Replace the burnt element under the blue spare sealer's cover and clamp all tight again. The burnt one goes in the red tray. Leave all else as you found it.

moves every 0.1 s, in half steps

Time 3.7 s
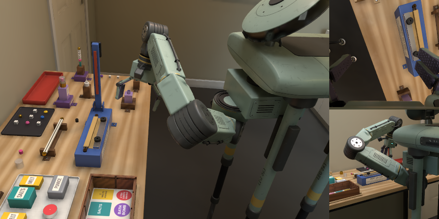C533 R484633457481596481405487529120e523600386

hold
R500494500
R500482500e500482500
R500466500e500464500
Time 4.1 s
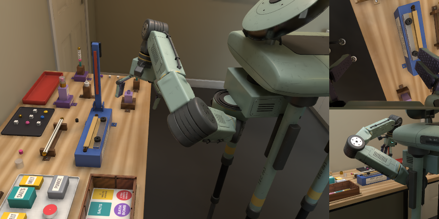C533 R484630457481596481405487529120e523599386

R500454500e500456500
R500450500e499456502
R500454500e499458502
R500460500e500460500
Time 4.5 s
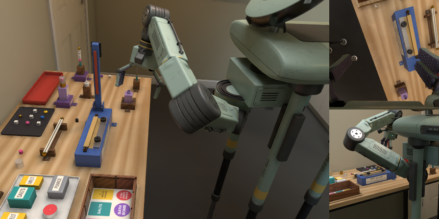C533 R484620457481596481405487529120e523589387

R500462500e500460500
R500470500e501464498
R500486500e499478497
hold
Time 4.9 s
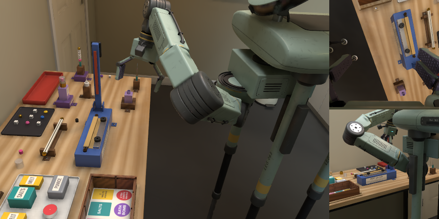C533 R484615457481596481405487529120e523582386

hold
hold
hold
R487506488504508499500
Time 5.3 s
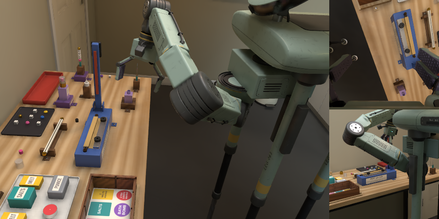C533 R484615457481596481405487529120e523582386

R470514474511516499500e506544468
R453522454514522502500e533546454
R442526438517530507500e548558446
R437526420515534513500e565566438
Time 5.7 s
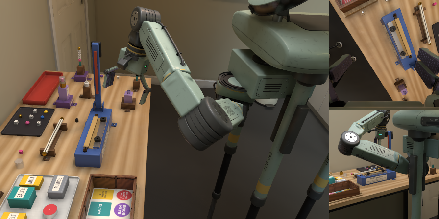C533 R475619448477597494411482543120e528593377

R437528405511534520500e583560442
R443528394504532526500e591560449
R451526393499528529500e581578456
R461528388495524530500e574590464
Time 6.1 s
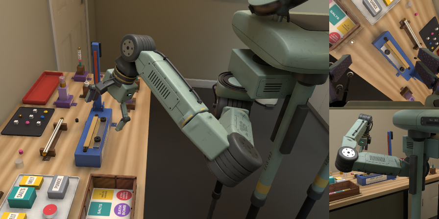C533 R462626426461592506429466561120e545608366

R471530384491522531500e575592473
R484528384487520529500e579586482
R492528384483516528500
R499530382477514528500
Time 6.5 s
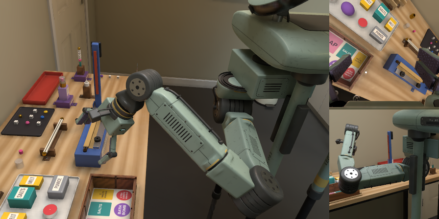C533 R458633397441581505450459576120e562628362

R506530378475512528500e586580506
R518530382473510525500e586570514
R525528384470508524500e583572522
R529526392469506520500e574564525
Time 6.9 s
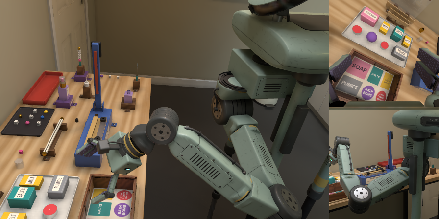C533 R461638375428570496462466586120e580645364

R532524403472504516500e563556528
R529516427477502512500e547542523
R522512448482500509500e534530519
R513506473
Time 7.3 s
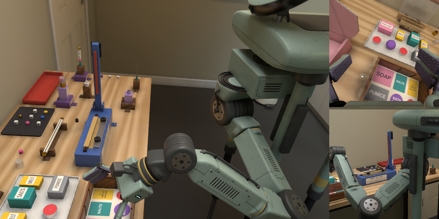C533 R467643358422561486467478592120e591654369

R504502493497500501500
hold
hold
hold
B500497499
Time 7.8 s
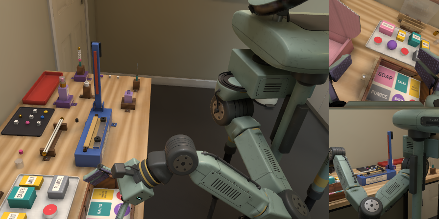C533 R467643357421560486467479592120e592655370

B500491496
R499498502 B501485493
B501479490
B501474488
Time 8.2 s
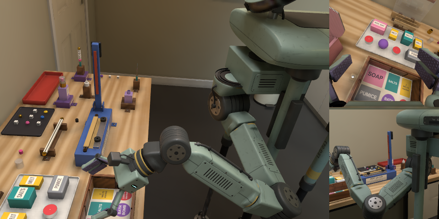C533 R463643368421560488470479593120e589655376

B501470486
B502466484
B502462482
B502461481
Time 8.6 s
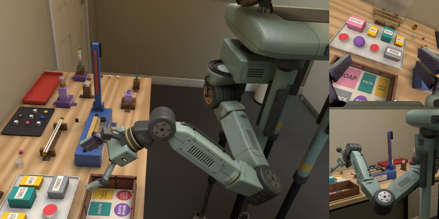C533 R455643391421560492474479594120e581655392

B501460481
B501459481
B502460481
B502462482
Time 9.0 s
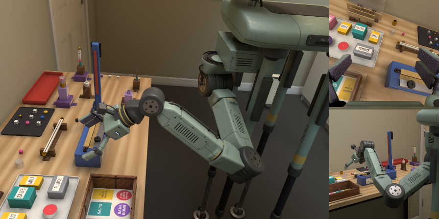C533 R449643415420560496479479595120e573655412

B502464483
B501467485
B501471486
B501476488
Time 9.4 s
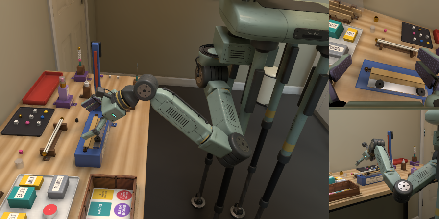C533 R443643440420560500484479596120e568655429

B501482491
B501487494
B500493497
hold
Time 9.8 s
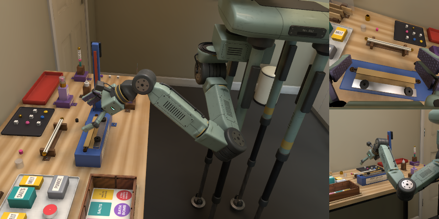C533 R441643448420560501486479597120e566655436

R501500498500500500500
hold
hold
hold
R508506494502498480460
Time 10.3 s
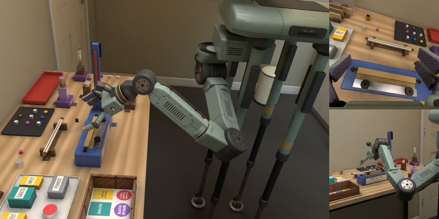C533 R442643447420560501486479597120e566655436

R516514490505496458460
R520514489505494449460
R520512489505492449460
R521512488503492451460e449416490
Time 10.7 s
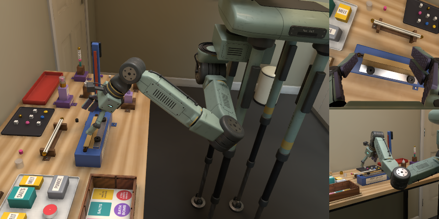C533 R445646445445583501475482595098e558638432

R520512489503494451460
R518514491503494451460
R516514490501494450460e441422507
R516514490500492452463e452406512
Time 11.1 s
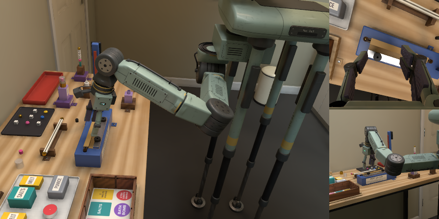C533 R449649443480598501465492594062e545622432

R515516492498492458500e459416517
R513532493499496475500e476460509
R510544495500500492500e503506499
R508542496e510522495
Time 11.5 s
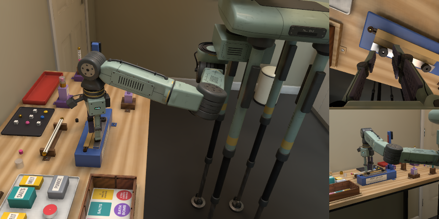C533 R452655441500600500462500592034e541612434

R503532499e503516497
R498516499
hold
R499500502
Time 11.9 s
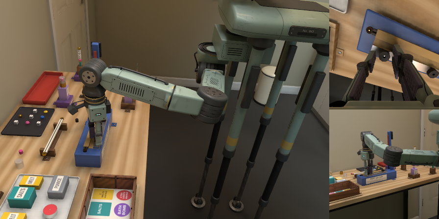C533 R452659441500600500462500592034e541614433

hold
R500500500500500500479
hold
hold
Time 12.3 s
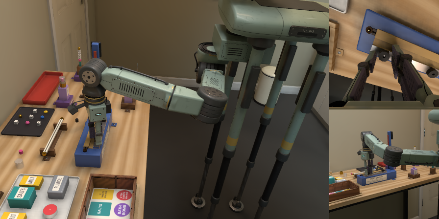C533 R452659441500600500462500592029e541615433

hold
hold
hold
hold
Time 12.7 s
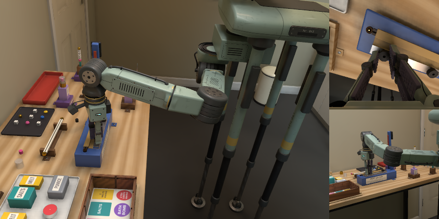C533 R452659441500600500462500592021e541615433

hold
R500500500500492500500
R500500500500450500500
R497500501500404500500e499488502
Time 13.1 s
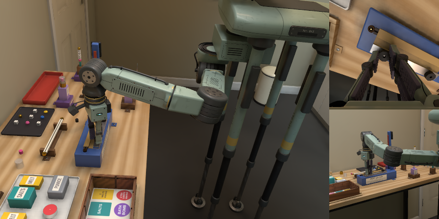C533 R452659441500600500447500585021e541615433

R497500501500386500500
R497500501500382500500e501484503
R498500499500382500500
R498500499500380500500e503480503
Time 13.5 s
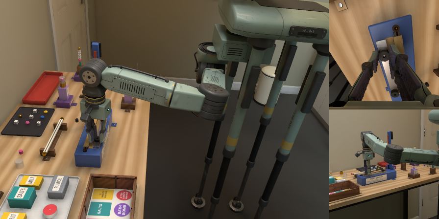C533 R452659441500600500401500512021e542612434

R497500501500384500500
R497500501498384499500e501480504
R497500501500382500500e503476505
R498500499500384500500
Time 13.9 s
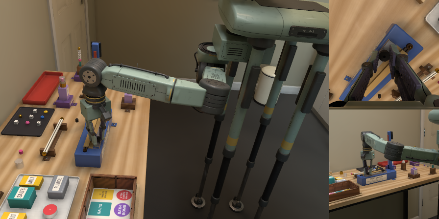C533 R452659441500600500428500431021e542607435

R498500499500382500500e503478505
R498500499500382500500
R498500499500380500500e500476506
R498502499500382500500
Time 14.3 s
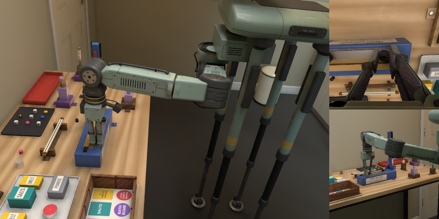C533 R452659441500600500508500400021e543602436

R498502499500380500500e501472509
R498502499500384500500
R498502499500384500500e500500500
R498502499500384500500
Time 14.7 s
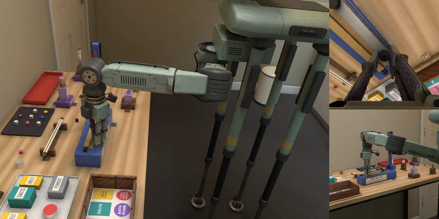C533 R452659441500600500577500436021e543599437

R498502499500382500500
R498502499500382500500e498504499
R498502499500382500500
R500502500500384500500e500500500
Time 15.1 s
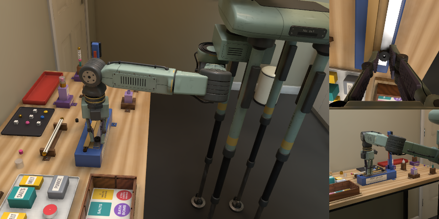C533 R452659441500600500595500530021e543599437

R500502500500382500500e501504498
R500502500500390500500
R498502499500432500500
hold
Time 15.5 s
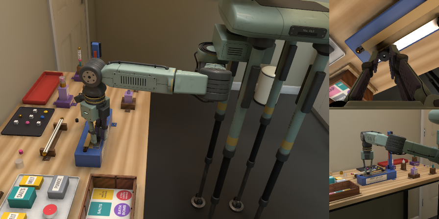C533 R452659441500600500550500586021e543598437

R498502499500496500500
hold
hold
R500500500500500500500
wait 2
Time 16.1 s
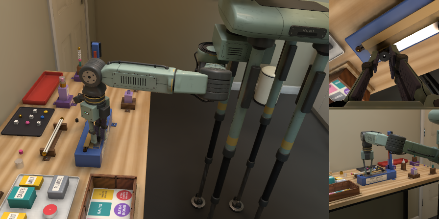C533 R452659441500600500548500588021e543598437

hold
R500502500500504500510
R498502499500516500507
R498502499500556500500
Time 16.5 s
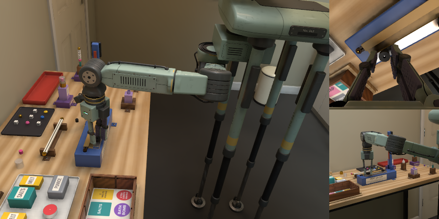C533 R452659441500600500557500582028e543599437

R500500500500596500500e500520494
R502500501500612500500
R500500500500616500500e500522494
R500500500500616500500
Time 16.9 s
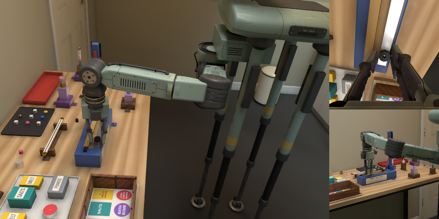C533 R452659441500600500599500511028e543604435

R500500500500618500500e497520495
R500500500500616500500
R500500500500618500500e497516497
R500502500500616500500
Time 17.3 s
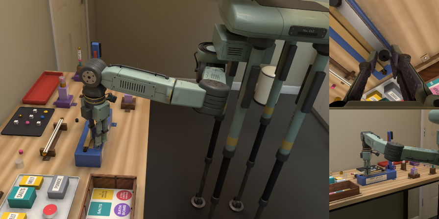C533 R452659441500600500572500430028e542608434

R500500500500616500500e497516497
R499500502500620500500
R500500500498618499500e494514498
R500502500500618500500
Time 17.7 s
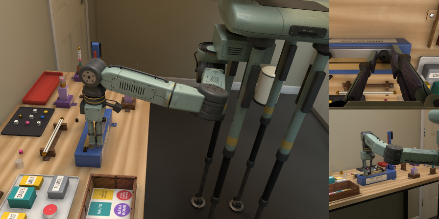C533 R452659441500600500490500400028e542612434

R500500500500616500500e496512499
R500500500500618500500
R500500500500616500500e496510499
R500500500500616500500
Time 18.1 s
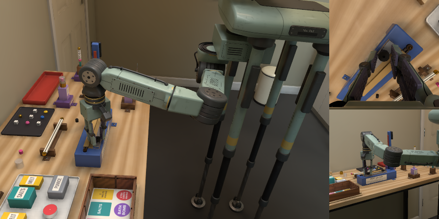C533 R452659441500600500417500445028e541615433

R500500500500616500500e498508499
R500500500500620500500e500502500
R500500500500618500500e506482502
R500500500500618500500e506482502
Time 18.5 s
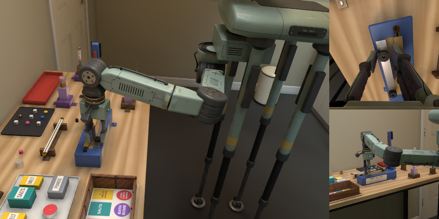C533 R452660441500600500402500520028e541615433

R500500500500618500500
R500500500500616500500e496512499
R500500500500610500500
R500498500500570500500
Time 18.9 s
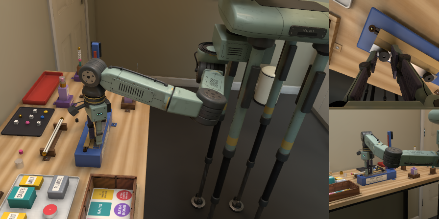C533 R452659441500600500458500591028e541616433

hold
hold
R500502500500500500500
hold
R500500500500500500488
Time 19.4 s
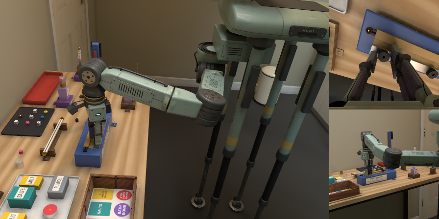C533 R452659441500600500462500592028e540617433

R500500500500496500500
R500500500500486500500e502492501
R500500500500446500500
R500500500500406500500e504488501
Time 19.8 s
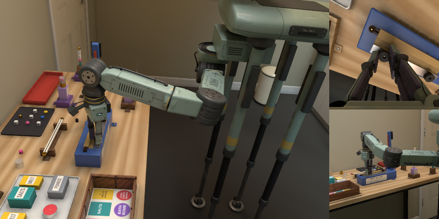C533 R452659441500600500445500584021e541616433

R499500502500386500494
R499500502500382500500e504488501
R499500502500382500500
R499500502500382500500e501482503
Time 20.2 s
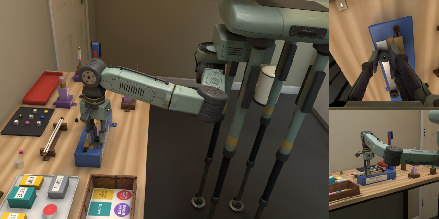C533 R453659441500600500401500511021e541614433

R497500501500382500500
R497500501500382500500e501484503
R497500501500380500500
R497500501500384500500e501478504
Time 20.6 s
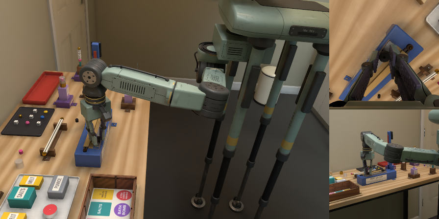C533 R453659441500600500421500438021e542610434

R496500501498382499500
R496500499500382500500e501480504
R496500499499382502500
R496500499499382502500e503476505
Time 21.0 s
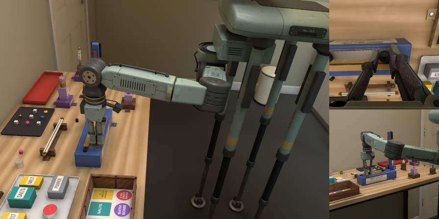C533 R453659441500600500509500400021e542606435

R496500499500380500500
R497500497500382500500e502476507
R499500497498382499500
R499500497497382501500e501472509
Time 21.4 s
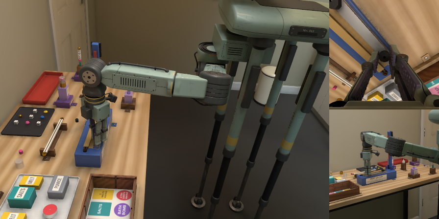C533 R452659441500600501584500445021e543601436

R499500497498384499500
R499500497500382500500e500500500
R499500497500382500500
R501500498498382499500e499508497
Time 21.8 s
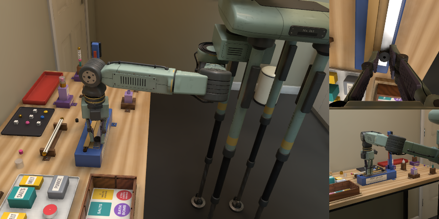C533 R452659441500600500595500530021e543598437

R501500498498382499500
R501500498500390500500
R501500498500432500500
R500500500500474500500
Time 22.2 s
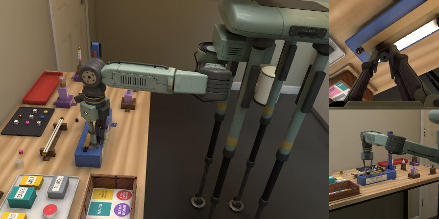C533 R452659441500600500553500585021e543598437

hold
hold
R500500500500502500510
R501500498500514500507
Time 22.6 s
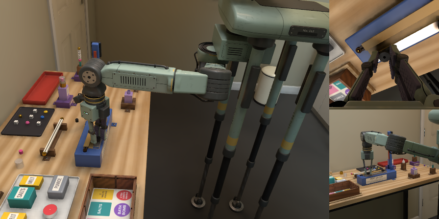C533 R452659441500600500551500586024e543598437

R500500500500554500500e499508497
R500502500500594500500
R500500500500614500500e502524492
R500500500500616500500
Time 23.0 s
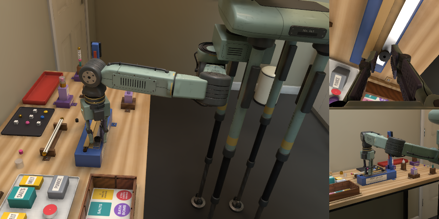C533 R452659441500600500594500534028e543602436

R500500500500620500500e500522494
R500502500500620500500
R500500500500616500500e497522495
R499500502500618500500
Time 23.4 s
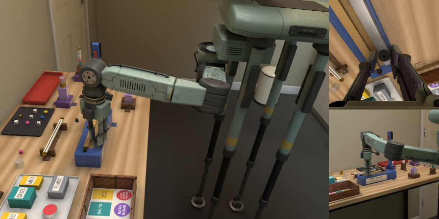C533 R452659441500600500585500448028e542607435

R499500502500618500500e497516497
R500500500500618500500
R500500500500616500500e499514497
R500502500500616500500
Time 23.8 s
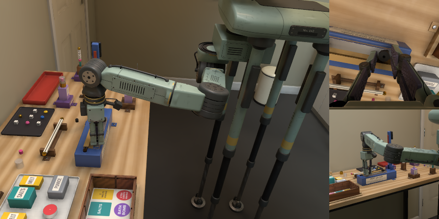C533 R452659441500600500512500401028e542611434

R500500500498616499500e496512499
R500500500500618500500
R500500500500616500500e496510499
R500500500500616500500
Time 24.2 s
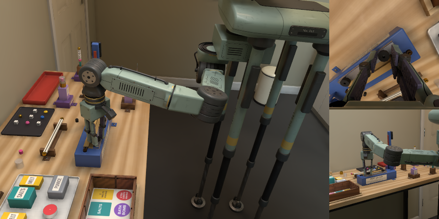C533 R452659441500600500430500428028e541614433

R500500500500618500500e496512499
R500502500500616500500
R500500500500620500500e498508499
R500500500500618500500e504488501
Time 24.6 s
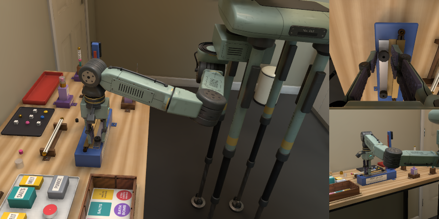C533 R452659441500600500400500509028e541617433

R500500500500616500500e506480502
R501498498500618500500e502494501
R500500500500618500500e498506499
R500502500500610500500
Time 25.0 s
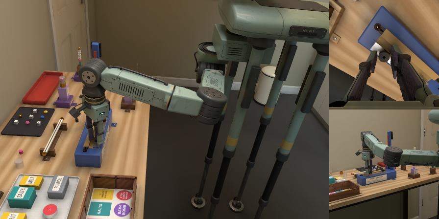C533 R452659441500600500444500583028e541615433

R500500500500570500500
hold
hold
hold
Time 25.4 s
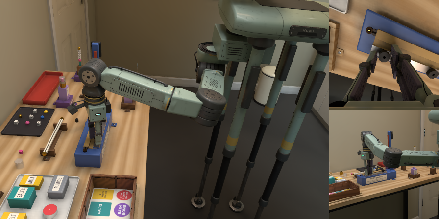C533 R452659441500600500461500592028e540617433

R500500500500496500487
R500500500500486500500e502492501
R500500500500448500500
R500500500500406500500e504488501
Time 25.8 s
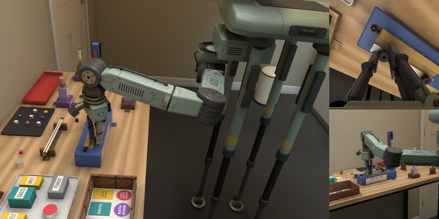C533 R452659441500600500437500578021e541616433

R500500500500386500500
R500500500500382500500e506484502
R499500502500380500500
R499500502500382500500e501482503
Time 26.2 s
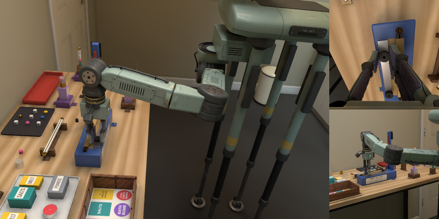C533 R452659441500600500400500500021e541613434

R499500502500384500500
R497500501500384500500e501484503
R497500501500382500500
R497500501500382500500e501480504
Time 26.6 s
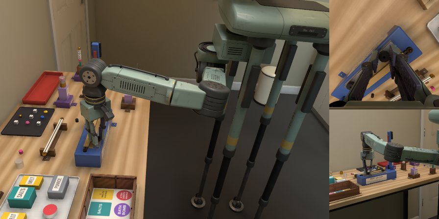C533 R453659441500600500437500422021e542609434

R497500501500384500500
R498500499500384500500e503478505
R498500499500382500500
R498500499500380500500e500476506
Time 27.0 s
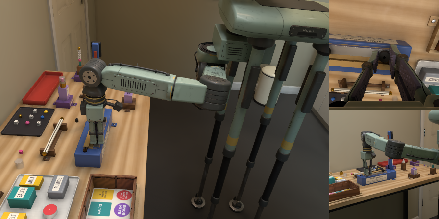C533 R453659441500600500521500402021e543605435

R496500499500384500500
R496498499500382500500e498474508
R498498499498384499500
R498498499497380501500
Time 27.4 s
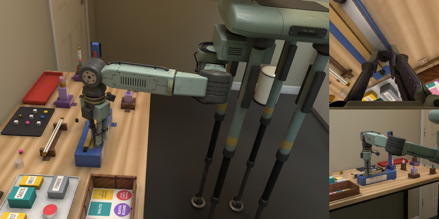C533 R452659441500600500589500455021e543600436

R499498497497382501500e500498500
R499498497500384500500
R499498497500382500500
R499498497500380500500e500500500
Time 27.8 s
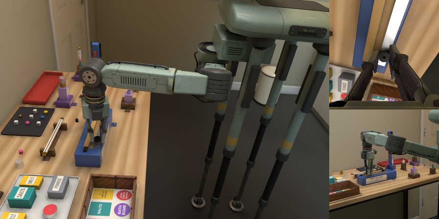C533 R452659441500600500591500542021e543598437

R499498497500382500500
R501498498500392500500
R501498498498432499500
hold
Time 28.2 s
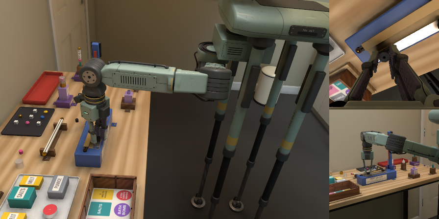C533 R452659441500600500549500587021e543597437

R501498498500496500500
hold
R501498498500500500510
R501498498500504500507
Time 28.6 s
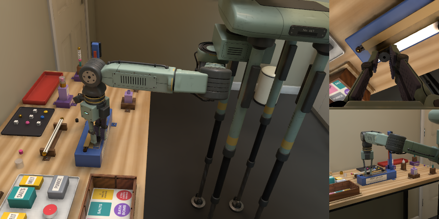C533 R452659441500600500549500587024e543597437

R500500500500514500500e501496503
R500502500500554500500
R500500500500596500500e500520494
R500500500500614500500
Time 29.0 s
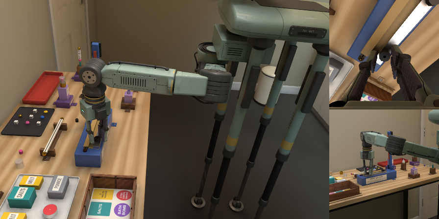C533 R452659441500600500585500552028e543599437

R500500500500614500500e498524493
R499502502500616500500
R500500500500620500500e500522494
R500500500500620500500
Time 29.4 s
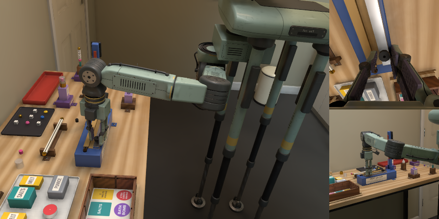C533 R452659441500600500595500468028e543605435

R500500500500618500500e499518496
R499502502500618500500
R500500500498620499500e497516497
R500500500498618499500
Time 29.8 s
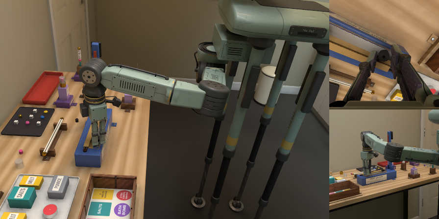C533 R452659441500600499534500406028e542609434

R500500500500618500500e499516497
R500500500500616500500
R500500500500616500500e494514498
R499500502500616500500
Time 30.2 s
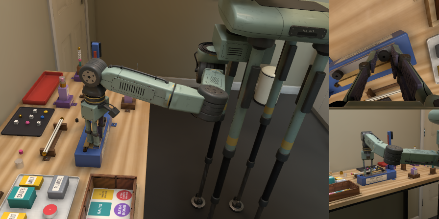C533 R452659441500600500449500414028e542613434

R500500500500616500500e496510499
R500500500500618500500
R500500500500620500500e496512499
R500500500500620500500
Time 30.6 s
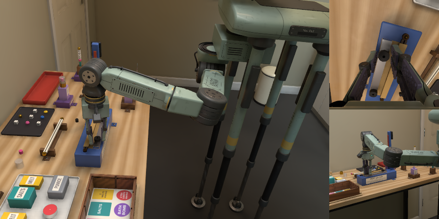C533 R452659441500600500403500475028e541616433

R500500500498618499500e502496501
R500502500498614499500e508476502
R501500498500618500500e504486501
R500498500500620500500
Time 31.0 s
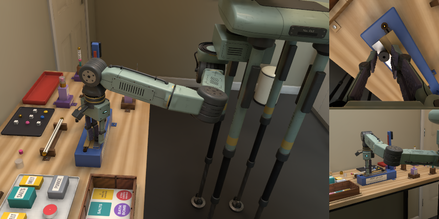C533 R452659441500600500427500568028e541614433

R500500500500610500500e496512499
R500500500500568500500
R500500500500524500500
R500500500500504500500
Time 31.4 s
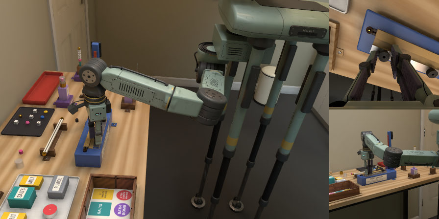C533 R452659441500600500461500592028e541616433

hold
R500500500500498500487
R500500500500496500500
R500500500500486500500
R500500500500446500500e502492501
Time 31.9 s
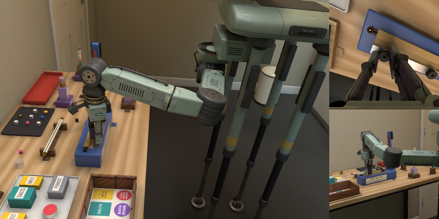C533 R452659441500600500459500591022e541616433

R500500500500406500500e499484502
R500500500500386500500
R500500500500382500500e499488502
R497500501500382500500e503480503
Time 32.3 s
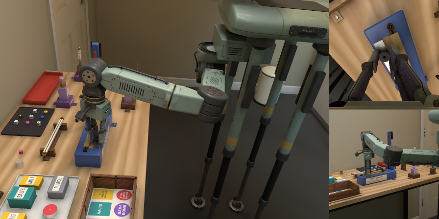C533 R452659441500600500406500534021e541613433

R497500501500380500500
R497500501500384500500e501484503
R498500499500382500500
R498500499500382500500e501478504
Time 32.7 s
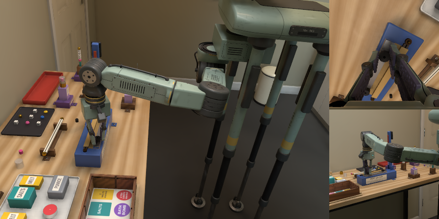C533 R453659441500600500415500447021e542610434

R498500499500382500500
R496500499500384500500e501480504
R496498499500382500500
R496498499500380500500e500476506
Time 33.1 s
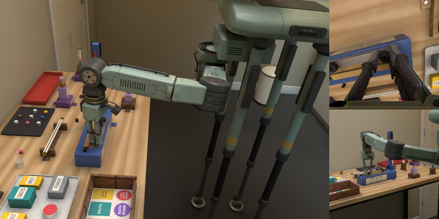C533 R453659441500600500487500401021e542605435

R496498499498382499500
R499498497497382501500e502474507
R499498497497380501500e504472508
R499498497500384500500e501472509
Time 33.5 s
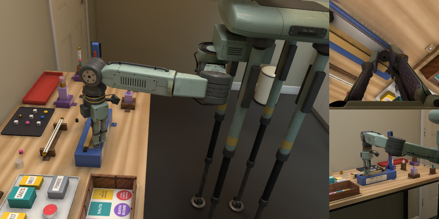C533 R452659441500600500569500428021e543600436

R499498497500382500500e499494502
R499498497498382499500
R499498497498384499500
R501498498498384499500e503504499
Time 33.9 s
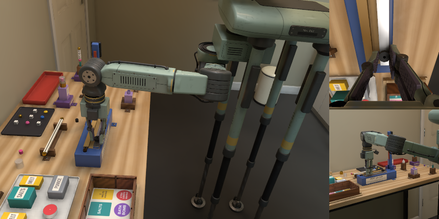C533 R452659441500600500600500498021e543598437

R501498498498382499500
R501498498500380500500
R501498498500390500500e501476509
R501498498500434500500
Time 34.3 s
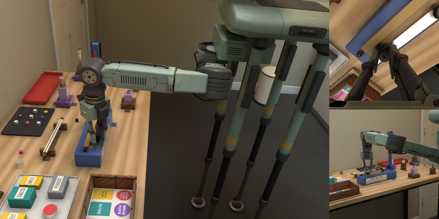C533 R452659441500600500565500576021e543596438

R500498500498478499500
hold
R500498500500500500500
R500498500500500500510
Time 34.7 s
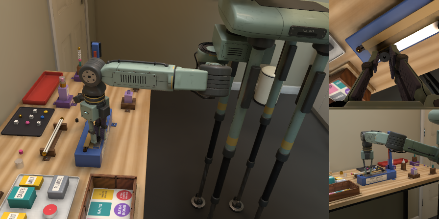C533 R452659441500600500549500587021e543596438

R500498500500502500507
R500500500500512500500
R500502500500550500500
R500500500500590500500e502520492
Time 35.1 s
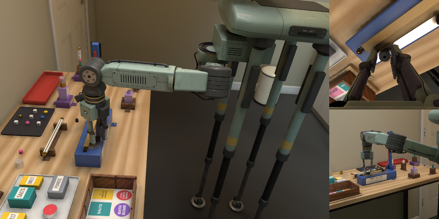C533 R452659441500600500563500578028e543597437

R500500500500606500500
R500500500500606500500e498522493
R500502500500610500500
R500500500500608500500e500522494
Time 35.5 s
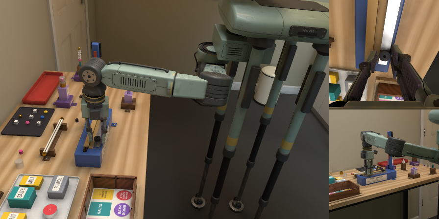C533 R452659441500600500600500507028e543602436

R500500500500608500500
R500500500500608500500e499518496
R500502500500610500500
R500500500500608500500e497516497
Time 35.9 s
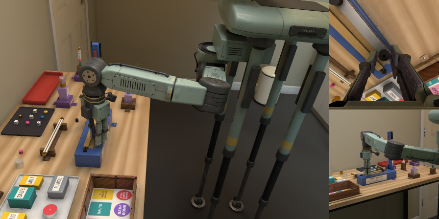C533 R452659441500600500573500431028e542607434

R500500500500608500500
R500500500498610499500e499514497
R499500502500610500500
R500500500500608500500e499514497
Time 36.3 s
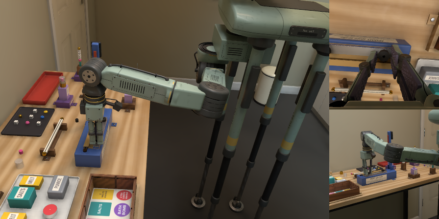C533 R452659441500600500509500400028e542611434

R500500500500608500500
R500500500500610500500e496510499
R500500500500610500500
R500500500498608499500e496512499
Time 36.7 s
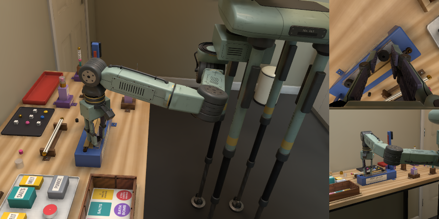C533 R452659441500600500426500433028e541614433

R500500500500610500500
R500500500500610500500e498508499
R500500500500610500500
R500500500500600500500e506482502
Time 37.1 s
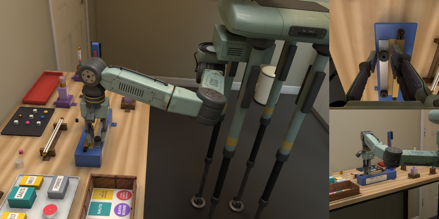C533 R452659441500600500400500510028e540616433

R500500500500564500500
Re506482502
hold
hold
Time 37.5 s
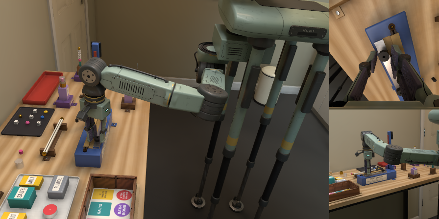C533 R452659441500600500407500537028e541612434

R500500500500496500487
R500500500500488500500
R500500500500450500500
R498500499499412502500e504490501
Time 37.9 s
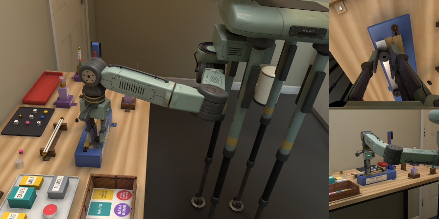C533 R453659441500600500402500521021e541612434

R498500499500394500500
R498500499500392500500e501484503
R498500499499390502500
R498500499499390502500e503482503
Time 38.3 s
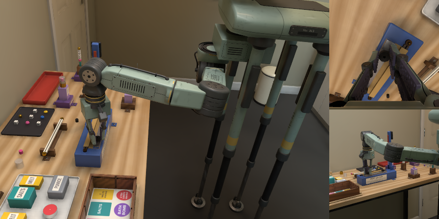C533 R453659441500600500412500452021e542609434

R496500499500390500500e503478505
R496500499500388500500
R496500499500390500500e501482504
R496500499500388500500
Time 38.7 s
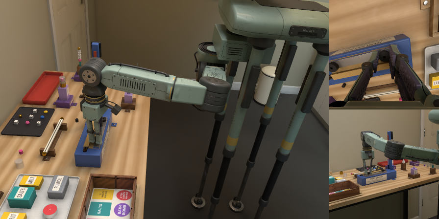C533 R453659441500600500486500401021e542605435

R498500499497390501500e502474507
R499500497497390501500
R499500497500388500500e502476507
R499500497500390500500e500472508
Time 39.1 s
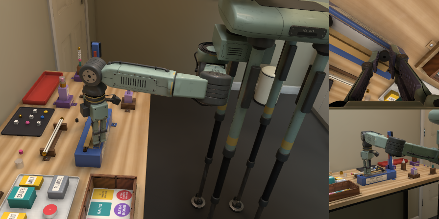C533 R452659441500600500564500423021e543600436

R499500497500390500500e499488504
R499500497500392500500e503504499
R499500497498390499500
R499500497498390499500e500500500
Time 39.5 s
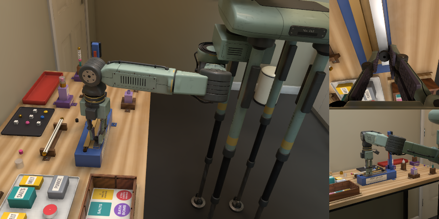C533 R452659441500600500600500496021e543598437

R501500498500392500500
R501500498500390500500
R500498500500388500500
R500494500500398500500
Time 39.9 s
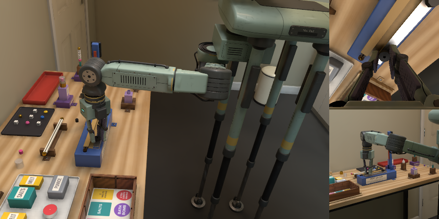C533 R452659441500600500571500570021e543597437

R500494500500436500500
R500498500500478500500
R500500500
hold
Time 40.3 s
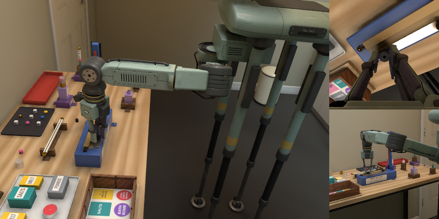C533 R452658441500600500549500587021e543595438

R503498499500506500500
R506484495500538500500e506498500
R513474491500572500500e513500498
R528482484500588500500e525510493
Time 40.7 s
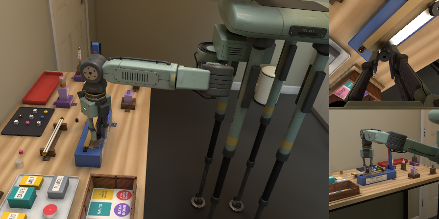C533 R454655440500600500571500571021e544595438

R539496474500598500500e537522488
R545504470500598500500e542530486
R547508471500598500500e543530488
R547508471498598499500e543528490
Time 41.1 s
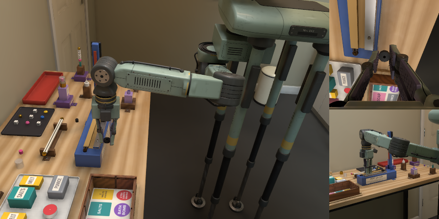C533 R463655434499600500600501505021e554601435

R547510471499600497500e540530492
R539512474501600498500e533528494
R534520479501600498500e531530495
R526528483500598500500e525530495
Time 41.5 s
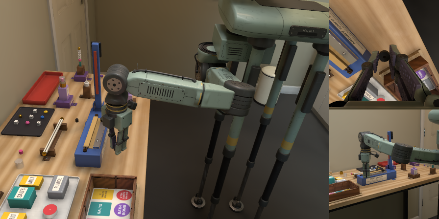C533 R471657429500600500582500442021e562608433

R521538486500600500500e523536494
R514546490500600500500e516540495
R505550497500594500500e506536495
R500550500498578499500
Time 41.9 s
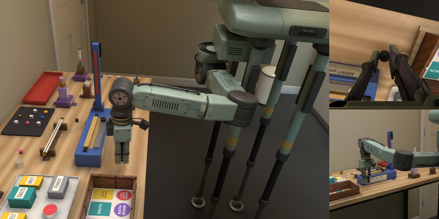C533 R475668426500600500511500401021e565616432

R500548500500556500500
R500540500500532500500
R500528500
R500516500
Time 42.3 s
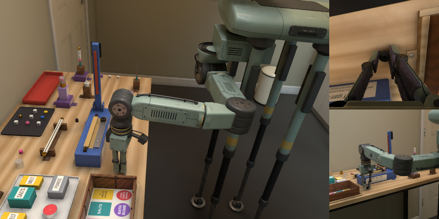C533 R475676426500600500484500401021e565622432

hold
R500500500
hold
R500500500500500500513
hold
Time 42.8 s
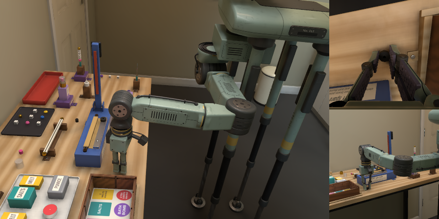C533 R475677426500600500484500401022e565622432

hold
hold
R500496500500506500500
R500472500500532500500e497482501
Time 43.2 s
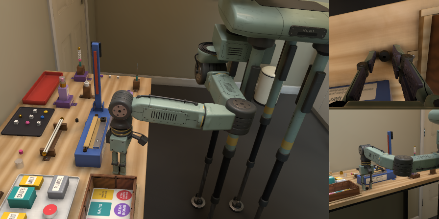C533 R475677426500600500482500402034e565622432

R500444500500564500500e499474502
R499428502500586500500e493470502
R496424505500594500500e493472502
R491432516500598500500e485476502
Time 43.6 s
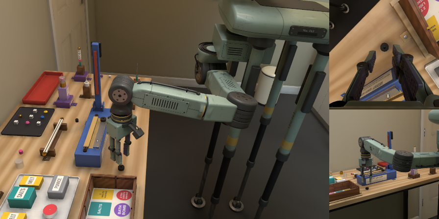C533 R475664426500600500437500422034e564616432

R484444531500602500500e484458505
R478462545500602500500e477460506
R470474556501602498500e464484501
R465486567500602500500e461482503
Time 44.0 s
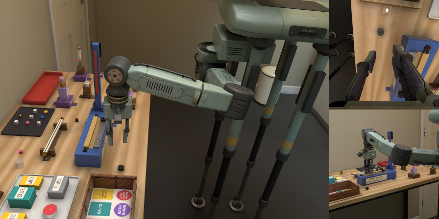C533 R471653434500600500401500488034e559609433

R460494574500600500500e461476505
R461494578500602500500e451490504
R460494576500602500500e445506502
R460494576500600500500e443512503
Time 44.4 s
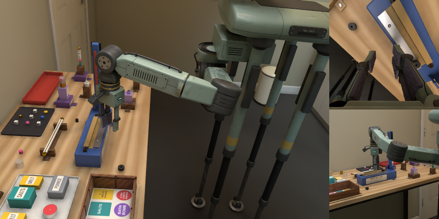C533 R462651452500600499426500567034e549607434

R460494576502602501500e441504507
R464498568502600501500e450484512
R468506561500594500500e455488511
R478524543500560500500e467510505
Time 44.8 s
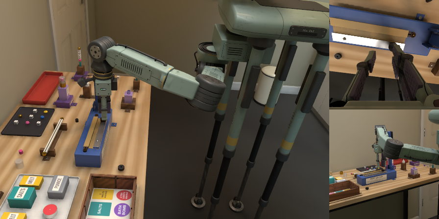C533 R454651467500600499492501600034e537606436

R485542527502526501500e482524499
R495542511
R499530502
R500516500500500500500
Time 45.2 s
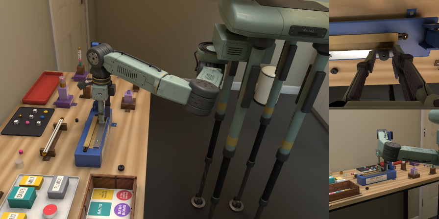C533 R452659471500600500504500600034e534610435

hold
hold
hold
R501500498500500500479
hold
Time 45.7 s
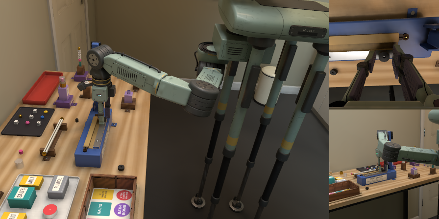C533 R452660471500600500504500600033e534610435

R500500500
hold
hold
hold
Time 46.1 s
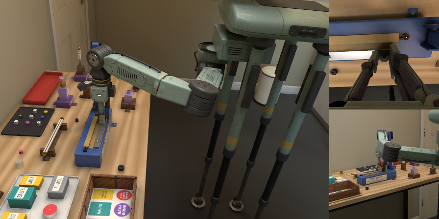C533 R452660471500600500504500600021e534610435

hold
hold
R500500500500474500500
R500500500500428500500e503482503
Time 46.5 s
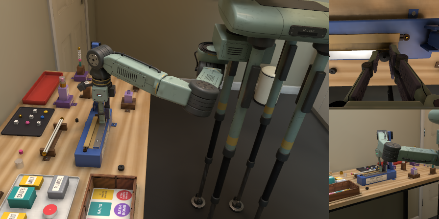C533 R452660471500600500496500600021e534610435

R500500500500396500500
R500500500500388500500e505472506
R500500500500388500500
R499500502500386500500e504470508
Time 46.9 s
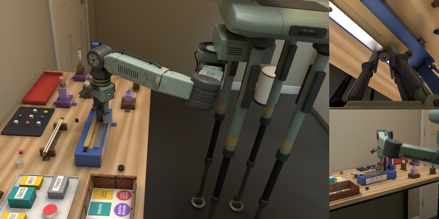C533 R452660471500600500432500573021e536605436

R497500501500386500500
R497500501500384500500e503466509
R497500501500384500500
R497500501498386499500e499496502
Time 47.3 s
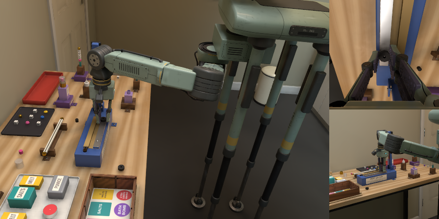C533 R452660471500600500400500495021e537598438

R498500499500388500500
R498500499500386500500e498504499
R496500499500384500500
R496500499500384500500
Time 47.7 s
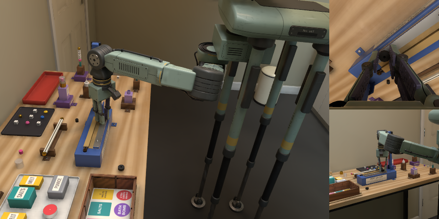C533 R452659471500600500447500415021e537598438

R496500499500384500500e497510497
R496500499500386500500
R496500499500386500500e500500500
R499500497499386502500e500502500
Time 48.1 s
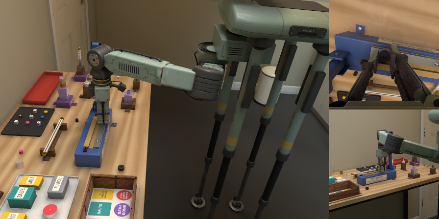C533 R452659471500600500521500402021e536598438

R499500497499386502500
R499500497500384500500e501504498
R499500497500412500500
R499500497500460500500
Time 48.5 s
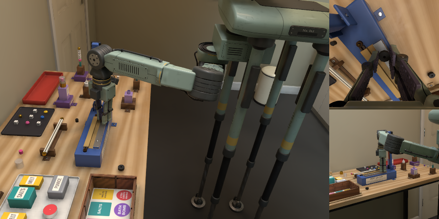C533 R452659471500600500586500450021e536599438

R499500497500488500500
hold
hold
R499500497500504500510
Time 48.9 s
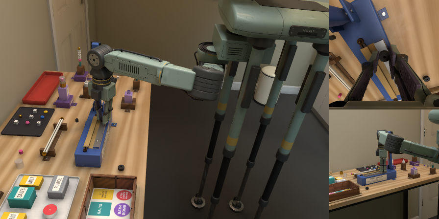C533 R452659471500600500591500460021e536598438

R499500497500514500507
R499500497500552500500
R500500500500592500500
R500500500498610499500e496528492
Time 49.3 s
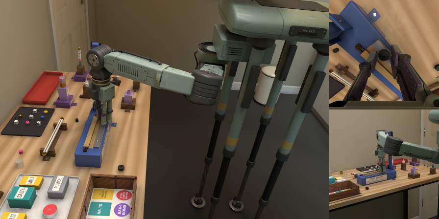C533 R452659471500600500570500428028e536603437

R500500500498614499500
R500500500500612500500e495526494
R500500500500612500500
R500500500500614500500e497524495
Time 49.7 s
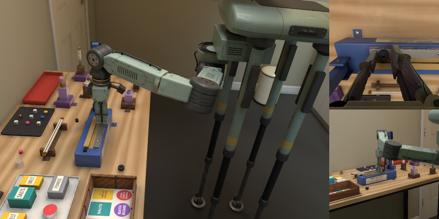C533 R452659471500600500491500400028e535609436

R499500502500614500500
R500500500500614500500e497520497
R500500500500614500500
R500500500500614500500e496516499
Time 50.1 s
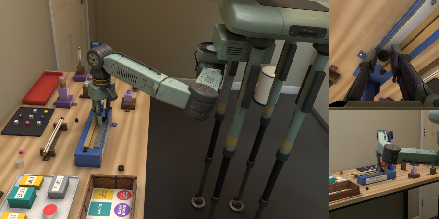C533 R452659471500600500419500442028e534614435

R500502500500614500500e502494501
R500500500500612500500e504486501
R502498501500610500500e500500500
R500500500500612500500
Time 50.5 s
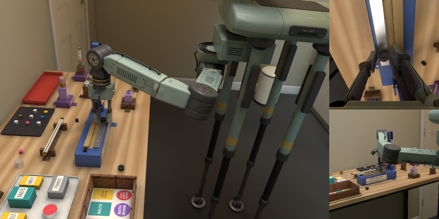C533 R452659471500600500403500523028e534613435

R500502500500616500500e498508499
R500502500500616500500e504484501
R500498500499614502500e504486501
R500500500500614500500
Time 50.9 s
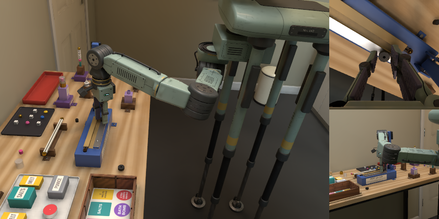C533 R452659471500600500455500589028e534613435

R500500500500604500500e492520500
R500500500500566500500
R500500500500522500500
R500500500
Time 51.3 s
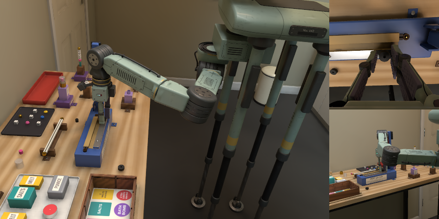C533 R452659471500600500504500600028e533616435

hold
R500500500500498500488
R500500500500496500500
R500500500500488500500
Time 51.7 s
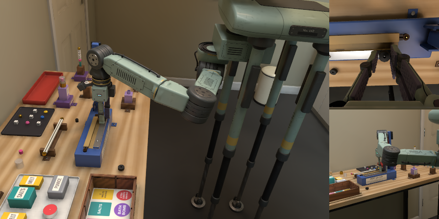C533 R452659471500600500503500600025e533616435

R500500500500448500500e504486501
R500500500500408500500
R500500500500390500494e506480502
R500500500500388500500
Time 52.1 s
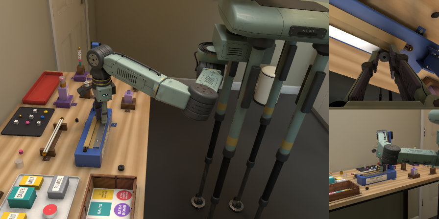C533 R452659471500600500447500585021e534613435

R499500502500388500500e503478503
R499500502500388500500
R497500501500386500500e503474505
R497500501500386500500e505470506
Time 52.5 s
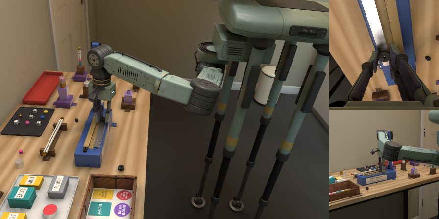C533 R452659471500600500401500515021e535608436

R497500501500386500500e504466508
R497500501500386500500
R497500501500386500500e501470509
R496500501500388500500
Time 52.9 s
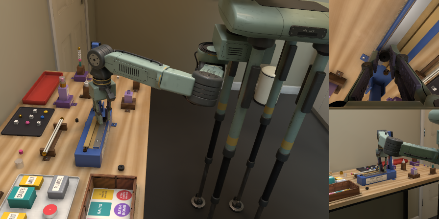C533 R452659471500600500423500436021e536602437

R496500499500384500500
R496500499500384500500e499494502
R496500499500386500500
R496500499500388500500e498502499
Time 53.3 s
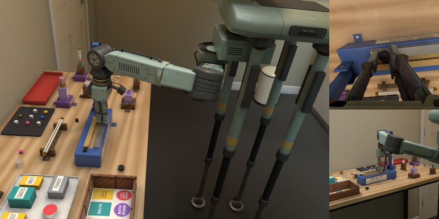C533 R452659471500600500499500400021e536599438

R496500499499386502500e499508497
R496500499499384502500
R497500497500386500500e499496502
R497500497500394500500e500500500
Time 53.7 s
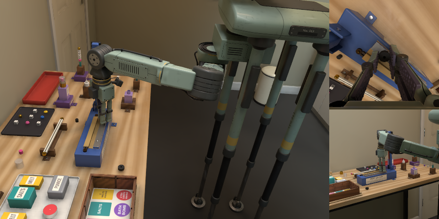C533 R452659471500600500575500434021e536599438

R499500497497432501500
R499500497497476501500
hold
R499500497500500500500
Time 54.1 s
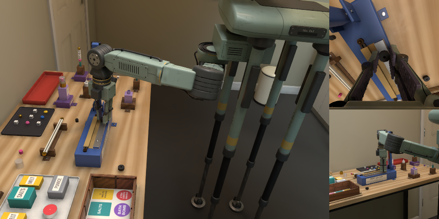C533 R452659471500600500591500460021e536598438

R499500497500502500510
R499500497500504500507
R499500497500514500500
R499500497500552500500
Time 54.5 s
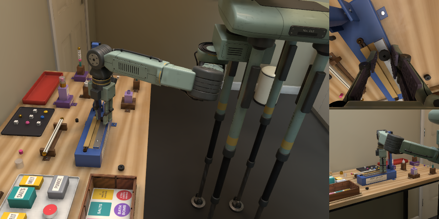C533 R452659471500600500590500456028e536599438

R500502500500592500500e496526492
R500502500500610500500
R500500500500612500500e494530494
R500500500500612500500
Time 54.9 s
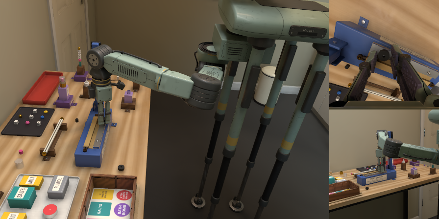C533 R452659471500600500543500410028e535605436

R500500500500612500500e495522496
R500500500500614500500
R500500500500614500500e495522496
R500500500500614500500
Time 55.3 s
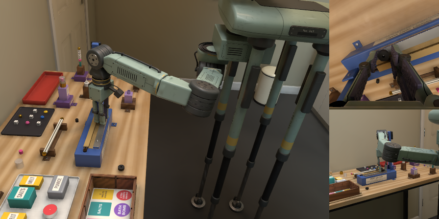C533 R452659471500600501451500413028e534611435

R500500500499616502500e494520498
R499500502500614500500
R500500500498614499500e496514499
R500502500500614500500e504486501
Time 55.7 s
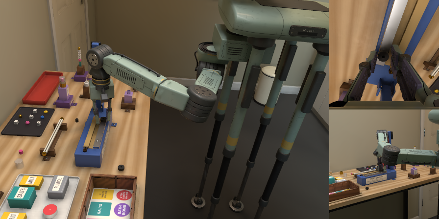C533 R452659471500600500405500470028e533615435

R502500501500614500500e504486501
R500498500500612500500e498506499
R500500500500614500500e496516499
R500502500500614500500e504488501
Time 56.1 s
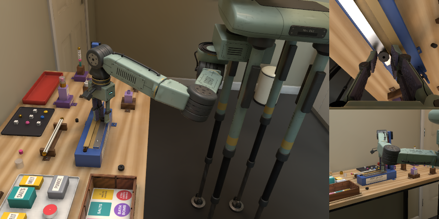C533 R452659471500600500421500562028e533615435

R500500500500614500500e504484501
R500498500500612500500
R500500500500604500500e499518497
R500502500500564500500
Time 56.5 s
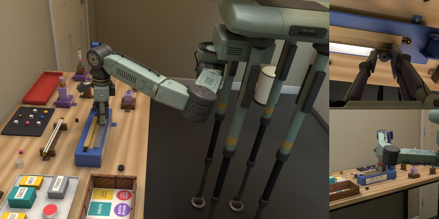C533 R452659471500600500494500600028e533615435

R500500500500522500500
hold
hold
R500500500500496500487
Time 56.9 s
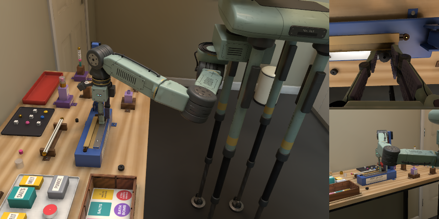C533 R452659471500600500503500600028e533616435

R500500500500486500500
R500500500500448500500e504486501
R500498500500410500500
R500498500500392500500e506480502
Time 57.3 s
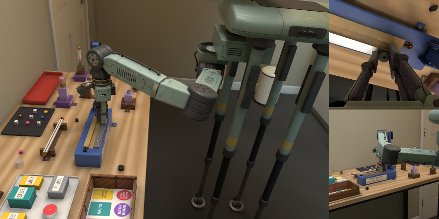C533 R452659471500600500457500590021e534614435

R500498500500386500500
R500498500500388500500e508474502
R500498500500388500500
R498498499500388500500e505476504
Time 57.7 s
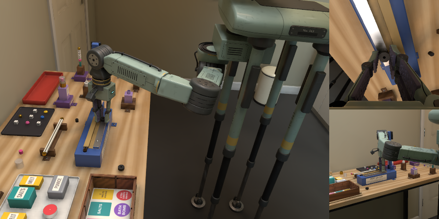C533 R452659471500600500404500527021e535609436

R498498499500384500500e505470506
R498498499500384500500
R497498501500386500500e504468508
R497498501498386499500
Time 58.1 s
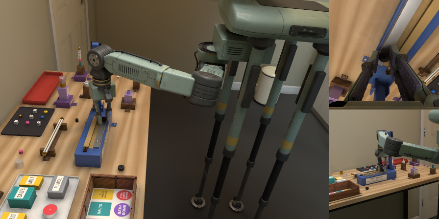C533 R452659471500600500417500444021e536603437

R496498499498384499500e503464511
R496498499500386500500e502480507
R496498499499386502500e500500500
R496498499499388502500
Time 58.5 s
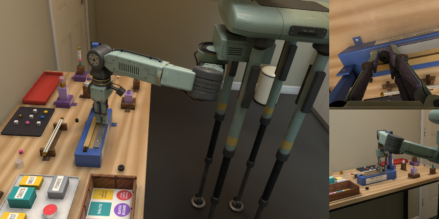C533 R452659471500600500488500401021e536599438

R496498499499388502500e500502500
R496498499499386502500
R497498497500388500500e499494502
R497498497500384500500e499504497
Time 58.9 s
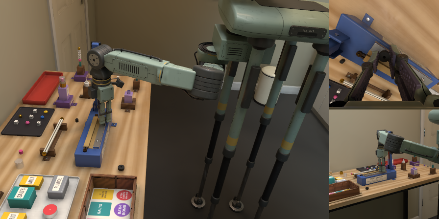C533 R452659471500600501568500426021e536598438

R497498497498392499500
R499498497497434501500
hold
R499498497500496500500
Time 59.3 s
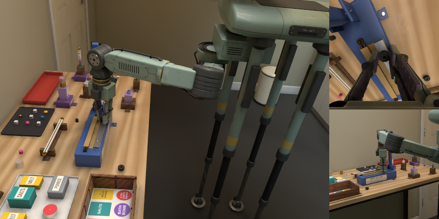C533 R452659471500600500591500459021e537598438

hold
hold
R499498497499504502510
R499498497497514501507
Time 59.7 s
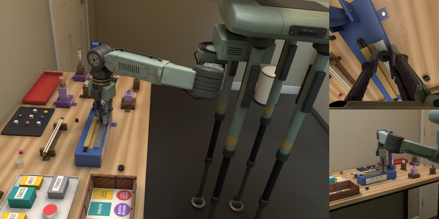C533 R452659471500600500591500458022e537598438

R499498497498554499500
R498500499500594500500e496526492
R500502500500612500500
R500500500500612500500e496530492
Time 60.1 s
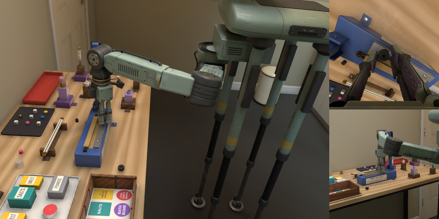C533 R452659471500600500553500415028e536603437

R500500500500614500500
R500500500500612500500e495528494
R500500500500614500500e495522496
R500500500500614500500
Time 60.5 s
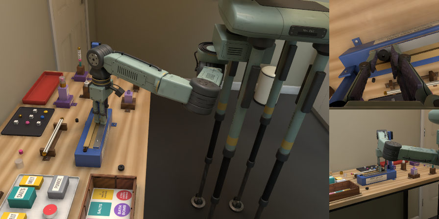C533 R452659471500600500460500408028e535609436

R500500500500614500500e492524498
R500500500498614499500
R500500500498614499500e494518498
R500500500500612500500
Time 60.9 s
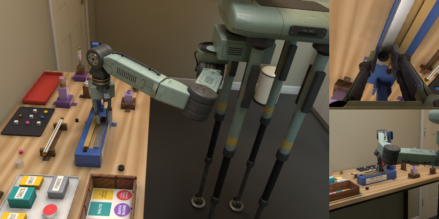C533 R452659471500600500408500460028e533614435

R500500500500614500500e502492501
R500502500500614500500e506480502
R500500500500614500500
R500500500500614500500e496516499
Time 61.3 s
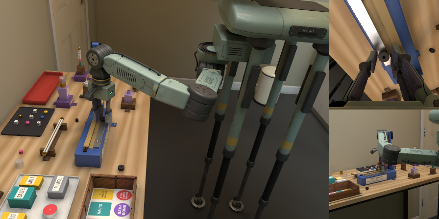C533 R452659471500600500416500554028e533614435

R500500500500614500500e502492501
R500500500500612500500e504484501
R500500500500614500500e500500500
R500500500500606500500
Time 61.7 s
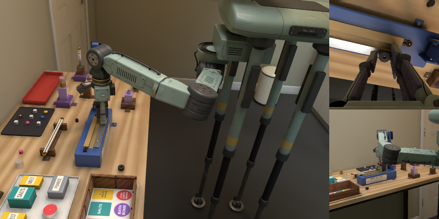C533 R452659471500600500485500599028e533613435

R500500500500564500500
R500500500500522500500
hold
hold
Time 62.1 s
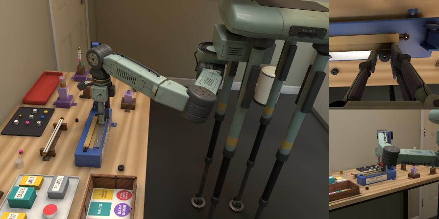C533 R452659471500600500504500600028e533616435

R500500500500496500488
R502500501500488500500e502492501
R502500501500448500500
R500500500500408500500e506480502
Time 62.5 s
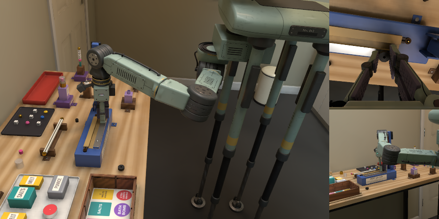C533 R452659471500600500476500597021e533614435

R500500500500392500500
R500500500500388500494e508474502
R500500500500384500500
R500500500500386500500e505476504
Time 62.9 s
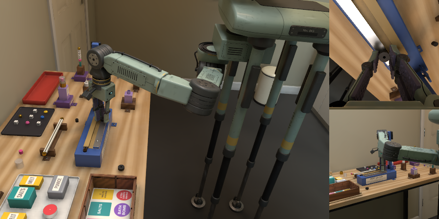C533 R452659471500600500411500546021e535609436

R498500499500386500500
R497500501500386500500e505472506
R497500501500384500500
R497500501500386500500e504468508
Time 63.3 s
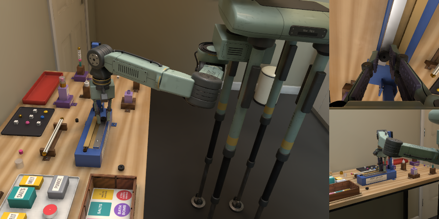C533 R452659471500600500404500473021e536604437

R498500499500386500500
R496500499500388500500e503468509
R496500499500386500500e499492504
R496500499500386500500
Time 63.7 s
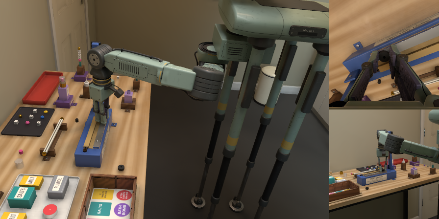C533 R452659471500600500467500405021e536599438

R496500499500388500500e500500500
R496500499499386502500e498504499
R496500499499386502500
R496500499500386500500e498504499
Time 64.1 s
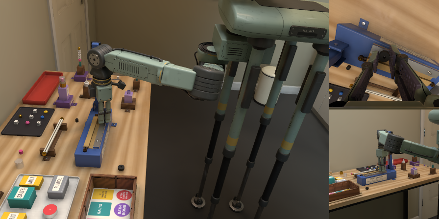C533 R452659471500600500550500414021e537598438

R497500497500386500500
R497500497498394499500
R497500497497434501500
R497500497497476501500
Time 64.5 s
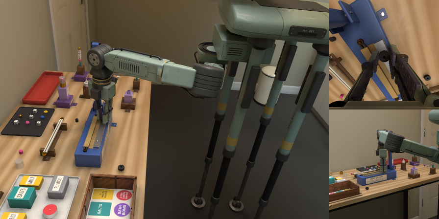C533 R452659471500600500591500458021e537597439

hold
hold
R500500500500500500500
hold
hold
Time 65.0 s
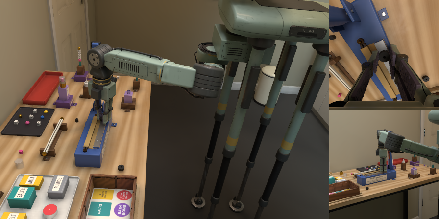C533 R452659471500600500592500460021e537597439

hold
R499500497500504500510
R497500495500516500507
R499500497500554500500
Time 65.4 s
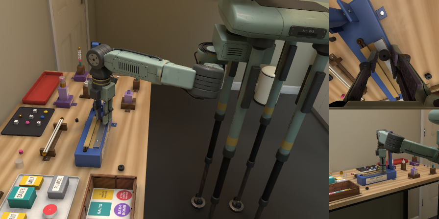C533 R452659471500600500587500450028e536597439

R500500500499592502500e498524493
R500502500500608500500
R500500500500614500500e494530492
R499500502500616500500
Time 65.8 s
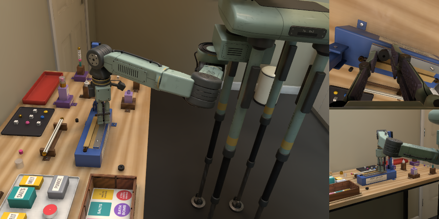C533 R452659471500600500523500403028e536604437

R500500500500614500500e495524494
R500500500500614500500
R500500500500612500500e495524496
R500500500498614499500
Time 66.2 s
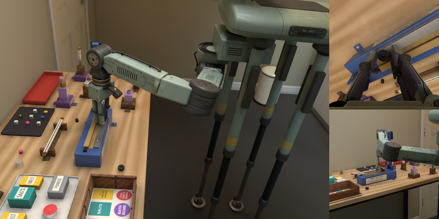C533 R452659471500600500441500419028e534610436

R500500500499612502500e497520497
R500500500500612500500
R500500500500614500500e494520498
R500502500500612500500e500502500
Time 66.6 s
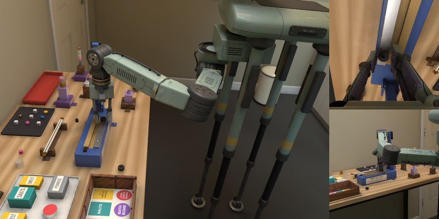C533 R452659471500600500400500491028e533614435

R500502500500616500500e504486501
R500500500500614500500e502494501
R500500500500614500500
R500500500500614500500e496514499
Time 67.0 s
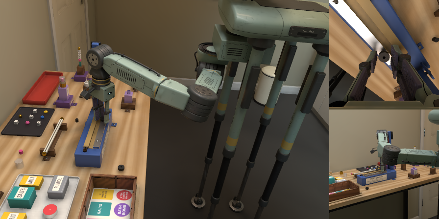C533 R452659471500600500430500571028e533615435

R500500500499612502500e504486501
R500498500499612502500e504486501
R500500500500604500500
R500502500500566500500
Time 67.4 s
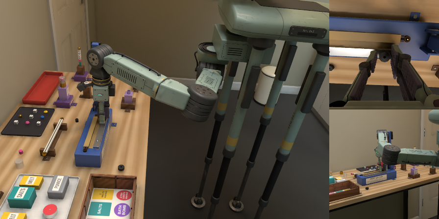C533 R452659471500600500500500600028e533614435

R500500500500524500500e500500500
R500498500
hold
R500502500500498500487
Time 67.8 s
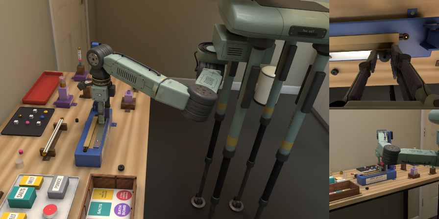C533 R452659471500600500505500600028e533614435

R500500500500496500500
R500500500500486500500
R500500500500448500500
R500500500500408500500e506480502
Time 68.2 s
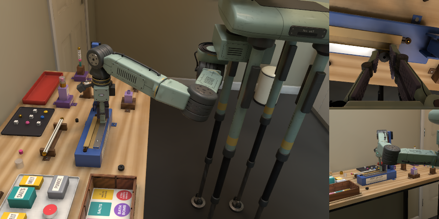C533 R452659471500600500476500597021e533614435

R500500500500392500500
R500500500500388500500e505474504
R500500500500388500500
R498500499500386500500e505470506
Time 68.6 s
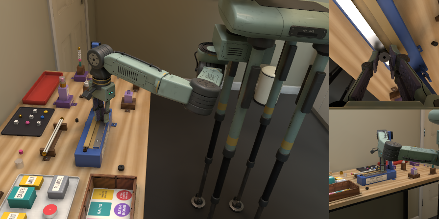C533 R452659471500600500412500547021e535609436

R498500499500384500500
R497500501500384500500e502472507
R497500501500386500500
R497500501500386500500e503466509
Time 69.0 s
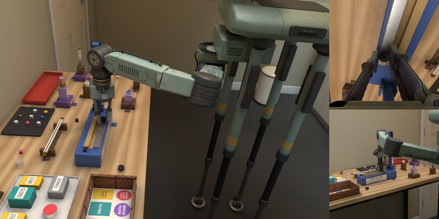C533 R452659471500600500404500473021e536603437

R496500499500386500500
R496500499500388500500e499488504
R496500499500386500500e497498501
R496500499500384500500
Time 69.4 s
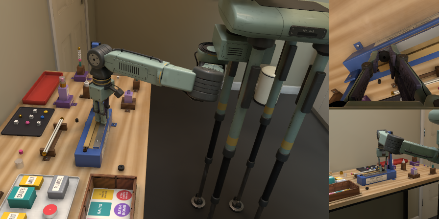C533 R452659471500600500468500405021e536599438

R496500499499388502500e497500501
R496500499499388502500
R497500497500386500500
R497500497498386499500e496506499
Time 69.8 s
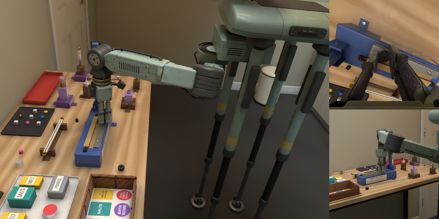C533 R452659471500600500550500414021e537597439

R497500497498388499500
R497500497499394502500
R497500497499434502500e500500500
hold
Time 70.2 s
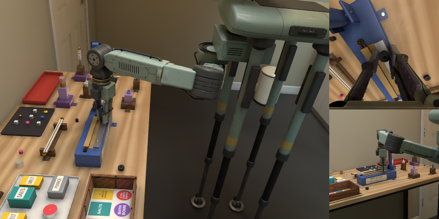C533 R452659471500600501591500459021e536598438

hold
hold
R500500500500500500500
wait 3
R499500497500504500510
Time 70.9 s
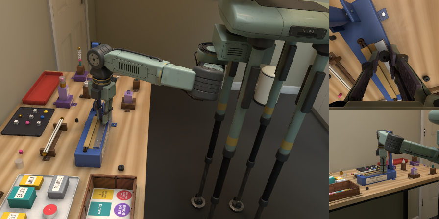C533 R452659471500600501591500459021e536598438

R497500495498514499507
R497500495497552501500
R500500500500592500500e498524493
R500500500500610500500
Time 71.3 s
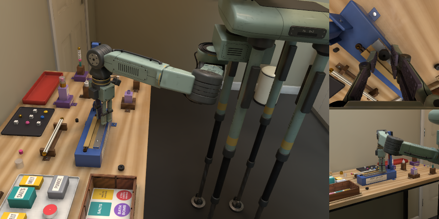C533 R452659471500600500577500436028e536602437

R500500500500614500500e496528492
R500502500500616500500
R500500500500612500500e493524496
R500500500500612500500
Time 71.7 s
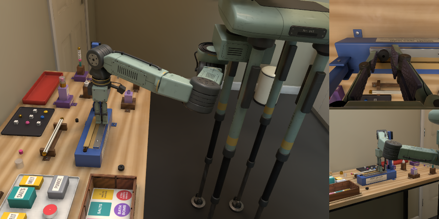C533 R452659471500600500491500400028e535608436

R500500500498612499500e495524496
R500502500500614500500e494520498
R500500500500616500500
R499500502500614500500e494520498
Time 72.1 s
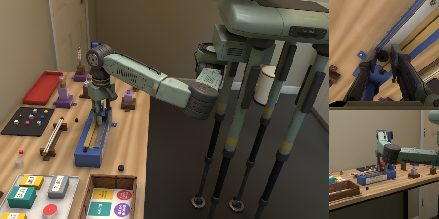C533 R452659470500600500426500433028e534613435

R499500502500614500500e498506499
R500500500500614500500e504484501
R501500498500614500500e502492501
R500500500500614500500
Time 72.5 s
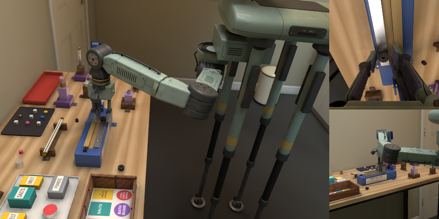C533 R452659471500600500401500514028e534613435

R500500500500612500500e496516499
R500500500499612502500e506482502
R500500500499612502500e504486501
R500500500500612500500e498506499
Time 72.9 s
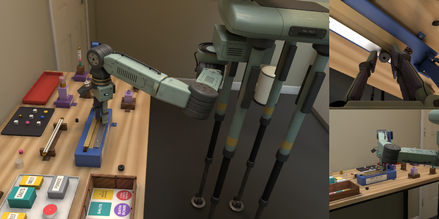C533 R452659471500600500454500589028e534613435

R500502500500606500500
R500500500500566500500
R500500500500522500500
hold
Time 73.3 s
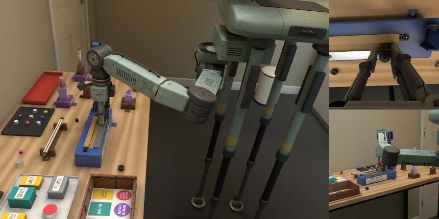C533 R452659471500600500503500600028e533616435

R500500500
R500500500500498500487
R502500501500496500500
R502500501500488500500
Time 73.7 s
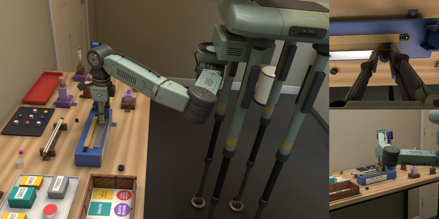C533 R452659471500600500502500600022e533616435

R500500500500450500500e501482503
R500498500500408500500
R500498500500388500500e503476503
R500498500500386500500
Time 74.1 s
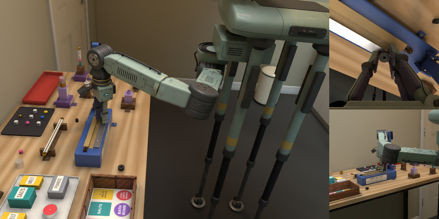C533 R452659471500600500447500585021e534612435

R500498500500386500500e505474504
R498498499500384500500
R497498501500386500500e505470506
R497498501500386500500
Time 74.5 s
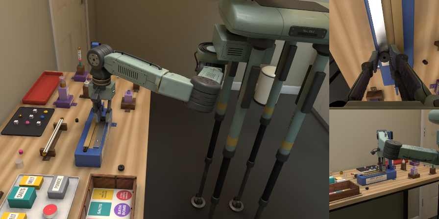C533 R452659471500600500400500506021e535607436

R497498501500386500500e504468508
R497498501500384500500
R496498499500384500500e503466509
R496498499500386500500
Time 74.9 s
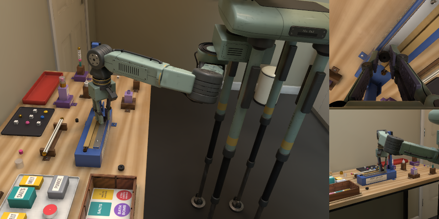C533 R452659471500600500431501428021e536601438

R496498499499386502500e499490504
R496498499499386502500
R496498499499388502500
R496498499497384501500e496506499
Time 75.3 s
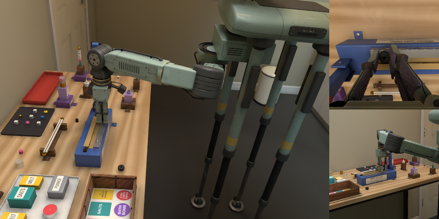C533 R452659471500600500511500401021e537598438

R494498498498386499500
R497498497500388500500e498502499
R497494497499388502500e503502499
R497490497499394502500
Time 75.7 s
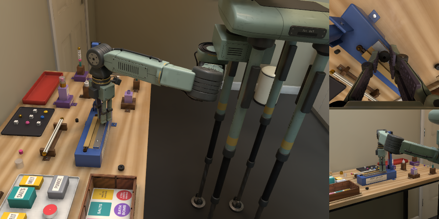C533 R452659471501600501576500435021e536599438

R499494497497436501500
R499498497497476501500
hold
hold
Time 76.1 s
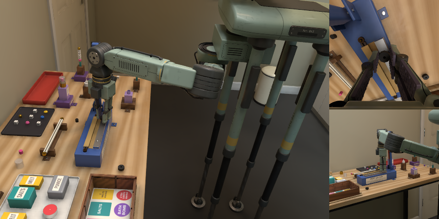C533 R452658471500600500591500460021e536597439

R510486507500532500500
R526472518500564500500e516500496
R551482537501584498500e528508492
R570502551501596498500e536522486
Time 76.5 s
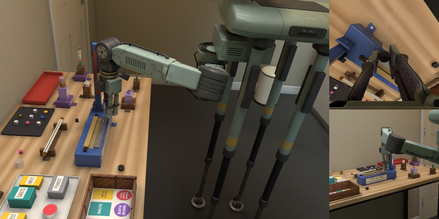C533 R460654477500600499560500420021e540598438

R573516554501600498500e534534483
R567524548501600498500e526542483
R553546537501604498500e515556484
R534566525501598498500e507562485
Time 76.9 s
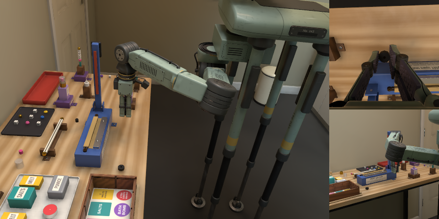C533 R473662486500600499488499401021e546607434

R519576514501584498500e502562488
R505570506500564500500e499554491
R500554500500536500500e499534496
R500536500
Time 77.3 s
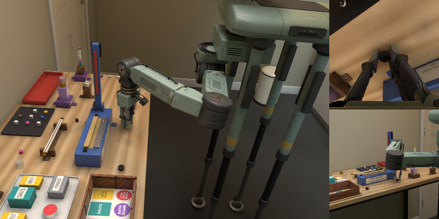C533 R474676487500600500451500413021e546618432

R500516500
hold
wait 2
R500500500500500500510
R500500500500500500503
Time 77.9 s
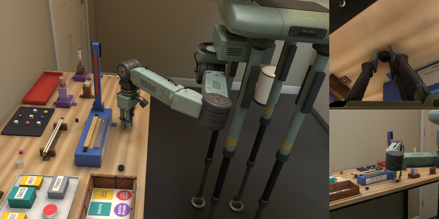C533 R474677487500600500451500413022e546619432

R500484500
R500456500
R499428497
R494410492e498458506
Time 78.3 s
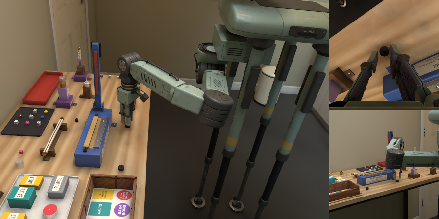C533 R474668487500600500451499413024e546616432

R485414481501512498500e496462505
R475438465501534498500e497476503
R465460450500552500500e500470506
R456478438500564500500e492486504
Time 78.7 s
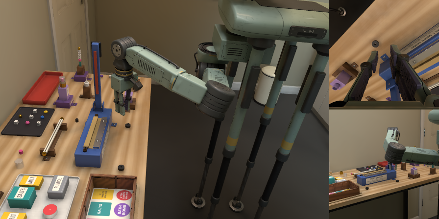C533 R469654480500600500432500426024e546608434

R452490433500568500500e489492503
R450496430500568500500e488486505
R450496430499570502500e482498503
R452498431499570502500e477512501
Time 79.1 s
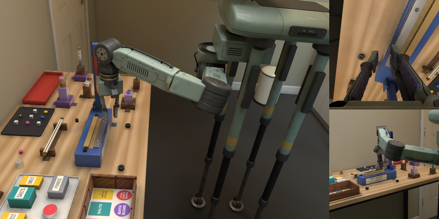C533 R460652466501600501407501463024e542607435

R459512443497556501500e477522499
R473528465497534501500e486524498
R486536483499516502500
R496534492
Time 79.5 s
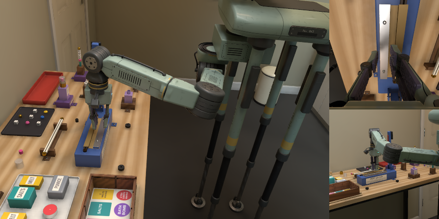C533 R452656456500600501400500499024e538612434

R500528500
R500522500
R500516500
hold
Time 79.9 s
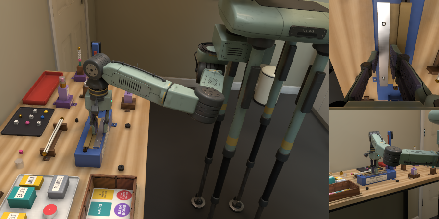C533 R452661456500600500400500499024e539615434

hold
hold
R500500500498500499490
hold
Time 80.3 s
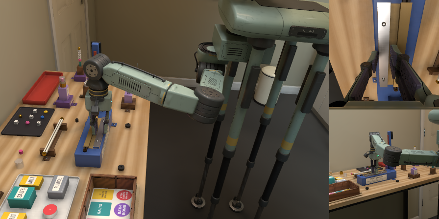C533 R452662456500600500400500499022e539615434

hold
hold
hold
hold
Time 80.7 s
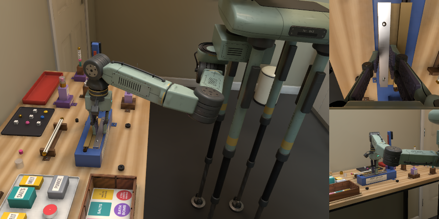C533 R452662456500600500400500499020e539615434

R499498502501500496500
R497498501502500488500
R498496499500500487500
R500492500501500498500
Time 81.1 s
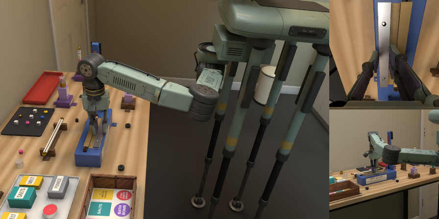C533 R452661456506600500400506499020e535614435

R500486500500500508500
R502482501499500510500e520488498
R502480501500500506500
R500474500
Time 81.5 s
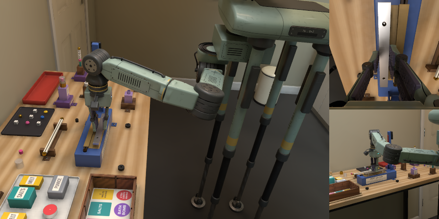C533 R452657456500600500400500499020e538612434

R498478499
R500490500
hold
hold
hold
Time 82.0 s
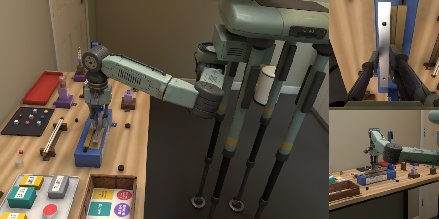C533 R452655456500600500400500499020e538611434

R521494500
R546492502
R571494501499500502500e573482493
R586502499e595468498
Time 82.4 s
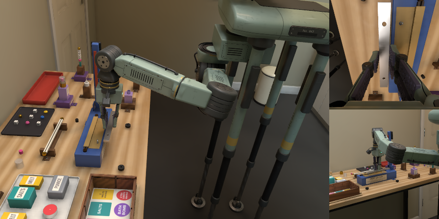C533 R464654456499600499400499499020e547610433

R596506500e598484501
R596514502e594506502
R579532503e577520503
R563552501e562530502
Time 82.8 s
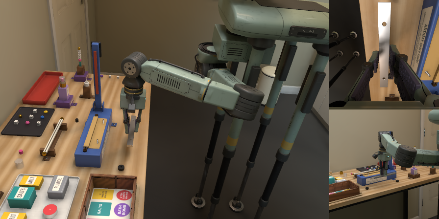C533 R481658456499600499400499499020e568610434

R534564500e536536499
R513570500e516536496
R504560501e505526497
R500544500
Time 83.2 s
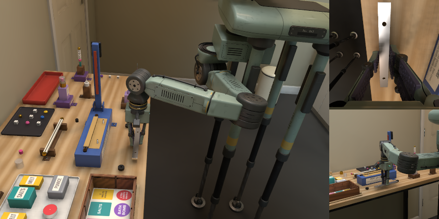C533 R486673456500600500400500499020e573617433

R500528500
R500520500
R500512500
R500502500
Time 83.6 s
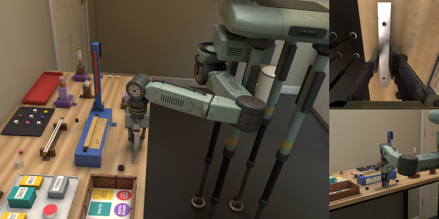C533 R486677456500600500400500499020e573620433

hold
hold
R500500500500500500510
R500500500500500500508
hold
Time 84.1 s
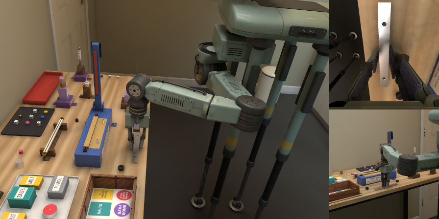C533 R486677456500600500400500499027e573620433

hold
R500494500
R500468500
R498438499
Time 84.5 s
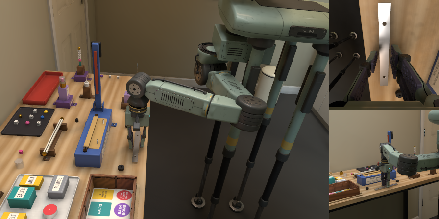C533 R486676456500600500400500499028e573618433

R492414500e488452505
R477404499e472446504
R446424500e439456500
R415452499e413468498
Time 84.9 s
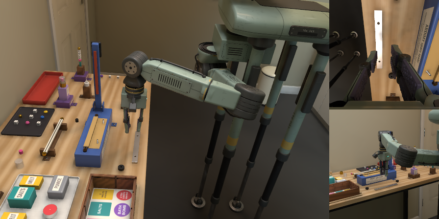C533 R480656456500600500400500499028e566608434

R394474497e395478501
R390488497e391488506
R387494499e390494512
R392500498e399496517
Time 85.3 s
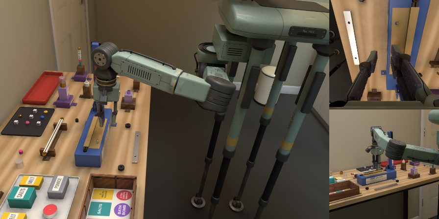C533 R459652456500600500400500499028e543605435

R419518498e427508513
R450534499e456516507
R475540499499500502500e481518500
R492536498
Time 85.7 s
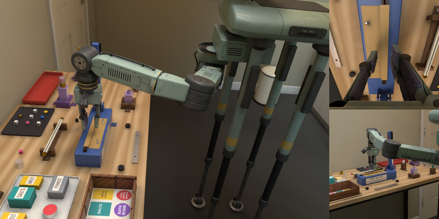C533 R444657456501600500400501499028e531607437

R500528500
R500524500
R500514500
hold
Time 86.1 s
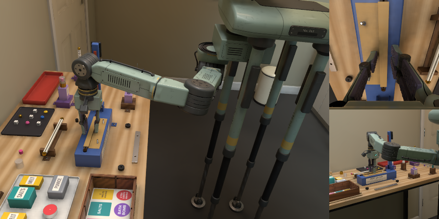C533 R443662456500600500400500499028e531610436

hold
R500500500500500500483
R500500500
hold
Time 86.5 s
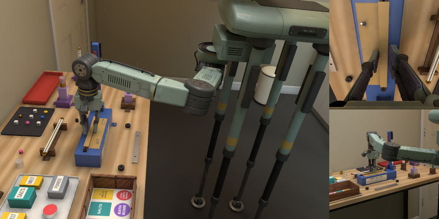C533 R443662456500600500400500499021e531610436

hold
hold
hold
R500494500
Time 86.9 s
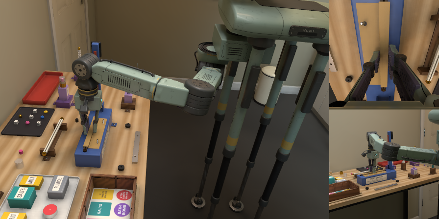C533 R443662456500600500400500499017e531610436

R500472500
R506452500
R534454500e530474499
R566472502e562482490
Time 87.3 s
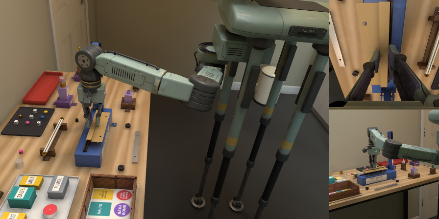C533 R446654456500600500400500499017e534606436

R587492502e582494486
R594512502e588506485
R584536501e579518489
R565556501
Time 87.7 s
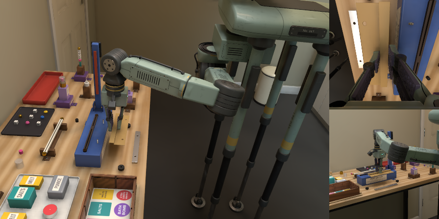C533 R467658456499600500400499499017e553607433

R534570500
R510576501
R502564501e501526496
R500548500
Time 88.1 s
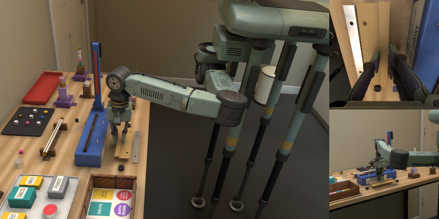C533 R470673456500600500400500499017e557615432

R500532500
R500522500
R500512500
hold
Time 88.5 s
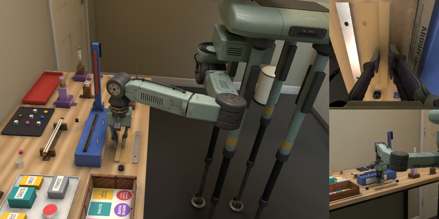C533 R470677456500600500400500499017e557618432

hold
hold
R500498500500500500510
R500498500500500500505
hold
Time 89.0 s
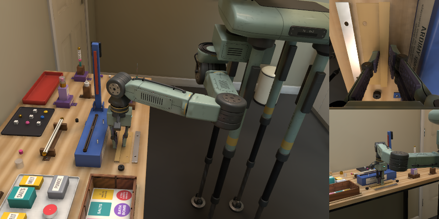C533 R470677456500600500400500499023e557618432

hold
R500484500
R500456500
R496428499e496462505
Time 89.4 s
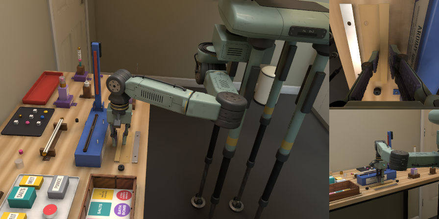C533 R470672456500600500400500499022e557616432

R490408499e487450509
R469414499e464454510
R435434499e434464511
R408458499e410476514
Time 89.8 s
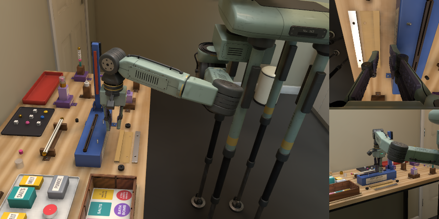C533 R465655456500600500400500499022e549606434

R399482500e402488518
R412504500e417502516
R446530498e453514509
R475542499
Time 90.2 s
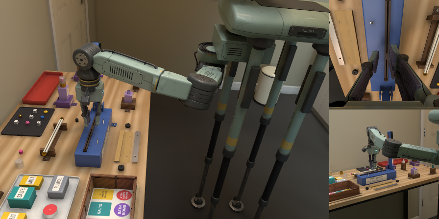C533 R445654456501600500400501499022e532606437

R492538500
R500530500
R500524500
R500516500
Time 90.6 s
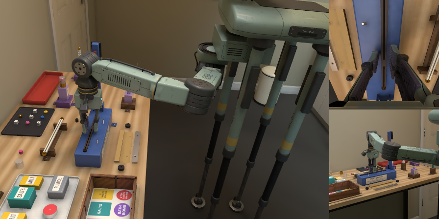C533 R444661456500600500400500499022e531610436

R500508500
hold
hold
R500500500500500500486
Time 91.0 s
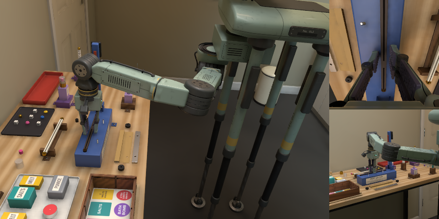C533 R444662456500600500400500499022e532610436

hold
hold
hold
hold
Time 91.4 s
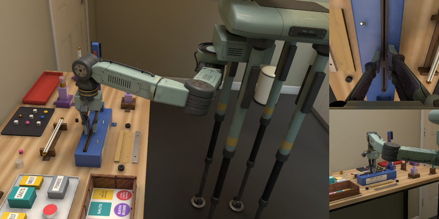C533 R444662456500600500400500499012e532610436

hold
R500500500500500500496
Re499512497
Re495528496
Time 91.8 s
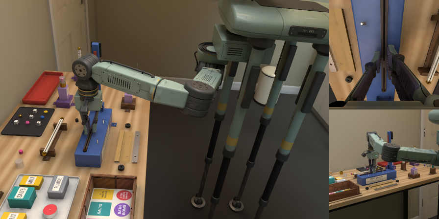C533 R444662456500600500400500499011e531612436

Re493540496
R500486500
R500458500e501472504
R510438503499500504500e520446504
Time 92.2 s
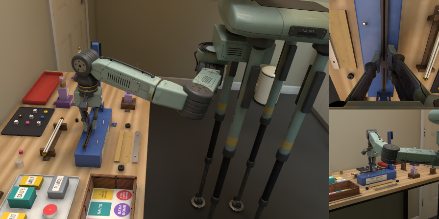C533 R444656456499600500400499499011e530614436

R526430510500500513500e545454497
R543438517501500523500
R558452522501500530500
R566462524500500534500
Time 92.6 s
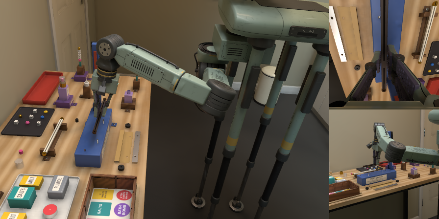C533 R452645459484599499401484499011e546608434

R567464527500500534500e612524491
R569464528502500534500e614532498
R567464527502500534500e604548503
R567464527501500536500e598568507
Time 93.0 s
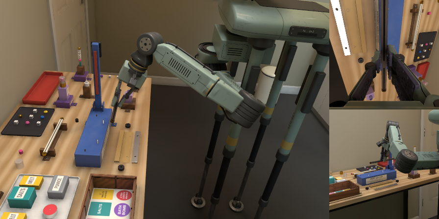C533 R469636466455589499411455499011e570615433

R568464525500500535500
R564466524501500532500
R559468525501502530500
R545476518501502523500
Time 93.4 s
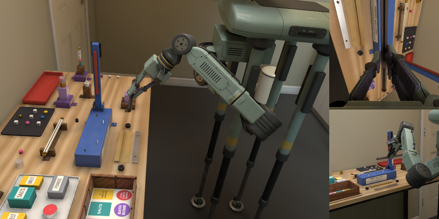C533 R483628471435576498424435499011e589630437

R521488506
hold
hold
hold
hold
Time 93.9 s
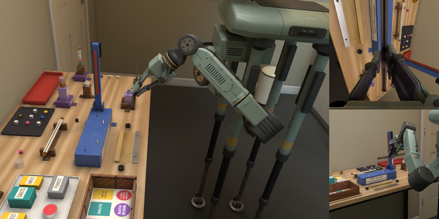C533 R484628471433574499426433499011e592633439

Re483518495
hold
Re489510496
hold
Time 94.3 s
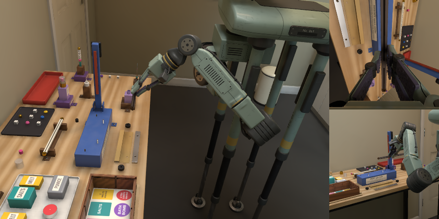C533 R484628471433574499426433499011e589636438

hold
hold
hold
B501498500
B502494500
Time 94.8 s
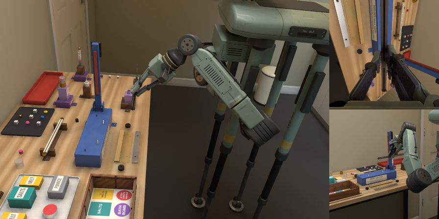C533 R484628471433574499426433499011e589636438

B504488501
B506482501
B508477501
B510473501
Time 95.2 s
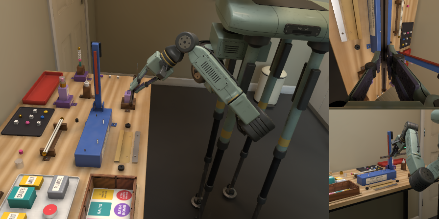C533 R482628478433574499426433499011e587636445

B512469502
B513466502
B513463502
B514461502
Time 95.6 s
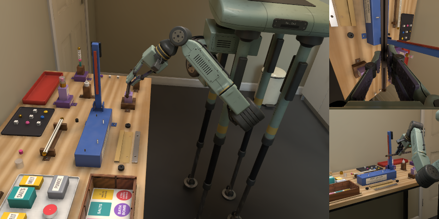C533 R476628492433574499426433498011e582636460

B515459502
B515459502
B515458502
B515458502
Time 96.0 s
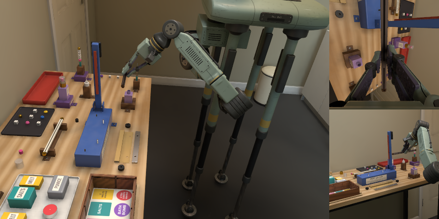C533 R470628510433574498426433498011e576636478

B515460502
B514463502
B513465502
B511468501
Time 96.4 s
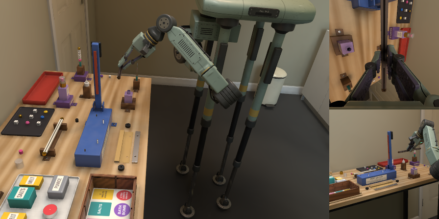C533 R464628526433574498426433497011e570636495

B510471501
B509475501
B508480501
B505486501
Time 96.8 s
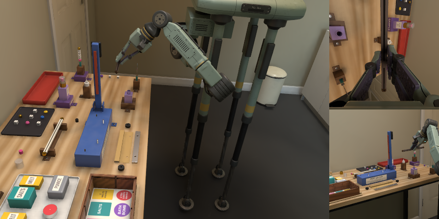C533 R460628537433574497426433497011e566636506

B503492501
B501496500
hold
hold
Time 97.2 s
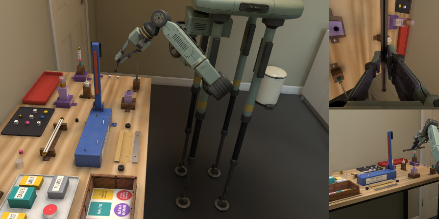C533 R459628539433574497426433497011e565636508

hold
hold
hold
R470496503501500496500
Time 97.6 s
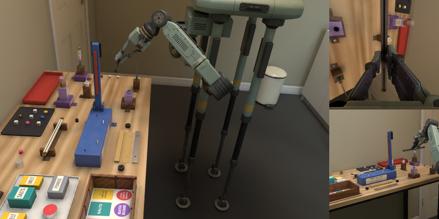C533 R460628539433574497426433497011e565636508

R435494507500500494500
R410492508499500491500
R399488509501500490500e398428477
R396488512501500490500e395428486
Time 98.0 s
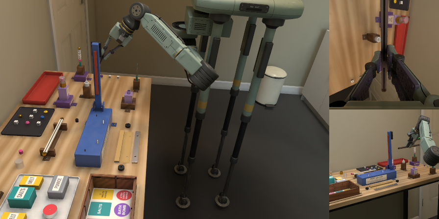C533 R441626541439579498421439497011e546623502

R394488511500500492500e390442495
R390488512500500492500e388448503
R390490512501500490500e390452512
R391492514501500490500e391454521
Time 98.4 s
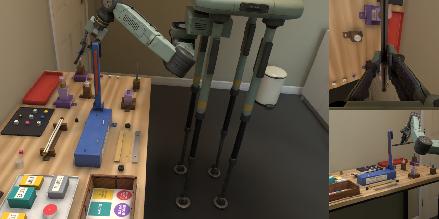C533 R415623544447585499415447497011e522611503

R391494514499502489500
R394498517499500489500
R394502519499500489500e392474544
R395506522500500487500e394476553
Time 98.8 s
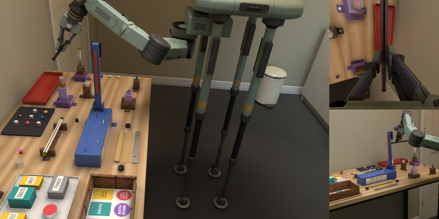C533 R394623547455589500411455497011e497603511

R396510524500500487500e395482562
R398524525500500487500e395492568
R407540522498500485500e403506570
R430566516499500483500e423518558
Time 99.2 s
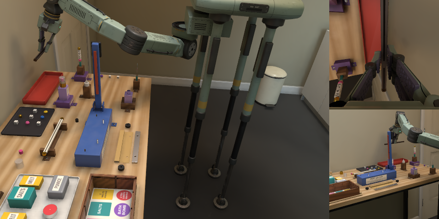C533 R370630553468595500405468498011e474602526

R457590510499500483500e448532538
R480606504500500485500e467544517
R495610503500500485500e482550505
R502594501500500487500e487542502
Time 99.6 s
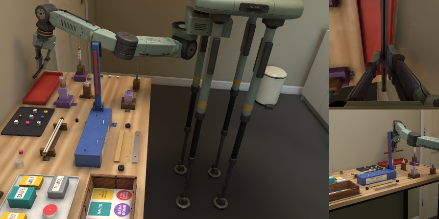C533 R367652554479598500402479497011e465610531

R502572501500500492500e491530501
R500540500501500496500e496516501
R501512498501500498500e496510501
Re497500501
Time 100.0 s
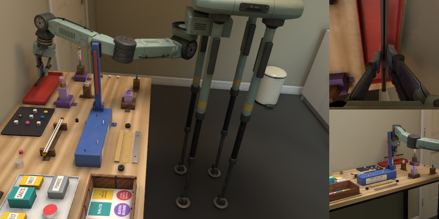C533 R367659554483598500402483498011e464615532

hold
R500500500
R501504498501500498500
R497528489500500492500
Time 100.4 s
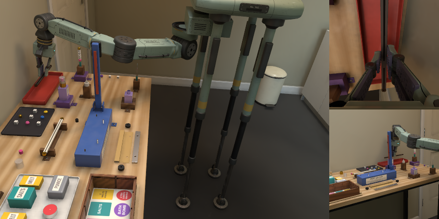C533 R367660554484599500401484498011e464615532

R495554482501502484500
R494566486500502487500
R496558492
R501544498498500499500
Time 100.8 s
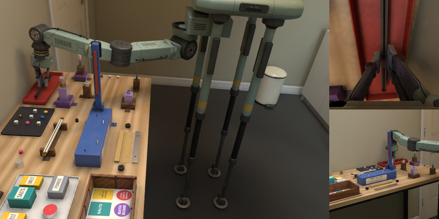C533 R366672551491600500400491498011e460621535

R501528498
R500514500
hold
hold
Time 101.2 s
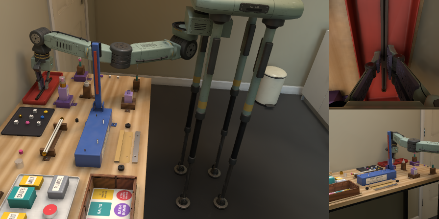C533 R366676551491600500400491498011e460623535

R500500500500500500510
hold
hold
hold
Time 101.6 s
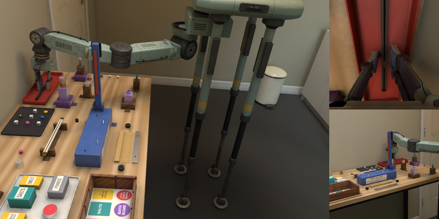C533 R366676551491600500400491498022e460623535

hold
hold
R500484500
R500456500501500504500e506470495
R499428502500500506500
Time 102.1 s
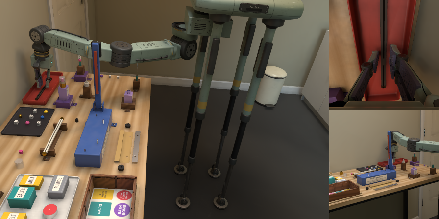C533 R366672551490600500401490498022e460620535

R500408500500500506500
R497396501500500506500
R498394499500500506500e506448508
R502398501500500506500e508444509
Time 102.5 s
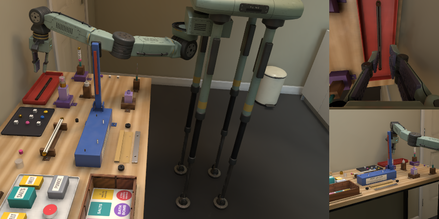C533 R366653551486599500401486498022e462610535

R504396499500500508500
R520406496499500510500
R544416493500500515500
R569436486500500519500
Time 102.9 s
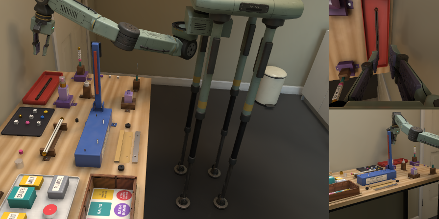C533 R370629550476597499403476498022e468601532

R587460483501500523500e609492410
R597482484501500525500e620504411
R603492486501500523500e620518422
R603496486502502521500e616528435
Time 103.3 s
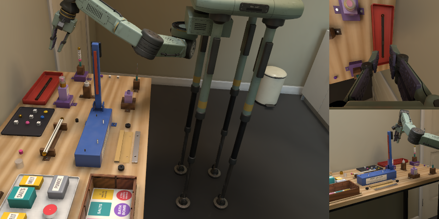C533 R391623547458591499409458498022e493601513

R601498485500502519500e615532448
R601502485501500517500e611534459
R602506488502500513500e611538467
R602508488501500509500e603540477
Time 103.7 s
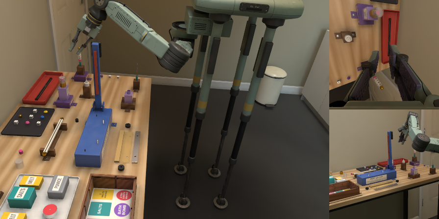C533 R413623544446584499416446499022e518608504

R602510490501500509500e603544486
R604512490501500509500e609548492
R604512490501500509500e607556500
R602512490501502509500e604562509
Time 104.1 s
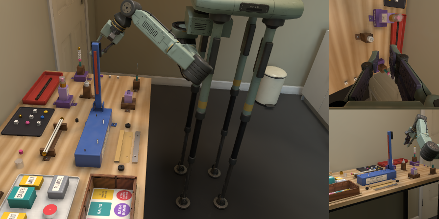C533 R436625541439580499420439499022e542619502

R604514490501502509500e608568517
R597512490501500509500e599570526
R584510492500500508500e583564530
R556508494e556540523
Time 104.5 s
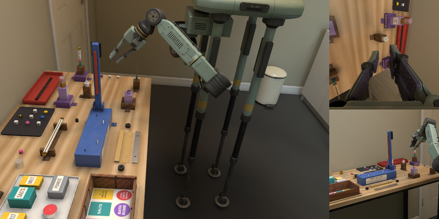C533 R455627540434575499425434499022e563634507

R524504497502500501500
hold
R499502502
hold
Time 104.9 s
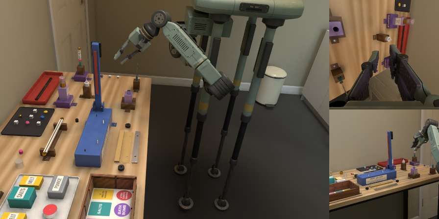C533 R460628539433574499426433499022e566636508

B499502500
B498505500
R501500498 B497510500
B495516500
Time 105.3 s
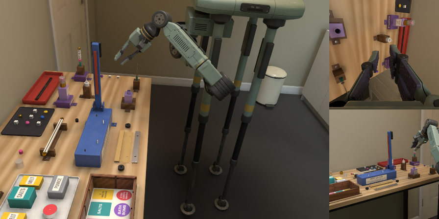C533 R460628537433574499426433499022e567636506

B493522500
B491526500
B489530500
B488534500
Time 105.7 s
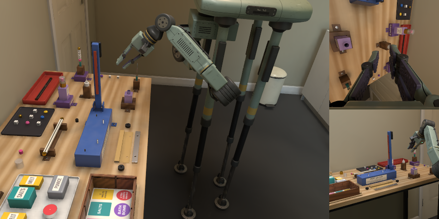C533 R464628526433574499426433499022e571636495

B488537500
B487539500
B486540500
B486541500
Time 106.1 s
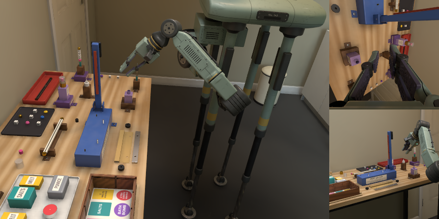C533 R470628509433574499426433498022e577636478

B486542500
B486541500
B487539500
B488538500
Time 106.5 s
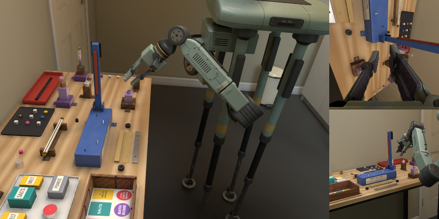C533 R477628491433574499426433498022e583636460

B488535500
B489531500
B491527500
B492523500
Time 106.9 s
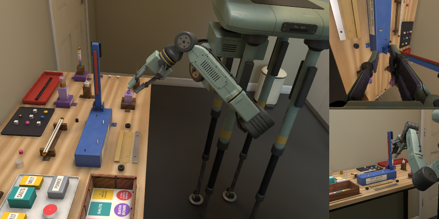C533 R482628477433574499426433499022e588636446

B494518500
B496513500
B498507500
hold
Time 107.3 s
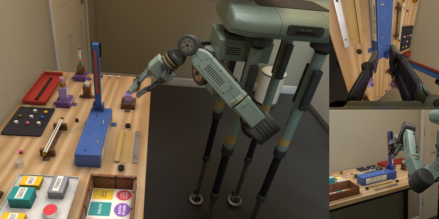C533 R484628471433574499426433498022e590636440

hold
hold
hold
R472508489500500494500
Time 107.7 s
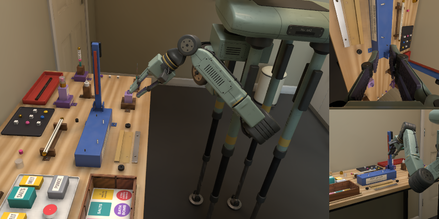C533 R484628471433574499426433498022e590636440

R441516480500500485500
R420522473500500481500
R411522468500500479500
R408524467500500479500e407446482
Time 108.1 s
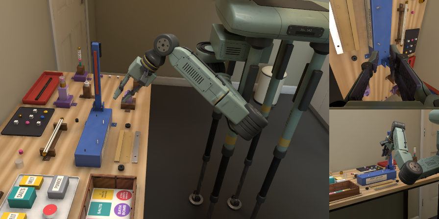C533 R468632466444583500417444498022e573628435

R404524466498500479500e401446488
R404524466498500479500e395456495
R404524466500498479500e395466501
R404524466500498479500e393468509
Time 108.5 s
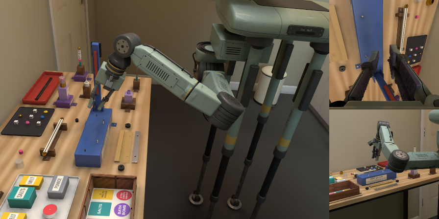C533 R446637458459591500409459498022e551618433

R405524469498500479500e390474516
R405524469498500479500e387474526
R402526465498500479500
R404528466498500479500
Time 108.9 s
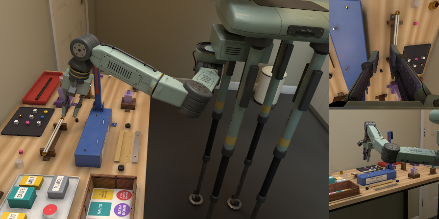C533 R426643451475597501403475498022e526613439

R408534467498500479500
R426554475499500477500
R447572482499500477500e409514556
R474574490497500482500e445518535
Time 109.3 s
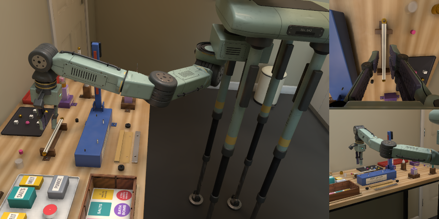C533 R409654446494600501400494499022e501614451

R493562496497500489500e472520516
R501536498498500493500
R500510500
hold
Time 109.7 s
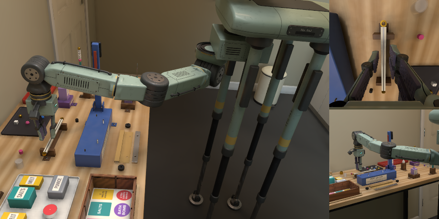C533 R408663445500600500400500499022e497616454

hold
R501516503
R503532503
R501534503
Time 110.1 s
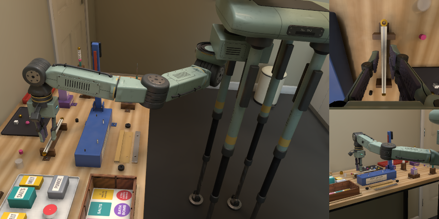C533 R409666445500600500400500499022e498618453

R500526500
R500514500
hold
hold
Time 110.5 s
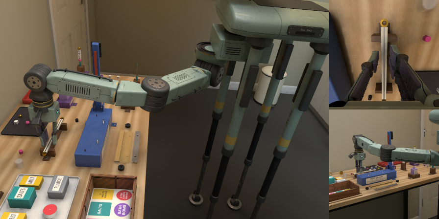C533 R409670445500600500400500499022e498620453

R499500502500500500486
hold
R500500500
hold
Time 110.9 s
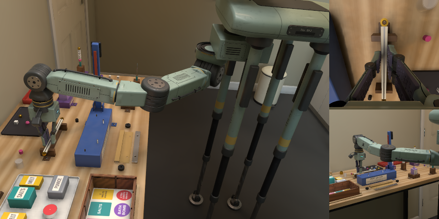C533 R409670446500600500400500499012e498620453

hold
hold
R500496500
R500476500
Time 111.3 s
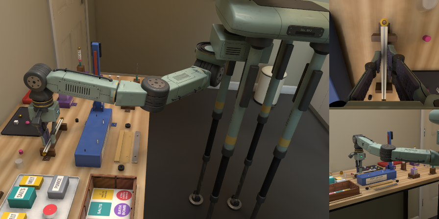C533 R409669446500600500400500499011e498620453

R504452499
R521436500
R542434498e536462478
R568454498
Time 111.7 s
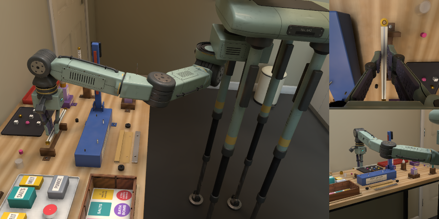C533 R415656445500600499400500499011e502614450

R586476499
R592492499
R593496497e590488461
R588502500e591474470
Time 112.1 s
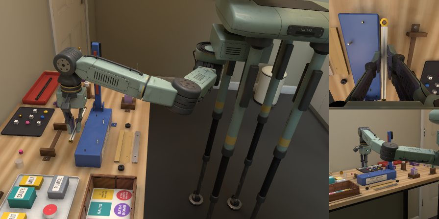C533 R435654445499600499400499499011e521613440

R578510499e580484477
R548524500
R517530499
R502522501
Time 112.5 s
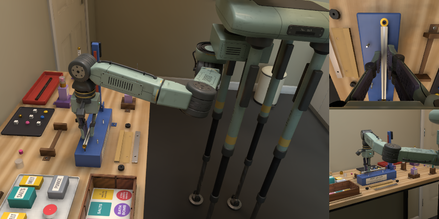C533 R444658445500600500400500499011e533612437

hold
hold
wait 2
R500502500
R502504501
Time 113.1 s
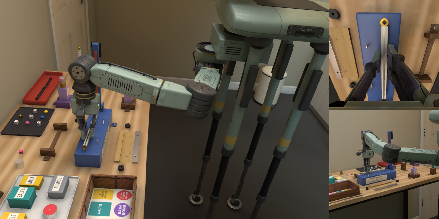C533 R444659445500600500400500499011e533613436

R502508501
R500508500
R500508500
R500508500
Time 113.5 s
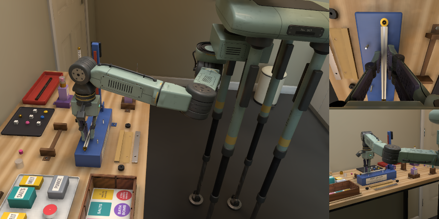C533 R444661445500600500400500499011e533614436

R500510500
R500508500
R500504500
hold
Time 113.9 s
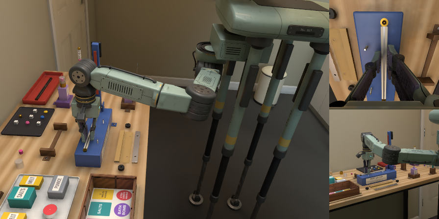C533 R444662445500600500400500499011e533615436

hold
R500500500500498500517
hold
hold
hold
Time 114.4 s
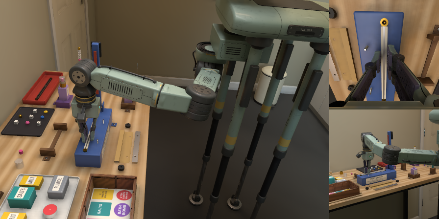C533 R444662445500600500400500498011e533615436

hold
hold
hold
hold
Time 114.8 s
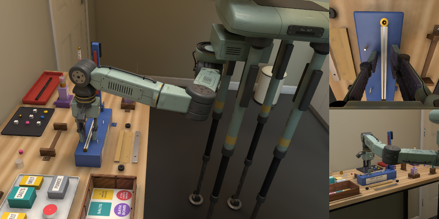C533 R444662445500600500400500498029e533615436

hold
hold
R502488501
R504462501502502501500
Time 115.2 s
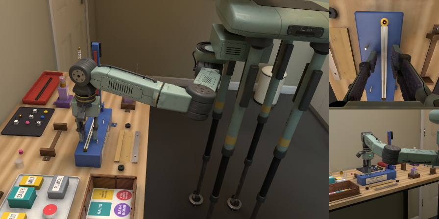C533 R444660445500600500400500498029e533614436

R524456510e523476499
R557472524500500500500e550482493
R583492536e571498488
R591504539e581504489
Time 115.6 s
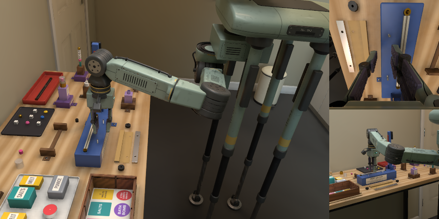C533 R458655451500600500400500499029e543611435

R581524536e576510492
R563548528
R540562519
R518562510
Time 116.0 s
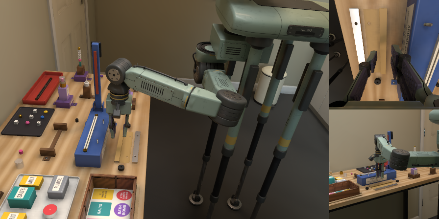C533 R470666456500600500400500499029e556616433

R505546504
R500520500
hold
hold
R500500500
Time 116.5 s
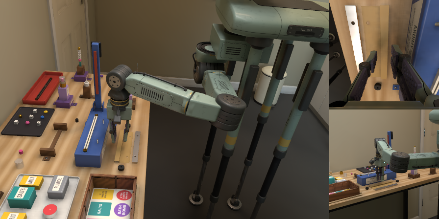C533 R470670456500600500400500499029e557620433

R499508502
R499524502
R499532502e503514499
R499532502e504508499
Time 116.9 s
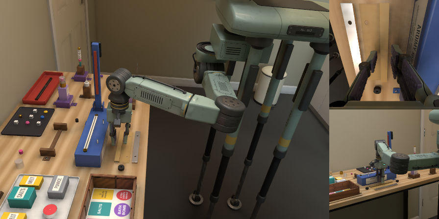C533 R470674456500600500400500499029e557622433

R501522503e500506500
hold
hold
hold
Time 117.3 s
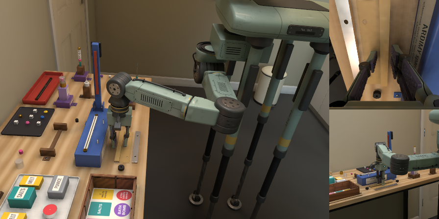C533 R470677457500600500400500499029e557622433

R498500499500500500483
hold
R500500500
hold
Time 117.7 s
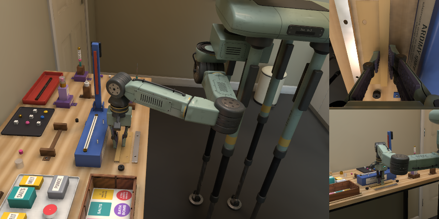C533 R470677457500600500400500499017e557622433

hold
hold
R500496500500500500494
R500474500
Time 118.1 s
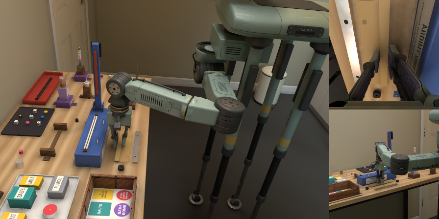C533 R470676457500600500400500499017e557622433

R500450500
R498428499
R492416500e488456505
R473418500e469450507
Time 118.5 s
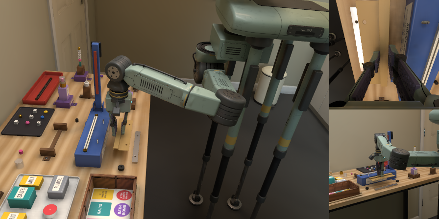C533 R468660457500600500400500499017e555615433

R448432499e447456509
R425456498
R413478498
R413496496
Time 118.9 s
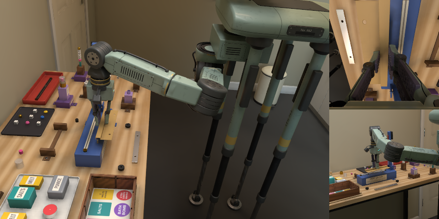C533 R452651456501600501400501499017e540609436

R425506498e433498515
R454520498e466500508
R484528499e492512500
R498522499e503512497
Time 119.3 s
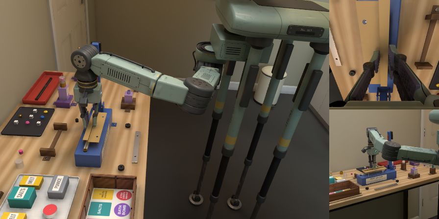C533 R444655456500600500400500499017e530610438

hold
hold
hold
R501502498
R501504498
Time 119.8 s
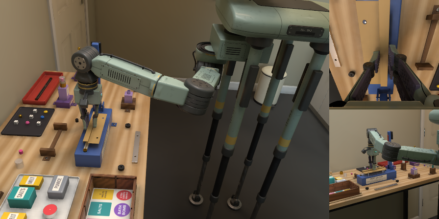C533 R444656456500600500400500499017e531610437

R501506498
R501508498
R501512498
R500512500
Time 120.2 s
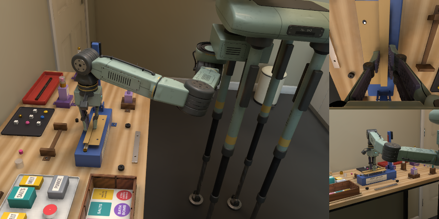C533 R444658456500600500400500498017e531611437

R500514500
R500512500499500502500
R501510498
R501510498
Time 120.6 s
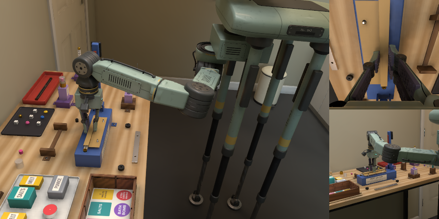C533 R444661456500600500400500498017e532613437

R500512500
hold
hold
R501500498500500500513
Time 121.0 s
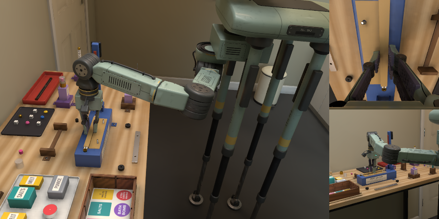C533 R444662456499600500400499498017e532614437

hold
hold
hold
hold
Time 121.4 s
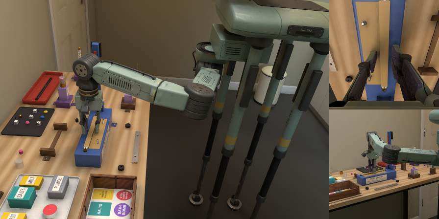C533 R444662456500600500400500498030e532614436

R502484501
R508458502
R535456502e528474498
R573478502e566484489
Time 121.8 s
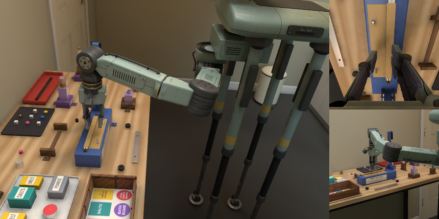C533 R447656456500600500400500498030e534611436

R597494499e593500485
R602502500e598506488
R604506501501500498500e600510493
R602508502e601490504
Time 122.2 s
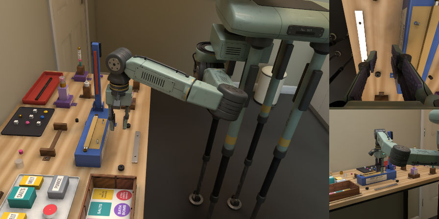C533 R472655456499600500400499498030e556611434

R591524503e597484511
R575548500e581506510
R550562501e553528504
R518562501e520532498
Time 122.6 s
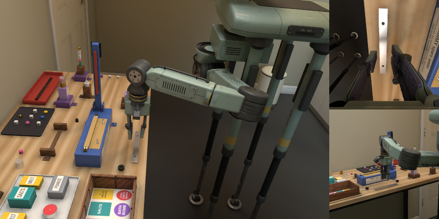C533 R485666456499600500400499498030e573612436

R504546501
R500518500
hold
hold
R500502500
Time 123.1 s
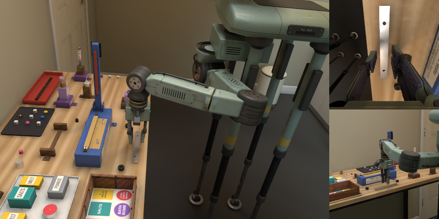C533 R486670456500600500400500498030e574615435

R500516500
R499530502
R499532502500502500500
R499526502
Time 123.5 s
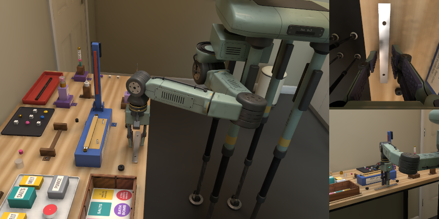C533 R485675456500600500400500499030e573618435

R501516503
R500504500
hold
hold
R500500500500500500484
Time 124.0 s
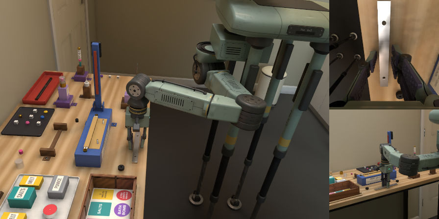C533 R486677457500600500400500499030e573619435

hold
hold
hold
hold
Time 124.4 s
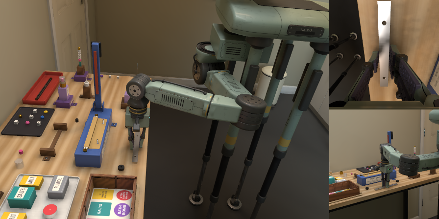C533 R486677457500600500400500499020e574619435

hold
R500494500
R500470500e501478503
R498442499e499464504
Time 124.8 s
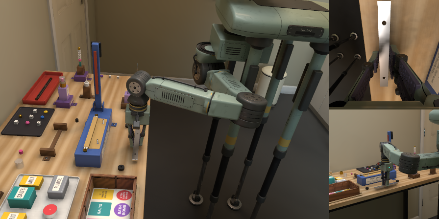C533 R486672457500600500400500499020e574617435

R496418501e492460504
R485408500e480454504
R456420499e452456500
R427444498e421466497
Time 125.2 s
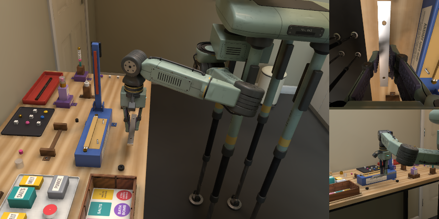C533 R481656457500600500400500499020e568608436

R404466498e403474497
R398484498e401484501
R400496498e404492506
R409504497e414498509
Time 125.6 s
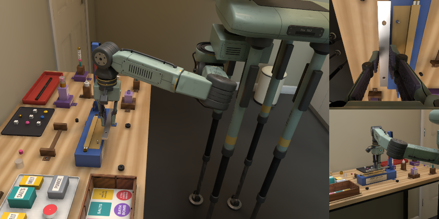C533 R460651456501600501400501499020e547604436

R442518497
R475530499499498502500
R494524498
R500510500
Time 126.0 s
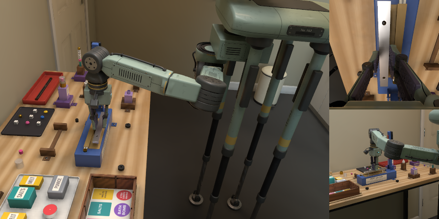C533 R452656456500600500400500498020e539606436

hold
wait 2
R502502501
R502504501
R501508498
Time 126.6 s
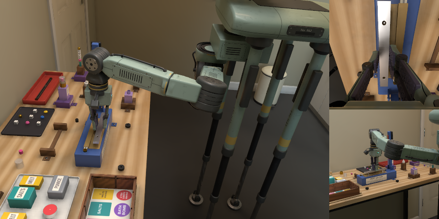C533 R452656456500600500400500498020e540607436

R500510500500502500500
R500510500
R500510500
R500512500
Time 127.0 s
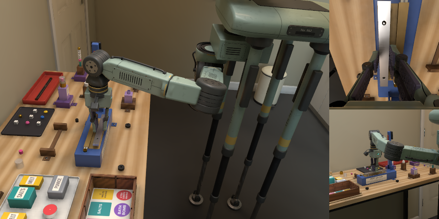C533 R452659456500600500400500499020e540608436

R500512500
R500510500
R502510501
hold
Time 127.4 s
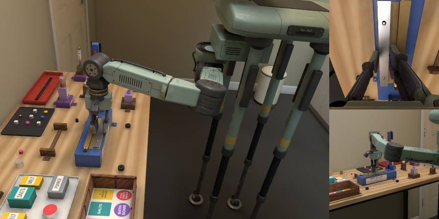C533 R452661456500600500400500499020e540610436

hold
hold
R498500499500500500510
R498500499500500500505
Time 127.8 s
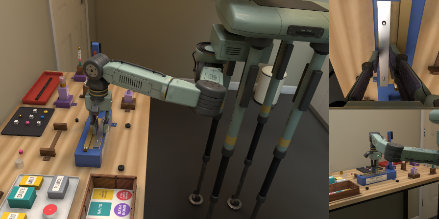C533 R452662456500600500400500499023e540610436

R500500500
hold
R501488503
R505464506e503474505
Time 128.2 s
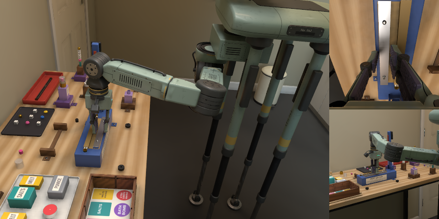C533 R452660456500600500400500499025e540609436

R516458522500486500500
R537474551500462500500
R551494572500446500500
R555502578500442500500e532470506
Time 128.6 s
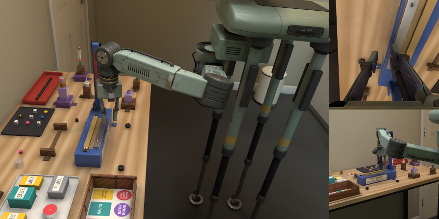C533 R461655468500600500405499470025e544604436

R557506580501442498500e529466507
R557508580501440498500e524466510
R550522570502438501500e517480507
R538548554502436501500e506518494
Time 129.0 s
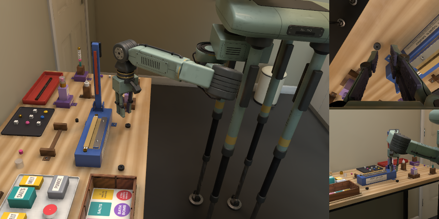C533 R471657483499600499424499435025e550597438

R523562534503442499500e495534488
R512562516503454499500
R503542503500472500500
R500518500500488500500
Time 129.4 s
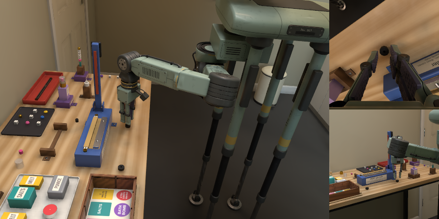C533 R474669487500600499450499413025e549602436

hold
hold
hold
R498516499500502500509
R498532499
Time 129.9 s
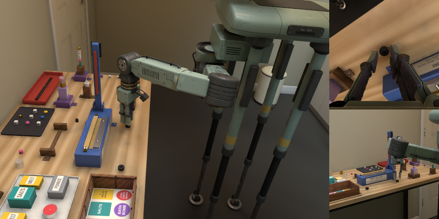C533 R474671487500600500451500413025e549603436

R497534501
R499526502
R500514500
hold
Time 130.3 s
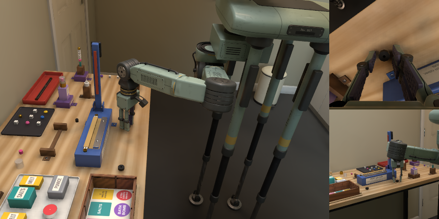C533 R474677487500600500451500413034e548606435

hold
hold
R500500500500500500482
hold
hold
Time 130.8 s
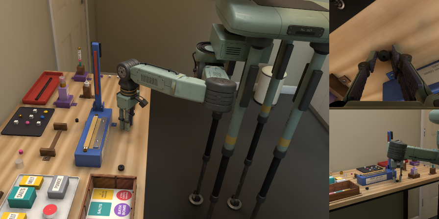C533 R474677487500600500451500413027e548606435

hold
hold
hold
hold
R500500500500500500494
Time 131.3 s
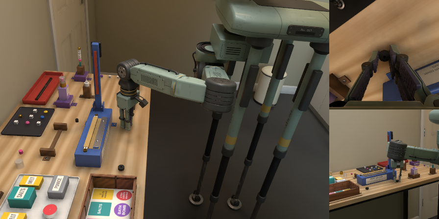C533 R474677487500600500451500413021e548606435

R500484500500486500500e501486504
R500458500500460500500e508464509
R498434499500436500500
R495416496500418500500e508470509
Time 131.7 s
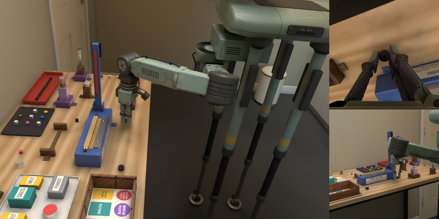C533 R474671487500600499470499405021e549599437

R485418489502408501500e501488504
R471430478503404499500e486492504
R452450464501402498500e474492504
R433470452500402500500e459502504
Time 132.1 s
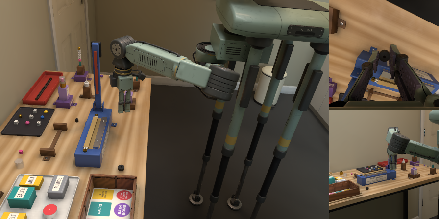C533 R467653482500600500546500411021e546597438

R427488446500408500500
R429498447498410499500
R444510458497430501500e461512503
R471526478497468501500e478536491
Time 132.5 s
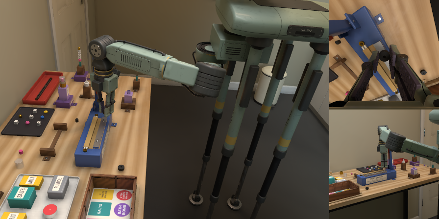C533 R453652472501600500590499456021e537598439

R492530493
R498516499499500502500
R500504500
hold
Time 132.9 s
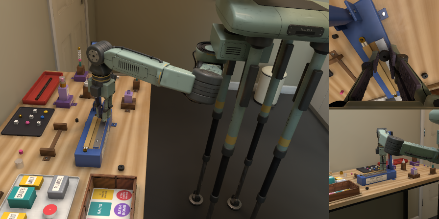C533 R452656471500600500591500459021e536601438

hold
hold
R499504502
R499506502
R500510500
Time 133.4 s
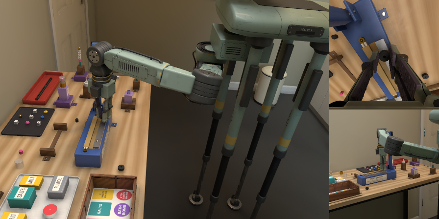C533 R452657471500600500591500459021e536602438

R500510500
R500510500
R500508500
hold
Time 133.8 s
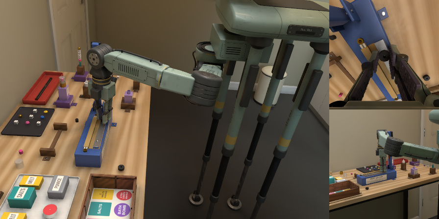C533 R452659471500600500591500459021e536603438

hold
R500502500500548500500
R502502501500596500500e497522495
R502502501500612500500
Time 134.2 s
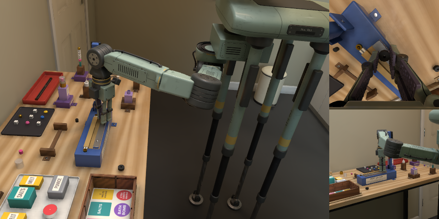C533 R452659471500600500571500430021e536605437

R500502500500614500500e495528494
R501502498500612500500
R501502498500616500500e495526496
R501502498500614500500
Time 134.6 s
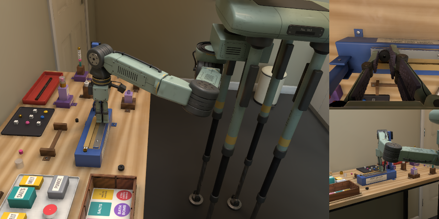C533 R452659471500600500494500400021e534611436

R501502498500616500500e497522497
R499502497500614500500e496512499
R499502497500614500500e504488501
R499502497500612500500e504488501
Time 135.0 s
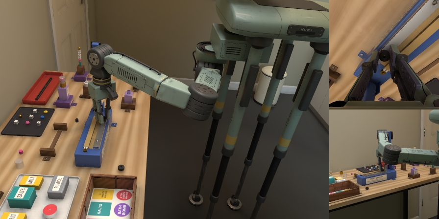C533 R452659471500600500426500433021e534613436

R499502497500612500500
R497502497500614500500e492516500
R497502497500614500500e499490502
R497500497500614500500e499490502
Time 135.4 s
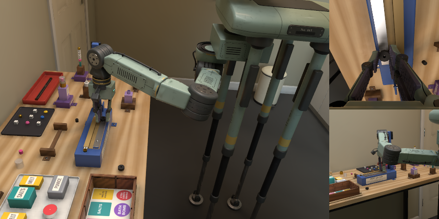C533 R452659471500600500401500513021e534613436

R496500499500612500500e498506499
R496500499499614502500e500500500
R496500499499614502500e499490502
R496500499500616500500e500498500
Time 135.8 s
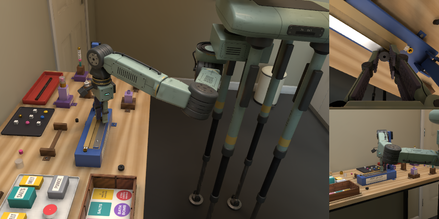C533 R452659471501600500454500589021e534613436

R496500501500606500500
R496500501501564503500e498508499
R497500501501524503500
hold
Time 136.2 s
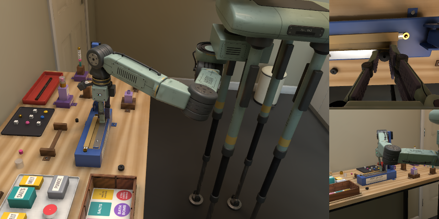C533 R452659471500600500504500600021e534614436

R497500501500500500500
hold
R497500501499498502510
R497500501499496502507
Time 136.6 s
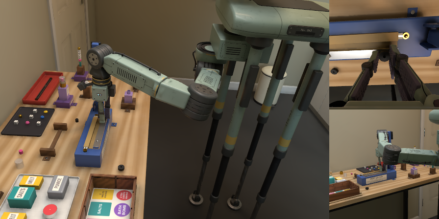C533 R452659471500600500504500600021e534614436

R497500501502486501500
R498500499502448501500
R500500500500408500500e504486501
R500500500500390500500e505474504
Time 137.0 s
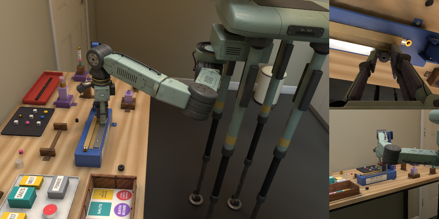C533 R452659471500600500467500594028e534613436

R500500500500386500500
R500500500500388500500e505476504
R500500500500386500500e505468506
R500500500500386500500
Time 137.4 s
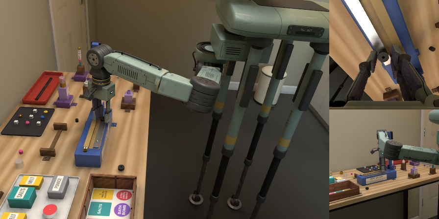C533 R452659471500600500407500537028e535607437

R500500500500386500500e506472506
R500500500500388500500
R500498500500384500500e506468508
R501500498500386500500e505464510
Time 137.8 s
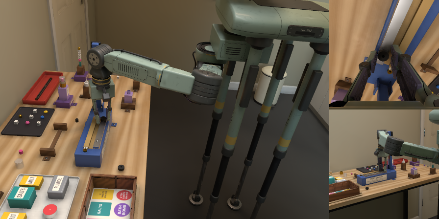C533 R452659471500600500407500463028e536601439

R500500500500388500500e501492503
R500500500500386500500
R500500500502386501500
R500500500500388500500e501508496
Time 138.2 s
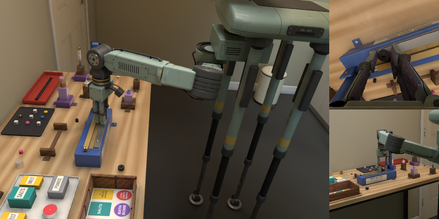C533 R452659471500600500478500402028e537598439

R500500500500386500500
R500500500500386500500e498504499
R500498500500386500500
R500500500500386500500
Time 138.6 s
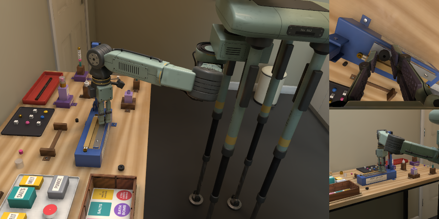C533 R452659471500600500559500419028e536599439

R500500500500392500500e499508497
R500500500500434500500
hold
R500500500500498500500
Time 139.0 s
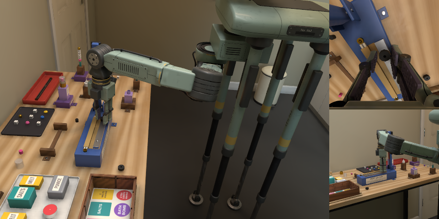C533 R452659471500600500591500459028e536600439

hold
R500500500500500500488
R500500500500502500500
R500500500500514500500
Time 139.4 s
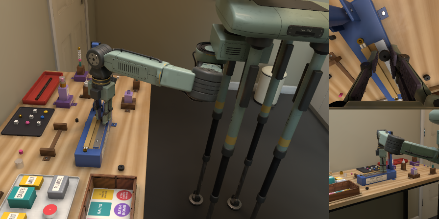C533 R452659471500600500591500459024e536600439

R500500500500552500500
R500500500502592501500e499528491
R500500500502610501500
R500500500499612502494e495528494
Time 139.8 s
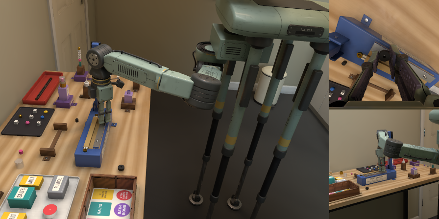C533 R452659471500600500553500415021e535605437

R500500500499614502500
R500500500500612500500e497524495
R498500499500614500500
R498500499500614500500e495524496
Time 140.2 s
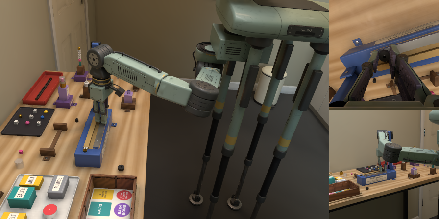C533 R452659471500600500470500405021e534611436

R498500499500612500500
R498500499500612500500e497520497
R498500499500612500500e502492501
R498500499500614500500e504484501
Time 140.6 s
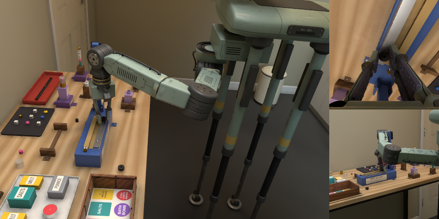C533 R452659471500600500404500471021e534614436

R498500499502614501500
R496500499502612501500e496516499
R496500499500616500500e502492501
R496500499499614502500e504484501
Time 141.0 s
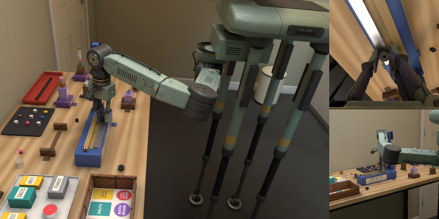C533 R452659471501600500415500553021e534614436

R496500499499612502500e500500500
R496500499499614502500
R496500501501614503500e499520497
R496500501501606503500
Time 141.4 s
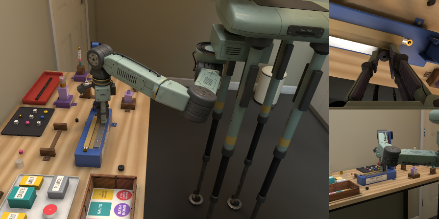C533 R452659471500600500484500599021e533616436

R496498501501564503500
R496498501500524500500
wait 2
R500500500500500500500
hold
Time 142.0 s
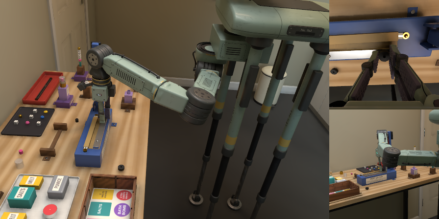C533 R452659471501600500504500600021e533618436

hold
hold
R497500501499496502510e502492501
R495498503501486503507e510472501
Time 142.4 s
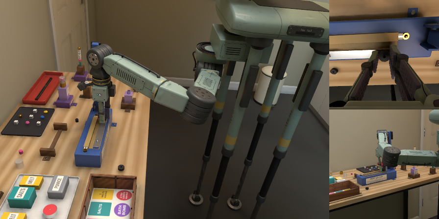C533 R452659471500600500502500600024e533617436

R497500501501448503500e511460504
R500500500500408500500
R500500500500388500500e505474504
R498500499500386500500e507470504
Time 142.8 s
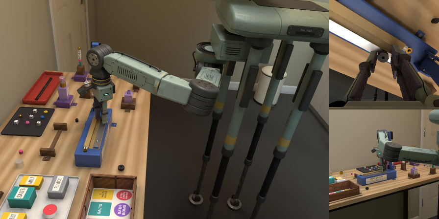C533 R451659471500600500438500579028e535610437

R500498500500384500500
R502500501500388500500e507474504
R500500500500386500500
R500500500502386501500
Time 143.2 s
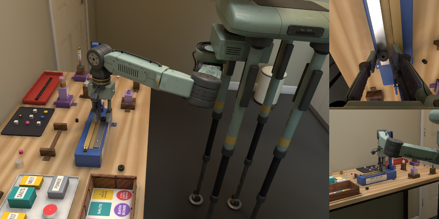C533 R452659471500600500400500504028e536604438

R500500500502384501500
R500500500500388500500e504474508
R500500500500388500500
R500500500500386500500
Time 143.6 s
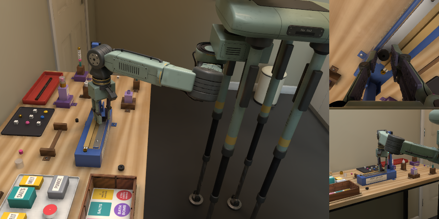C533 R452659471499600500431499427028e537600439

R501498498500386500500
R500500500502388501500e499508497
R500500500502388501500
R500500500501388498500e498504499
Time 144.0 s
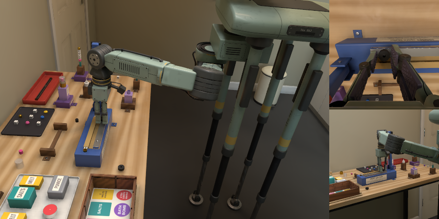C533 R452659471499600500510500401028e537599439

R500500500501384498500e498502499
R499500502500388500500
R500500500500388500500e501504498
R500500500500394500500
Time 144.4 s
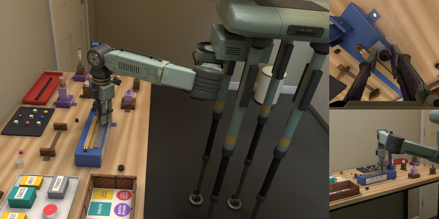C533 R452659471500600500582500443028e536599439

R500500500500434500500
R500500500500478500500
hold
hold
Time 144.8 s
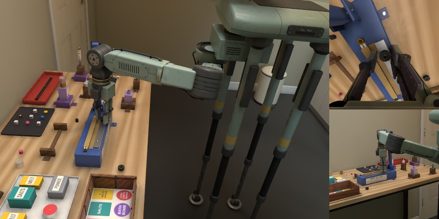C533 R452659471500600500591500460028e537598439

R500500500500504500487
R500500500500514500500
R500500500500552500500
R500500500500592500500e499528491
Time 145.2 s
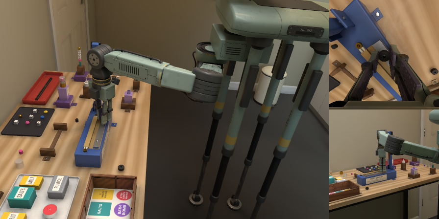C533 R452659471500600500582500443022e536600439

R498500499500610500500
R498500499499614502500e496530492
R498500499499612502500
R498500499500612500500e495526494
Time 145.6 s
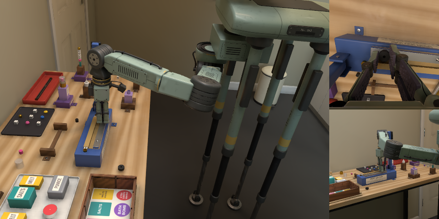C533 R452659471500600500502500400021e535607437

R498500499500614500500
R498500499500612500500e495524496
R498500499500614500500
R498500499501616503500e494522498
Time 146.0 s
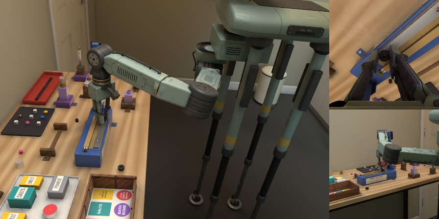C533 R452659471500600500426500433021e534613436

R498500499501616503500
R498500499500616500500e500500500
R498500499500614500500e501484503
R498500499499612502500e497498501
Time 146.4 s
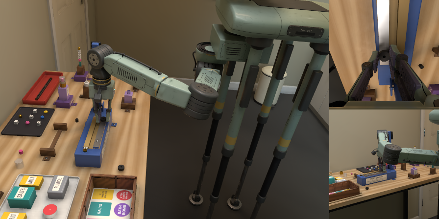C533 R452659471500600500401500513021e534613436

R496500499499616502500e496514499
R496500499499614502500e500500500
R496500501499610502500e504486501
R496500501499612502500e500498500
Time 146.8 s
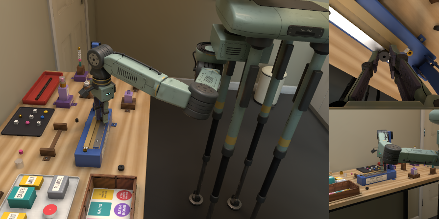C533 R452659471500600500445500584021e534613436

R496500501501614503500
R496500501501606503500e496518499
R496500501499566502500
R497500501499522502500
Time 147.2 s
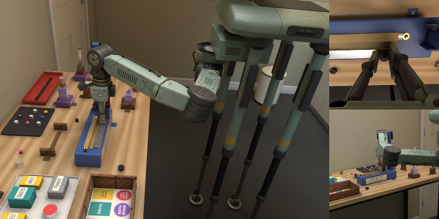C533 R452659471500600500504500600021e533616436

hold
hold
R496500501502496501510
R496500501502486501507
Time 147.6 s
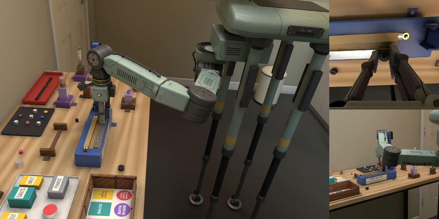C533 R452659471500600501502499600024e533616436

R497500501499448502500
R500500500500408500500e504484501
R500500500500390500500e506476502
R500500500500384500500e508474502
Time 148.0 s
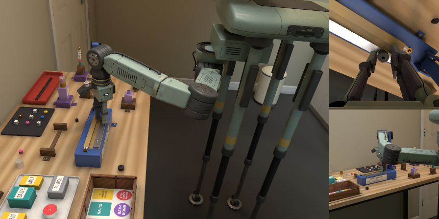C533 R451659471499600500439500579028e534613436

R500500500500386500500
R500500500500386500500e505474504
R500500500500386500500
R500500500502386501500e505474506
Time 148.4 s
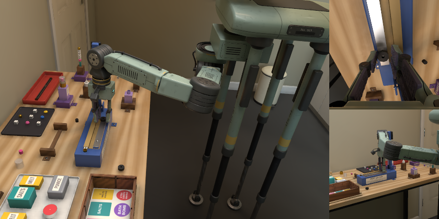C533 R452659471500600500401500516028e535608437

R500500500502386501500e506470506
R501498498500386500500
R502498501501384498500e506468508
R500500500502386501500
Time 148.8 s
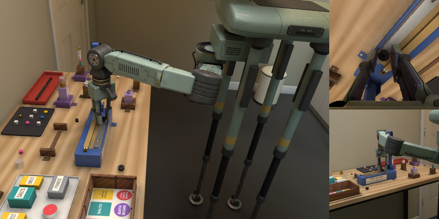C533 R452659471500600500431500428028e536602438

R500500500500388500500e504474508
R500500500500386500500e499494502
R500500500500386500500
R500502500502386501500e499508497
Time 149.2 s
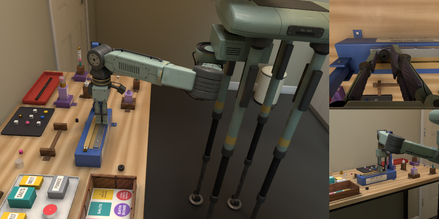C533 R452659471500600500511500401028e537599439

R500500500502388501500
R500500500501388498500e499496502
R500500500501388498500e498504499
R500500500500394500500
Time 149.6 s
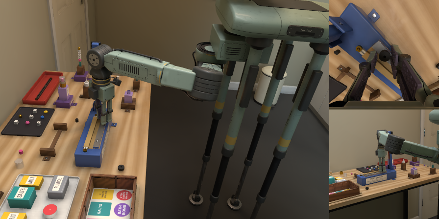C533 R452659471500600500581500442028e536599439

R500500500500432500500
R500500500500476500500
hold
hold
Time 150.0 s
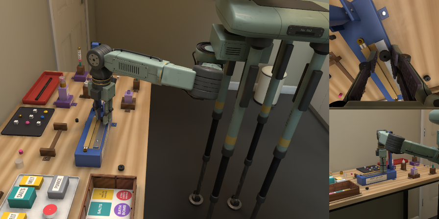C533 R452659471500600500591500459028e537598439

R500500500500504500488
R500500500500514500500
R500500500500552500500
R497498501499592502500e496526492
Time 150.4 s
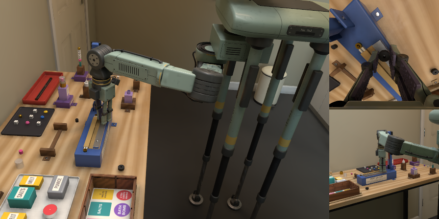C533 R452659471500600500577500436021e536600439

R497498501499608502500
R498498499500612500494e496528492
R498498499500616500500
R498498499500614500500e495526494
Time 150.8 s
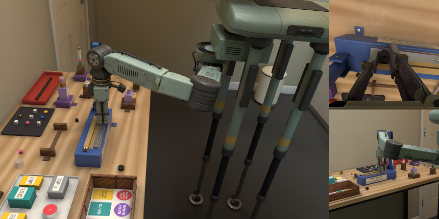C533 R452659471500600500501500400021e535607437

R498498499499616502500
R498498499501612503500e495526496
R498498499500612500500
R498498499500612500500e494518498
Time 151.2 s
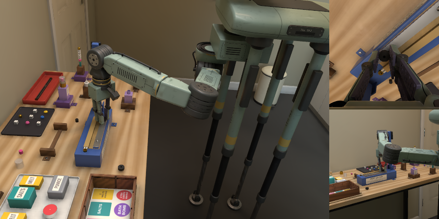C533 R452659471500600500425500433021e534613436

R498498499499614502500
R498498499501614503500e498510499
R498498499499612502500e504486501
R496498499499614502500e502492501
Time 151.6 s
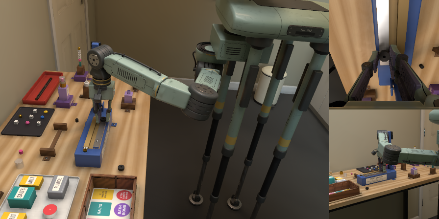C533 R452660471500600500401500514021e534614436

R496498499499614502500e498508499
R496498499499614502500e498508499
R496498499499614502500e504486501
R496498499499612502500e499490502
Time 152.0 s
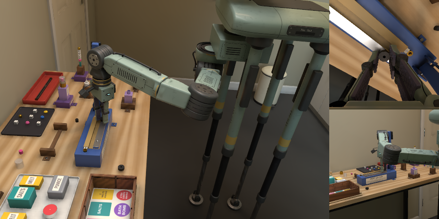C533 R452660471500600500446500584021e534614436

R496498501499616502500
R496498501501604503500e496516499
R496498501502566501500
hold
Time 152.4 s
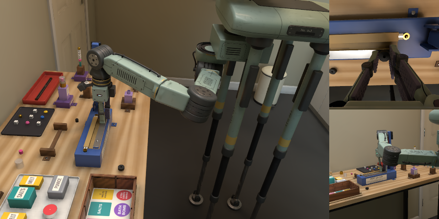C533 R452660471501600500504500600021e533616436

R496498501499504502500
hold
R500500500500500500500
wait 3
R497500501499496502510
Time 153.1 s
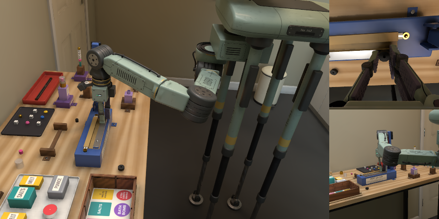C533 R452660471501600500505500600021e533616436

R496498501499486502507
R496498501501448503500
R500500500502408501500e506482502
R502500501500388500500
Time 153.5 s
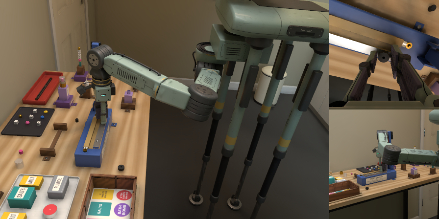C533 R452659471499600500457499590028e534615436

R500498500500386500500e505472504
R500500500500386500500
R500500500500386500500e505476504
R500500500500388500500
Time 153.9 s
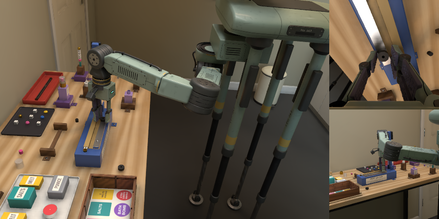C533 R452659471499600500404500527028e535609437

R500500500502386501500e505472506
R500500500502386501500
R500500500500388500500e504470508
R500500500501388498500e503466509
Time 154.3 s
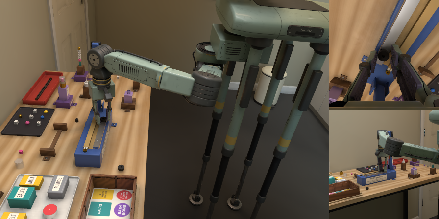C533 R452659471500600500417499444028e536603438

R501498498502384501500
R500500500502386501500
R500500500500388500500e499496502
R499500502500386500500
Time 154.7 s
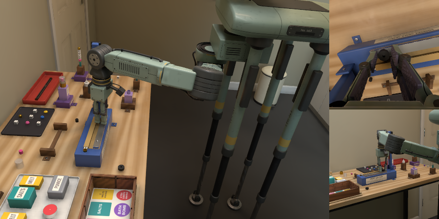C533 R452659471499600500488500401028e537599439

R500500500502388501500e498504499
R500500500502386501500
R500500500501388498500e499494502
R500500500501388498500e496506499
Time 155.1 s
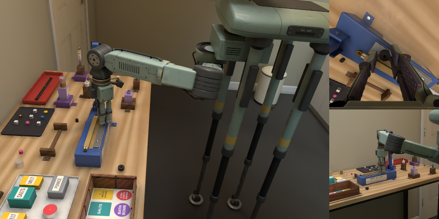C533 R452659471500600500567500426028e537598439

R500500500500394500500
R500500500500432500500
R500500500500478500500
hold
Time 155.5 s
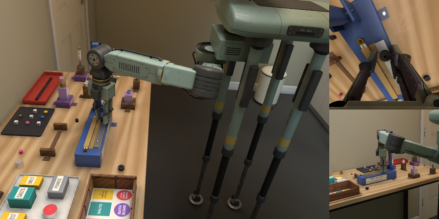C533 R452659471500600500591500459028e537598439

hold
R502500501500504500487
R502500501500514500500
R500500500500552500500
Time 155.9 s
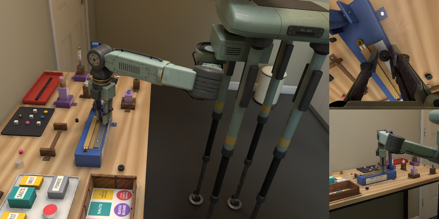C533 R452659471500600500587500450022e537599439

R500500500500592500500e496526492
R498500499500610500500
R498500499500612500500e496528492
R498500499499614502500
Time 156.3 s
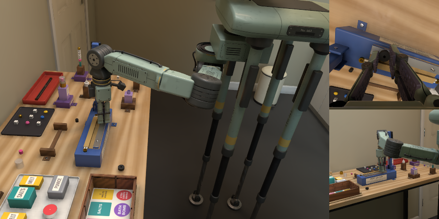C533 R452659471500600500533500406021e536605438

R498500499499614502500e495526494
R498500499500614500500
R498500499500612500500e495522496
R498500499499612502500
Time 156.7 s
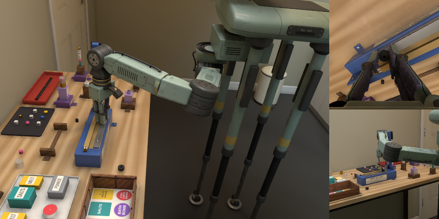C533 R452659471500600500441500419021e535610436

R498500499499614502500e497522497
R498500499499614502500
R496500499499614502500e494522498
R496500499500612500500e502490501
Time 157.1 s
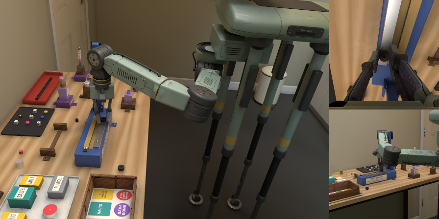C533 R452659471500600500400500492021e534616436

R496500499501612503500e501484503
R498500499501612503500
R497500501499614502500e496516499
R497500501499616502500e504486501
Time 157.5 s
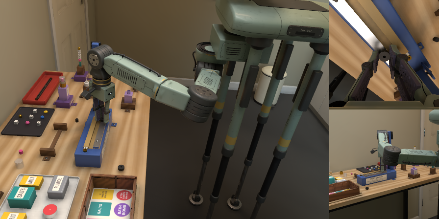C533 R452659471500600500422500562021e534616436

R497500501499612502500e504486501
R497500501499612502500e498508499
R497500501500606500500e499516497
R497500501500566500500
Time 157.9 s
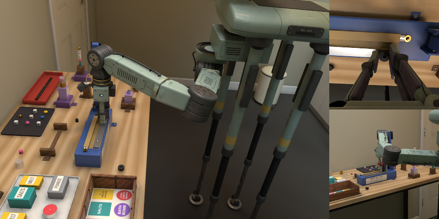C533 R452659471500600500493500600021e534615436

R497500501500524500500
hold
hold
R500500500500500500500
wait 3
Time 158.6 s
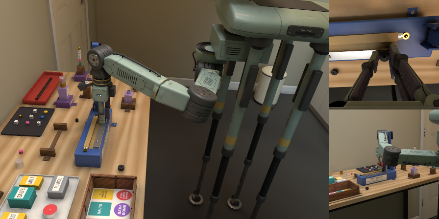C533 R452659471500600500505500600021e534616436

R497500501500496500510
R497500501502486501507
R497500501502448501500
R500500500500408500500e508482500
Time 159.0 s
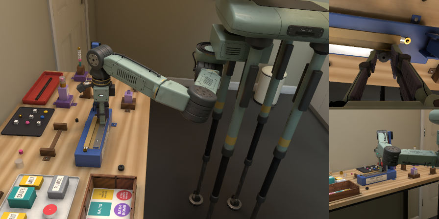C533 R452660471500600501477499597028e534616436

R500500500500390500500
R500500500500386500500e508474502
R500502500500386500500
R500500500500388500500e505476504
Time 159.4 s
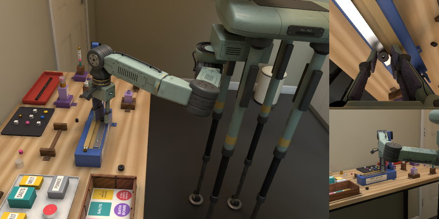C533 R452660471499600500411499546028e535611436

R500500500501388498500e507472504
R500500500502386501500
R500498500500384500500e506470506
R500500500501386498500
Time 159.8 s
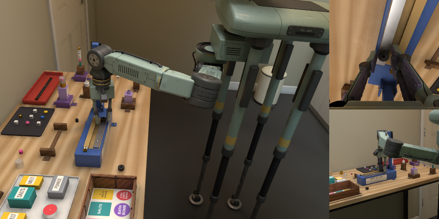C533 R452660471500600500407500463028e536605438

R500500500500386500500e506468508
R500500500500388500500
R500498500502388501500
R500500500502386501500e502498501
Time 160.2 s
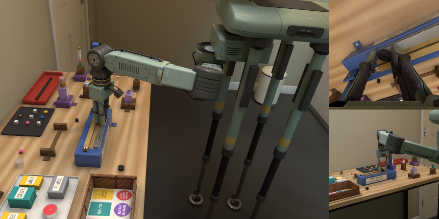C533 R452659471499600500467500405028e537599439

R500502500500388500500
R500500500500386500500e498504499
R500498500500386500500
R500500500503388499500e499494502
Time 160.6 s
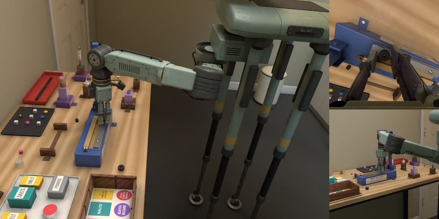C533 R452659471499600500550500414028e537599439

R500500500503386499500e499506497
R500500500500394500500
R500502500500434500500
R500500500500476500500
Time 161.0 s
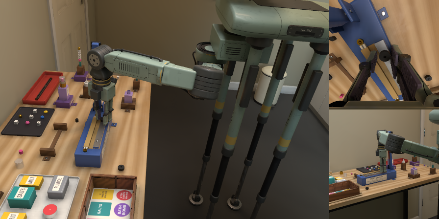C533 R452660471500600501591501459028e537598439

hold
hold
R502500501500504500484
R502500501500514500500
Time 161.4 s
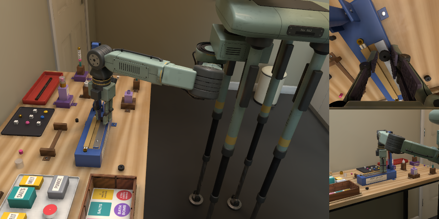C533 R452660471500600500590501457024e537598439

R500500500500550500500
R500500500500588500500e496526492
R500500500500606500500
R500500500500608500500e494526494
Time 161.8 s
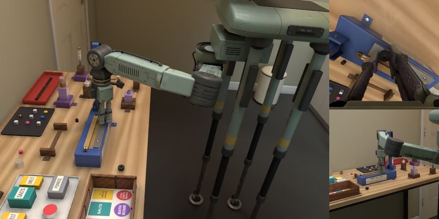C533 R452660471500600500546500411021e536603438

R498500499500610500500
R498500499499608502500e497522495
R498500499499608502500
R498500499499608502500
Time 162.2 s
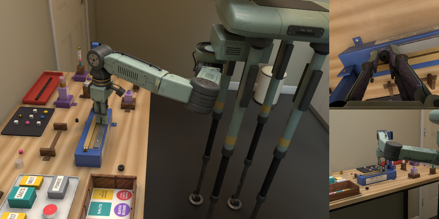C533 R452660471500600500466500406021e535609437

R498500499499610502500e495526496
R498500499499610502500
R498500499499608502500e499516497
R498500499499606502500
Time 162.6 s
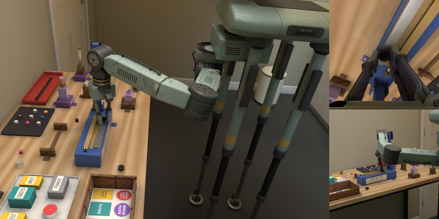C533 R452660471500600500408500461021e534614436

R498500499499588502500
R498500499499564502500e498508499
R498500499499554502500e506478502
R498500499501552503500e508474502
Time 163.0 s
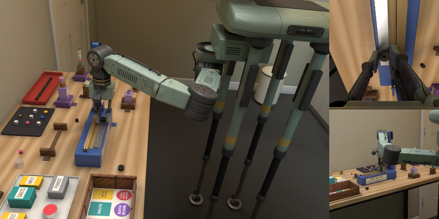C533 R452660471500600500401500511021e534614436

R498500499501552503500
R497500501499552502500
R497500501499552502500e498508499
R497500501499554502500
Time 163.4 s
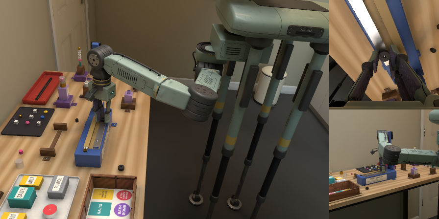C533 R452660471500600500412500548021e534615436

R497500501500554500500
R497500501500552500500e498506499
R500500500500498500500
hold
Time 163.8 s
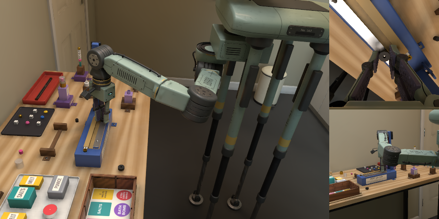C533 R452660471500600500421500561021e534616436

hold
hold
hold
R500500500500526500500e506478502
R500500500500548500500e508472502
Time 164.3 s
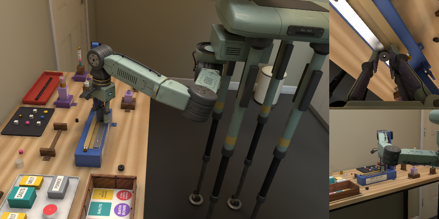C533 R452660471500600500425500566021e534614436

R500500500500538500500
hold
hold
R500500500500502500513
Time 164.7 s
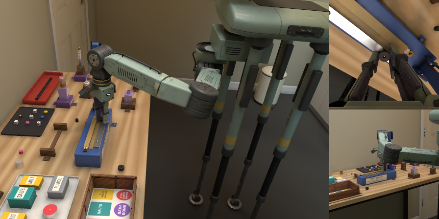C533 R452660471500600500436500577021e534612436

hold
hold
hold
R500496500500496500500
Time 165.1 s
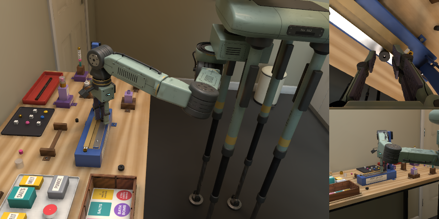C533 R452660471500600500437500578034e534612436

R503474497500472500500
R507454485500446500500
R522464455500424500500e538470499
R538488426500412500500e563478494
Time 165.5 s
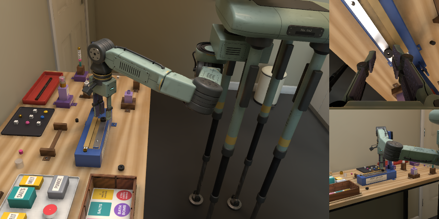C533 R454653466500600500413500549034e538608436

R546500412500406500500e573486493
R550502407500404500500e570488497
R549504408500406500500e565490499
R548506406500404500500e562490502
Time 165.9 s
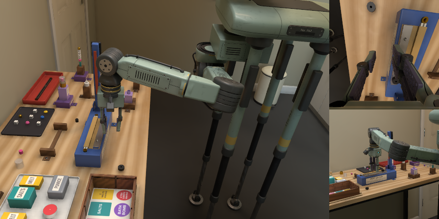C533 R465653446500600500402500479034e554605435

R544508411500406500500e551488505
R544516417499404497500e544492505
R535538435498402499500e533502502
R522562457498404499500e523512499
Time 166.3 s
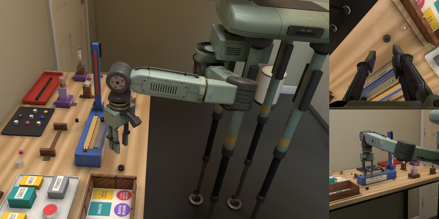C533 R473656430500600500434500425034e564604436

R510570480500420500500e511516497
R501560496500440500500e503516497
R500532500498468499500
R500510500
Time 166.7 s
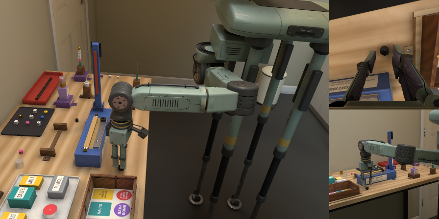C533 R475670426500600500484500401034e565607436

R500500500
hold
R500502500
R498516499
R497530501
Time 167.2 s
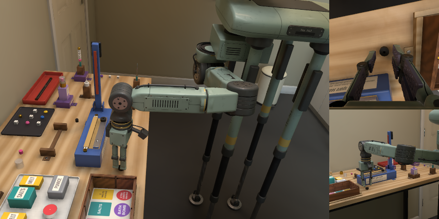C533 R475671426500600500484500401034e565608435

R497534501
R500528500
R500516500
hold
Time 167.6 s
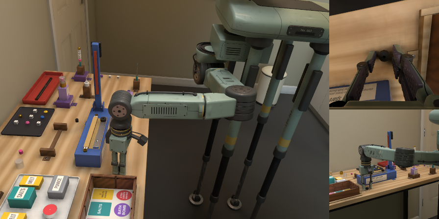C533 R475677426500600500484500401034e565611435

hold
R500500500502498501482
hold
R500500500500500500500
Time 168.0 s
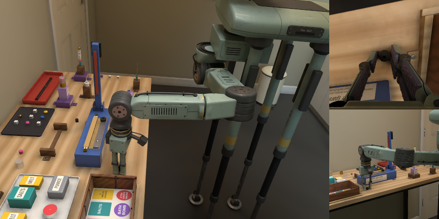C533 R475677426500600501484501401024e565612435

hold
hold
hold
R500496500500494500494
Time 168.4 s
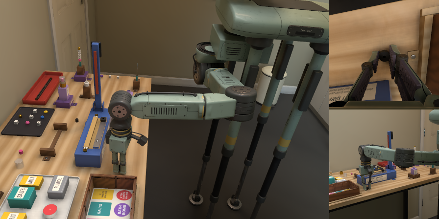C533 R475677426500600500484500401021e565612435

R500476500500464500500e501476504
R500456500500432500500e501460509
R500444500500416500500e501456511
R500442500500408500500e498454512
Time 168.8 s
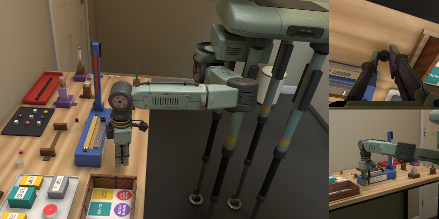C533 R475667426500600500536500407021e565605436

R497444501500406500500e496454513
R492448504500406500500e494480506
R487456509500406500500e487490502
R479464512500406500500e481492500
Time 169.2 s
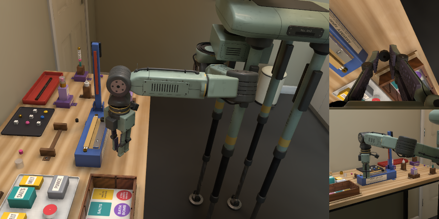C533 R473656427500600500588500453021e563598438

R471470518500406500500e473494500
R466478521500406500500
R461486526500406500500e461498498
R455492530502408501500e457504497
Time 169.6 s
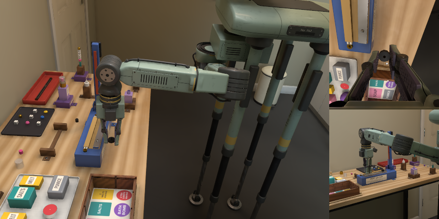C533 R465652433500600500597500523021e556597438

R453496531500408500500e455494503
R451494531500406500500e451502502
R453498531499408502500
R461508526499418502500
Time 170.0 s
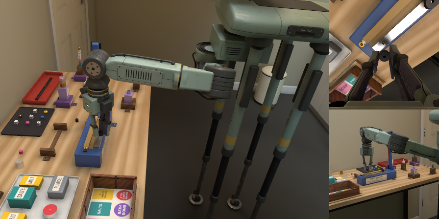C533 R454652439500600500561500579021e546597438

R476520516500450500500
R489530507
R497522501
hold
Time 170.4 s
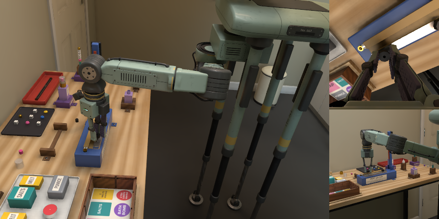C533 R452656441500600500549500587021e543598438

hold
hold
R502502501
R502506501
R500508500
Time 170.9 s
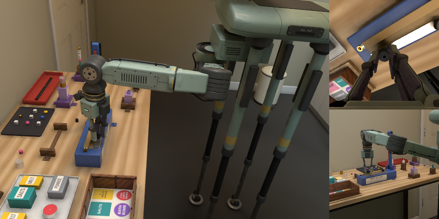C533 R452657441500600500549500587021e543598438

R501510498
R500510500
R500510500
hold
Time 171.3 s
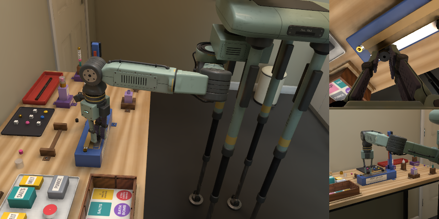C533 R452658441500600500549500587021e543599438

hold
hold
hold
R499500502500548500500e499506497
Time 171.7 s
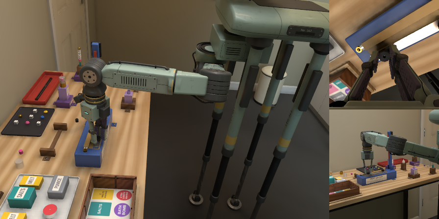C533 R452659441500600500553500585021e543599438

R497500503500598500500
R499500504500616500500e498524493
R499500504500620500500
R499500502502618501500e497520495
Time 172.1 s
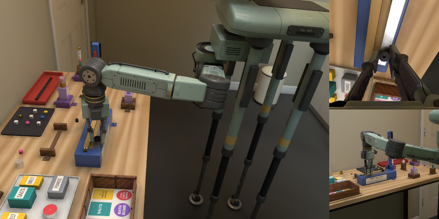C533 R452659441500600500599500514021e543604436

R499500502502618501500
R499500502500620500500
R501500503500622500500e497522495
R501500503500618500500
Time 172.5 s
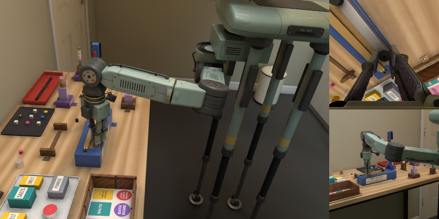C533 R452659441500600500573500432021e542609435

R502500501500618500500e499514497
R502500501500620500500
R500500500500618500500e499516497
R500500500500618500500
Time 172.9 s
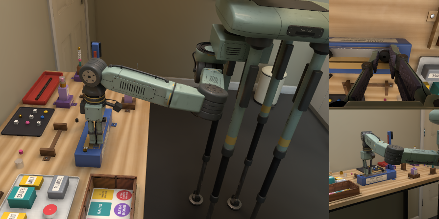C533 R452659441500600500502500400021e542613435

R501500498500618500500e494514498
R501498498500616500500
R499498497500616500500e496512499
R499498497500616500500
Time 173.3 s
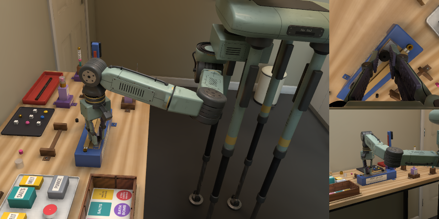C533 R452659441500600500417500444021e541616434

R499498497499618502500e506482502
R499498497499620502500e508476502
R497498497499620502500
R496498499499616502500e496510499
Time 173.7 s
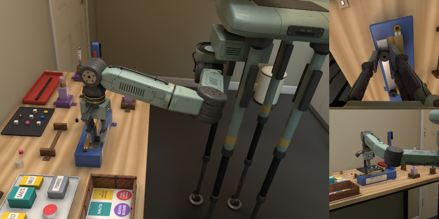C533 R453659441500600500405500531021e541615434

R496498499499616502500
R496498499499616502500e498508499
R496498499499610502500
R496498501499570502500
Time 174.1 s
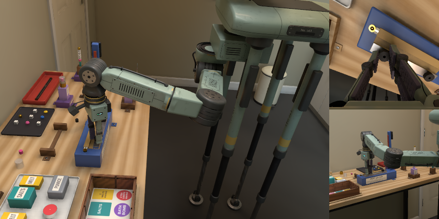C533 R453659441500600500457500590021e541617434

hold
hold
hold
R500500500500500500500
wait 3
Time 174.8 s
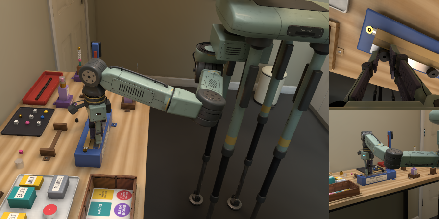C533 R453659441500600500461500592021e540618434

R497500501500496500510e502494501
R496498501499486502507e501476503
R496498501499448502500e505466504
R500500500500406500500e505472504
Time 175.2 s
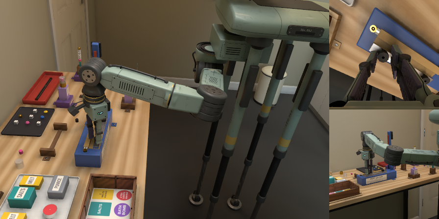C533 R452659441500600500438500578028e541614435

R500500500502386501500e503480503
R501500498502380501500
R500498500500380500500e503482503
R500500500500384500500
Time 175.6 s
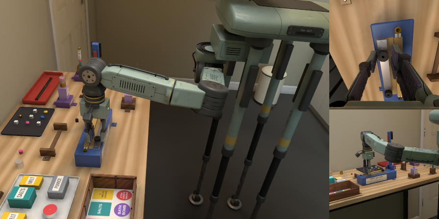C533 R452659441500600500400500500028e542610435

R500500500500384500500e503476505
R500500500500382500500
R500498500500380500500e503478505
R500500500502382501500
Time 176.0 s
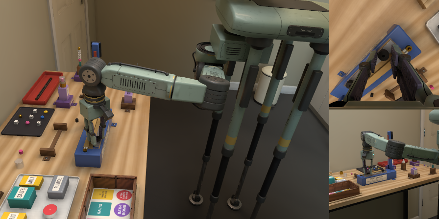C533 R452659441500600500437499422028e542605436

R500500500502384501500
R500500500500382500500
R500498500500384500500e500478506
R500498500500384500500
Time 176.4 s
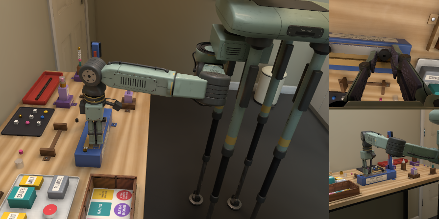C533 R452659441500600500521500402028e543602437

R500500500500382500500e500476508
R500500500502384501500
R500500500502382501500
R500500500500384500500e499510496
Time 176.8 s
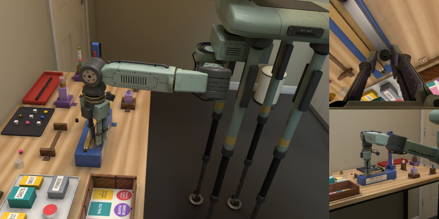C533 R452659441500600500589500455028e543598439

R500500500500384500500
R500500500500382500500
R500500500500384500500e498504499
R500498500502384501500
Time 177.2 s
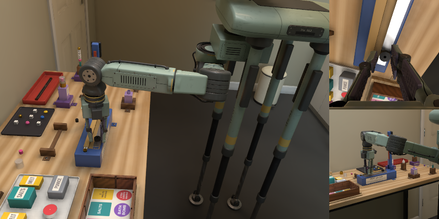C533 R452659441500600500591500541028e543599438

R500500500502382501500e500484506
R500500500500392500500
R500498500500434500500
R500500500500476500500
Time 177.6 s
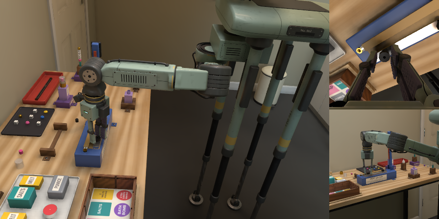C533 R452659441500600500549500587028e543596439

hold
R500500500
R500500500500500500488
R500500500500502500500
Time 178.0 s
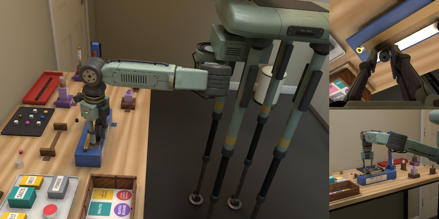C533 R452659441500600500549500587025e543596439

R500500500500514500500
R501500498500554500500e499508496
R501500498500596500500
R501500498500614500493e499526491
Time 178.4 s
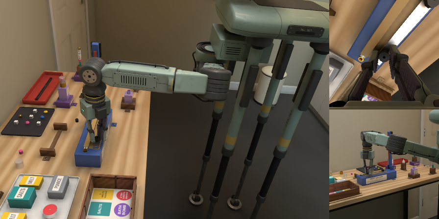C533 R452659441500600500584500553022e543598438

R499500497500616500504
R499500497499618502500e498524493
R499500497499618502500
R497500497497620501500e495522494
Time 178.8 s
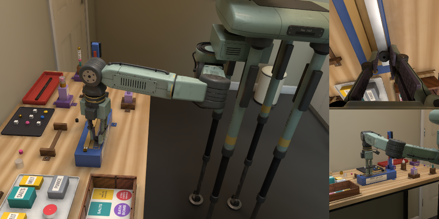C533 R453659441500600501595500468022e543604436

R497500497499618502500
R497500497499618502500e497520495
R496500499499618502500
R496500499499616502500e497518497
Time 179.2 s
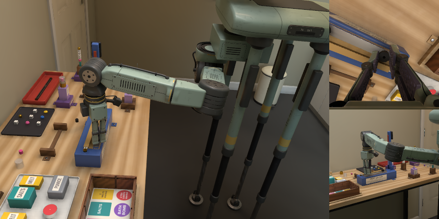C533 R453659441501600500534500406021e542609435

R494500498499618502500
R494500498499618502500e497518497
R494500500501618503500
R496500501501620503500e499516497
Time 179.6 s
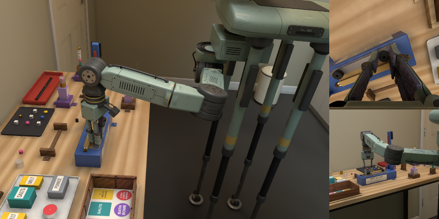C533 R453659441501600500450501414021e541613435

R496500501501620503500
R496500501499620502500e496512499
R495500503499616502500
R497500503501620503500e496512499
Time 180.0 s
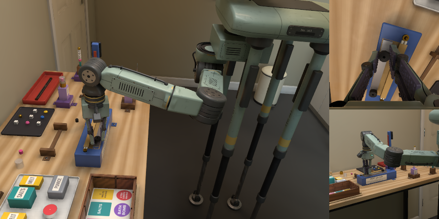C533 R452659441501600500403501474021e541616434

R497500503501622503500e504486501
R497500503501620503500e506482502
R497500503502618501500e502496501
R499500502502618501500
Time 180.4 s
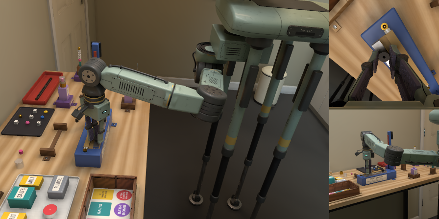C533 R452659441500600500426500567021e541614435

R499500502502612501500e501514498
R499500502500570500500
R499500502500524500500
hold
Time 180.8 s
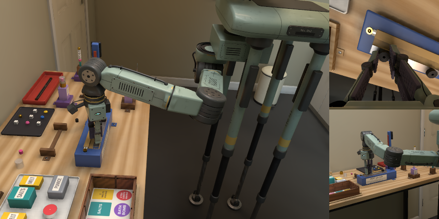C533 R452659441500600500461500592021e541616434

hold
R499500502502496501510
R499500502502486501507
R500502500500446500500
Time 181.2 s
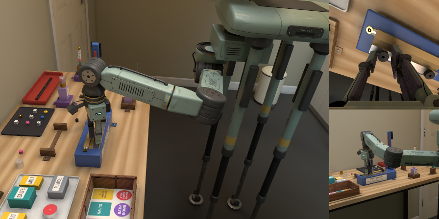C533 R452659441500600500452499588029e541616434

R501500498500404500500e504488501
R501500498500386500500
R502500501500382500500e504486501
R500500500500382500500e501480503
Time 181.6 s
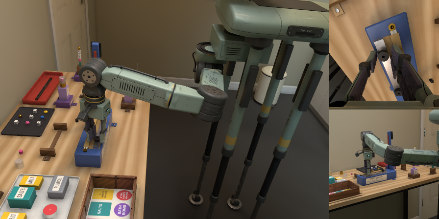C533 R452659441500600500402500522029e541614435

R500500500500382500500
R500500500500384500500e503482503
R500500500500384500500
R500498500500382500500e505480504
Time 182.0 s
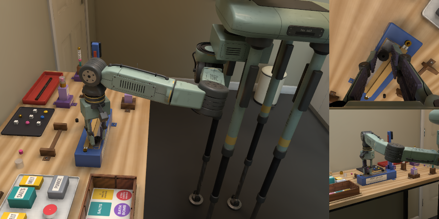C533 R452659441500600500421499438029e542610435

R500500500502382501500
R500500500502382501500e501480504
R500500500501384498500
R500500500501382498500e502474507
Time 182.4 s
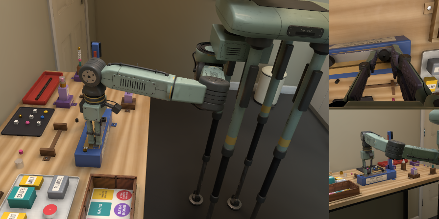C533 R452659441500600500499500400029e542606436

R500500500500382500500
R500500500500382500500e504474508
R500500500500384500500
R500498500500384500500
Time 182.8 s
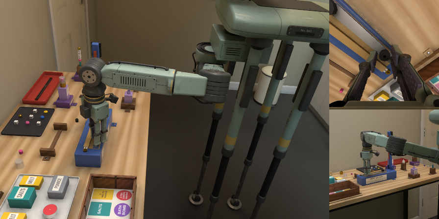C533 R452659441500600500577500436029e543600438

R500500500500382500500e502498501
R500500500500382500500
R500500500500382500500
R500500500500384500500e501504498
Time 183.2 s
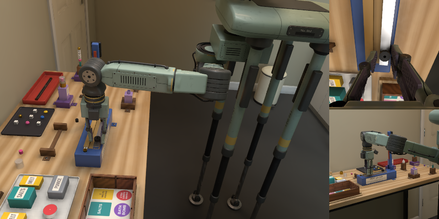C533 R452659441500600500598500520029e543598438

R500500500500382500500
R500500500500384500500
R500500500500392500500e501474509
R500500500500432500500
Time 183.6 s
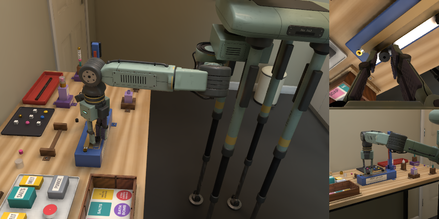C533 R452659441500600500552500585029e543596439

R500500500500476500500
hold
hold
R502500501500504500487
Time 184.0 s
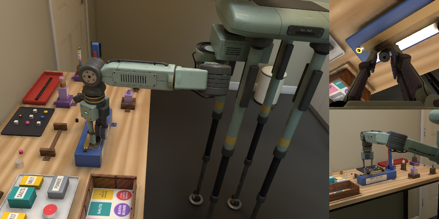C533 R452659441500600500549500587028e543596439

R502500501500514500500
R500500500500554500500
R500500500500594500500e500522492
R500500500500614500500
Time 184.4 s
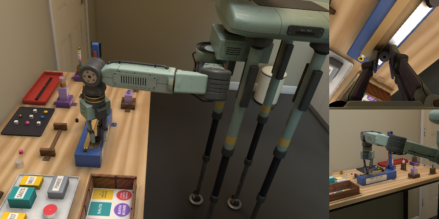C533 R452659441500600500585500553021e543598438

R500500500500618500500e500526492
R500500500500616500500
R500500500500616500500e500522494
R500500500500616500500
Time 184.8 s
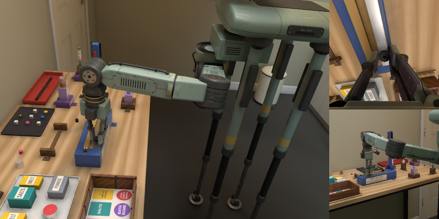C533 R452659441500600500598500479021e543604436

R498500499500618500500e497522495
R499500497500620500500
R499500497500620500500e497518497
R498500499499618502500
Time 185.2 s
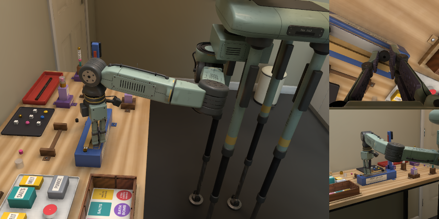C533 R452659441500600500534500406021e542609435

R498500499499618502500e497516497
R498500499500618500500
R498500499500620500500e494514498
R496500499501616503500
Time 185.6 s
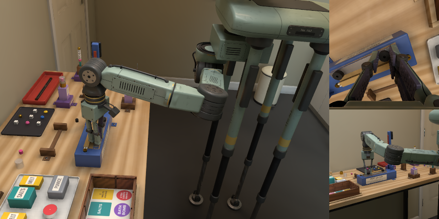C533 R453659441500600500448500414021e541613435

R496500499501616503500e501512498
R496500499499618502500
R496500499499618502500e496512499
R497500501499616502500
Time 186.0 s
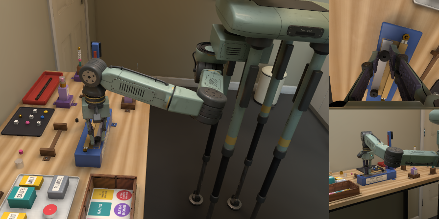C533 R453659441500600500403500476021e541616434

R497500501499618502500e502492501
R497500501500618500500e501480503
R497500501500618500500e504490501
R497500501502616501500
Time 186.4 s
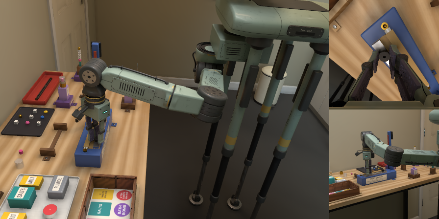C533 R452659441500600500426500568021e541615435

R497500501502612501500e496512499
R497500501500570500500
R499500502499524502500
hold
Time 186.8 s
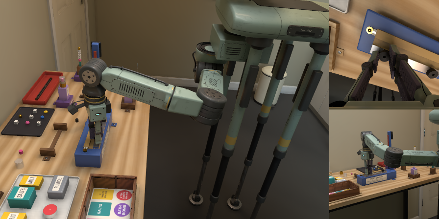C533 R452659441500600500461500592021e541616434

hold
R497500501500498500510
R497500501502486501507
R499500502502446501500e502494501
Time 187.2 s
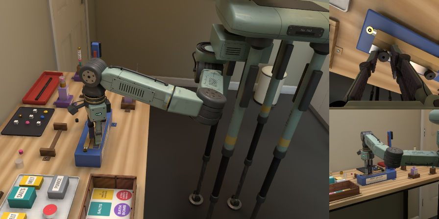C533 R452659441499600500453499588028e541616434

R500500500501406498500
R502500501501384498500e499486502
R500500500500384500500e506482502
R501500498500382500500
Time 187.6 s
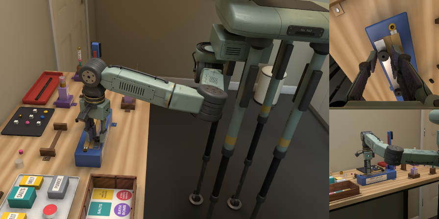C533 R452659441500600500403500523028e541613435

R500500500500382500500e503480503
R500500500500380500500
R500500500500382500500e503482503
R500500500500384500500
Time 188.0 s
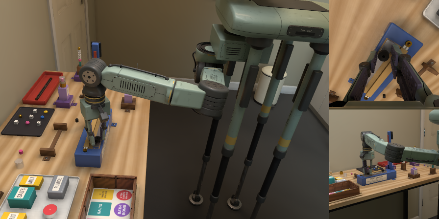C533 R452659441500600500422500438028e542610435

R500500500500384500500e501478504
R500500500500384500500
R500500500500382500500e503478505
R500500500502382501500
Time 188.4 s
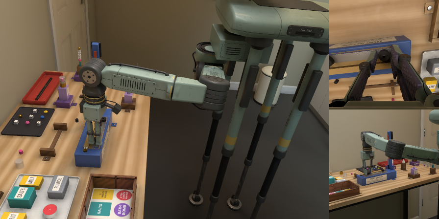C533 R452659441500600500499500400028e542605436

R500500500502384501500e502476507
R500500500500384500500
R500498500501380498500e501472509
R500500500500382500500
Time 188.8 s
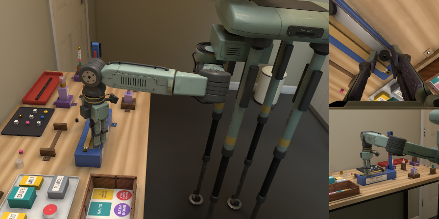C533 R452659441500600500577500437028e543600438

R500500500500382500500e500498500
R500500500500384500500
R500500500500382500500
R500500500500384500500e503504499
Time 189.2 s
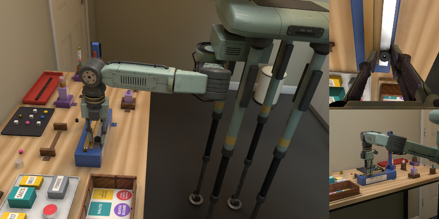C533 R452659441500600500598500519028e543598438

R500500500500384500500
R500500500500380500500
R500498500500390500500e501474509
R500500500500432500500
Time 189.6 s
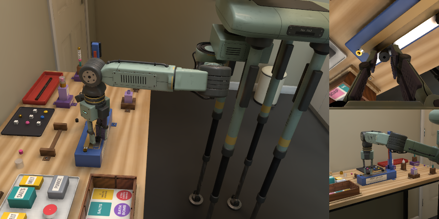C533 R452659441500600500553500585028e543596439

R500500500500476500500
hold
R500500500
R500500500500500500487
R500500500500502500500
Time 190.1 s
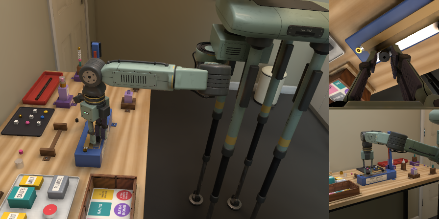C533 R452659441500600500549500587027e543596439

R500500500500514500500
R501500498500554500500
R501500498500596500500e502522492
R501500498500614500500
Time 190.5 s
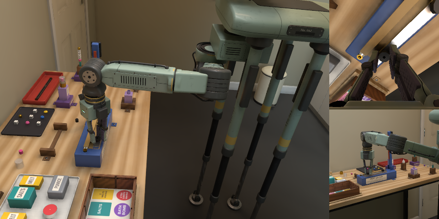C533 R452659441500600500571500570021e543599438

R501500498500616500500e500524492
R499500497500618500500
R499500497500618500500e500524494
R499500497499618502500
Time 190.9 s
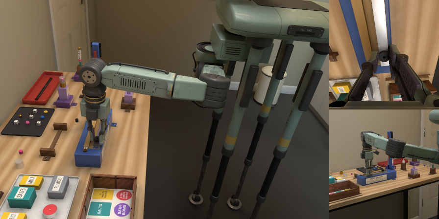C533 R452659441500600500598500479021e542604436

R499500497499620502500e497520495
R499500497499618502500
R496500499499618502500e499520496
R496500499500620500500
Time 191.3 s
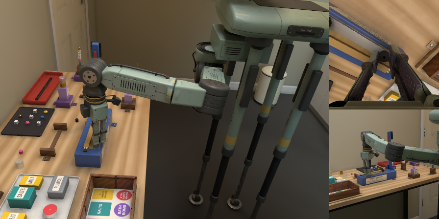C533 R453659441500600500545500411021e542609435

R496500499500618500500e497518497
R496500499501618503500
R496500499501618503500e499516497
R496500501499620502500
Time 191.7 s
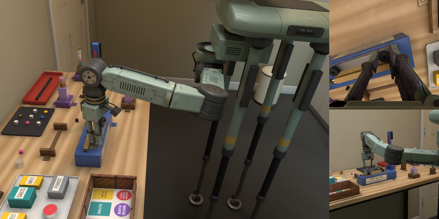C533 R453659441500600500458500409021e542613435

R497502501499616502500e494514498
R497502501499616502500
R497502501500620500500e496512499
R497502501502616501500
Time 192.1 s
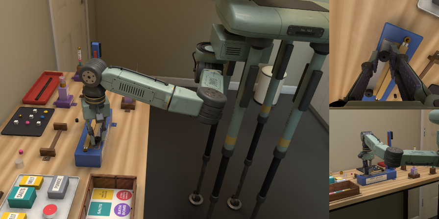C533 R452659441500600500403500476021e541616434

R497502501502618501500e500502500
R497502501500618500500e508478502
R499502502499620502500e504486501
R499502502500618500500
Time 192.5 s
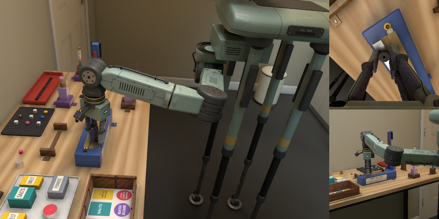C533 R452659441500600500420500560021e541614435

R499502502502610501500e496510499
R499502502502566501500
R500502500500524500500
hold
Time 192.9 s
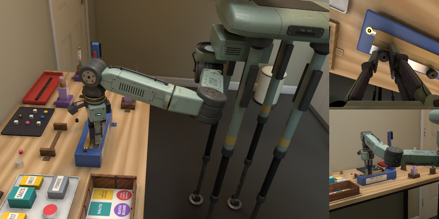C533 R452659441500600500461500592021e541616434

hold
R500502500500496500510
R500502500500486500507
R500500500500446500500
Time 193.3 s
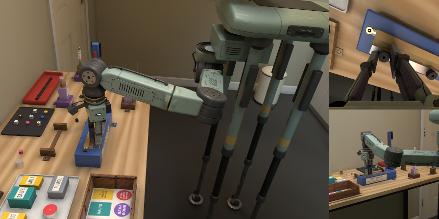C533 R452660441500600500459500591025e541616434

R502498501500404500500e504488501
R500500500500386500500
R500500500500384500500e506486502
R500500500500382500500
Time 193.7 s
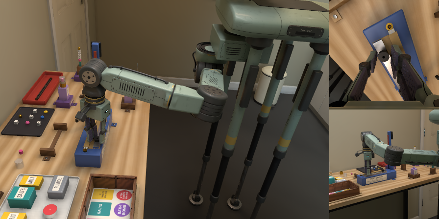C533 R452660441500600500406500533028e541613435

R500498500500382500500e503480503
R500500500502382501500
R500500500500382500500e503482503
R500500500500384500500
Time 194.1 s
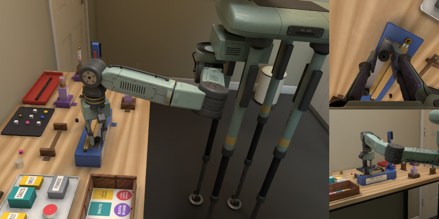C533 R452660441500600500415500448028e542610435

R499500502500380500500e501478504
R500500500500382500500
R501500498500382500500e503476505
R500500500502380501500
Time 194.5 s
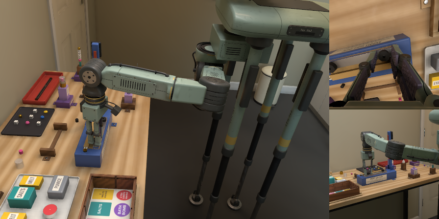C533 R452660441500600500487500401028e543605436

R500500500502382501500e502474507
R500500500500384500500
R500498500501384498500e500474508
R500500500500382500500
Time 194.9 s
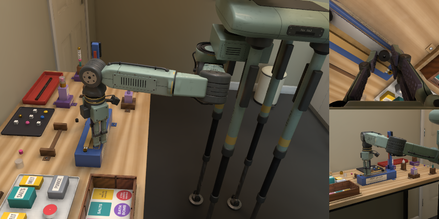C533 R452660441500600500561500421028e543600438

R500500500500382500500e502500501
R500500500500380500500
R500500500500382500500
R500500500500384500500e501502498
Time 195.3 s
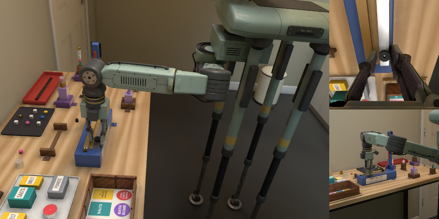C533 R452660441500600500600500508028e543598438

R500500500500382500500
R500500500500384500500
R500500500500388500500e501472511
R500500500500434500500
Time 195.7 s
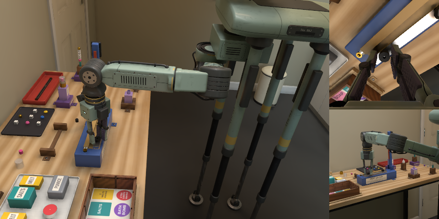C533 R452660441500600500557500582028e543596439

R500498500500478500500
R500500500
hold
R500500500500502500484
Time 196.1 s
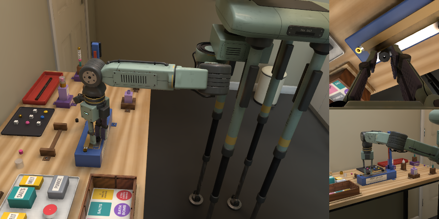C533 R452660441500600500549500587028e543595439

R500500500500504500500
R500500500500512500500
R500500500500552500500
R500500500500594500500e503526490
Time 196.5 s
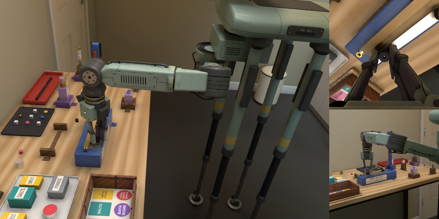C533 R452659441500600500571500571021e543597439

R500500500500612500500
R500500500500616500500e500524492
R501500498500614500500
R501500498500616500500e500522494
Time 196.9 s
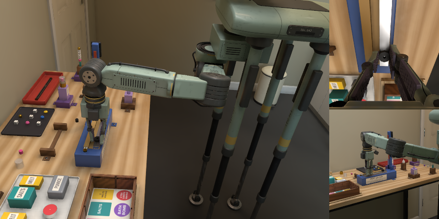C533 R452660441500600500600500491021e543603437

R501500498500618500500
R499500497500608500500e499520496
R499500497500582500500
R499500497500554500500
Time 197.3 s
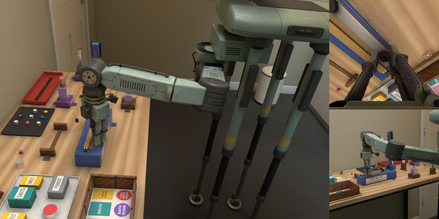C533 R452660441500600500570500428021e542607436

R499500497499542502500
R499500497499538502500e503504499
R499500497500538500500
R499500497500544500500
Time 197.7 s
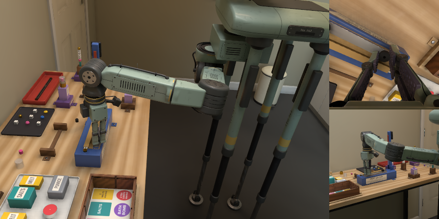C533 R453660441500600500545500411021e542609435

R499500497499570502500e501508498
R499500497499594502500
R498500499499588502500
R498500499500566500500e498506499
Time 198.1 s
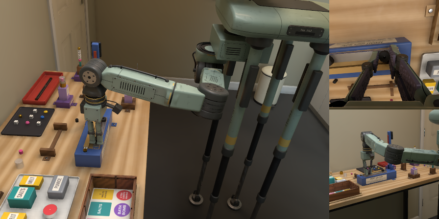C533 R453660441500600500491500400021e542612435

R496500499500556500500
R496500499499556502500
R498500499501554503500
R498500499501552503500e498502499
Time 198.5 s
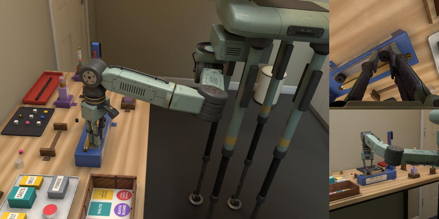C533 R453660441500600500447500415021e542614435

R498500499500540500500
R500500500500492500500
hold
hold
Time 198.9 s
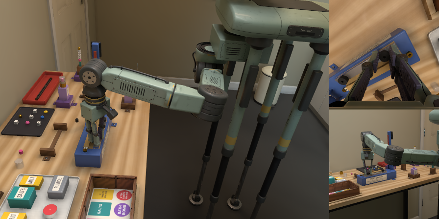C533 R453660441500600501445500416021e542613435

hold
hold
R500500500500526500500
R500500500500548500500
R500500500500536500500
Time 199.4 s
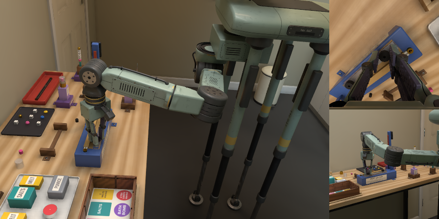C533 R453660441500600500429500429021e541615434

hold
hold
R500472500500500500540
R500446500499502502540e504456508
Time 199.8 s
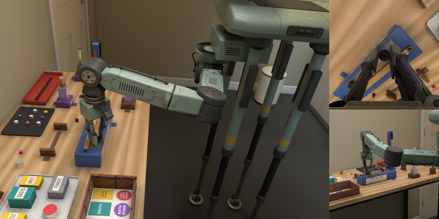C533 R452657441500600501428500431024e541615435

R501434503498516508540e516440509
R503458503498530514540e529470503
R499476502499540518540e533504495
R499482502496546520540e533516494
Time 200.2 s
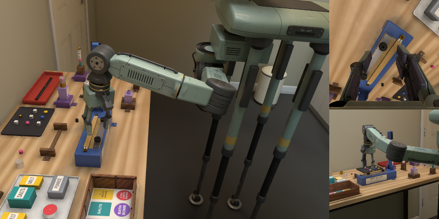C533 R453648441489599500414490450055e546608435

R499482502494546521540e535518494
R499482502491546522540e535520494
R501482503489546522540e537522495
R501480503488544519540e535520496
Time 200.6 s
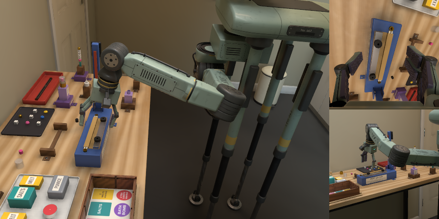C533 R453644442475597499405475480086e554612434

R499480504487544521534
R499480502485544521500e526538496
R499480502483544520500e522540496
R501480503481542519500
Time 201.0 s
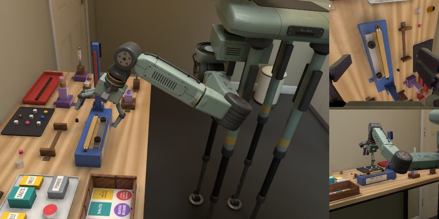C533 R453639443458591499411459520120e560619433

R501480504479542521500
R499480502477540520500
R499480502477538520500
R501478503475538521500e530524503
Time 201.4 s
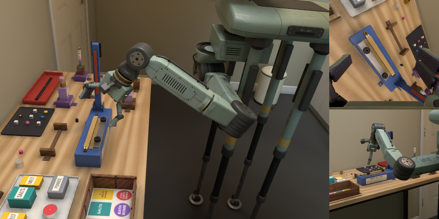C533 R453634443444583499429453553120e566626433

R501478503473538521500
R501478504471538520500
R499480504471534520500
R499480502471532520500
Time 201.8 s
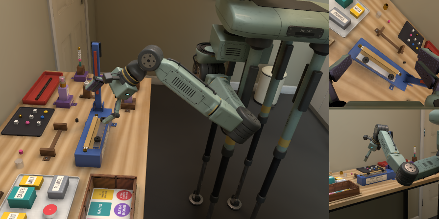C533 R453629444431573499455459579120e571632434

R501480503466534521500
R501480503467530519500e521526506
R499488502482518511500
R500496500494506505500
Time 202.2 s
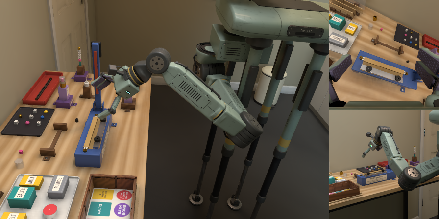C533 R453626444423564499474471592120e574637435

hold
hold
hold
hold
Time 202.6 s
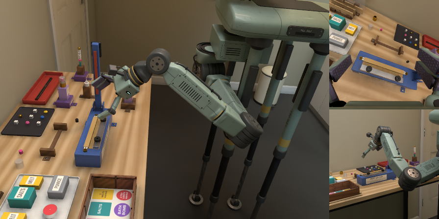C533 R453626444423564499474470592120e575638435

hold
hold
hold
hold
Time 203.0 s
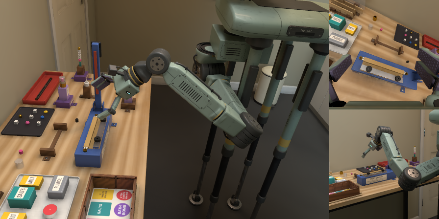C533 R453626444423564499474470592120e575638435

done
